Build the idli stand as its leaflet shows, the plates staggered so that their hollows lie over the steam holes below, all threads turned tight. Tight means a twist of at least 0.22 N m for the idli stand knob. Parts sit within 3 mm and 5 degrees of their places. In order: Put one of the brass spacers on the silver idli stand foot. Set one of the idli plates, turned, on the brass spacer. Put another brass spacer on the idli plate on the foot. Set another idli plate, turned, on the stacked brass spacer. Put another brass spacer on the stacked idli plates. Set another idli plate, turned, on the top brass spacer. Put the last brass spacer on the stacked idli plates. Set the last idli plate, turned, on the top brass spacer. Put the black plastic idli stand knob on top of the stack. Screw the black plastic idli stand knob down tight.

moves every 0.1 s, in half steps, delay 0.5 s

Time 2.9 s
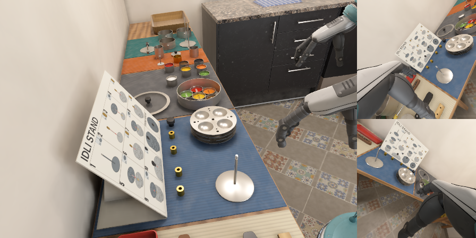C538 R602590421500600500403500524096t515488623i521606624m504606625e668576464 L555579326500600500597500476096t515512623i521394624m504394625e608565262

hold
B502498502
B508493507
B517486514
B526479521
B533474527
B539469532
B544466536
B548463539
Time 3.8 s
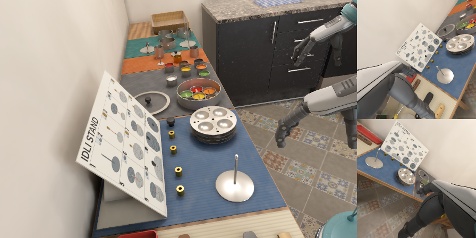C538 R598589422500600500402500522096t515488623i521606624m504606625e663576467 L553579326500600500598500478096t515512623i521394624m504394625e607565264

B550461541
B550461542
B550462541
B548463539
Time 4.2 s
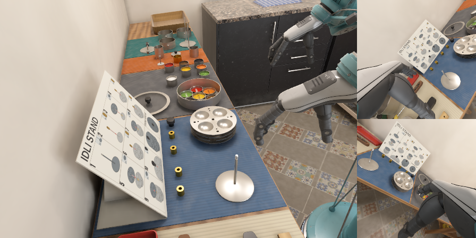C538 R581590429500600500401500513096t515488623i521606624m504606625e646576477 L544579330500600500599500486096t515512623i521394624m504394625e603565271

B543466536
B538470532
B532475527
B525480521
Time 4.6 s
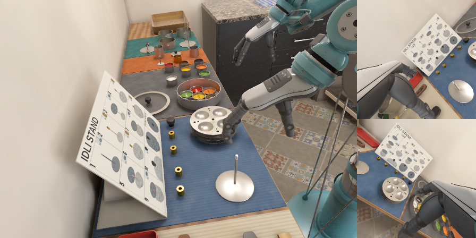C538 R553590437500600500400500500096t515488623i521606624m504606625e612576492 L529579333500600500600500499096t515512623i521394624m504394625e596565282

B517486514
B509493507
hold
hold
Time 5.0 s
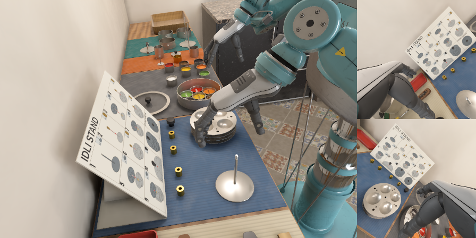C538 R527590440500600500401500489096t515488623i521606624m504606625e574576503 L515579335500600500599500511096t515512623i521394624m504394625e587565293

hold
hold
hold
hold
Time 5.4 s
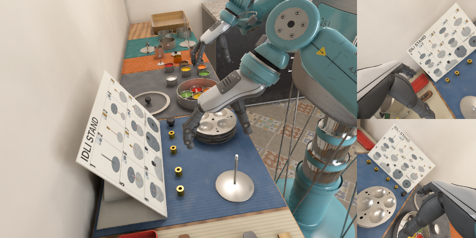C538 R520590441500600500401500486096t515488623i521606624m504606625e566576505 L512579335500600500599500514096t515512623i521394624m504394625e585565295

hold
Lm500501500
Li498500500m500515500
Li496500500m500547485
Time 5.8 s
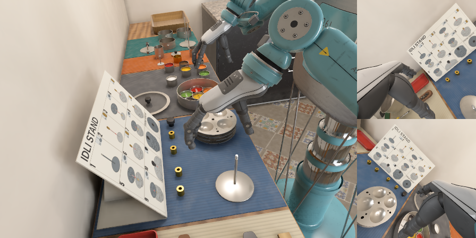C538 R521590440500600500401500486096t515488623i521606624m504606625e567576505 L512579335500600500599500514096t515512623i521394624m504394625e585565295

Li495500500m501555465
Lm502542453
Li498500500m502518464
hold
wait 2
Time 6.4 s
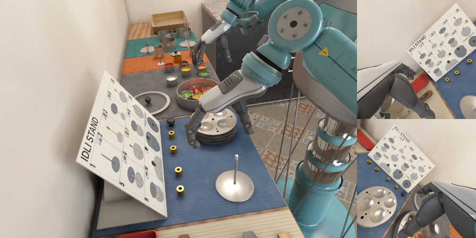C538 R521590440500600500401500486096t515488623i521606624m504606625e567576505 L512579335500600500599500514093t515512623i519394624m504414624e585565295

Rm500499500 Lm500500499
Ri498500500m500485500
Ri496500500m500453485
Ri495500500m501445465
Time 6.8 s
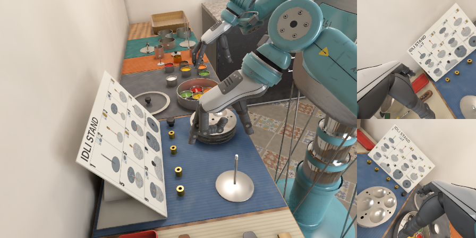C538 R521590440500600500401500486096t515488623i521606624m504606625e567576505 L512579335500600500599500514072t515512623i516395624m506456575e585565295

Rm502458453
Ri498500500m502482464
hold
hold
hold
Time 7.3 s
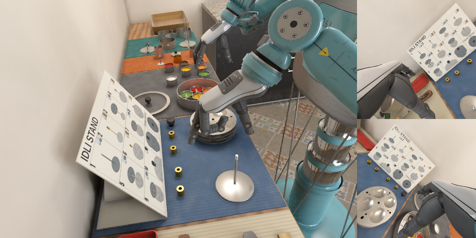C538 R521590440500600500401500486086t515488623i518605624m504573619e567576505 L512579335500600500599500514072t515512623i516394624m506456574e585565295

R499498478500498500500t500505501i499495501m500500499 L490522507t500495501i500505501
R499498452498496498500t500511501i499489501 L477548515502500500500t500489501i500511501
R495506434494488498500t500513501i500488501 L467570518508502500500t500488501i500511501
R496516426490480495500t500513500i500487500 L463582520512504501500t500487500i500512500
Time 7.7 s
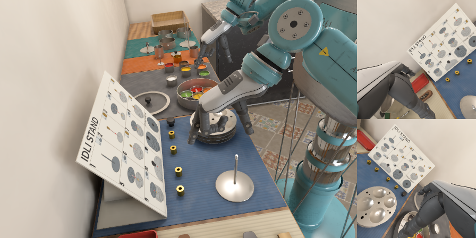C538 R521590440500600500401500486072t515488623i516605624m506544576e567576505 L512579335500600500599500514072t515512623i516394624m506456574e585565295

R498522428486474495500t500503500i500498500 L461586524516504503500t500488500i500513500
R497524436486472495500t500506500i500493500m500500499 L459586524520504503500t500487500i500513500
R497528440486474495500i500497500m500499500 L459588524522504503500t500487500i500513500
R497530442486474495500 L459588524522506503500t500498500i500502500
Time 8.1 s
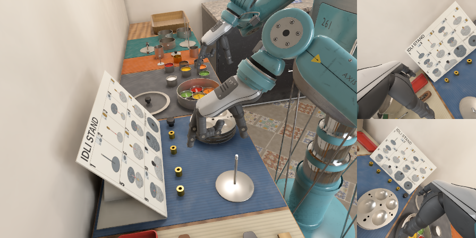C538 R521589436501600499401500485064t515493624i515599625m506544574e564577500 L510584336500600501599500514064t515507624i516401625m506456574e585567297

R497532442486474495500t500509500i500493500m500500498 L461588522520506503500t500495500i500505500m500500498
R497534442486474495500t500501500i500498500m500501500 L461588522520504505500t500499500m500501500
R497540438486476495500t500505500i500494500m500500499 L463590520518504505500t500497500m500500501
R497546438488478495500t500498500i500503500m500500501 L467588518516502503500t500496500m500500501
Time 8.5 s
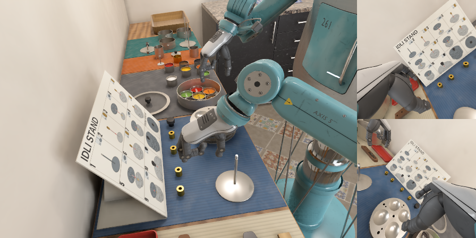C538 R520594420505600492405502467049t515503624i515590625m506544574e562581493 L501602341500599512599499511040t515492624i516417625m506456574e586574302

R499544450492486498500t500498500m500500501 L475574515i500503500
R498536468496494500500 L484556509504500502500t500499500i500501500
R499520484498498500500i500501500 L492530506t500498500i500502500
Lt500499500i500499500
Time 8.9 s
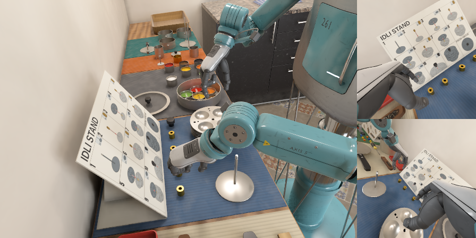C538 R520601407511598484414502450037t515511624i515583625m506544573e563583488 L493621347499596527600499507030t515485624i516424625m506456573e585580309

hold
Li499499500
L500504498t499497500i499502500
L498516500t500495500i500504500
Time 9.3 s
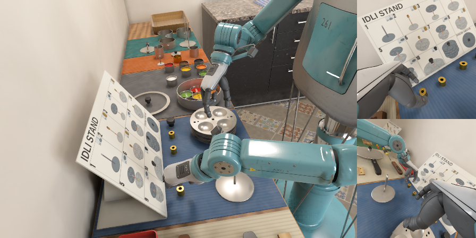C538 R519610396516597480420500440040t515509624i515585625m506544574e564586482 L487637351498594534600500505025t515482624i516427625m506456574e582582317

L498528502t500495500i500505500
L498528502t500495500i500505500
L500524500t500496500i500505500
L500514500t500496500i500505500
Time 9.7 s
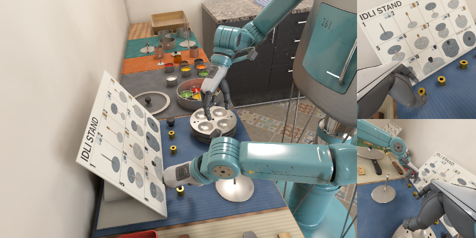C538 R519610395516597479420500440041t516508624i515585625m506544574e564586482 L487638351498594534600500506025t515481624i515426625m506456574e582582318

L500506500t500496500i500505500
Lt500495500i500505500
Lt500495500i500505500
Lt500495500i500499500
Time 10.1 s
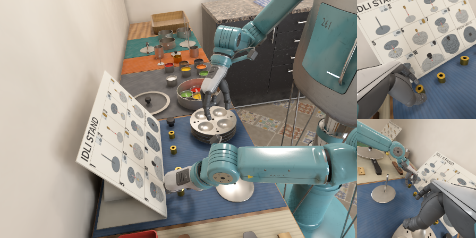C538 R519610396516597479420500440041t516508624i515585625m506544574e564586482 L486643351498594534600500505016t515475624i515431625m506457574e581583320

Lt500498499i500504499
Lt500494498i501508498m500500498
Lt501490496i502513496m500500497
L502498500t501489496m500500497
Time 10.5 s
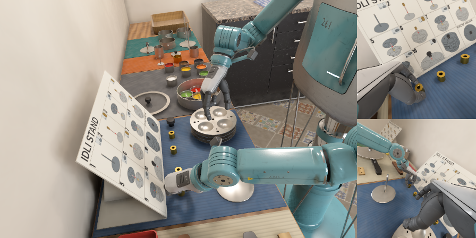C538 R519610395516597479420500440041t516508624i515585625m506544574e564586482 L486645351498594534600500506009t515470625i515436626m506457574e581583321

L510478501t501488497i502512497m500500497
L522456501m500500497
L544438502500502500500m500500497e541504450
L564432505m500500497e551504443
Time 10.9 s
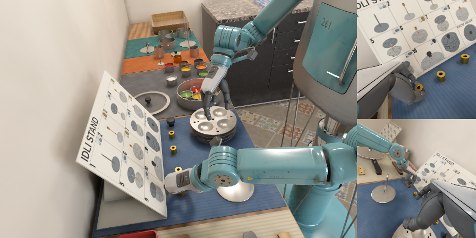C538 R519610395516597479420500440041t516508624i515585625m506544574e564586482 L487645351498594534600500506008t515469624i515438625m506456573e581583321

L574430508
L576428508500502498500m500500497
L574428508
L574430506m500500497
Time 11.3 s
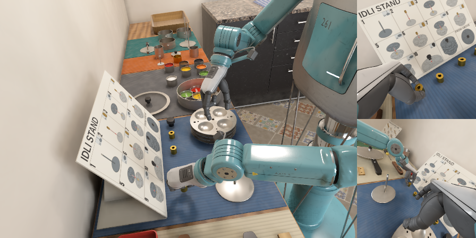C538 R519610395516597479420500440041t516508624i515585625m506544574e564586482 L490638351498594534600501506007t516469624i516438626m506456570e584584318

L578434506502502498500
L578440506
L566466507m500499498
L550492507500502500500
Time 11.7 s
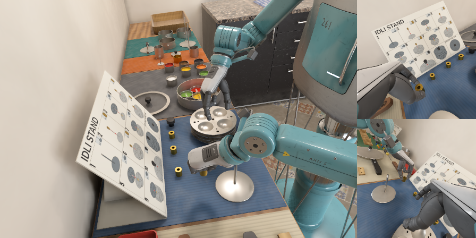C538 R519610396516597479420500440041t516508624i515585625m506544574e564586482 L507621353498594533600500504007t516469624i516438626m507456566e598584304

R500500500 L528502503
hold
hold
L498500500500502498500
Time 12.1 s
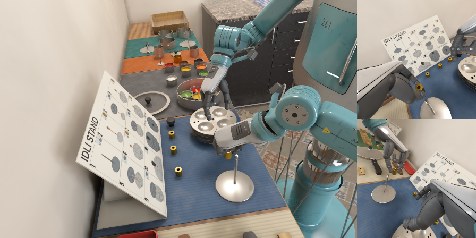C538 R519610395516597479420500440041t516508624i515585625m506544574e564586482 L523610354498594534600500504007t516469624i516438626m507456564e607582297

L500500500
hold
hold
hold
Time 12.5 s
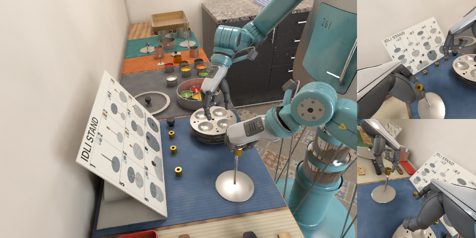C538 R519610395516597479420500440041t516508624i515585625m506544574e564586482 L527610354498594534600501503007t516469624i516438626m507455562e610582296

L498502498
L496506498
L496508500
L498508500
L500508500
L500510500
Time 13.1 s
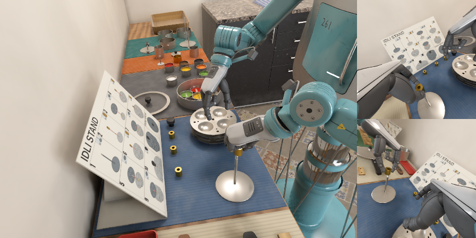C538 R519610395516597479420500440041t516508624i515585625m506544574e564586482 L527610354499594534600500502007t516469624i516438626m507455562e609581296

L500510500
hold
hold
hold
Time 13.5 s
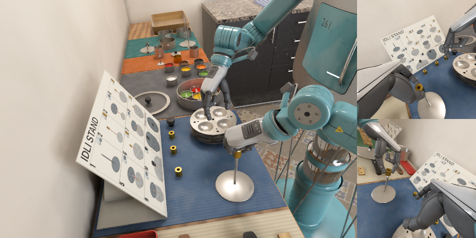C538 R519610395516597479420500440041t516508624i515585625m506544574e564586482 L526612354499594534600500502007t516469624i516438626m507455562e609582296

L500520500
L500542500
L500554502
L500556500
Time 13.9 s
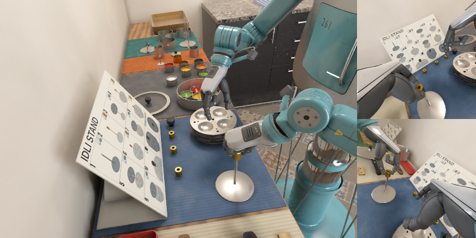C538 R519610395516597479420500440041t516508624i515585625m506544574e564586482 L526613354499594534600500502007t516469624i516438626m507455562e610582296

L500560500
L500560500
L502560500
L500556498
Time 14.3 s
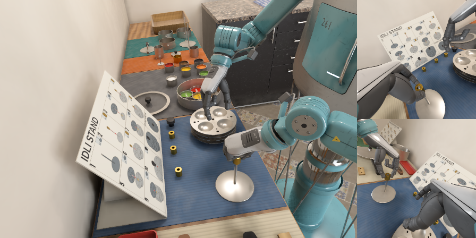C538 R519610395516597479420500440041t516508624i515585625m506544574e564586482 L526619354499594534600500502007t516469624i516438626m507455562e611583297

L500548500
L500538500
L500522500
hold
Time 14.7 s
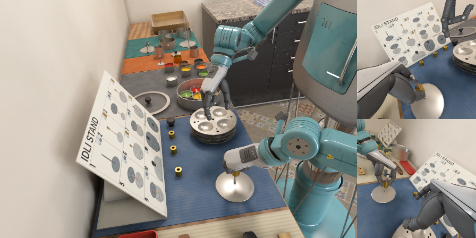C538 R519610395516597479420500440041t516508624i515585625m506544574e564586482 L526632354500594534600500502007t516469624i516438626m507455562e613586300

hold
R503500524502506500500 L500498500t501491498i501509497
R503502548502512500500 L500496500t500497499i500503499
R505504560504520502500 L500494500t500501500i500499500
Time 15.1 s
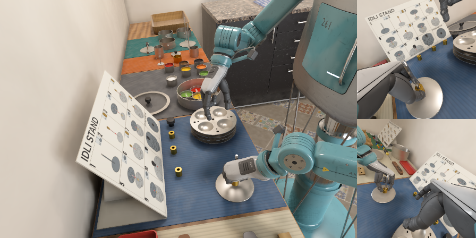C538 R519610395516597479420500440041t516508624i515585625m506544574e564586482 L526642354499594534600500502007t516469624i516438626m507455562e615589303

R507508558506528502500 L500490500t500501500i500499500
R507514552506532502500 L500480498t500502500i500498500e497490488
R505516548506532500500 L498462494t500502500i500498500
R506516544506532500500 L496434492t500505500i500494500m500500502
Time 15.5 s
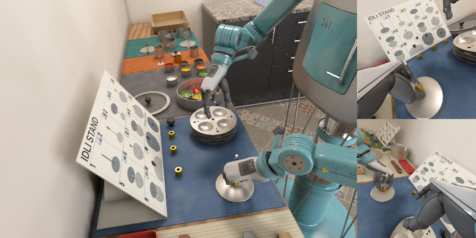C538 R520610399515597480418501442041t516508624i515585625m506544574e564586483 L526642354499594534600500502008t516469625i516438626m507455562e615589303

R504516542508530502500 L494412496t500510500i500490500
R504516540508530502500 L487410515496502500500t500514500i500486500m500502507
R504518540506530502500 L480424543492506502500t500517500i500484500m500502508
R504520542506530502500e521506511 L472462573488512501500t500512500m500501508
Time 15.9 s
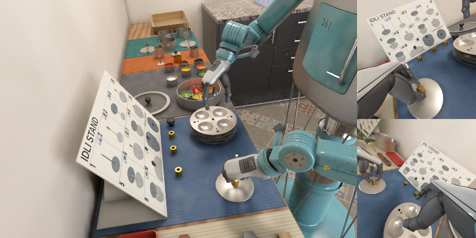C538 R521613412509598481407501463041t516508624i515585625m506544574e573588492 L526637354499594534600500502011t516472625i516436626m507455562e614587301

R504520544508532500500 L469500593484518501500
R506520542508532500500 L469522603480520503500m500499503
R506524542506530502500 L473530603480520505500
R505530548506530502500 L477536601480518503500
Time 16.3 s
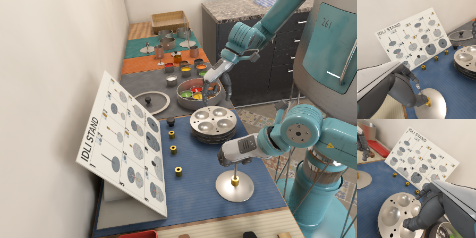C538 R522616420504599484402501483041t516508624i515585625m506544574e577590494 L524621355499595532600500502028t515483625i515424626m507457567e611584299

R505536552506528502500 L479538597484516503500
R504538546504518500500 L484532581490510503500
R502534534 L489526561494506502500e477500549
R501520518 L494514534
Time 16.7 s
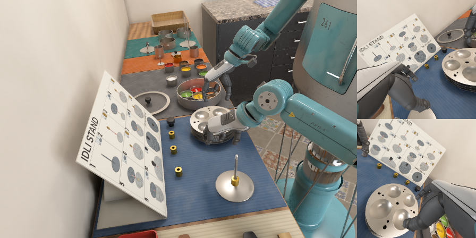C538 R522620429500599488400500506041t516508624i515585625m506544574e582592496 L518621375501598520599501489041t515492625i515415626m507457574e596588311

R502508506
hold
hold
R498512498 L500514502500498498500
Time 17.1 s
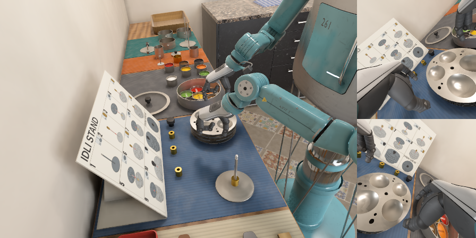C538 R523628440497600491403499522041t516508624i515585625m506544574e589593499 L514628393501600509598501479042t516492625i515415626m507456574e587590328

R496524496500502500500 L500526504
R498526494 L502526504
R498518492 L502520506
R499512490 L502512508
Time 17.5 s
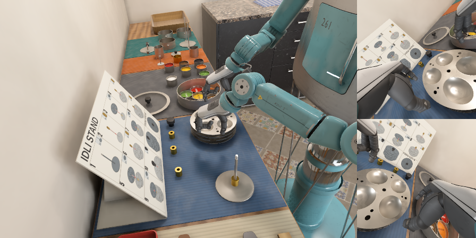C538 R523630441497600491402499522041t516508624i515585625m506544574e590592501 L513629396501600508598501478042t516492625i515415626m507456574e585590332

R497506488 L503506510
R497502488 L503502510
R499500488 L503500512
R499498488e490500493 L503500514i500499500
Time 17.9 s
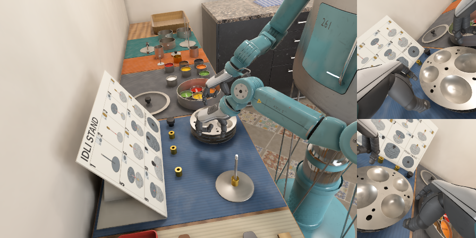C538 R523634440497600492403499523041t516508624i515585625m506544574e591593499 L513634397502600508598500479042t516492625i515415626m507456574e586590333

R497498488 L503500514m500500499
L503500512i501501500
Rt505502500
Rt505502500i502498500m500500499 Lt503499500m500500499
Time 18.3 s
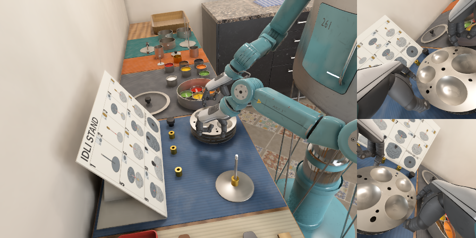C538 R522635438497600492403499523042t514508624i515585625m506544574e591594497 L514635398501600508598500479042t515492625i515414626m507456574e586591335

Rt504502500
R498496492 L504496508
R501478488m500500499 L506478504
R501458480498498500500 L506458496502500500500
R498444460498490500500 L513446475502492500500
R493440440498480500500 L520440453502482500500
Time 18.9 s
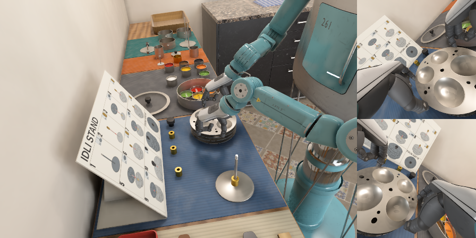C538 R522635437497600492403499523044t512506624i514586625m506544574e589594496 L514635399501600508598500480044t512493624i513412625m507456573e586591336

R490438427498472500500 L529438439502474500500
R488438425498466500500 L533438438502470498500e518498463
R488442423498464500500 L533442440500468498500
R488450421498464500500 L533452440500468500500
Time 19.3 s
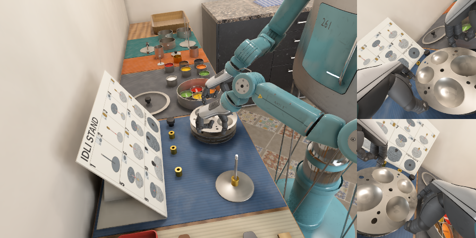C538 R522628434498600492402499521044t511506624i514587625m506544573e587594494 L515628396501600508598501483044t512493624i513412625m507456573e586591333

R488460417498464500500 L533462440502468500500
R490468415498464500500e450482455 L533468438502466500500
R491478411498462500500 L533478438500466500500
R491484405498462500500 L531486436500468500500
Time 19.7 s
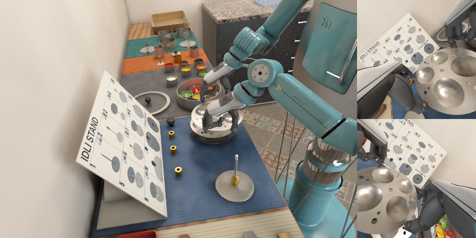C538 R520617422499600492400499502044t511506624i514587625m506544573e579593488 L520617383499600508600500502044t512493624i513412625m507456573e590591326

R493490400498464500500 L532492430500468500500
R496496394498464500500 L532496426500468500500e536498466
R500506390498466500500 L528504423500470500500e540496462
R502512394496472500500 L524512425502474500500e544494462
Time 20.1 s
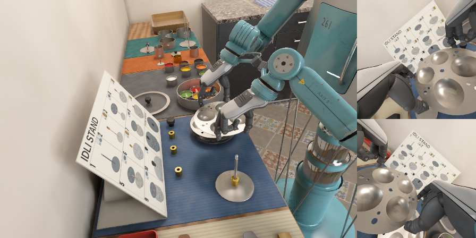C538 R517610406502600492403500477044t510506624i514587625m506544573e569590479 L527610369497600508596501527044t511493624i513412625m507456573e595592321

R506522414496482500500 L517522439502486500500
R511526439 L508526456500496500500
R510516464 L503518478
hold
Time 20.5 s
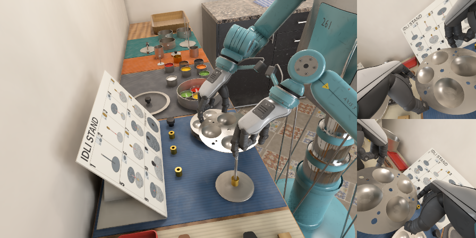C538 R515609383504600494413500451044t511506624i514587625m506544573e560585463 L534609350495600507585500552044t512493624i513412625m507456573e605592312

R506500492
hold
hold
R506502492 L498502506
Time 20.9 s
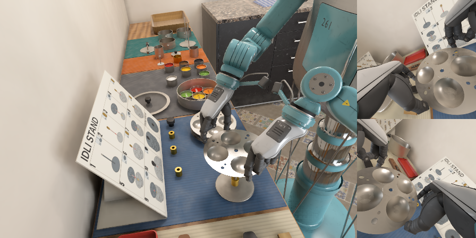C538 R515614371504600493417500445044t511506624i514587625m506544573e559584455 L537614340495600507581500558044t511493624i513412625m507456573e612591307

R506506492 L498504504
R506508492 L498506504
R506508492 L498508506
R506510492 L498510506
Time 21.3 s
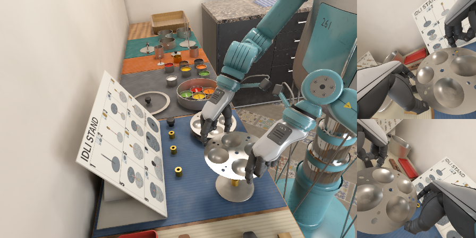C538 R515614371504600493417499445044t511506624i514587625m506544573e560584454 L537614339495600506581500558044t512493624i513412625m507456573e613590306

R506510492 L498508506
L498504506
L498502506
hold
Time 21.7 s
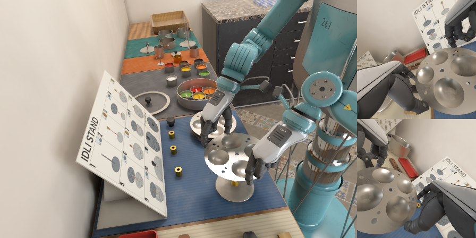C538 R515615371504600493417499445044t511506624i514587625m506544573e560584454 L537616339495600506581500558044t512493624i513412625m507456573e614590306

hold
R506516494 L498514506
R506534494 L498532506
R504542492 L498542506
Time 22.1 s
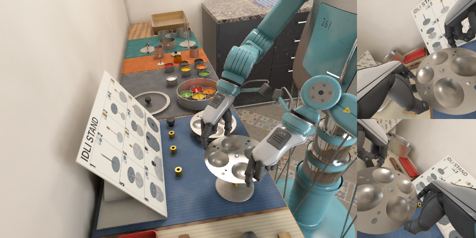C538 R515617371504600493417499445044t511506624i514587625m506544573e561585454 L537617339495600506581500558044t512493624i513412625m507456573e615591306

R504544492 L498544506502500502500
R506546494 L498544506
R506546494 L498544508e508502502
R506544492 L498544508
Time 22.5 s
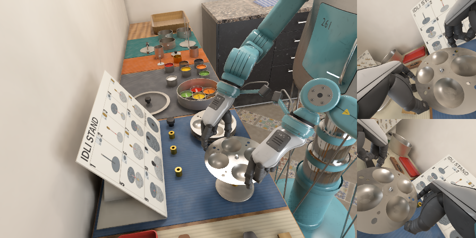C538 R515620371504600493417499445044t511506624i514587625m506544573e561585454 L537620339496600506581500558044t512493624i513412625m507456573e615591306

R506544492 L498544506
R506538492498498500500 L498538506
R506528494 L498528506
R506514494 L498514506
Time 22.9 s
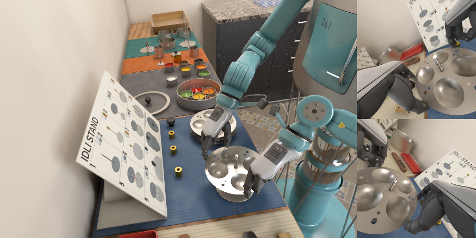C538 R515631371504600493417499445044t511506624i514587625m506544573e564588454 L537631339495600506581500559044t512493624i513412625m507456573e619592307

R506504492
hold
hold
R500500498 L500498502
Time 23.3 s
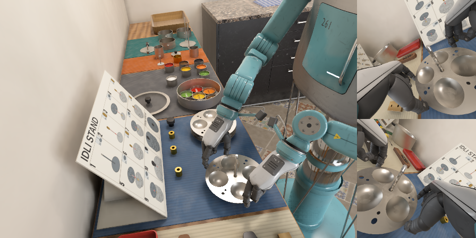C538 R515638371504600493417499444044t511506624i514587625m506544573e566589453 L537638339495600506581500559044t512493624i513412625m507456573e620593308

R496500504t504501501i501499501 L504498496t503500500i502501500
R493498512t504499501i501502501m500500501 L509498488t503503500i502499500m500500501
R491498516t503497500i501504500 L511498485t502504500i501497500m500500502
R491500512i500504500 L509500488t501504500
Rm500500501
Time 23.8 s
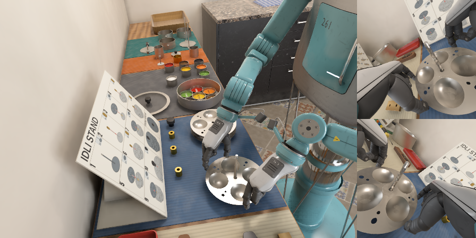C538 R515639371504600493417499444044t511506624i514587625m506544573e566589453 L538640339495600507581500559044t512493624i513412625m507456573e621593308

Rt500499500
hold
Rt500504501i500498500 L500498500t500497500i500503500
R500496502t500505500i500496500 L500488498t500491500i500508500
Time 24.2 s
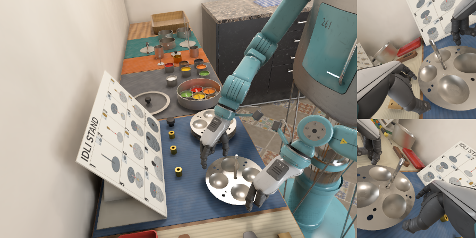C538 R514639373504600492417499444047t515505624i515589626m506544574e566589455 L539639337495600507581500558047t515495624i515411625m507456574e623592306

R500490504 L500478496t500488500i500512500
R498486504i500496500 L494464500t500489500i500512500
R498488504t500503500i500497500m500500499 L486452507500502500500t500499500i500502500
R500486506t500501500i500499500m500499500 L475434515504508500500t500495500i500505500m500500498
R501484510500498498500t500503500i500498500m500500499e491496516 L463418520506516502500t500499500i500503500m499500500e450486489
R503480516498498498500t500499500i500500499m500500501e491496524 L451416527508522502500t500497500e438484491
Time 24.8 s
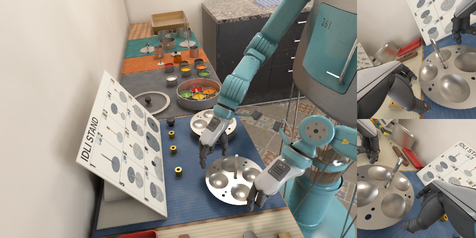C538 R513639373504600492417499444045t515506625i515589626m506544574e566589455 L540638336495600507581500558044t515494624i515413625m507456575e623591305

R503474520496498498500i500500499 L440424535510524503500i500502500m500500501
R505468528494498496500i500501500 L428444542512526503500t500494499i500507499m500500499
R508462532494498494500 L419464548512528503500t500499500i500501500m501500500
R508460534492498494500 L413484552512528505500t500499500i500499500
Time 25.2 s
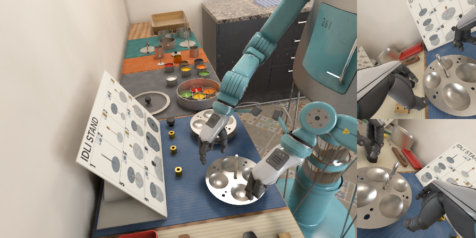C538 R513636374504600492417499444040t515509624i515585626m506543574e564588458 L536626338494599509584500555030t515484624i515423625m507456574e616590304

R508460534492498494500 L411500551512528505500m500500501
R508462534492498494500 L413518552512528505500
R510462535492498494500 L417536548512526505500
R510460535492498494500 L426558542512524505500
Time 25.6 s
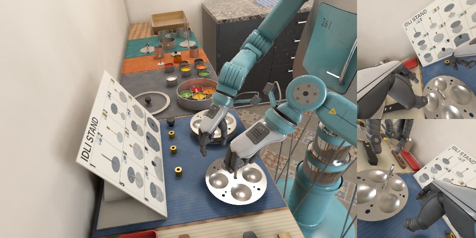C538 R514630378506599490418499443041t515509624i515585625m506543575e564588463 L524612345495599516591498541026t515482624i515427625m506456574e605588305

R508462532494496494500 L436574537510524505500
R506466530496498496500 L446586529508520504500
R505470524 L455590524508514504500
R505478518498500498500 L467578518504508502500
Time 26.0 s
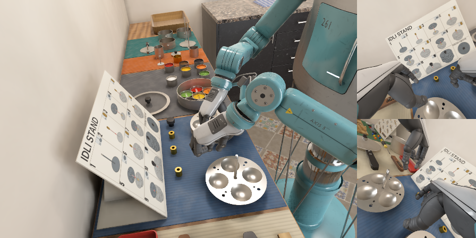C538 R516622386511598484419499442041t515508624i515585625m506544575e564588472 L505611357497597525598498520025t515481624i515426625m506456574e591586312

R503486512 L477558515
R502494506 L488532507
L496512502
hold
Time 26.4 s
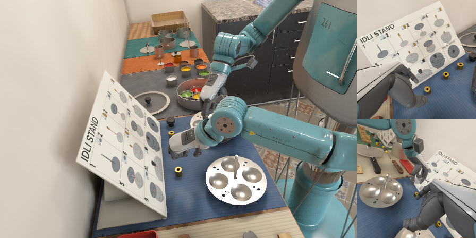C538 R518614393514597480420500440041t515508624i515585625m506544575e563586479 L491626365500595532600499503025t515481624i515426625m506456574e582584321

hold
R500500500
L500504500t500497500i500503500
L500516500t500495500i500505500
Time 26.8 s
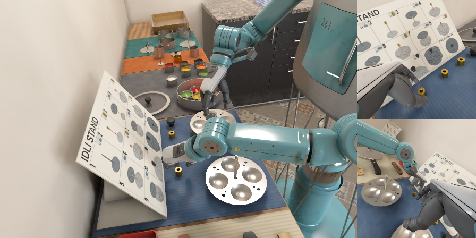C538 R519610396515597479420500440041t515508624i515585625m506544575e563586482 L486638369501594534600499499025t515481624i515426625m506456574e578583328

L498528500t500495500
L498530500t500495500i500505500
L500524500t500496500i500505500
L500514500t500496500i500505500
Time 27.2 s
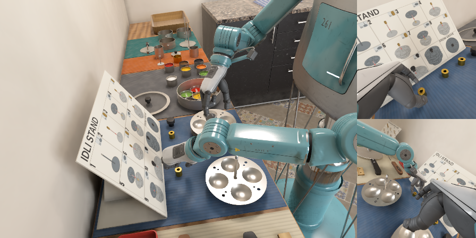C538 R519610396515597479420500440041t515508624i515585625m506544575e563586482 L486638369501594534600500499025t515481624i515426625m506456574e578583329

L500506500t500496500i500505500
Lt500496500i500501500
L500502500t500496500i500499500
Lt500496500
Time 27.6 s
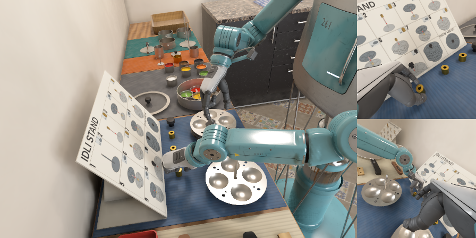C538 R519610396515597479420500440041t515508624i515585625m506544575e563586482 L485644368501594534600500499015t515475624i515432625m506456574e577583331

Lt500496500
Lt500497499i500505499m500500499
Lt500494498i501510498m500500497
L502496500t501490496i502513496
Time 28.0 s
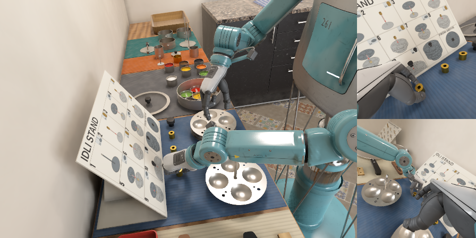C538 R519610396515597479420500440041t515508624i515585625m506544575e563586482 L485645368501594534600500499010t515471624i515435626m506456574e577583331

L510476497m500500497
L524454491t501489497i501511497m500500497
L547438482m500500497
L565432477500498500500m500500497e558514431
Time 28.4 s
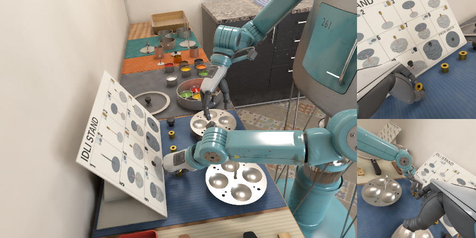C538 R519610395515597479420500440041t515508624i515585625m506544575e563586482 L485645368501594534600500499007t515468624i515436625m506456573e577583331

L575430474m500500497
L577430474502498500500
L577430474502498498500m500500497
L577430474500498498500
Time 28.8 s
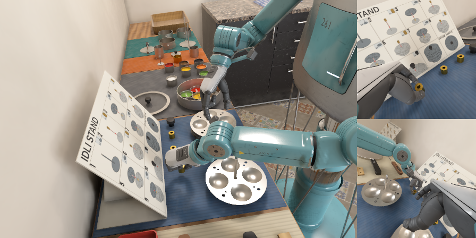C538 R519610396515597479420500440041t515508624i515585625m506544575e563586482 L489638367500594534600500499006t515468624i516437625m506456570e580585328

L577434474500498498500m500500497
L577442474
L567466477
L551492483t502489497m500499499
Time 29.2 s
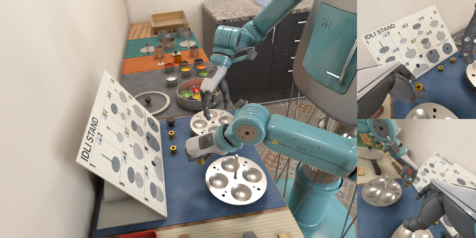C538 R519610395515597479420500440041t515508624i515585625m506544575e563586482 L505623362499594534600501501006t515468624i515437625m507456567e593587313

L528502491
hold
hold
hold
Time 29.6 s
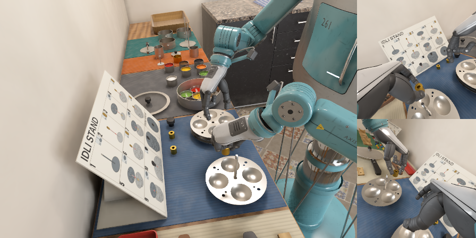C538 R519610395515597479420500440041t515508624i515585625m506544575e563586482 L521610356498594534600501503006t515468624i515437625m507456564e604585302

L500502498
L500506498
L500510498
L500510500
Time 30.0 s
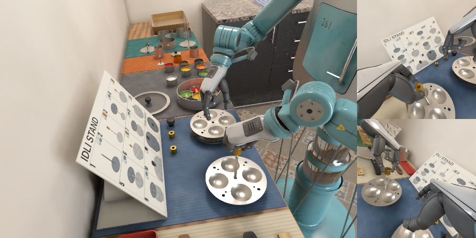C538 R519610396515597479420500440041t515508624i515585625m506544575e563586482 L526610354499594534600500502007t515468624i515437625m507455563e610584298

L500510500
L500510500
L502508500
L502504502
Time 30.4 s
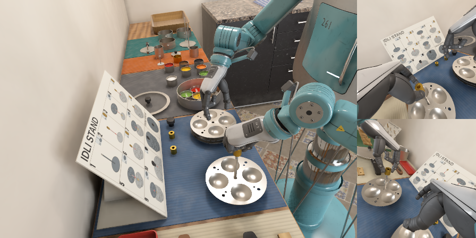C538 R519610395515597479420500440041t515508624i515585625m506544575e563586482 L526611354499594534600500502007t515468624i515437625m507455563e610584298

hold
L500500500
hold
L500510500
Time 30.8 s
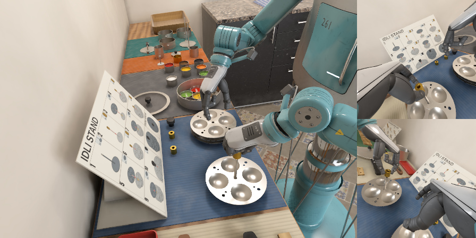C538 R519610395515597479420500440041t515508624i515585625m506544575e563586482 L526613354499594534600500502007t515468624i515437625m507455563e611584299

L500530500
L500548500
L500556500
L500558500
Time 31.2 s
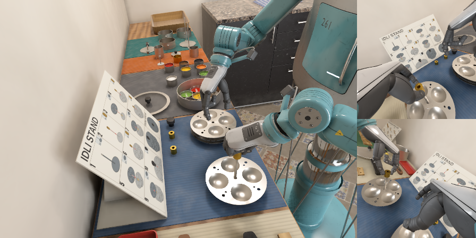C538 R519610395515597479420500440041t515508624i515585625m506544575e563586482 L526613354499594534600500502007t515468624i515437625m507455563e611585299

L500558500
L500554500
L500544500
L500528498
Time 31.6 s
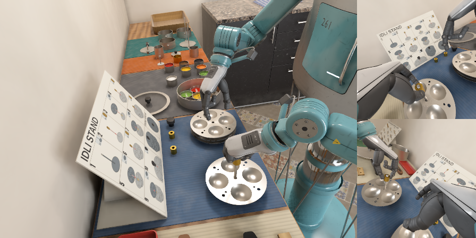C538 R519610395515597479420500440041t515508624i515585625m506544575e563586482 L526622354500594534600500502007t515468624i515437625m507455563e613586300

L500512500
hold
L502500500500498500500
hold
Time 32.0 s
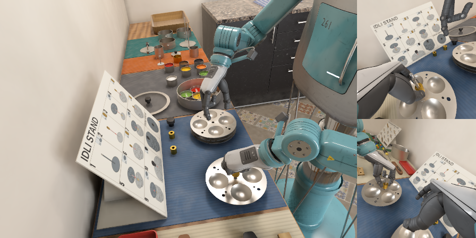C538 R519610396515597479420500440041t515508624i515585625m506544575e563586482 L526634354500594534600500502007t515468624i515437625m507455563e615589303

L500500500
R501500512502502500500 Lt501495499i501506499
R504500536502508500500 L500496500t500501500i500501500
R505504554504516500500 L500494500i500499500
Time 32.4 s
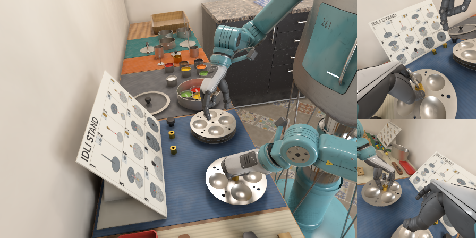C538 R519610396515597479420500440041t515508624i515585625m506544575e563586482 L526635354499594534600500503007t515468624i515437625m507455563e616589304

R507510560504526500500 L500494500t500501500i500499500
R507516556506530502500 L498488496t500502500i500498500
R507520552506532502500 L498480492t500503500i500497500
R506520546506532502500 L495460490t500509500i500492500m500502503
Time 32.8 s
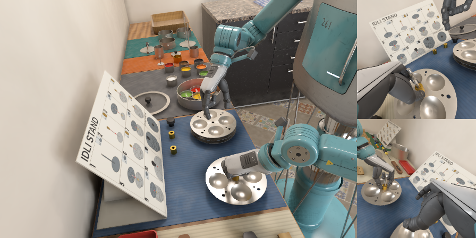C538 R519610399515597480418500442041t515508624i515585625m506544575e565586485 L526635354499594534600500503008t515468624i515436626m507455563e616589304

R506520542508532500500 L491434484t500514500i500487500m500501506
R504520540508532500500 L486432505498502500500t500518500i500484500m500501509
R504522540508530502500 L477458549496506502500t500514500i500487500e453502520
R506524540506530502500 L474490583490510501500m500500505
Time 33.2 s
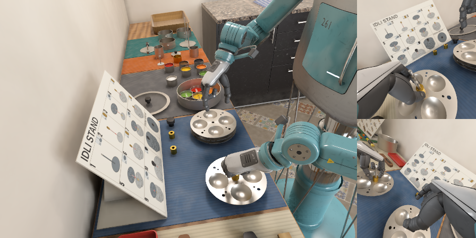C538 R521613410510598480409501458041t515508624i515585625m506544575e570587491 L526633354499594534600500503011t515470624i515435626m507455563e616589303

R506524542506532502500e524508509 L475514595484516501500
R504524542506532502500 L479528599482520503500
R504526542508530500500 L479532599480520505500
R506532544508530500500 L477532597480520503500
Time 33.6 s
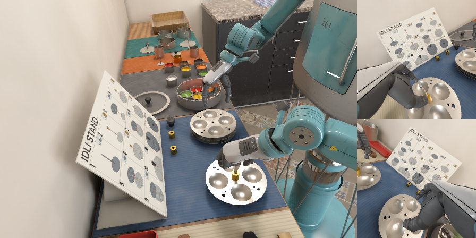C538 R521618420504599484401501483041t515508624i515585625m506544575e578590494 L523620356499594533600500501036t515488624i515418626m507457571e609587302

R505538550506532502500 L475534595482520503500m500500501
R505540548506524502500 L478532583486516503500
R506540540504512500500 L481526565492508502500
R505530526 L486518541496504502500
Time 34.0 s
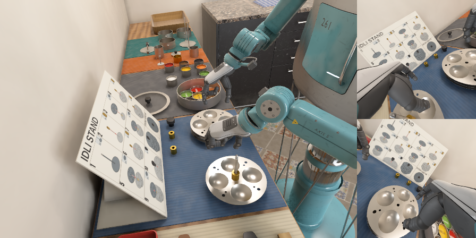C538 R522622428500599487400500504041t515508624i515585625m506544575e582591496 L519625374501598522599501490041t515491624i515415626m507457573e600590313

R501514512
hold
hold
L500500500
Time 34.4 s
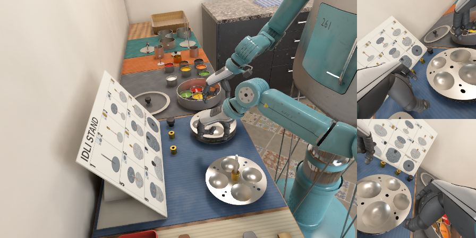C538 R523630439497600492403499523041t515508624i515585625m506544575e588593498 L514631392501600510597501477041t515492624i515415626m507457574e589592329

R500506498500500502500 L500506502
R500518496 L500518502
R500526494500500502500 L502526504
R498524492 L502524506
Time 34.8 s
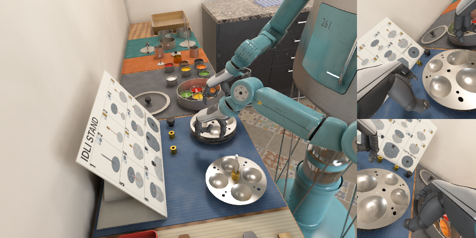C538 R524633441497600492403499524041t515508624i515585625m506544575e591593500 L513633396501600508597501476041t515492624i515415626m507457574e587592334

R498516492 L504516508
R498508492 L503508510
R497504490 L501504510
R497502488 L501500510
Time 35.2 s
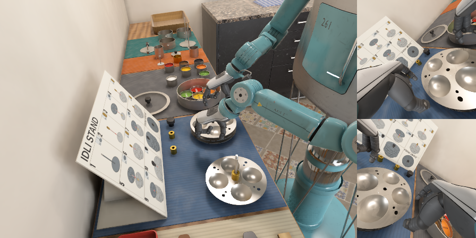C538 R523636440496600492403498524041t515508624i515585625m506544575e592593499 L512636396501600508597501476041t515492624i515415626m507457574e588592335

R497500488 L503500512
R497498488e490500493 L505500514t500499500m500500499
R497498488 L503500514
Lm500500498
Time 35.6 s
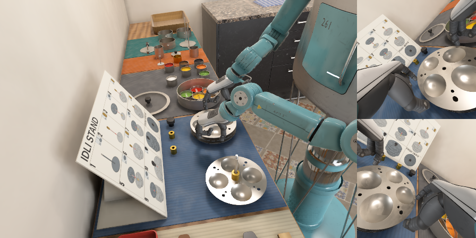C538 R523639439496600492403498524041t515508624i515585625m506544575e592594498 L513638398501600508597501476041t515492624i515415626m507457574e588593336

L503498510
Rm500500499
Rm500500498
R501488490 L504488506
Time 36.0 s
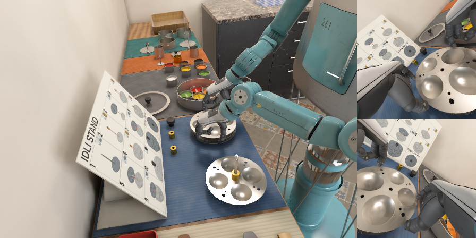C538 R523639437496600493403497524044t512507624i514587625m506544575e591595496 L513639399500600508597501477042t513492624i513413625m507457574e588593337

R501468486 L504468502
R499448472498494502500 L509448486502496500500e497494476
R495436450498484500500 L518436463502486500500
R491430435498474500500 L527432445502478500500
R488428429498468500500 L531432440502472500500
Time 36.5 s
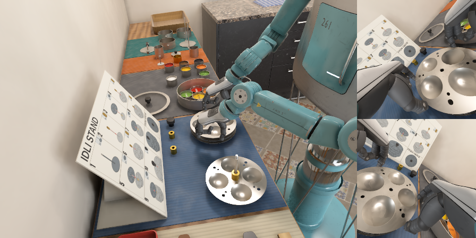C538 R522639437496600493403498524045t511506624i513587625m506544573e590594496 L513639399500600508597501477042t512491624i513412625m507457572e588593338

R488432427498464500500 L533434442502468500500
R486438427498464500500 L535440442502466500500
R486448423498462500500e444482463 L535448442500466500500
R488456417498462500500e446480459 L533458440500466498500
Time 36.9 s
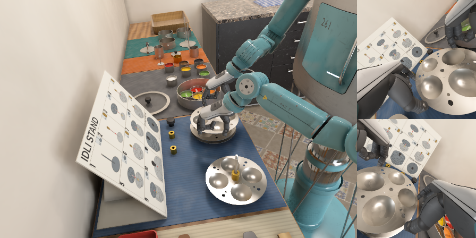C538 R522628431496600492402498517045t511506624i513587625m506544573e587594493 L515628393499600508599502484042t511492624i513412625m507457572e589592333

R488466413498462500500 L533468438500466500500
R491476407498462500500 L533478436500466500500
R493486400498462500500 L532486432502466500500
R494492394498462500500 L532494426502466500500e534502470
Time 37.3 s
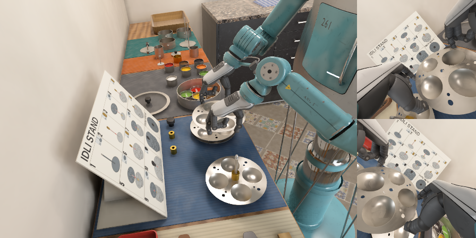C538 R519615417498600492400498493045t511506624i513587625m506544573e576593486 L522615379497600508600503509042t511492624i513412625m507457572e594593326

R498500390498464500500 L532502424500468500500e538498464
R500508388496468500500 L530508421500470500500
R505516400496476500500 L522516429500480500500
R510524422 L513526445500492500500
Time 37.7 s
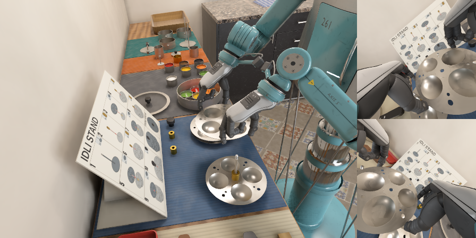C538 R516609400501600492406498467045t511505624i513588625m506544573e566589477 L529609364495600507594502535042t511492624i513412625m507457572e600594322

R511522450 L506522466
R509510474 L501510488
R507502488498498500500
L498500506
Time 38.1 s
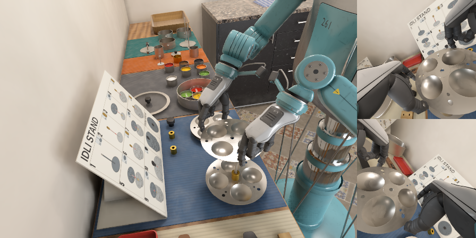C538 R515611376503600492417498445045t510505624i513588625m506544573e559584459 L536611344494600506582502557042t511492624i513412625m507457572e611594313

hold
R507500490 L498502504502500502500
R505502490498496500500 L500504504
R505506490 L500506504500500500500
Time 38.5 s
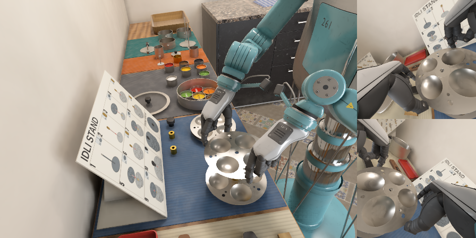C538 R515614371503600492417498444045t510505624i513588625m506544573e560584455 L537614339494600506582502558043t511492624i513412625m507457572e615593310

R505508490 L498508504500500500500
R506510492 L498508506
R506510492 L498508506
R506506494 L498506506
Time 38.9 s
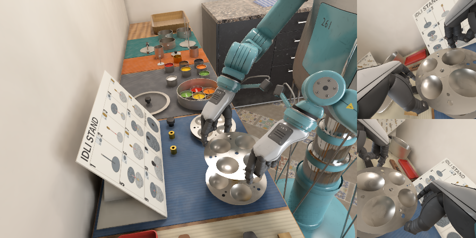C538 R515615371502600492417498444045t510505624i513588625m506544573e560584455 L537614339493600506581502558043t511492624i513412625m507457572e616593310

L498504506
hold
hold
hold
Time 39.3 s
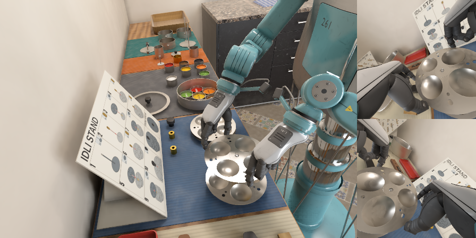C538 R515617370502600492418497443045t510505624i513588625m506544573e561585454 L537616339494600505581502559043t511492624i513412625m507457572e617593310

R504514492 L498512506
R504530492 L498528506
R506538492 L498538506
R506538494 L496540506
R506540494 L498540506
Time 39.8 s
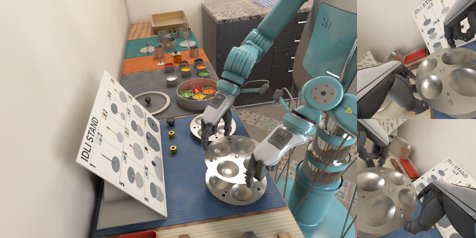C538 R515617370502600492418497443045t510505624i513588625m506544573e561585455 L538617339494600505581502559043t511492624i513412625m507457572e617593310

R506540492 L498540506e508500498
R506532492 L498532506
R506524492 L498524506
R506512494 L498512506
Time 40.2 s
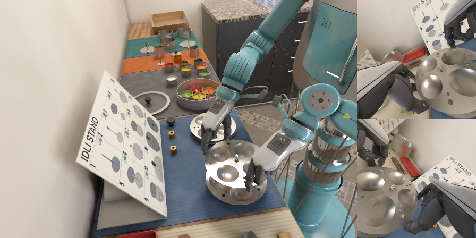C538 R515623370502600492418497443045t510505624i513587625m506544573e562586455 L537622339494600505581502559043t511492624i513412625m507457572e619594310

hold
hold
R500498498 L502500500i502502500
R496498504t505502501i502499501 L504498494t504500500i502501500
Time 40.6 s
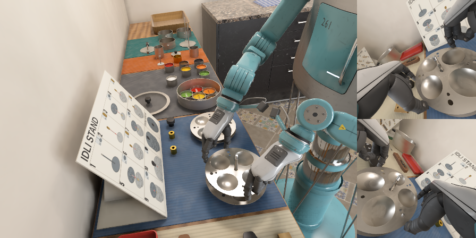C538 R515631370502600492418497443045t511505624i513588625m506544573e564588454 L537631339494600505581502559043t511492624i513412625m507457572e621594310

R491498512t504499500i502501500m500500501 L509498488t503503500i502498500m500500501
R489500515t503497500i501503500e489496515 L511498485t502505500i501497500m500500502
L509500488i500497500
R498500504m500500501 Lt500503500i500498500
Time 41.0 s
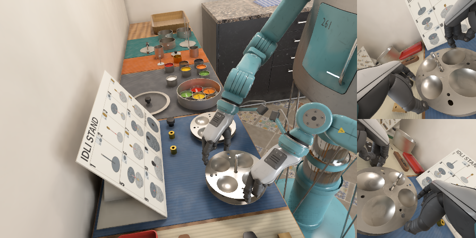C538 R515633370502600492418497443045t511505624i513588625m506544573e565588454 L538633339494600505581502559043t511492624i513412625m507457572e622594310

Ri500501500
hold
R500500502t500504500i500497500 L500498500t500496500i500503500
R498494502t500510500i500491500 L500490496t500495500i500505500
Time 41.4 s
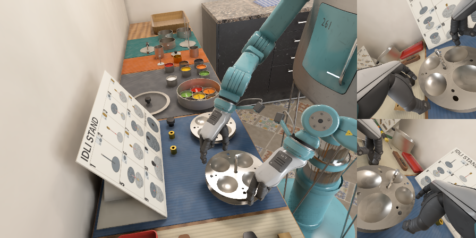C538 R513633373503600492418497442047t515504624i515589625m506543574e564588456 L539632336493600506581502558047t515495624i515411625m507457574e624593308

R496486504t500513500i500488500 L500482492500502500500
R494482506t500512500i500488500 L499474486502510500500t500496500i500503500
R487486509498502498500t500502500i500498500 L495472478506518500500t500492500i500507500m500500498
R473496519496506498500t500506500i500494500m500500498 L489472471508524500500t500500501i500501500m499500500
R458506528492510496500t500501500i500497500m500501500 L488474469508528500500t500502500i500499500
R448510535488512493500t500503500m500500501 L488474469508530502500m500500501
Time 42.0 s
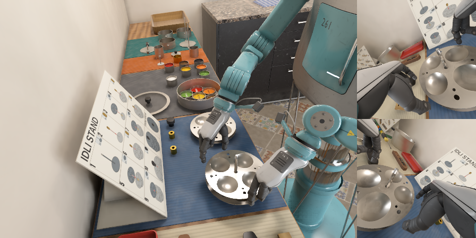C538 R513632373503600491418497442043t515507624i515587625m506543574e563587457 L540632336493600506581502558045t515494624i515412625m507457574e625593308

R442510537486516491500t500502500i500496500m500500501 L487476471508532502500
R444512539486518491500t500507499i500492499m500500498 L487478471508532500500
R446512537486518491500t500501500i500501500m500500499 L487478471508530500500
R444512537486518491500i500503500m500500501 L487476471510530503500
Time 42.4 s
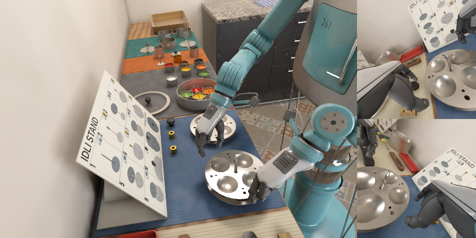C538 R510629375504599490417497444029t515516624i515577625m506543574e562587459 L539626332494599510588500548036t515488624i515418625m506457573e625588300

R444514537488516493500 L487474471510530503500
R446518537490514493500m500500501 L488474469508530500500
R450520533490512493500t500499500 L486472467508530500500
R461518524 L484470465506522502500
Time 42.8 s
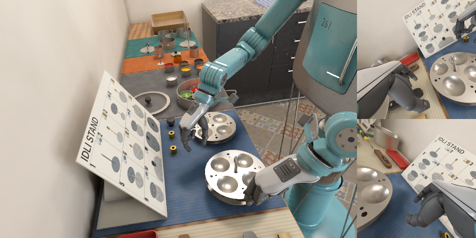C538 R499632383508598480411498454022t515520624i515571625m506544574e560585462 L536621326496599516596499526041t515492624i515415625m506457574e626577289

R475516515 L488472469504512502500
R490510507500502502500 L493484482502506500500
hold
R500500502
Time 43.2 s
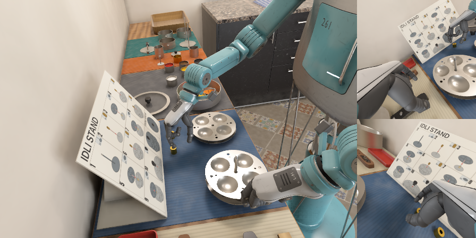C538 R486635391511595469406500466024t515520624i515574625m506544575e557582462 L533615319501597523600499501041t515492624i515415625m506457574e624563280

hold
hold
hold
R498516500t500505500i500495500
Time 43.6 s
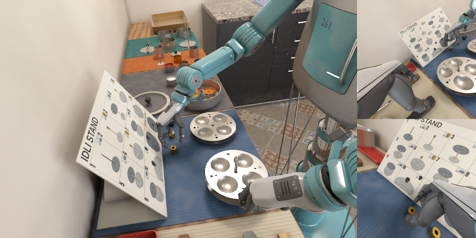C538 R481638394511594468405500468024t515520624i515574625m506544575e555581461 L531610313502597526600500492041t515492624i515415625m506457574e624560278

R496530500
R498532500i500495500
R500524500t500504500i500495500
R500514500i500495500
R500506500t500503500i500495500
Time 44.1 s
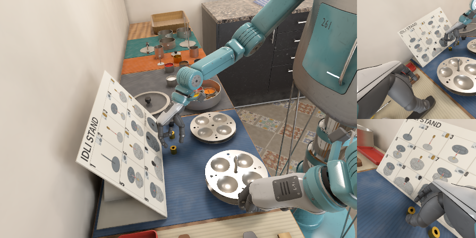C538 R481638394511594467405500468024t515520624i515574625m506544575e555581461 L531610313502597526600500492041t515492624i515415625m506457574e623560278

R500502500t500504500i500495500
R500502500i500495500
Rt500504500i499500500
Rt500504500
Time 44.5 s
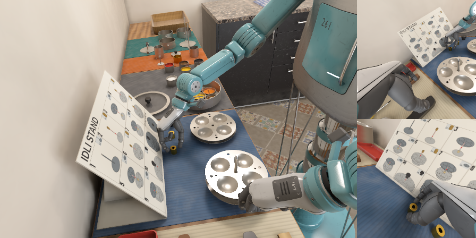C538 R481644394511594467405500468015t515525624i516568626m506544574e555581458 L531610314502597526600500492041t515492624i515415625m506457574e623560278

Rt500502500i501496499
Rt500506498i501490497m500500498
R502498498t500509497i502486496m500500497
R511478491500498500500t501511497m500500497
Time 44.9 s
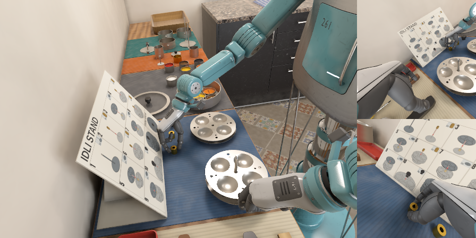C538 R481645394511594467405500468009t515529624i516563626m506544574e555581458 L531610314502597526600500492041t515492624i515415625m506457574e623560278

R523456481m500500497
R544446464500496500500t501512497m500500497
R563444447500492500500m500500497e515514513
R569444440500490498500m500500497
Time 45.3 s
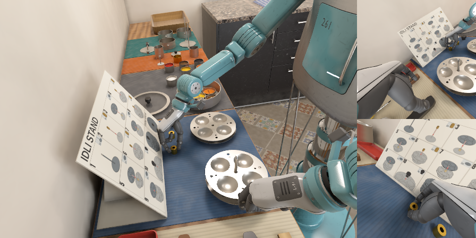C538 R481645394511594467405500468008t515530624i515562625m506544574e555580458 L531610314502597526600500492041t515492624i515415625m506457574e623560278

R569444438500488498500
R571444438500486500500m500500497
R569442440500486500500
R571444440500488498500m500500497
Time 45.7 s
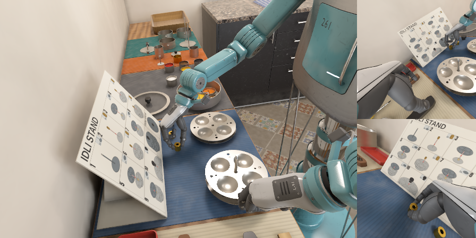C538 R486637390511594468406500467007t515530624i516560625m506544570e558583461 L531610314502597526600500492041t515492624i515415625m506457574e623560278

R569444438500488498500
R571448438500488500500t502512497m500501497
R569452440500490500500
R559472449e497492474
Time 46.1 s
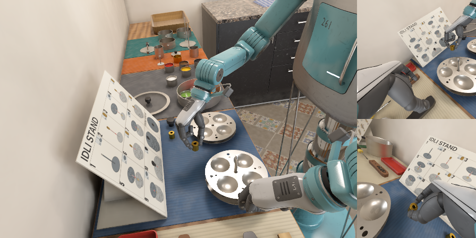C538 R501625377514594469409500459007t515530624i516560625m507544567e560585460 L531610313502597526600500492041t515492624i515415625m506457574e623560278

R544492462e491490485
R523502481e494494496
hold
hold
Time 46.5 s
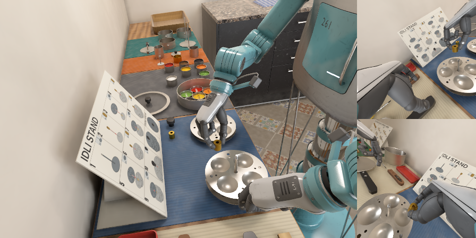C538 R518612362517594471413500450007t515530624i516560625m507545563e562585451 L531610314502597526600500492041t515492624i515415625m506457574e623560278

hold
R498502498
R496506498e494496502
R496508498e490492505
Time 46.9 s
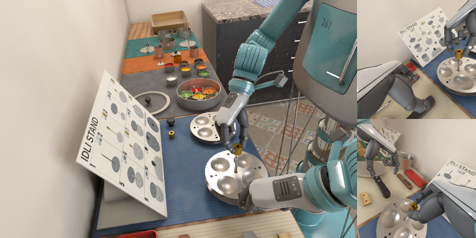C538 R526610355517594471414500449007t516530624i516561625m507545563e561584449 L531610314502597526600500492041t515492624i515415625m506457574e623560278

R498510498e490492507
R500510498e494496506
R500510500e498500506
R500508502
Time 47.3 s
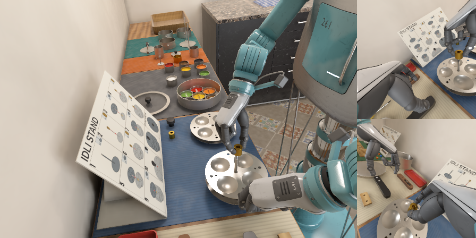C538 R526610355518594471414500449007t516530624i516561625m507545563e561584449 L531610314502597526600500492041t515492624i515415625m506457574e623560278

hold
R500502500
hold
hold
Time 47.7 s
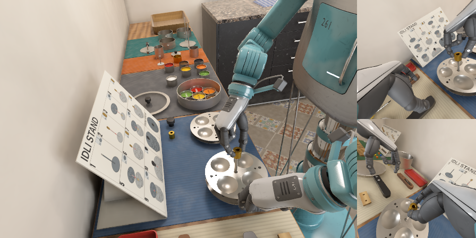C538 R526613355518594471414500449007t516530624i516561625m507545563e559582450 L531610314502597526600500492041t515492624i515415625m506457574e623560278

R500520500
R500540500
R502552500
R500554500
R500548500
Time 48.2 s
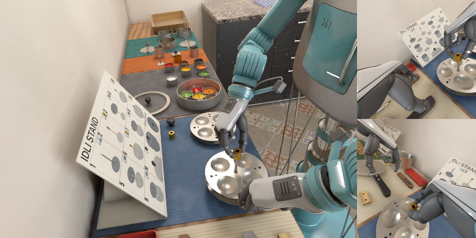C538 R526613355518594471414500449007t516530624i516561625m507545563e559583450 L531610314502597526600500492041t515492624i515415625m506457574e623560278

R500536500
R500518500
R500506500
hold
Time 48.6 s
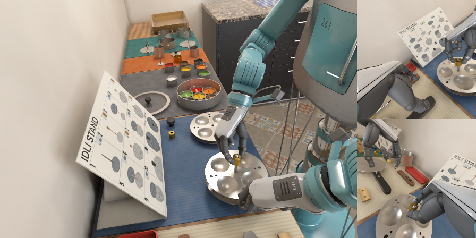C538 R526621355518594471414500449007t516530624i516561625m507545563e561584451 L531610314502597526600500492041t515492624i515415625m506457574e623560278

hold
R500498500t500506499i501495499 L497498518
R500496500t499500500i500499500 L492496538
R500494504t500499500i500501500 L487496557498502500500
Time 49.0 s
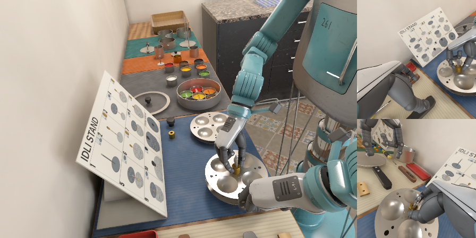C538 R526628355518594471414500449007t516530624i516561625m507545563e563586450 L531610314502597526600500492041t515492624i515415625m506457574e623560278

R499490510t501498500i500501500 L484494569
R500486532t501498500i500502500 L482492575496504502500
R499486558t500497500i500502500 L482494577496504502500
R498492582t500492500i500509499m500499504e498506580 L484496579496504502500
R497498598t499488500i500514500e501504594 L482500579494506502500
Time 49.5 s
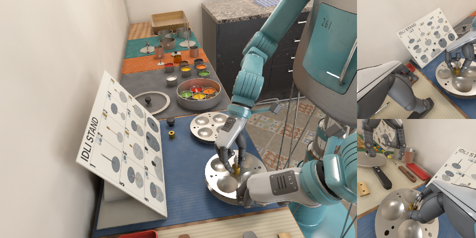C538 R526628355518594471414500449009t516530625i515561626m507545563e563586450 L530610317502597526600500492041t515492624i515415625m506457574e622562279

R499502604500504500500t500484500i500518500m500499508e511504597 L482506579494506502500
R499504604504510500500t500487500i500514500m500499507e519504589 L482510577494506500500
R499504598508520500500t500492500m500500506e524504575 L484516575494506500500
R499504592510528501500m500500504 L484520575496506502500
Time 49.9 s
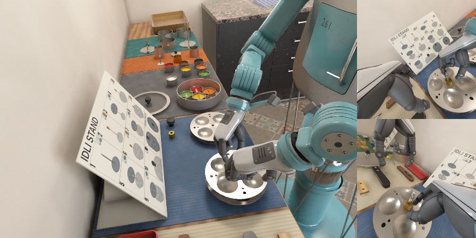C538 R526626361517594471414500449012t516527625i515564626m507545563e563587457 L526608333502597523599501490041t515492624i515415625m506457574e614571285

R500504584510532501500 L484524573496506502500
R500502578512534503500 L484528571494506502500
R500502572512532503500 L484528571494506502500
R498502570512532501500 L484530573494506502500
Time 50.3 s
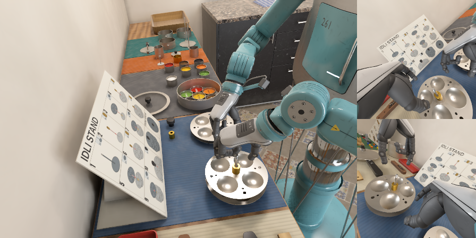C538 R525626383516594471412500452036t516512625i515582626m507543570e565588477 L523609349502598519599501486041t515492624i515415625m506457574e603578295

R498504570512532501500 L484532571496504502500
R498504570512532503500e519498525 L484534569496504502500
R500506572512532503500e517496527 L485540565496504502500
R500510576512532503500 L487546561496504502500
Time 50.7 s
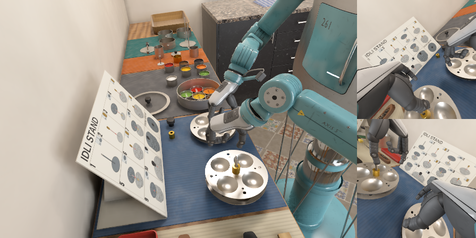C538 R525626402509597475404502473041t515508625i515585625m507543574e572589488 L519615365502599515598501481041t515492624i515415625m506457574e595584306

R500520580512532503500 L489552556498504502500
R498532580510530501500 L489552550
R499540566508520500500 L492544536
R498540544504510500500 L495532524
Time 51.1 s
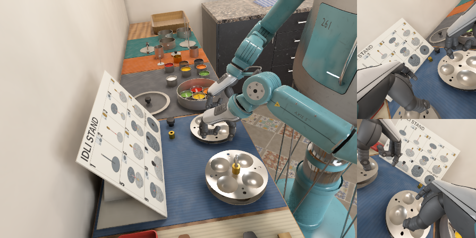C538 R524627418502598482400502497041t515508625i515585625m507543574e577590494 L516621381502599511597501478041t515492624i515415625m506457574e589588319

R501526522 L497518510
hold
hold
L500500500
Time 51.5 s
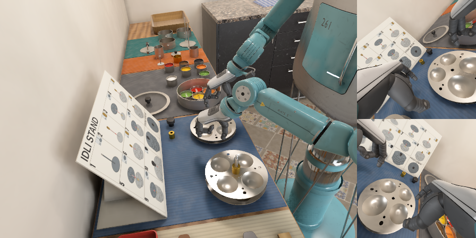C538 R524632437497599490403499523041t515508625i515585625m507543574e584589502 L513633394501600509597501475041t515492624i515415625m506457574e587591332

R498502498 L500502500e496496496
R498514498500500502500 L500512502
R498524496 L500524502
R500524494502500502500 L502526506
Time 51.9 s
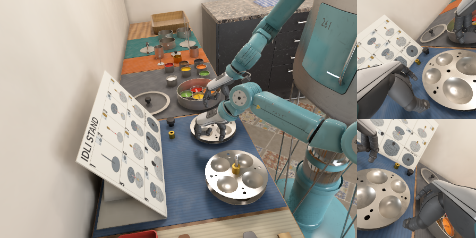C538 R524637441497600492403499525041t515508625i515585625m507543574e586589503 L512637396501600509597501475041t515492624i515415625m506457574e587591333

R498520492e496502494 L502520508
R499512490e494502494 L502510508
R497504490 L501504510
R497502490 L503502512
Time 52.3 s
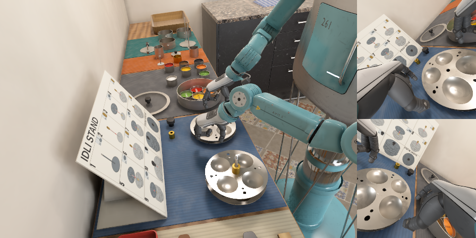C538 R523639441496600492403498525041t515508625i515585625m507543574e586589503 L512639396501600509597501475041t515492624i515415625m506457574e587591333

R497500490 L503500512
R497500488 L503500512
R497500486 L503500514
R499500488498498500500
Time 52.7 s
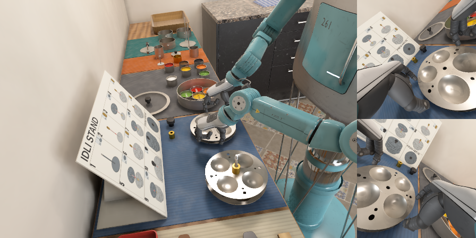C538 R523642439496600492403498525041t515508625i515585625m507543574e585590501 L512642398501600509597501475041t515492624i515415625m506457574e587592335

Rt504501500i501498501 Lt503500500i502502500
Rt504501500m500500499 Li503503500
Ri502497500 Lt505499501
R500494492 L505496510i504503501
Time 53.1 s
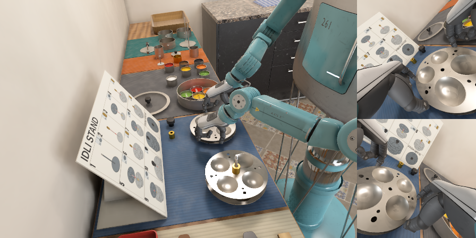C538 R522642437496600493403498525043t512507624i514586625m507543574e585591499 L513642399501600508597501476042t513492624i513413625m506457574e587592337

R501478488m500500499 L506476506t505499501i504504501
R499456480 L506454498
R496436462498490500500 L513438477502492500500t503500500i502503500
R493426442498478500500 L522430455500482500500t502500500i501502500m500500499
R490424431498470500500e451488475 L531426446500474498500
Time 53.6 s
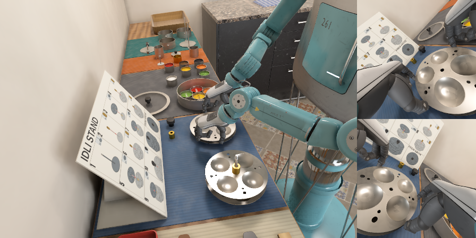C538 R522642437496600493403498525044t512506624i513587625m507543573e585591499 L513642399501600508597501476043t513493624i513413625m506457574e587592337

R488424431498464500500 L535424446502468498500
R486428429498462500500 L535430446502466500500
R486436427498462500500 L535436446502466500500e513502477
R486444421498462500500 L535446444502466500500e513500479
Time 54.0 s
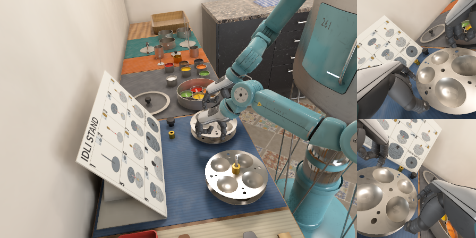C538 R522635434496600493403498523045t511505624i514586625m507543573e582591497 L514634396500600508598501479043t513493625i514414625m506457574e588592333

R488454417496462500500 L533456442500464500500e517502481
R491466409496460500500 L535468438500464498500
R493476404498460500500 L536476434500466500500
R494486394498462500500 L534486428500466500500
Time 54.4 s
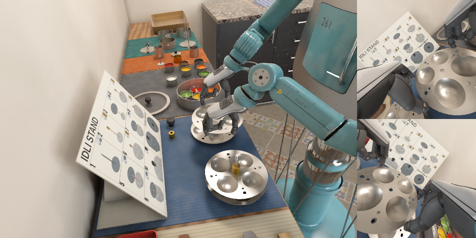C538 R519618420498600493400498496045t511505624i513586625m507543573e569587490 L521618381498600508600501505044t512494624i513414625m506457573e593592325

R496494388496462500500 L532496422502466500500
R500502384496464500500 L530504419502468500500
R504510388498470500500e478482421 L528512421500474500500
R507520408498482500500 L519520435500486500500
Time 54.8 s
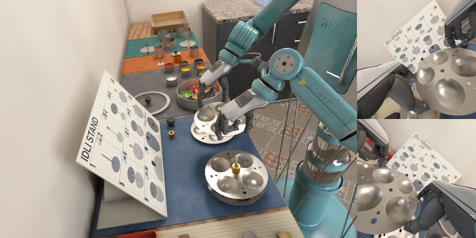C538 R517610406500600492404498473045t511505624i513587625m507543573e562584483 L527610369497600508596501529044t512494624i513414625m506457573e597593322

R512526433 L508526452e538488462
R512520463496496500500 L501518476500500502500e521490475
R509506482
L498500506
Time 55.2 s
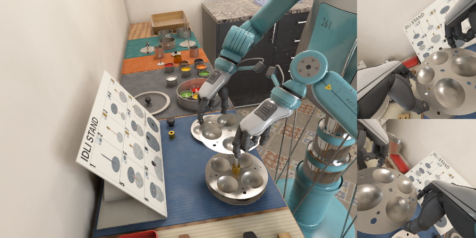C538 R514610382503600493415498447045t511505624i513587625m507543573e555580464 L535610349495600507584501554044t512494624i513413625m506457573e609593313

hold
R507498490 L498498504
R507498488498496500500 L498498502502500500500
R505498486 L498498502
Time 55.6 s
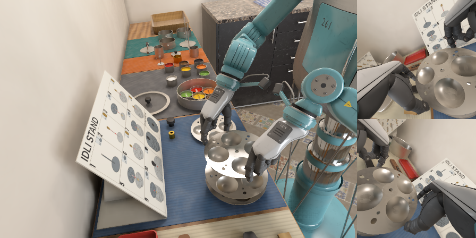C538 R515614371503600493418498443045t511505624i513587625m507543573e555580458 L537614340495600506581501558044t512494624i513413625m506457573e614592308

R505502488498496498500 L498502504500500500500
R507504490 L498504504
R506506492 L498506506
R506508492 L498508506
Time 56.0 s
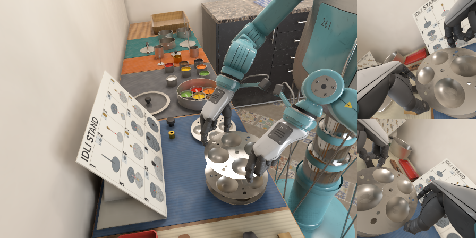C538 R515614371503600492418498442045t511505624i513587625m507543573e555580458 L537614339494600506581501559044t512494624i513413625m506457573e614591307

R506510492 L498510506
R506510492 L498510506
L498504506502502502500
L498500506
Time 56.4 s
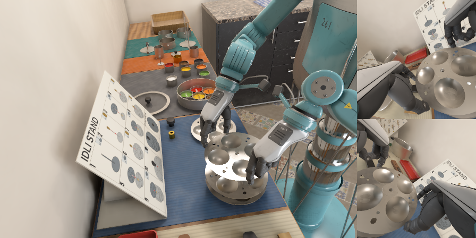C538 R515615370503600492419498441045t511505624i513587625m507543573e555580457 L537615339495600506580501560044t512494624i513413625m506457573e614592308

hold
hold
R506510492 L498510506
R508524492 L498522506
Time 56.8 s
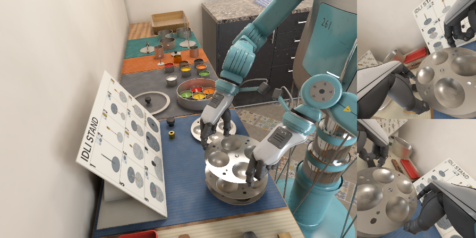C538 R515617370503600492419498441045t511505624i514587625m507543573e556581457 L538617339495600506580501560044t512494624i513413625m506457573e615592308

R508530492 L498530506
R506530492 L498530506
R506526492 L496526506
R506518492 L498518506
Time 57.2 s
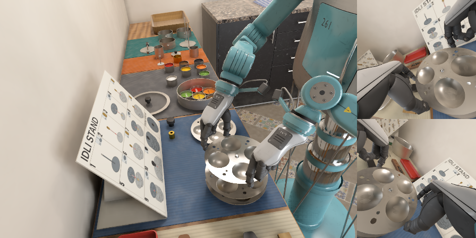C538 R515617370503600492419498441045t511505624i513587625m507543573e556581457 L538617339494600506580501560044t512494624i513413625m506457573e616592308

R506508492 L498510506
hold
hold
hold
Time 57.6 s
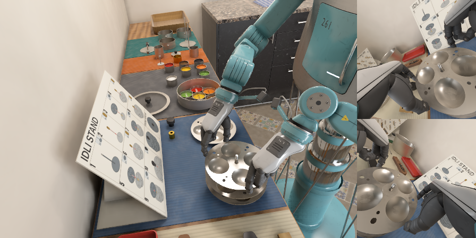C538 R515624370503600492419498441045t511505624i513587625m507543573e557582457 L538624339495600506580501560044t512494624i513413625m506457573e618592308

R504500498 L502498502i502502500m500500499
R500500504t504500501i502501501 L504498496t503501500i502499501m499500500
R493498510t503498500i501503500m500500501 L509498488t503503500i502497501m500500501
R489498513500500500500i501504500m499500502 L511498485t501503500i501496500
R491500512t501498500 L509500488t500503500
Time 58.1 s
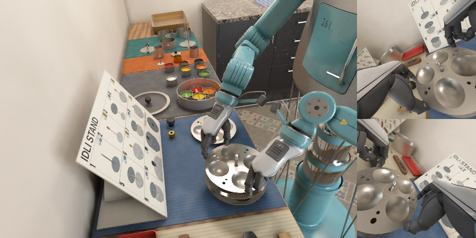C538 R515626370503600492419498441045t511505624i513587625m507543573e558583457 L538626339495600506580501560044t512494624i513413625m506457573e619593308

Rm500500501
hold
hold
R498490504t500502500i500496500 L502488496500502500500t500498500i500504500
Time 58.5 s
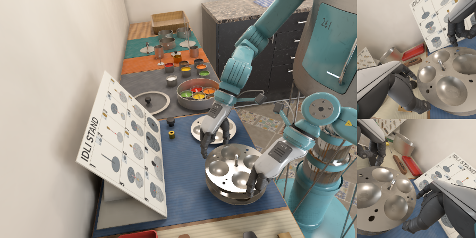C538 R513626372503600492419498441047t514504624i515589625m506543574e558583459 L539626337494600506581501559047t515496625i515411626m506457574e621592306

R493484510t500508500i500490500 L501478490500504500500t500496500i500505500
R481488523498502500500t500511500i500487500 L495474480504514500500
R468500538496506498500t500511500i500488500 L492476470506526500500t500496500e509458444
R453512556492512496500t500510500i500495500 L488478465508532502500i500505500e511448437
R442522571488518493500t500502500i500496500 L486480465510534503500t500499500i500501500
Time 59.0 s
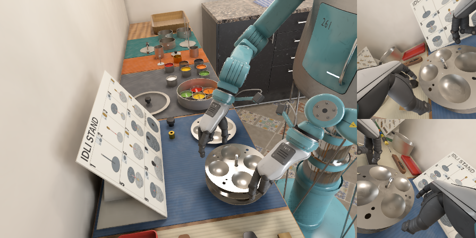C538 R513626372503600492419498441049t515503624i515591625m506543574e558583459 L540626336494600506581501559049t515497625i515409625m506457574e622591306

R438526579486524491500t500502500 L486482467510534501500t500498500i500503500
R438526579484526491500t500498500i499500500e504498546 L488482469510534503500t500499500i500498500
R438526579484526491500t500504500i500496500m500500499 L488484469510534503500
R436526579484524491500t500502500i500499500m499500500 L486484467508536502500
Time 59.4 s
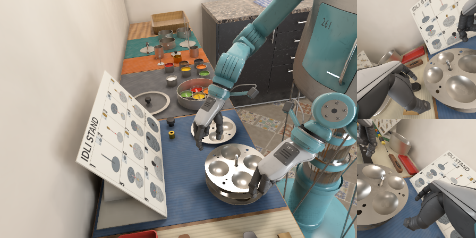C538 R509624377504599490418498443033t515512625i515578625m506543574e557582463 L539621332495599509587500550043t515493625i515414625m506457574e623586299

R438528577486522491500t500504500i500497500 L484482465508536502500
R442530573488518493500t500501500i500501500 L484480463510532503500
R453528558494512498500 L484480463508526500500
R468526538498506500500m501500500 L484480465506518500500
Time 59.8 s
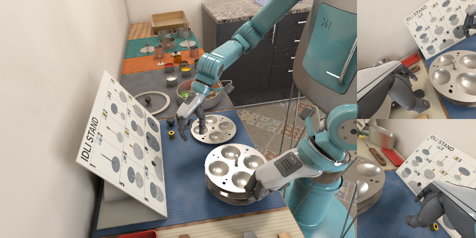C538 R497629393507598480410498457028t515516625i515575625m506543574e557582473 L536617326497598517596499526040t515491625i515417625m506457574e625575287

R483516519i500501500 L491486478
hold
L500500500
L500502500500500500500
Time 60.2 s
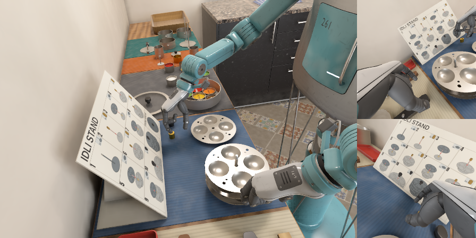C538 R484635409510594468404500472024t515519625i515573625m506543574e557581478 L533613318500597524600499501041t515491625i515415625m506457574e625563280

L500502500
hold
hold
R502500500
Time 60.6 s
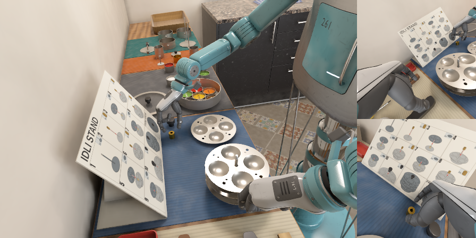C538 R479638414509594467403500474025t515519625i515574625m507543574e556580478 L531610314502597526600500493041t515491625i515415625m506457574e623560278

R502500498
hold
hold
R498516500t500506500i500495500
R496530502
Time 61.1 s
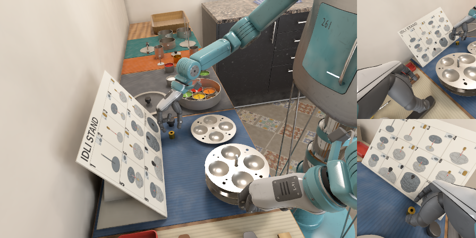C538 R479638414509594467403500474025t515519625i515574625m507543574e556580478 L531610314502597526600500493041t515491625i515415625m506457574e623560278

R498532500
R500524500t500505500i500495500
R500514500t500505500
R500506500t500505500i500495500
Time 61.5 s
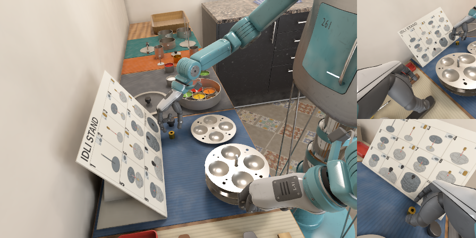C538 R479638414509594467403500474025t515519625i515574625m507543574e556580478 L531610314502597526600500493041t515491625i515415625m506457574e623560278

Rt500505500i500495500
Rt500505500i500495500
Rt500505500i500501500
Rt500502499i500497499
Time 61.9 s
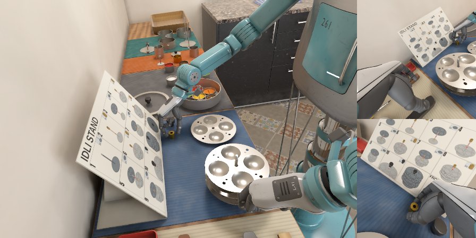C538 R479644414509594467403500474015t515526625i515568625m507543574e556581475 L531610314502597526600500493041t515491625i515415625m506457574e623560278

Rt500506498i501493498m500500499
Rt501509497i502488497m500500497
Rt501511496i502487496
Rt501512497m500500497
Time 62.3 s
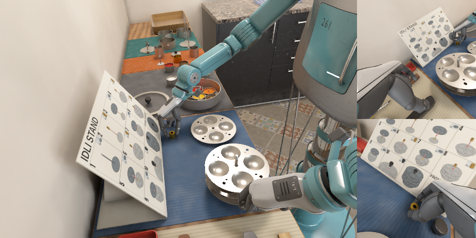C538 R479645414509594467403500474007t515532625i515565626m507543574e556581475 L531610314502597526600500493041t515491625i515415625m506457574e623560278

R498500500m500500497
Ri501489497m500500497
Rt501512496m500500497
R500500502
Rm500500497
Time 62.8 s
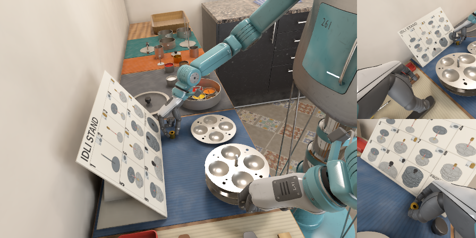C538 R479645414509594467403500474006t515532624i516563625m507543572e557581475 L531610314502597526600500493041t515491625i515415625m506457574e623560278

hold
R506488492t501511497m500500497
R515468481
R530454462500496500500
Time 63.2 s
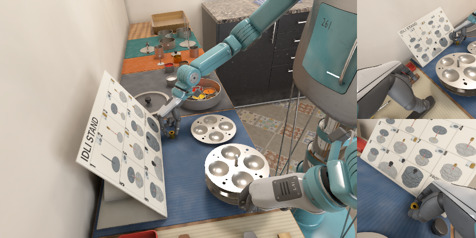C538 R479645414509594467403500474006t515532624i515563625m507544568e556581475 L531610314502597526600500493041t515491625i515415625m506457574e623560278

R547450438500494500500m500501498
R560450425500490500500
R564452419500488500500e503506488
R562452421500486500500
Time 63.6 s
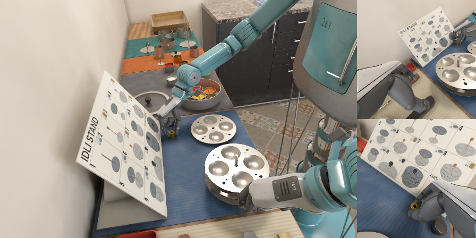C538 R479644413509594467403500474006t515533624i515563625m507544565e557581475 L531610314502597526600500493041t515491625i515415625m506457574e623560278

R562452421498486498500
R562452421498486498500
R562452421500486500500
R562450421500486500500
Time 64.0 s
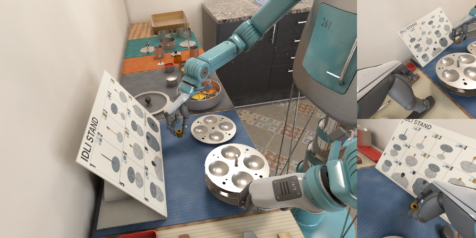C538 R490632400510594468405500469006t515533624i515563625m507545563e559583475 L531610314502597526600500493041t515491625i515415625m506457574e623560278

R562452421500486500500
R562454421500486500500
R564456419500488498500
R558468427500492498500e501490446
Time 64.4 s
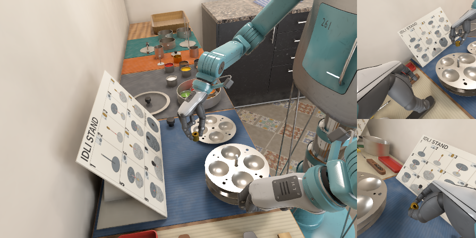C538 R502624385514594468408500461006t515533624i515563625m507545563e559584471 L531610314502597526600500493041t515491625i515415625m506457574e623560278

R545490444e506496458
R528504465e509502474
R513504485e505502488
hold
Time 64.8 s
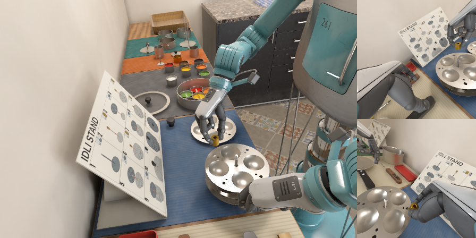C538 R516613368516594470412500452006t515533624i515563625m507545563e558584460 L531610314502597526600500493041t515491625i515415625m506457574e623560278

hold
R500500500
R500504498
R502506496
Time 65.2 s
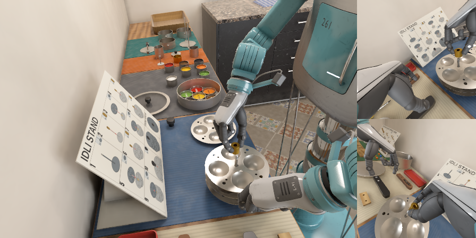C538 R526610356518594471414501449006t515533624i515563625m507545563e559583450 L531610314502597526600500493041t515491625i515415625m506457574e623560278

R502508498
R500510500
R500512500
R500510500
hold
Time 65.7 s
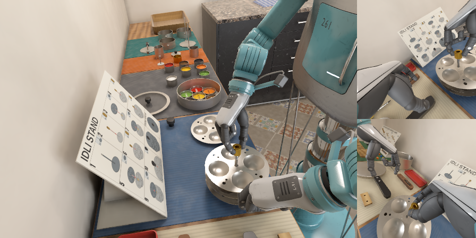C538 R526610355518594471414501449006t515533624i515563625m507545563e559583450 L531610314502597526600500493041t515491625i515415625m506457574e623560278

R500502500500500502500
hold
hold
R500518500
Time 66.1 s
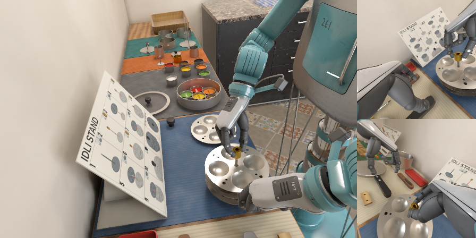C538 R526612355518594471414501449006t515533624i515563625m507545563e560583450 L531610314502597526600500493041t515491625i515415625m506457574e623560278

R500536500
R500540500
R500532500
R500518500
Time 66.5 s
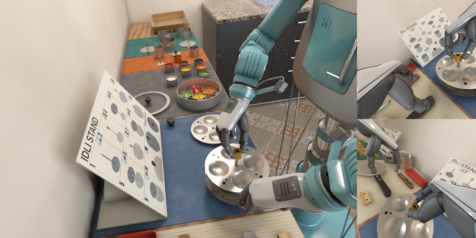C538 R526613355517594471414500449006t515533624i515563625m507545563e560584450 L531610314502597526600500493041t515491625i515415625m506457574e623560278

R500506500
hold
hold
R500498502t500506498i501494498 L495494518
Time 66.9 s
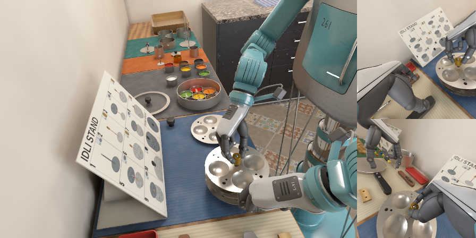C538 R526619355517594471414500449006t515533624i515563625m507545563e562585450 L531610314502597526600500493041t515491625i515415625m506457574e623560278

Rt499500500i500499500 L492486540
R500496506t500499500i500501500 L487482559498502502500
R499496514t500499500i500502500 L482484571496504502500
R498496538t500498500i500502500 L482488579496504502500
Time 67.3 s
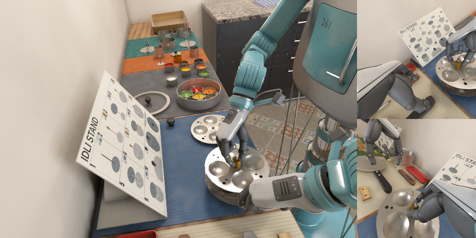C538 R526622355517594471414500449006t515532624i515563625m507545563e563586450 L531610314502597526600500493041t515491625i515415625m506457574e623560278

R499496564t500497500i500502500 L482494581496506500500
R500496586t500491500i500507500m500499504 L482502583496506502500
R499496600t500486500i500512500m500498507e503504594 L482510581494506502500
R498498606502506498500t500483500i500516500m499499509e507500598 L482516579494506502500
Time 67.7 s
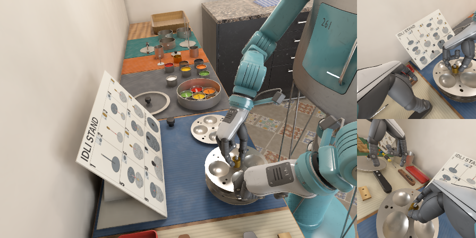C538 R526621355517594471414500449008t515531624i515564626m507545563e563586451 L529608321502597525600500492041t515491625i515415625m506457574e620563280

R498500606504512500500t500485500i500513500 L482518579494506502500
R499506600508520500500m500501504 L482518579496506502500
R499510592510528501500m500501503 L484518579494506502500
R500514584512534501500 L484520579494506502500
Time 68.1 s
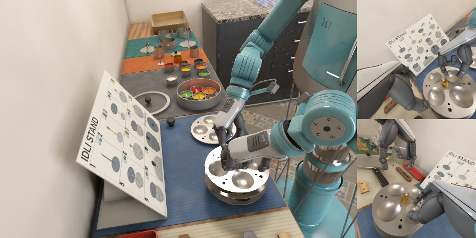C538 R526620368517594471414500449014t515528624i515568626m507544563e563588462 L525607338502597522599501488041t515491625i515415625m506457574e610572287

R500516576512534503500m500500501 L482520579494508502500
R498516570512532503500 L482526577496508502500
R498518568512532503500 L482530573496506502500
R500518568512534501500 L484540569496504502500
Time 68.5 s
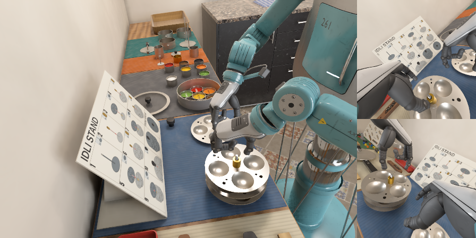C538 R526620390514595472410501457039t515510624i515584626m506543572e567588482 L521610355502598518599501484041t515491625i515415625m506457574e600580298

R500520568512534501500e523500523 L487546565496504502500
R500522568512532503500 L489554560496506502500
R500526572512532503500 L489562554496506502500
R500536576510532503500 L490566546
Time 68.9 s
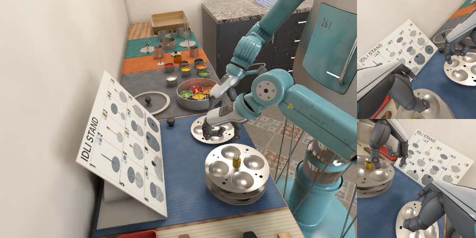C538 R525623407507597477402502480042t515508624i515585626m506544574e574590490 L517615372502599514598501478041t515491625i515415625m506457574e592585311

R498546576510530503500 L490562540
R499548562508520500500 L494550532
R500544542504510500500 L497536522
R501526522 L497518510
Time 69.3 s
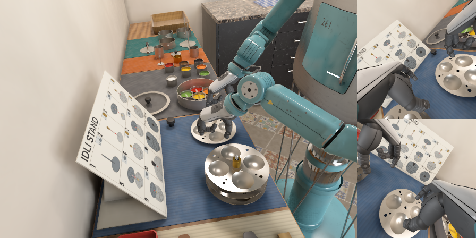C538 R525628423500599484400501505042t515508624i515585626m506544574e580590496 L514625386502599510597501475041t515491625i515415625m506457574e588588323

Re498496506 L500506502
R500502500 L500500500
hold
L500500500
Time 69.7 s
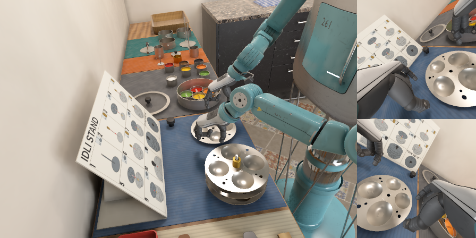C538 R525637438497600491403499525042t515508624i515585626m506544574e587591501 L512638395501600509596501473041t515491625i515415625m506457574e587591332

R498510498 L500512502498500500500
R498522496500500498500 L500524502
R498526494 L500524504
R498520494 L502520506e498500504
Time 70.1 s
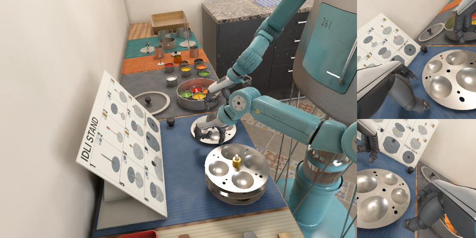C538 R525640441496600492404499527042t515508624i515585626m506544574e588590502 L512640396501600509596501474041t515491625i515415625m506457574e587591334

R498512492 L503512510
R499504488 L503504510
R497500488 L503502510
R497500490 L503502510
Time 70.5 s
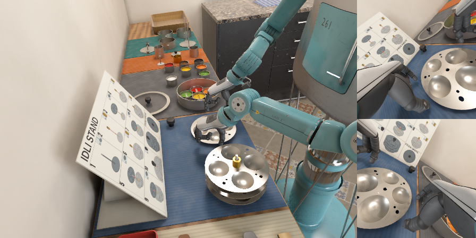C538 R524643440497600492404500527042t515508624i515585626m506544574e588591501 L512643396501600508596501474041t515491625i515415625m506457574e588592335

R497500488 L503500512
R497500488t501501500 L503500514t501500500
R499500488m500500499 L503500512t502500500
Lt504500500i502502501
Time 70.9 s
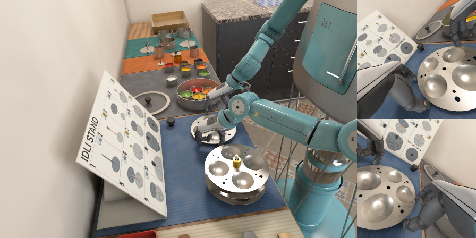C538 R524645439497600492404500527042t515508624i515585626m506544574e588592499 L513645398501600508596501473041t515491625i515415625m506457574e587592336

Rt504502500i502498500 Lt504499500
Lm500500499
R498496492 L504496508t503499500i501503500
R499478490 L504480506
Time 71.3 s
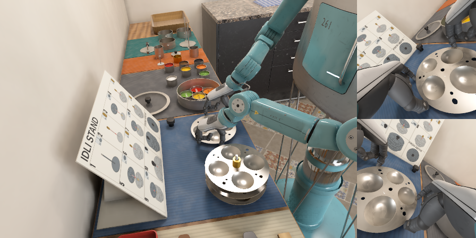C538 R523646437497600492404500527044t512507624i513587625m506544574e587592497 L513646400501600508597501474043t512492624i514413625m506457574e587592337

R499458486498498502500 L506460500
R498442470498492502500 L511442483502494500500
R496434454498484500500e465494484 L518432465502486500500
R491428443500476500500 L522428453502478498500
R487426439498470500500 L527426449502474498500
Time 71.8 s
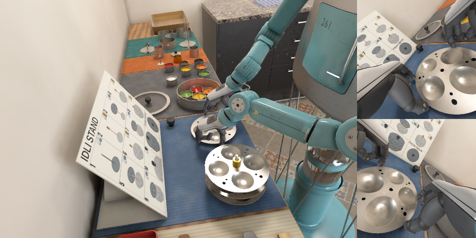C538 R523646437498600493404500527044t512507624i513588625m506544573e587593497 L513646400501600508597501474044t512493624i514412625m506457573e587592337

R487426439498466500500 L531428452502470500500
R487430441498464500500 L530432454500468500500
R487436437498464500500 L530438454500468498500e511498483
R486444431498466500500 L531444450500468500500e509498482
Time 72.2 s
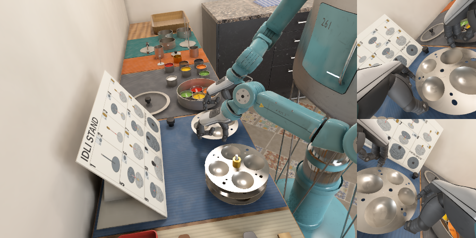C538 R523633431498600492402499520044t511507624i513588625m506544573e581591495 L515633393500600508598501481044t511494624i513413625m506457573e590592330

R488454425498466500500 L531454446502468500500e515502483
R490462417498464500500 L533464442502468500500e519504483
R493472411498464500500 L531472438500466500500e523502479
R493482406498464500500 L530484433500466500500
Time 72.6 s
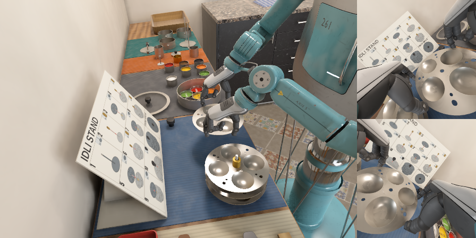C538 R520620421500600492400500499044t511507624i513588625m506544573e573589491 L520620383499600508600501501045t511494624i513413625m506457573e593593326

R495492400498466500500 L530492427500468500500
R498498394498468500500 L530498425500470500500
R502506394498470500500 L526506423500474500500
R503512398496476500500e484484431 L522514425500478500500
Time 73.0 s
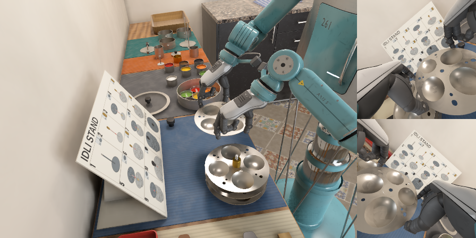C538 R517611407502600492403500475044t511506624i513588625m506544573e564586483 L527611370497600508597501526045t511494624i513412625m506457573e596593322

R506520418496484500500 L515522441
R509524442 L508524458502496500500
R510518468 L503516480
L498504496
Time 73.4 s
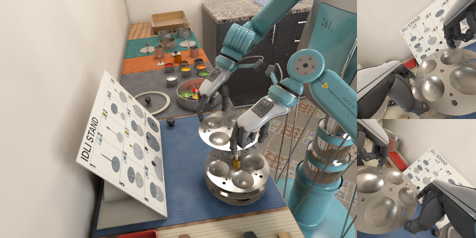C538 R515609388504600493412500453045t511506624i513588625m506544573e557582469 L533609354495600507588501548045t511494624i513412625m506457573e604593316

hold
hold
R506498492 L498500504
R506502492498500500500 L496502502500502502500
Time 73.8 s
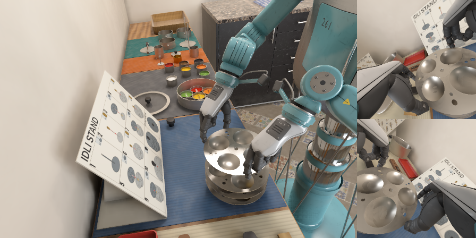C538 R515613372505600493418500443044t511506624i513588625m506544573e555580457 L537613340495600506582501557045t511494624i513412625m506457573e613592308

R507504490498502500500 L496504502500504500500
R506508492 L496506502
R506508492 L496508504
R504510494 L498510506
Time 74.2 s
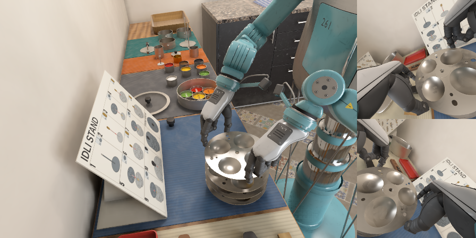C538 R515614371504600493418500443044t511506624i513588625m506544573e556580456 L537614339495600507582500557045t511494624i513412625m506457573e614592308

R504510494 L498510506
hold
hold
hold
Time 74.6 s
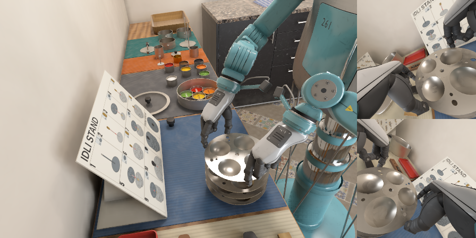C538 R515615370504600493417499445045t511506624i513588625m506544573e556581456 L537615338495600506583500556045t511494624i513412625m506457573e615591307

R506506494 L498506506e500498496
R506514494 L498514506
hold
R506504492
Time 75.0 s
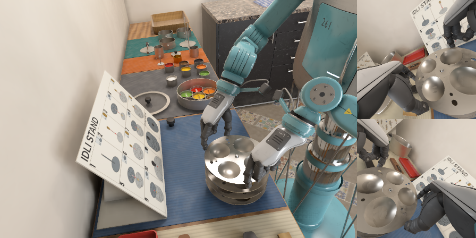C538 R515617370504600493417499444045t511506624i514588625m506544573e557581456 L537617338495600506583501556045t511494624i513412625m506457573e616592307

L498500506502500502500
hold
hold
R502498500t504502500i501498500m500500499 L502498500i502502500m500500499
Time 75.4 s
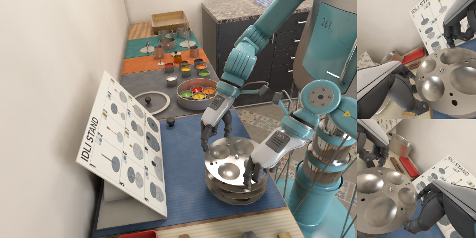C538 R515619370504600493417499445045t511506624i514588625m506544573e557582456 L537619338495600506583500556045t511494624i513412625m506457573e616591307

R498498506t501501500i500499500 L506498494t501499500i500501500m500500499
R493500512t500499500i500501500m500500501 L509498488t500501500i500499500m500500501
R489500515t499498500i500502500m500500501 L511498485t498502500i499498500m500500501
R491500512t500496500i500504500 L509500488t500504500i500496500
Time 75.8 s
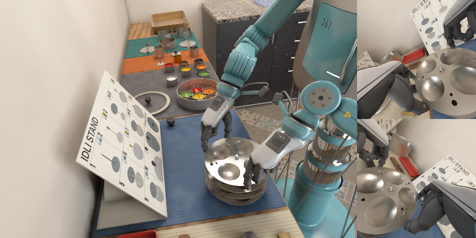C538 R515619370504600493417499445045t511506624i513588625m506544573e557582456 L537619339495600506582501557045t511494624i513412625m506457573e616591307

Rt502496500i501502500 Lt502503500i501497500
Lt503502500m500500501
Rt502499500m500500501 Li502500500
R500498502t502505500i501496500 L500498498t502496500i501504500
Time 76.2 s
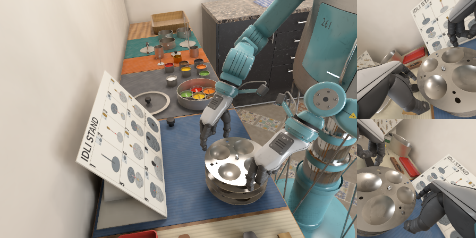C538 R514619372504600492417499444044t512506624i514588625m506544573e557582457 L538619337494600507583501556045t512494624i513412625m506457573e618591305

R498490504t501507500i500494500 L500492496500502500500t501496501
R493484512i500494500 L500484492500504500500t501491501i501508501m500500498
R482492529502502500500t500506500i500494500 L499480486502510500500t500498500i500502500m499500500
R472504547502504500500t500505500i500495500m500500499 L495482478506518500500t500496500i500505500m500500499
R459516566502510500500t500502500i500498500m499500500 L491488472508524500500t500501500i500499500m500500501
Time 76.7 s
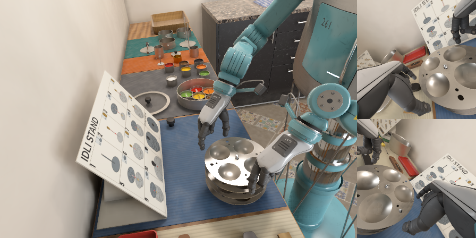C538 R514619373504600492417499444050t514503624i515591625m506544574e557582459 L539619336494600507583501556050t514497624i514409625m506457574e620590304

R452524582502516500500t500502500i500497500m500500499 L490492469508528502500i500499500
R447528589504520502500t500500501i500500501m500500501 L489494471508530502500
R447528589506522502500e502496546 L489492473508528502500
R447528587506522502500i500501500e500494542 L489492473508528502500
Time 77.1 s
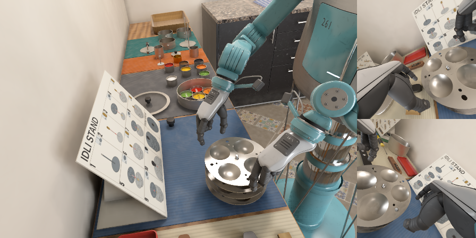C538 R512617376504600493417499445039t515509624i515584625m506544574e556581461 L539616334495600508585501553040t515491625i515416626m506457573e620588302

R445528587506522502500 L489494473508528500500
R447528587504524500500 L489494471508528500500
R447526587504522502500 L487492471508528502500
R447530587504518502500 L488492469508528502500
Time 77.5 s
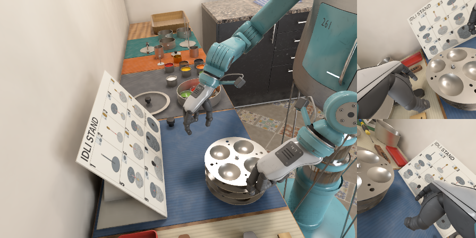C538 R500622395502600494411500455035t515512624i515581626m506544574e557582473 L537614328496599515595499532041t515491625i515415625m506457574e624578290

R450532583504516502500 L486492467506528502500
R461530566 L486492465506522502500
R472528545502504500500 L488492469504512502500
R485516523 L493494482502506500500
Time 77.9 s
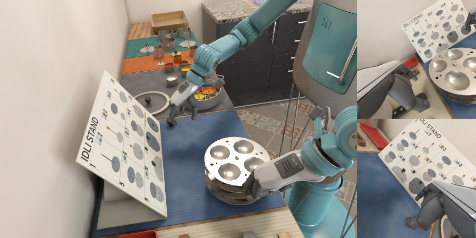C538 R489628414501600497404501471035t515512625i515581625m506544575e557581481 L534612322499598521599498512041t515491625i515415625m506457574e625569283

hold
R500500500 L500500500500500500500
L500500500
hold
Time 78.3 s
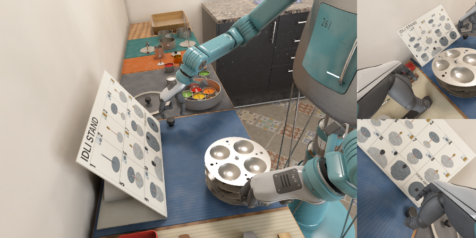C538 R480634429500600499402500480035t515512625i515581625m506544575e558580484 L532611316502597525600500495041t515491625i515415625m506457574e625564280

hold
hold
hold
hold
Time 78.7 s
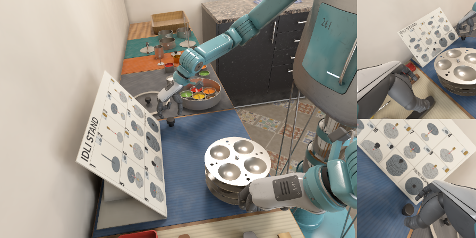C538 R478636432500600500402500480035t515512625i515581625m506544575e557580484 L531610314502597526600500492041t515491625i515415625m506457574e624563280

R498514498t500505500i500495500
R496528500
R498530500i500495500
R500522500t500504500i500495500
R500514500t500504500i500495500
Rt500504500i500495500
R500502500t500505500i500495500
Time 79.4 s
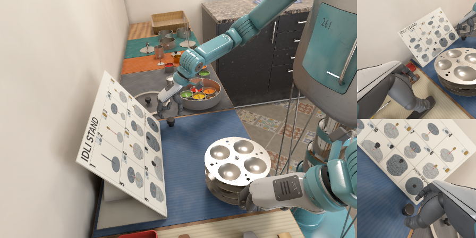C538 R478638431500600500402500480032t515514625i515579625m506544575e557580482 L531610314502597526600500492041t515491625i515415625m506457574e624563280

Rt500505500i500495500
Rt500506500i500495500
Rt500506500i500494500
Rt500502499i500498499m500500499
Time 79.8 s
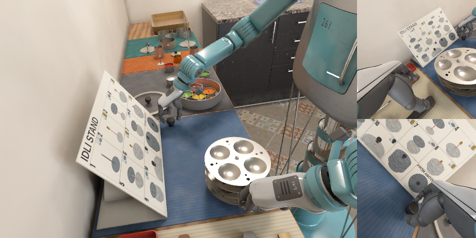C538 R478642431500600500402500480025t515518625i515574625m506544575e558581481 L531610314502597526600500492041t515491625i515415625m506457574e624563280

Rt501506498i501494498m500500498
R500502500t501511497i502490497m500500497
Rt501513497i502488497m500500497
R502488496m500500497
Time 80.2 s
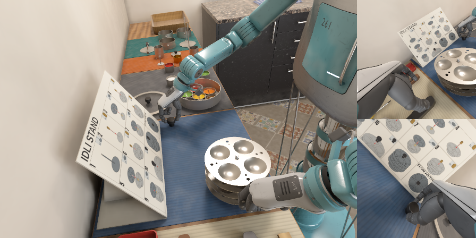C538 R478642431500600500402500480018t515524625i515569626m506544575e558581481 L531610314502597526600500492041t515491625i515415625m506457574e624563280

R509466488m500500497
R517446473500494500500m500500497e493490514
R528434453500486500500m500500497e491486512
R537430442500478500500
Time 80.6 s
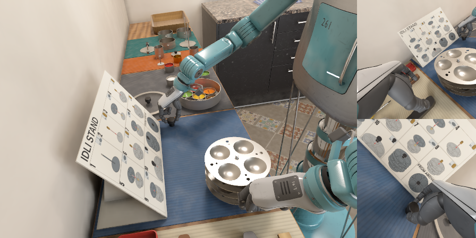C538 R478642431500600500402500480016t515525624i516568625m506544573e558581481 L531610314502597526600500492041t515491625i515415625m506457574e624563280

R539430438500472500500m500500497
R537434442500466500500
R535438446500466498500m500500497
R533444448500466498500
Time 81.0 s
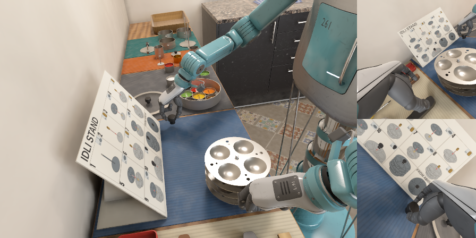C538 R480636428500600500402500479015t515525624i516568625m506544569e557580483 L531610314502597526600500492041t515491625i515415625m506457574e624563280

R531446448500466500500
R533454446500466500500m500501498
R535460444500466498500
R537468442500466498500
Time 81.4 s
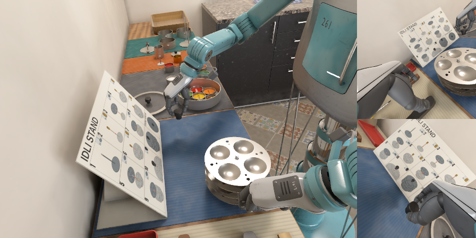C538 R488621416499600500408499460015t515525624i516568625m506544566e555577483 L531610314502597526600500492041t515491625i515415625m506457574e624563280

R539476440498466500500
R539486438498466500500
R541494434500466500500
R542496432500468500500
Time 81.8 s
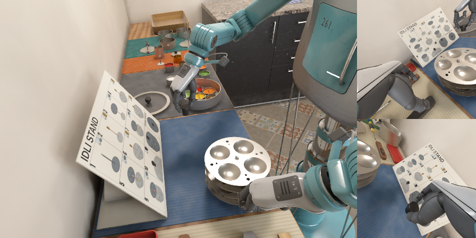C538 R496609403500600501424500436016t515525624i516568625m506544563e550573480 L531610314502597526600500492041t515491625i515415625m506457574e624563280

R544500430500468500500
R546500426500466500500e491490449
R550500421500466498500e493488444
R552502417498470498500
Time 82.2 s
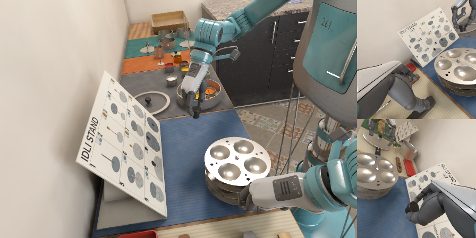C538 R503604392500600500440500420016t515525624i516568625m506545562e548572475 L531610314502597526600500492041t515491625i515415625m506457574e624563280

R555504415498476500500
R548510426500484500500
R535518444e508496454
R522518467e503496476
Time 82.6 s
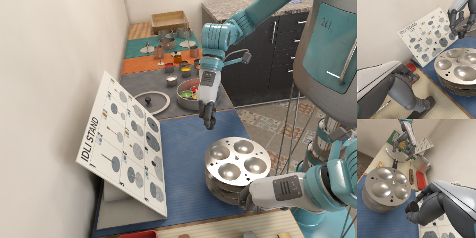C538 R514604374500600501464500407016t515525624i516568625m506545562e546569461 L531610314502597526600500492041t515491625i515415625m506457574e624563280

R509508486
hold
hold
hold
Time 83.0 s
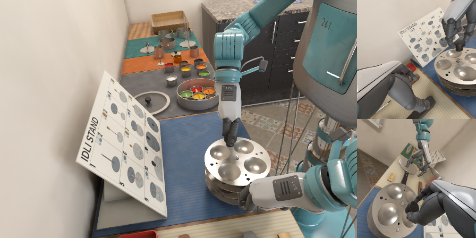C538 R524605359500600500479500402016t515525624i516568625m506545562e547569450 L531610314502597526600500492041t515491625i515415625m506457574e624563280

hold
hold
R498500502
hold
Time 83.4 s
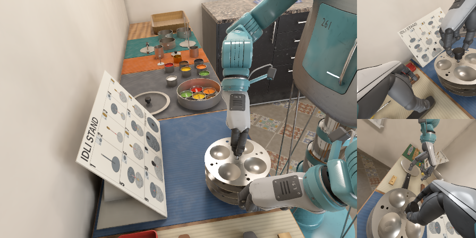C538 R527607354500600500479500402016t515525624i516568625m506545562e548568447 L531610314502597526600500492041t515491625i515415625m506457574e624563280

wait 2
R500502500
R500506502e496494504
R500508502e494490506
R498510500e494492504
R500512500e496496502
R500512500t502512497
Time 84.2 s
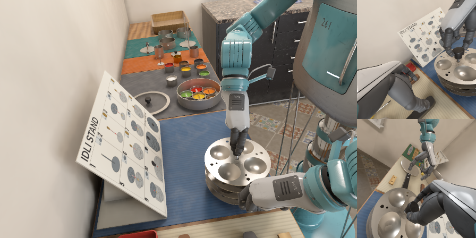C538 R526607355500600500479500402016t515525624i516568625m506545562e548568447 L531610314502597526600500492041t515491625i515415625m506457574e624563279

R500508500
hold
hold
hold
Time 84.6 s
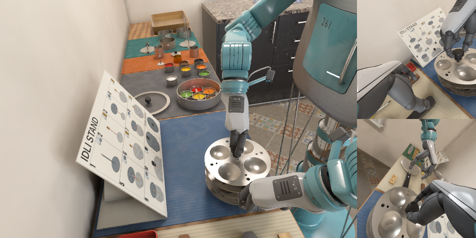C538 R526610355500600500479500402016t515525624i516568625m506545562e547567448 L531610314502597526600500492041t515491625i515415625m506457574e624563280

R500502500500512500500 L511500511504502498500t500506500i500494500
R500504500500526500500 L523500519508504498500t500507500i500493500
R500502500500550502500 L533500528512508499500
R500502502500572500500e505504490 L536500534516512499500
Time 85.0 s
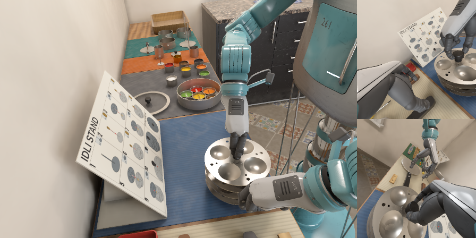C538 R526611355500600500479500402016t516526624i516568625m506545562e547567448 L531610314502597526600500492041t515491625i515415625m506457574e624563280

R500502500500584500500e493480482 L538500534518512497500e520480491
R500502500500586500500e488464465 L538500534520512497500
R500502500500586500500e491458451 L535500528516510497500
R500502500500580500500e505470444 L527498523510506499500
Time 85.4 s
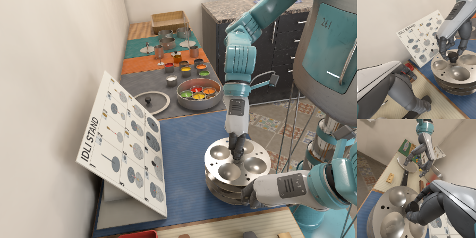C538 R526611355500600500466500406016t516526624i516568625m506545562e548568448 L534610316503595530600500490049t515497625i515409625m506457574e626562279

R500502502500550500500 L515498515
L506500504502502500500
hold
L498500500
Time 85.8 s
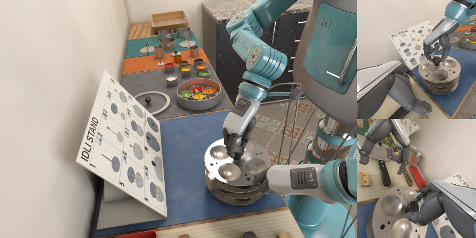C538 R526611355500600500414500449016t516526624i516568625m506545562e547563441 L543610325508590542598500481051t515498625i515408625m506457574e631558277

R500502500t500508498i500491498 L500500504
Rt500503500i500497500 L513502523
R500502502498500498500t500499500i500501500 L524502541
R499502512488496493500t500499500i501501500 L521502549
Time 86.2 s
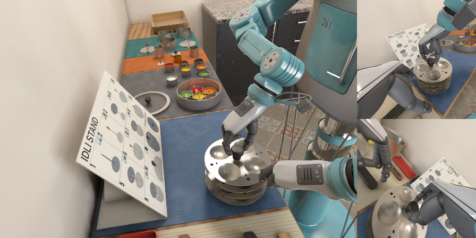C538 R526611355500600500405500469016t516526624i516568625m506545562e548562436 L546610327509589544598500479051t515498625i515408625m506457574e632557277

R501502520477490489500t500498500i500502500 L513502551
R503500524471488486500t500497500i500502500 L505502552
R505498524471488486500t500494500i500504500m500499502 L499502550
R505500520471488488500t500489500i500511499m500499506 L494504546
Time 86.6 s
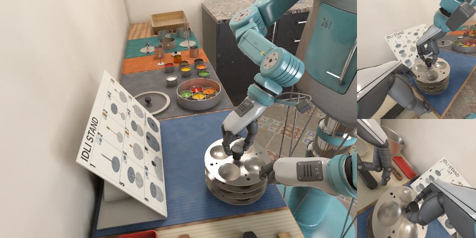C538 R526611355500600500405500469017t516525624i515568625m506545562e548562436 L547610330509589544598500479051t515498625i515408625m506457574e633557277

R505500518471488488500t499485500i500517499m500499508 L486502539
R505500518471488486500t499483500i500521499m500499507e503514566 L478502535
R505502516473490487500i499511500m500500506 L474502531
R514502505482494493500i500502500 L471502523
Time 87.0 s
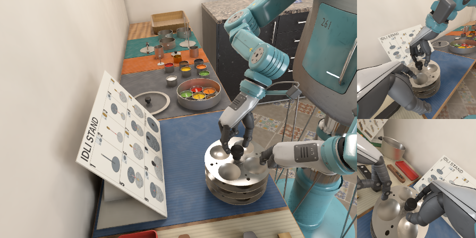C538 R527611359509598481408501462023t516522624i516574626m506545563e546567451 L550610342509589544598500479051t515498625i515408625m506457574e632564280

R524500495 L471502513
R520498501m500500501 L480500495
R515500517 L487500479
R519502523i501495501 L481500475i499495500
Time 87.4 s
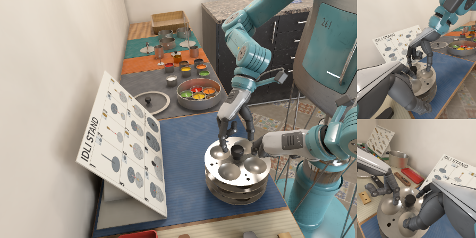C538 R528611361519591464411501454048t515506624i516594625m506543571e546570462 L546611349509589544598500479051t515498625i515408625m506457574e629571284

R525502519 L473500481i499493499
R530502506i501492502 L470500492i499490499
R532502494 L470502506i500488499
R529502479i503493502 L475502519i501486499
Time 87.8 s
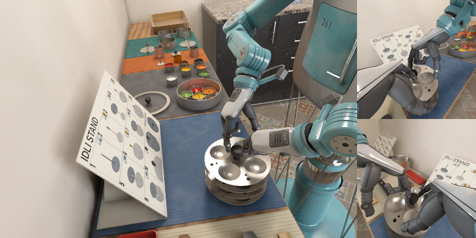C538 R532611362521589460412500453054t515501624i515597624m506543574e548572466 L542611350509589544598500479049t515498625i516412626m506457574e623575287

R523504473500496498500i504497501 L483502527i503487498
R518502493i502502500 L484502509
R515502517i501503499e499498516 L487500485i503499500
R484500531i500504499 L516500471i500504501
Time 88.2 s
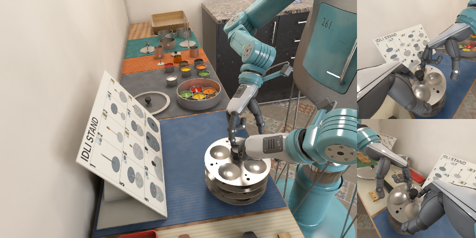C538 R536611366520589460411499454052t515502624i512594625m506543574e549574470 L536611347509589544598500480047t515498625i514416626m506457574e621574287

R448500529i499504499 L550500471i499507501
R434500497 L564500501i499506501
R444500463 L558500537
R476500459 L524500539
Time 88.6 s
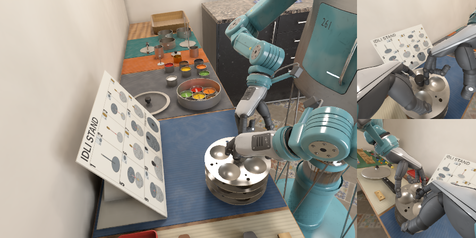C538 R541611363521589460412500453049t515501624i516588626m506543574e551576467 L532611349509589544598500479055t515498625i515401624m506457574e616577290

R509500478 L489500521
R520500503 L480500499
R517500519 L485500481
R519500523i501496501e501500524 L481500475
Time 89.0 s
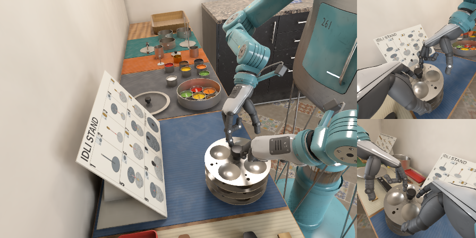C538 R531611365522589460412500453051t515501624i515592625m506543574e549573471 L542611347509589544598500479052t515498625i515407625m506457574e624572285

R525500519i501493501 L473500479i499493499
R530500506 L468502492i499491499
R532502494i502493501 L468502506i500489499
R531502482i503493502 L475502521i501486499
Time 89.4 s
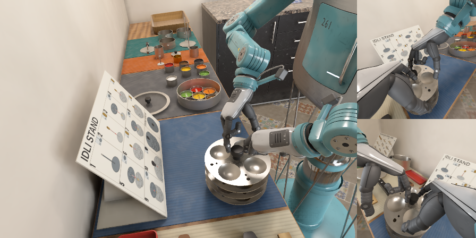C538 R532611362521589460412500453054t515501624i515597624m506543574e548573466 L542611350509589544598500479049t515498625i516412626m506457574e623575287

R527504475i504497501 L481502527i503487498
R520502493i503502501 L484502509i504494499
R513500517i502503500 L487502487i503499500
R482500529i500504500 L516500471i500504501
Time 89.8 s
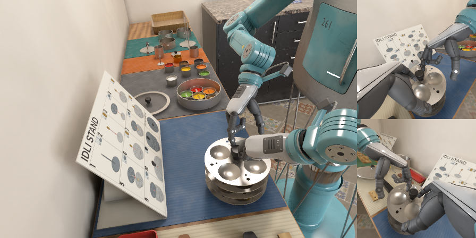C538 R536611366520589460411499454052t515501624i512594624m506543574e549573470 L536611347509589544598500480047t515498625i514416626m506457574e621574287

R449500527i499503499 L550500469i499507501
R438500497i498503499e480474497 L564500501
R446500463 L556500537
R478500461 L522500539
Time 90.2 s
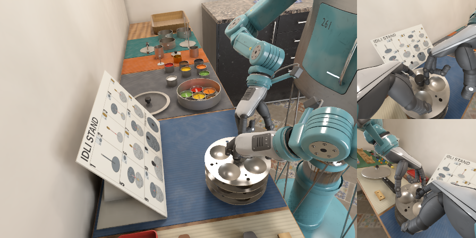C538 R541611363521589460412500453049t515501624i517588626m506543574e550575467 L532611349509589544598500479055t515498625i516401624m506457574e616577290

R509500478 L491500522500500498500
R518500503 L482500499
R515500519 L485500481
R519502523i501496501 L479500475
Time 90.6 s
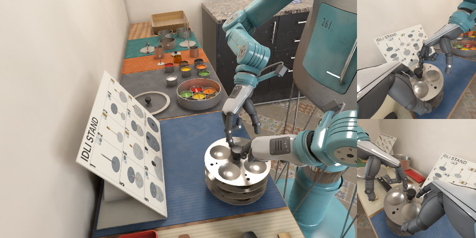C538 R530612364522589460412500453051t515501624i515592625m506543574e547571468 L543611349509589544598501479052t515498625i515407625m506457574e625573286

R525502519i501494501 L473500481i499494500
R532502508i502493501 L468502492i499491499
R534502494i502493501 L468502506i500489499
R531502480 L475502519i501486499
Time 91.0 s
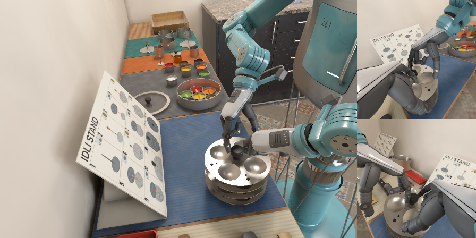C538 R532611363521589460412500453054t515501624i514597624m506543574e548572467 L541611350510589544598500479049t515498625i516412626m506457574e623574287

R527504473i505497501 L481502527i502486499
R520502493 L484502509i503495499
R513500517i502504500 L487502487
R484500531i499504500e492486532 L516500471i501504501
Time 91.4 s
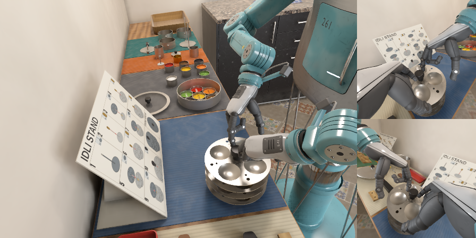C538 R536611366520589460411499454052t515501624i512594624m506543574e549574470 L536611347509589544598500480047t515498625i514417626m506457574e621574287

R450500529 L550500471i500506501
R436500497 L564500501
R444500461 L556500537
R476500459 L522500539i500501500
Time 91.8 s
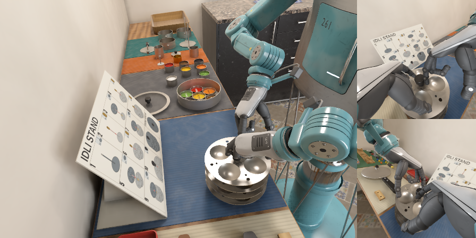C538 R541612364521589460412500453050t515501624i517589626m506543574e551576469 L532612349510589544598500480055t515498625i515401624m506457574e616577289

R509500478 L491500522i500501500
R520500503 L482500499
R517500519 L485500481
R519500523 L479500475i499496500
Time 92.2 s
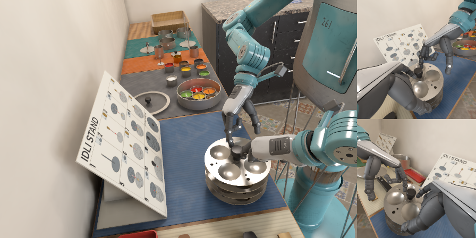C538 R531612365522589460412500453051t515501624i516592626m506543574e548572471 L542612347509589544598500479052t515498625i515407625m506457574e624572285

R525500519i501494501 L473500479i499494500
R532500508i501493501 L468502490i499491499
R534502494i502494501e502506496 L468502506i499489499
R531502480i503494501 L475502521i500486498
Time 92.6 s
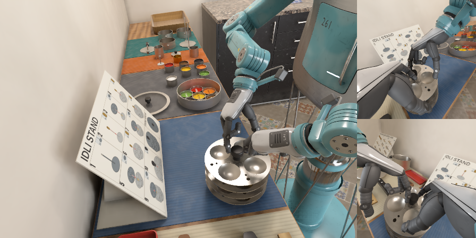C538 R532612363521589460412500453054t515501624i515597625m506543574e548572467 L541612350510589544598500479049t515498625i516412626m506457574e623574287

R525504473i505497501 L481502527i502486499
R520502493 L484502509i504494499
R515500517i502504499 L487502485i503499500
R484500531i500504499 L516500471i501505501
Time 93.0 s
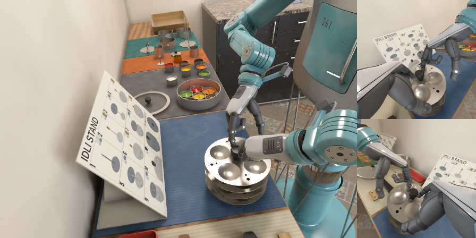C538 R536611366520589460411500454052t515501624i512594625m506543574e549574470 L536611347509589544598500480047t515498625i514416626m506457574e621574287

R452500534i499504500 L544500466i500507501
R461500522 L539500478
R486500507i499501500
hold
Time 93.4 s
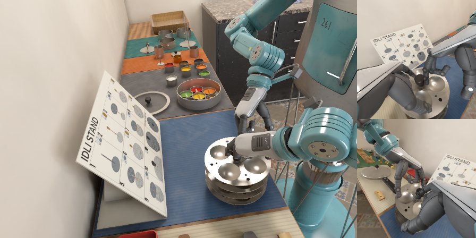C538 R541612363521589460412500453049t515501624i517588626m506543574e550575467 L532612349510589544598500479055t515498625i515401624m506457574e616577290

L498500500
hold
hold
hold
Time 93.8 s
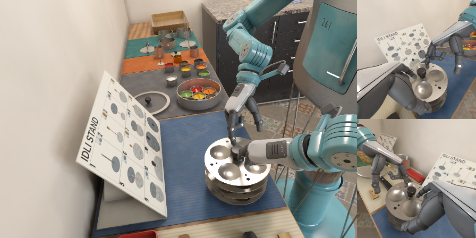C538 R535612369521589460412500453052t515501624i516593626m506543574e549573473 L539612344509589544598500479051t515498625i516407625m506457574e623572285

R502500498
hold
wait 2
R475500477 L527500523
R456500454 L546500546
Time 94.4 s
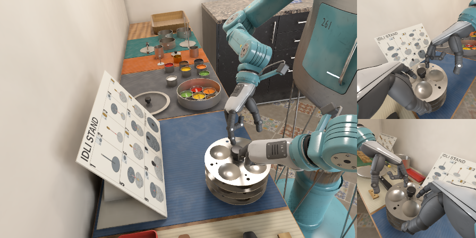C538 R535612369521589460412500453051t515501624i515592625m506543574e549573473 L538612344510589544598500479051t515498625i516407625m506457574e622572285

R478500459e490488457 L524500539
R509500478 L491500522
R518500503 L480500499
R517500517 L485500481
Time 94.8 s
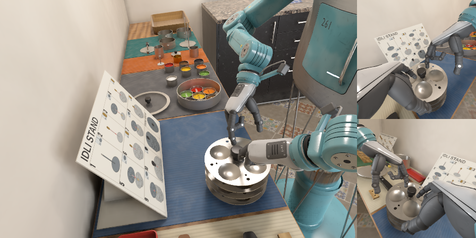C538 R533612367522589460412500453051t515501624i515592625m506543574e549573471 L540612346510589544598500479051t515498625i516407625m506457574e623572285

R521502521i501495501 L481502475i499495500
R527502517i501493501 L473502479i498493499
R532502508i502492501 L468502490i498490499
R532502494i503491502 L470502506i499488499
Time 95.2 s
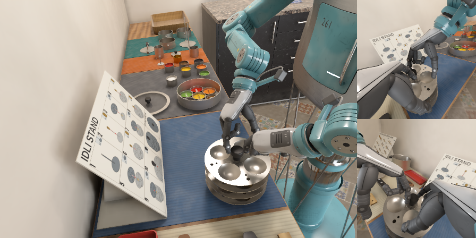C538 R531612361521589460412500453053t515501624i514595625m506543574e547571466 L542612351509589544598500479050t515498625i516411626m506457574e624574287

R531502480i504492502 L475502519i500486499
R527504475i505497501 L481502527i502488499
R520500493 L484500507i504495499
R513500517i501503500 L487500485i503499500
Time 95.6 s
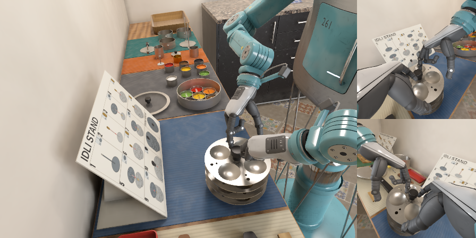C538 R536612366520589460411499454053t515501624i512596624m506543574e549574470 L537612347509589544598500479047t515498625i514416626m506457574e621574287

R482500531i499504500 L516500471i501505501
R450500529i498504499e484478531 L550500471i500506501
R438500497e478474497 L564500501i499506501
R444500463e482480461 L558500537
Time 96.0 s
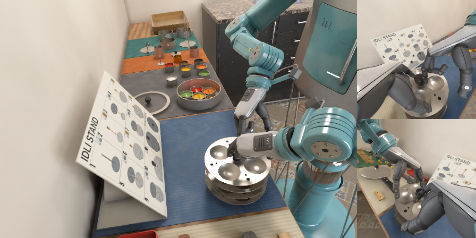C538 R541612362521589460412500453049t515501624i516587626m506543574e550575467 L533612350509589544598500480054t515498625i514401625m506457574e617576289

R476498461i500501500 L524500539
R509500478 L489502521
R520502503 L480500499
R517500517 L485500481
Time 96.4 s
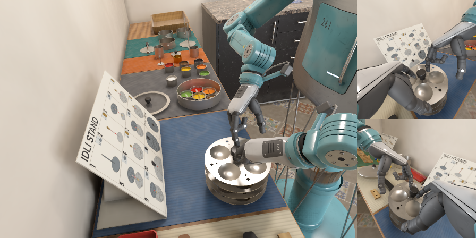C538 R533612366522589460412500453051t515501624i515591625m506543574e548572471 L540612346509589544598500479052t515498625i515406625m506457574e624572285

R521502521i501495501 L481500475i500496499
R527502517i501493501 L473500479i499494499
R534502508i502492502 L468500492i499491498
R534502494i503492502 L470502506i500489498
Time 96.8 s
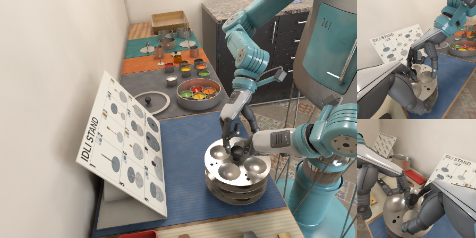C538 R531612361521589460412500453053t515501624i514595625m506543574e547572466 L542612351509589544598500479050t515498625i515411626m506457574e624574287

R533502480i504492502 L475502519i501486498
R529504473i505495501 L481502527i503486499
R520502493i503501500 L482500509
R513500519i501503500 L487500485i503499501
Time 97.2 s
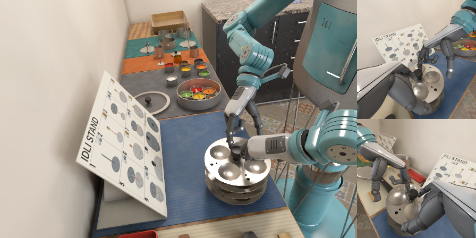C538 R535612366520589460411499454053t515501624i512596624m506543574e549574470 L537612347509589544598500479047t515498625i514416626m506457574e620574287

R482500531i499504499e492486532 L518500471i501504501
R451500527i498504499 L550500471i499506501
R438500495 L564500501i499506501
R444500463 L556500535e540502500
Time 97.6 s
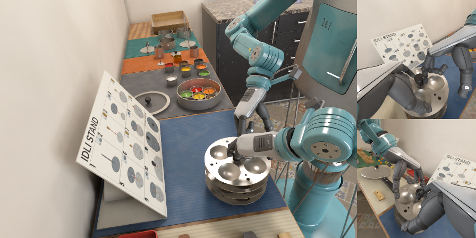C538 R541612362521589460412500453049t515501624i516587626m506543574e550575467 L533612350510589544598500480055t515498625i515401624m506457574e617576289

R476498461 L522500539e509520515
R509500478 L491500524
R520502503 L482500499
R519500519 L485500481
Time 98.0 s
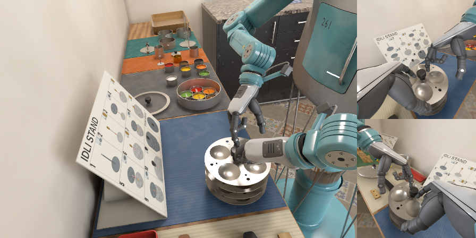C538 R533612366522589460412500453051t515501624i515592625m506543574e548572471 L540612346509589544598500479052t515498625i515406625m506457574e624572285

R521502523 L479500475i499496499
R527502517i502494501 L473500479i499494499
R532502506i502492502 L468502492i499491499
R534502494i503492502 L470502506i499489499
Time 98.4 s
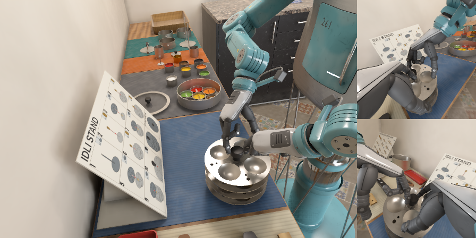C538 R531612361521589460412500453053t515501624i514595625m506543574e548572465 L542612351510589544598500479050t515498625i515410626m506457574e624575287

R533502480 L475502519i500486499
R527504473i505496501e499502476 L481502527i502486498
R521502489i503501500 L481502513i504495499
R523498511i502502500 L476498493
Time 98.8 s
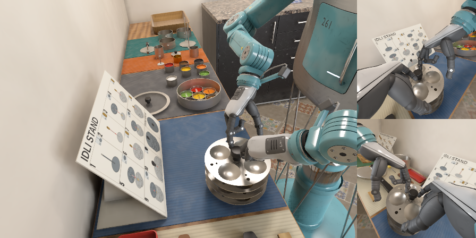C538 R535612365521589460411500454053t515501624i513596624m506543574e549573470 L538612347510589544598500479048t515498625i515415626m506457574e622574287

R521484525i499504499 L479484477i501504501
R512474531 L487474471i500506501
R507480520 L493480480i499506501
L498492492
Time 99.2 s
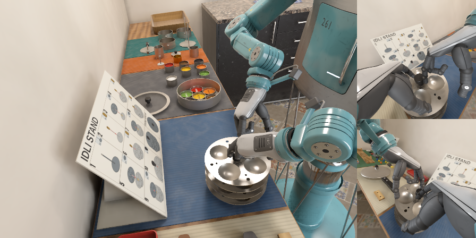C538 R541612362521589460412500453049t515501624i517588626m506543574e550575467 L533612350509589544598500480055t515498625i515401624m506457574e616577290

R500498500 L500498498
hold
hold
hold
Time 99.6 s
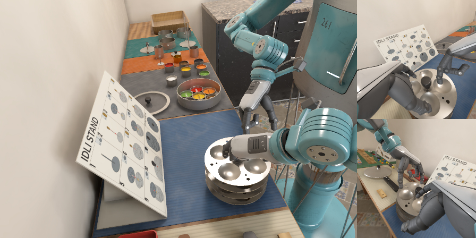C538 R544609367521589460412500453051t515501624i516591625m506543574e550575471 L529609345510589544598500479052t515498625i516405625m506457574e614575289

hold
R498500500
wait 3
Lt500501500i501499500m500500501
Lt500504500i502496501m499499512
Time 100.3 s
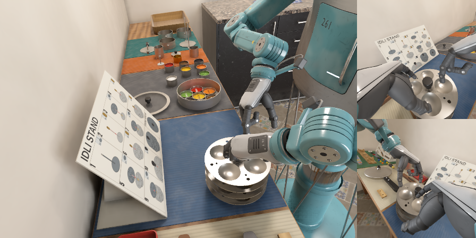C538 R544608367521589460412500453051t515501624i516592625m506543574e550575472 L529608345510589544598500479051t515498625i515408625m506457574e614575288

Lt500508500i505491500m499490532
Lt500511498i506490499m499461546
Lt500510498i507492498m501441537
Lm501455518
Lm501474502
Lm501488500
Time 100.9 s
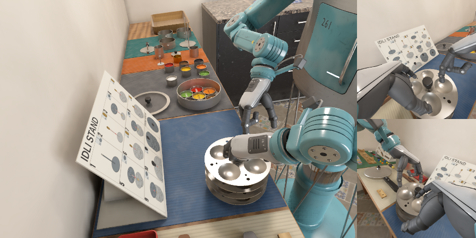C538 R544608367521589460412500453051t515501624i516592625m506543574e550574472 L529608345510589544598500479055t515501625i516404626m506457581e614575288

hold
hold
hold
R498500502 L500500502500498500500t500497501i500501501
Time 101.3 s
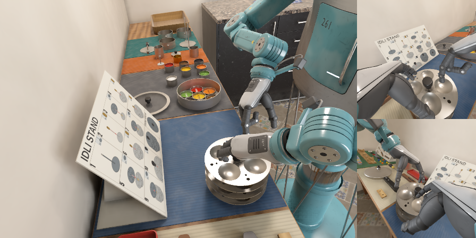C538 R544608367521589460412500453051t515501624i516592625m506543574e550574472 L529608345510589544598500479096t515512623i524395624m506403626e614575288

R489496513502498500500 L498496508494490500500t500489502i500511502m500506500
R477494525504496502500 L497492516488482497500t500484501i500516501m500512499
R464494538506496504500 L497490516484476497500
R458496546508494506500 L497492516484474497500t500490500i500509500m500511500
R455498550510492507500e484462541 L497494514484474497500t500489500i500511500m500512500
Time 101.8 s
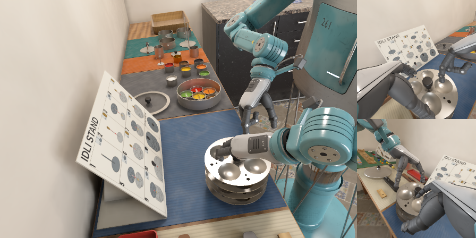C538 R544608367522589460412500453051t515501624i516592625m506543574e550574472 L529608345509589544598500480096t515512623i524395624m507394626e614575288

R455502552512490507500 L497496514484474497500t500486500i500512500m500512500
R453506552512490507500 L497496514484474497500t500488500i500511500m500512500
R453508550512490507500 L497498512484476497500t500497500i500505500m500511500
R455508550510492507500 L497500512484476497500t500498500i500504500m500505500
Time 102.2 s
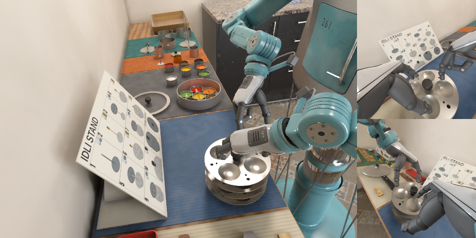C538 R540608372521590463413500451051t515501624i516592625m506543574e548572476 L529607347506592538600497491076t515498625i524409625m507404625e612577290

R458510546510494505500 L495500514484474497500t500502500i500501500
R466508538508496504500 L495502514484474497500t500500499i500502500
R477504527504496502500 L497504514484476497500t500499500i500501500m500502500
R487502513 L497506512484476495500m500501500
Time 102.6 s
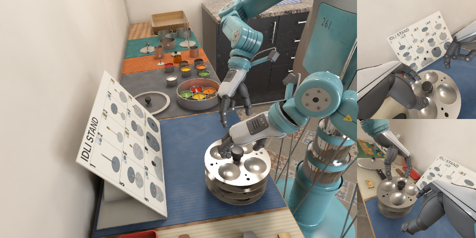C538 R530608384518594471416500445051t515501624i516592625m506543574e546564485 L528606350501596528599496511049t515484625i524422625m507418625e607581296

L497508512484476495500
L497510510482474497500t500499500
R500500500 L497514510484476497500t500499500m500501500
L498520508490484497500t500498500
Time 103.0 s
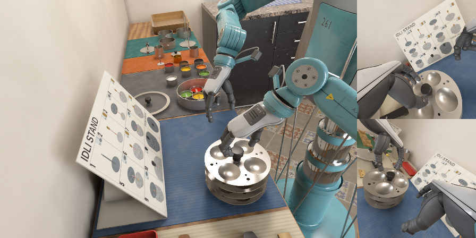C538 R521610394516596479419500441051t515501624i516592625m506543574e546560491 L527606352499599517595496531045t515484624i524425626m507423625e601585304

L500526504
L500518500498498500500t500499500
L500506500
hold
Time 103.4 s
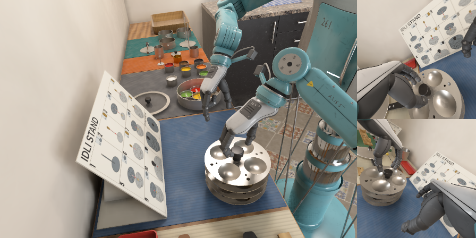C538 R519610395516597479420500440051t515501624i516592625m506543574e546559492 L527608354499600505588498548042t515482625i524426626m507424625e594587313

hold
Lt500497500i500503500m500502500
L500500500500502500500t500495500i500505500m500505500
Lt500495500i500505500
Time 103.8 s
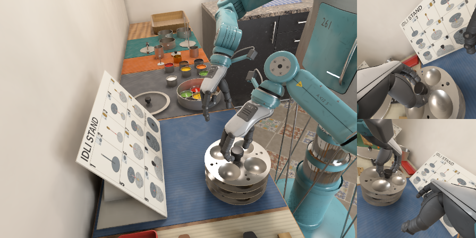C538 R519610395516597479420500440051t515501624i516592625m506543574e546559492 L526612355500600500584500555040t515481625i524426626m507425625e593589316

L500500500500504500500t500495500i500506500m500505500
L500500500500504500500t500496500i500506500m500504500
L500500500500506500500t500495500i500501500m500505500
L500502500500510500500t500495499i499504499m500502500
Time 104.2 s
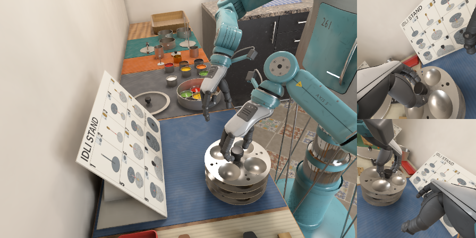C538 R519610395516597479420500440051t515501624i516592625m506543574e546559492 L526612355500600500584500555038t515480625i524428626m506426625e593589317

L502504500500522500500t501481495i498510497m500507497
L502506500500534500500t502475492i498514496m499511496
L500506500500552500500t502473490i498515495m499512495
L500506498500568498500t502471489i498517495m499514495
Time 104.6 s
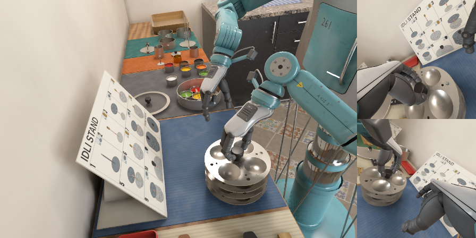C538 R519610395516597479420500440051t515501624i516592625m506543574e546559492 L526612355500600500585500553028t516475625i524433626m506431625e593588316

L500508498502576498500t503468487i498518494m500515494
L500506498502578500500
L500506500500578500500
L500508500500578498500
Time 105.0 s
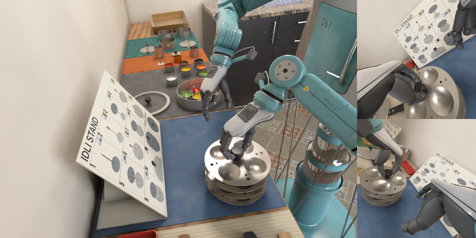C538 R519610395516597479420500440051t515501624i516592625m506543574e546559492 L526612355500600499596501529025t516473624i524433625m506433625e596586309

L500508500500578498500
L500508500502578498500
L500506500502578500500
L500508500500578500500
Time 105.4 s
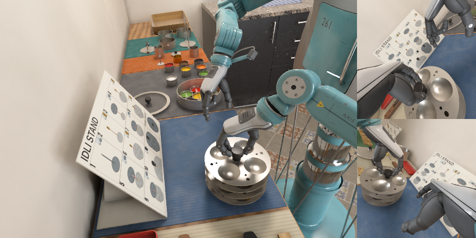C538 R519610395516597479420500440051t515501624i516592625m506543574e546559492 L526612355500600500598500480024t516472624i525434625m506433625e599580299

L500508500500578500500
L500508500500578498500
L500508500500578498500
L500508500500578498500
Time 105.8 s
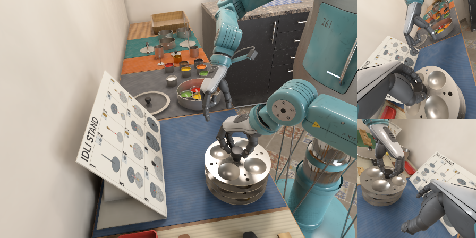C538 R519610395516597479420500440051t515501624i516592625m506543574e546559492 L526613355500600500566500425024t516473624i525434625m506433625e596569290

L502508500500578500500
L502508500498578500500
L502508500498580500500t500468487
L502508500498580498500
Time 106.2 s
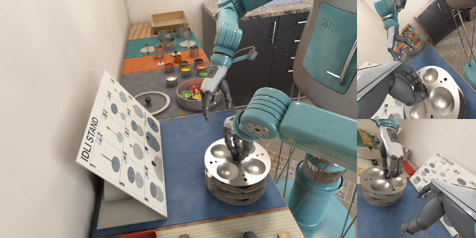C538 R519610395516597479420500440051t515501624i516592625m506543574e546559492 L526613355500600500516500401024t517473624i525434625m506433625e588566294

L502508500498580498500
L502508498498576498500
L502506498500558500500t495468487m500512495
L500500500500488500500
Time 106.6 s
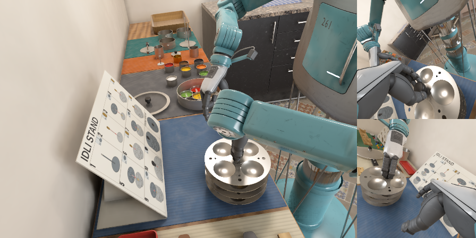C538 R519610395516597479420500440051t515501624i516592625m506543574e546559492 L526613355499600500467500406024t518473624i524434625m506434624e579565300

L500500498t491468487
hold
hold
hold
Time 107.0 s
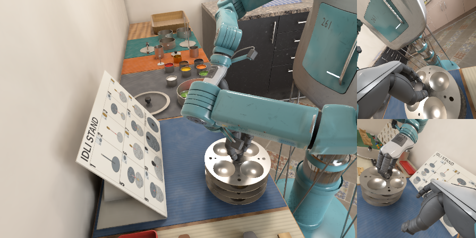C538 R519610396516597479420500440051t515501624i516592625m506543574e546559492 L526613355499600501421500439023t523472624i524433625m505436624e567561313

L500502500500504500500
L500504502500518500500t493469487
L500504502500532500500
L500506502500538500500
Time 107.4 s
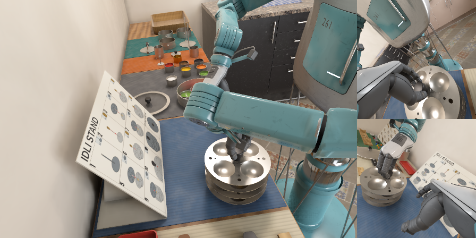C538 R519610395516597479420500440051t515501624i516592625m506543574e546559492 L526613355500600500431500428024t519472624i525433625m505434624e569562310

L500506500500540500500
L500506500500540500500
L500506500500538500500t491469487
L500506500500526500500
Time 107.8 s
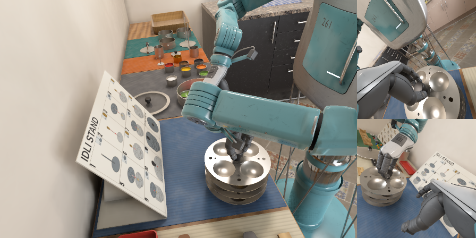C538 R519610395516597479420500440051t515501624i516592625m506543574e546559492 L526613355500600500425500434023t520472624i525433625m505434624e568562311

hold
Lt489469487
hold
L500500500500500500500t488469487m502512495
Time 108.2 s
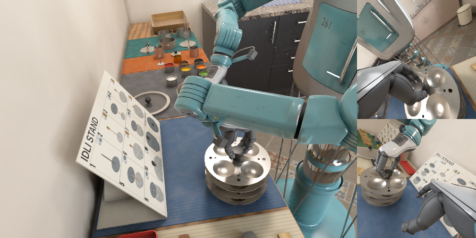C538 R519610395516597479420500440051t515501624i516592625m506543574e546559492 L526613355500600501410500456023t521472624i524433625m505435624e565560316

hold
Lt487469486
hold
Lt489473489i497515495m500511496
L500504500500498500500t494489497i499506499m500505499
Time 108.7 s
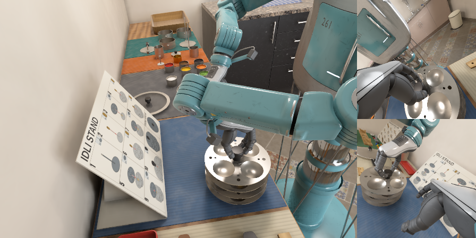C538 R519610395516597479420500440051t515501624i516592625m506543574e546559492 L526613355500600501408500461023t521472624i524433625m505435624e563560318

L500506502500488500500t501500500i500499500m500499500e501492488
L500506502500484500500t500501500
L500502500500488500500t500501500i500498500m500498500
L500484500500494500500t499501500i500498500m500498500e501488488
L500462498t499504500i500496500m500496500e495470484
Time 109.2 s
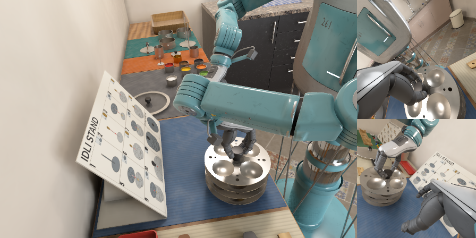C538 R519610395516597479420500440051t515501624i516592625m506543574e546559492 L526613355500600501408500460024t520472624i524433625m506434624e564560318

L499440482t497511500i500491500m501490501e495450472
L500432462t496509500i499492500e500442462
L501438442i499495500m501495500e506444456
L502450432m500499500e512452457
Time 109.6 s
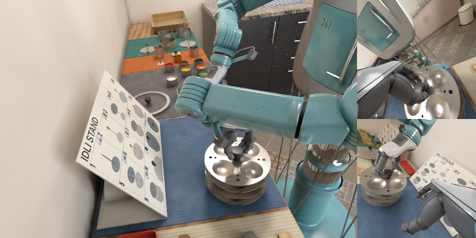C538 R519610395516597479420500440051t515501624i516592625m506543574e546559492 L526613355500600501413500451029t520475624i525431626m506432625e564559315

L499462438t499500500e512460467
L498472454t499500500e511472477
L499484474
L501496490
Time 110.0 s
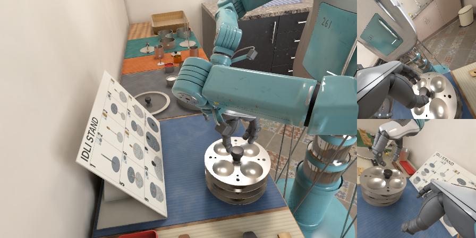C538 R519610395516597479420500440051t515501624i516592625m506543574e546559492 L526600350499600501413500451046t517484624i524423626m506423626e564550309

hold
hold
hold
hold
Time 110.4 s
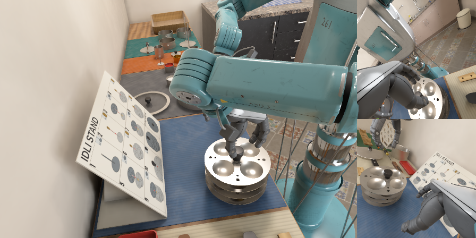C538 R519610395516597479420500440051t515501624i516592625m506543574e546559492 L526592338499600501413500451047t516484624i524422626m506422625e566541302

hold
hold
hold
hold
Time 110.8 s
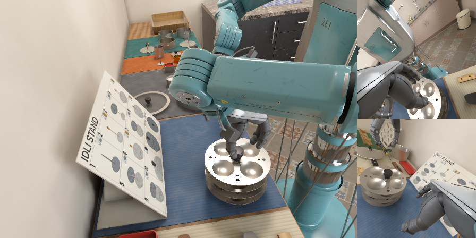C538 R519610395516597479420500440051t515501624i516592625m506543574e546559492 L526592337500600501413500451047t515484624i524422626m506422625e566541301

hold
hold
hold
hold
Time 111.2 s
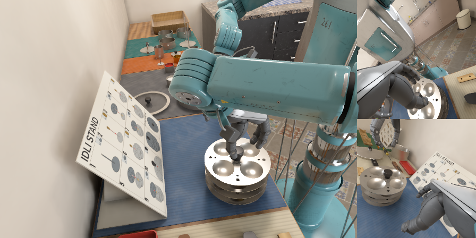C538 R519610395516597479420500440051t515501624i516592625m506543574e546559492 L526592337500600501413500451047t515484624i524422626m506422625e566541301

done
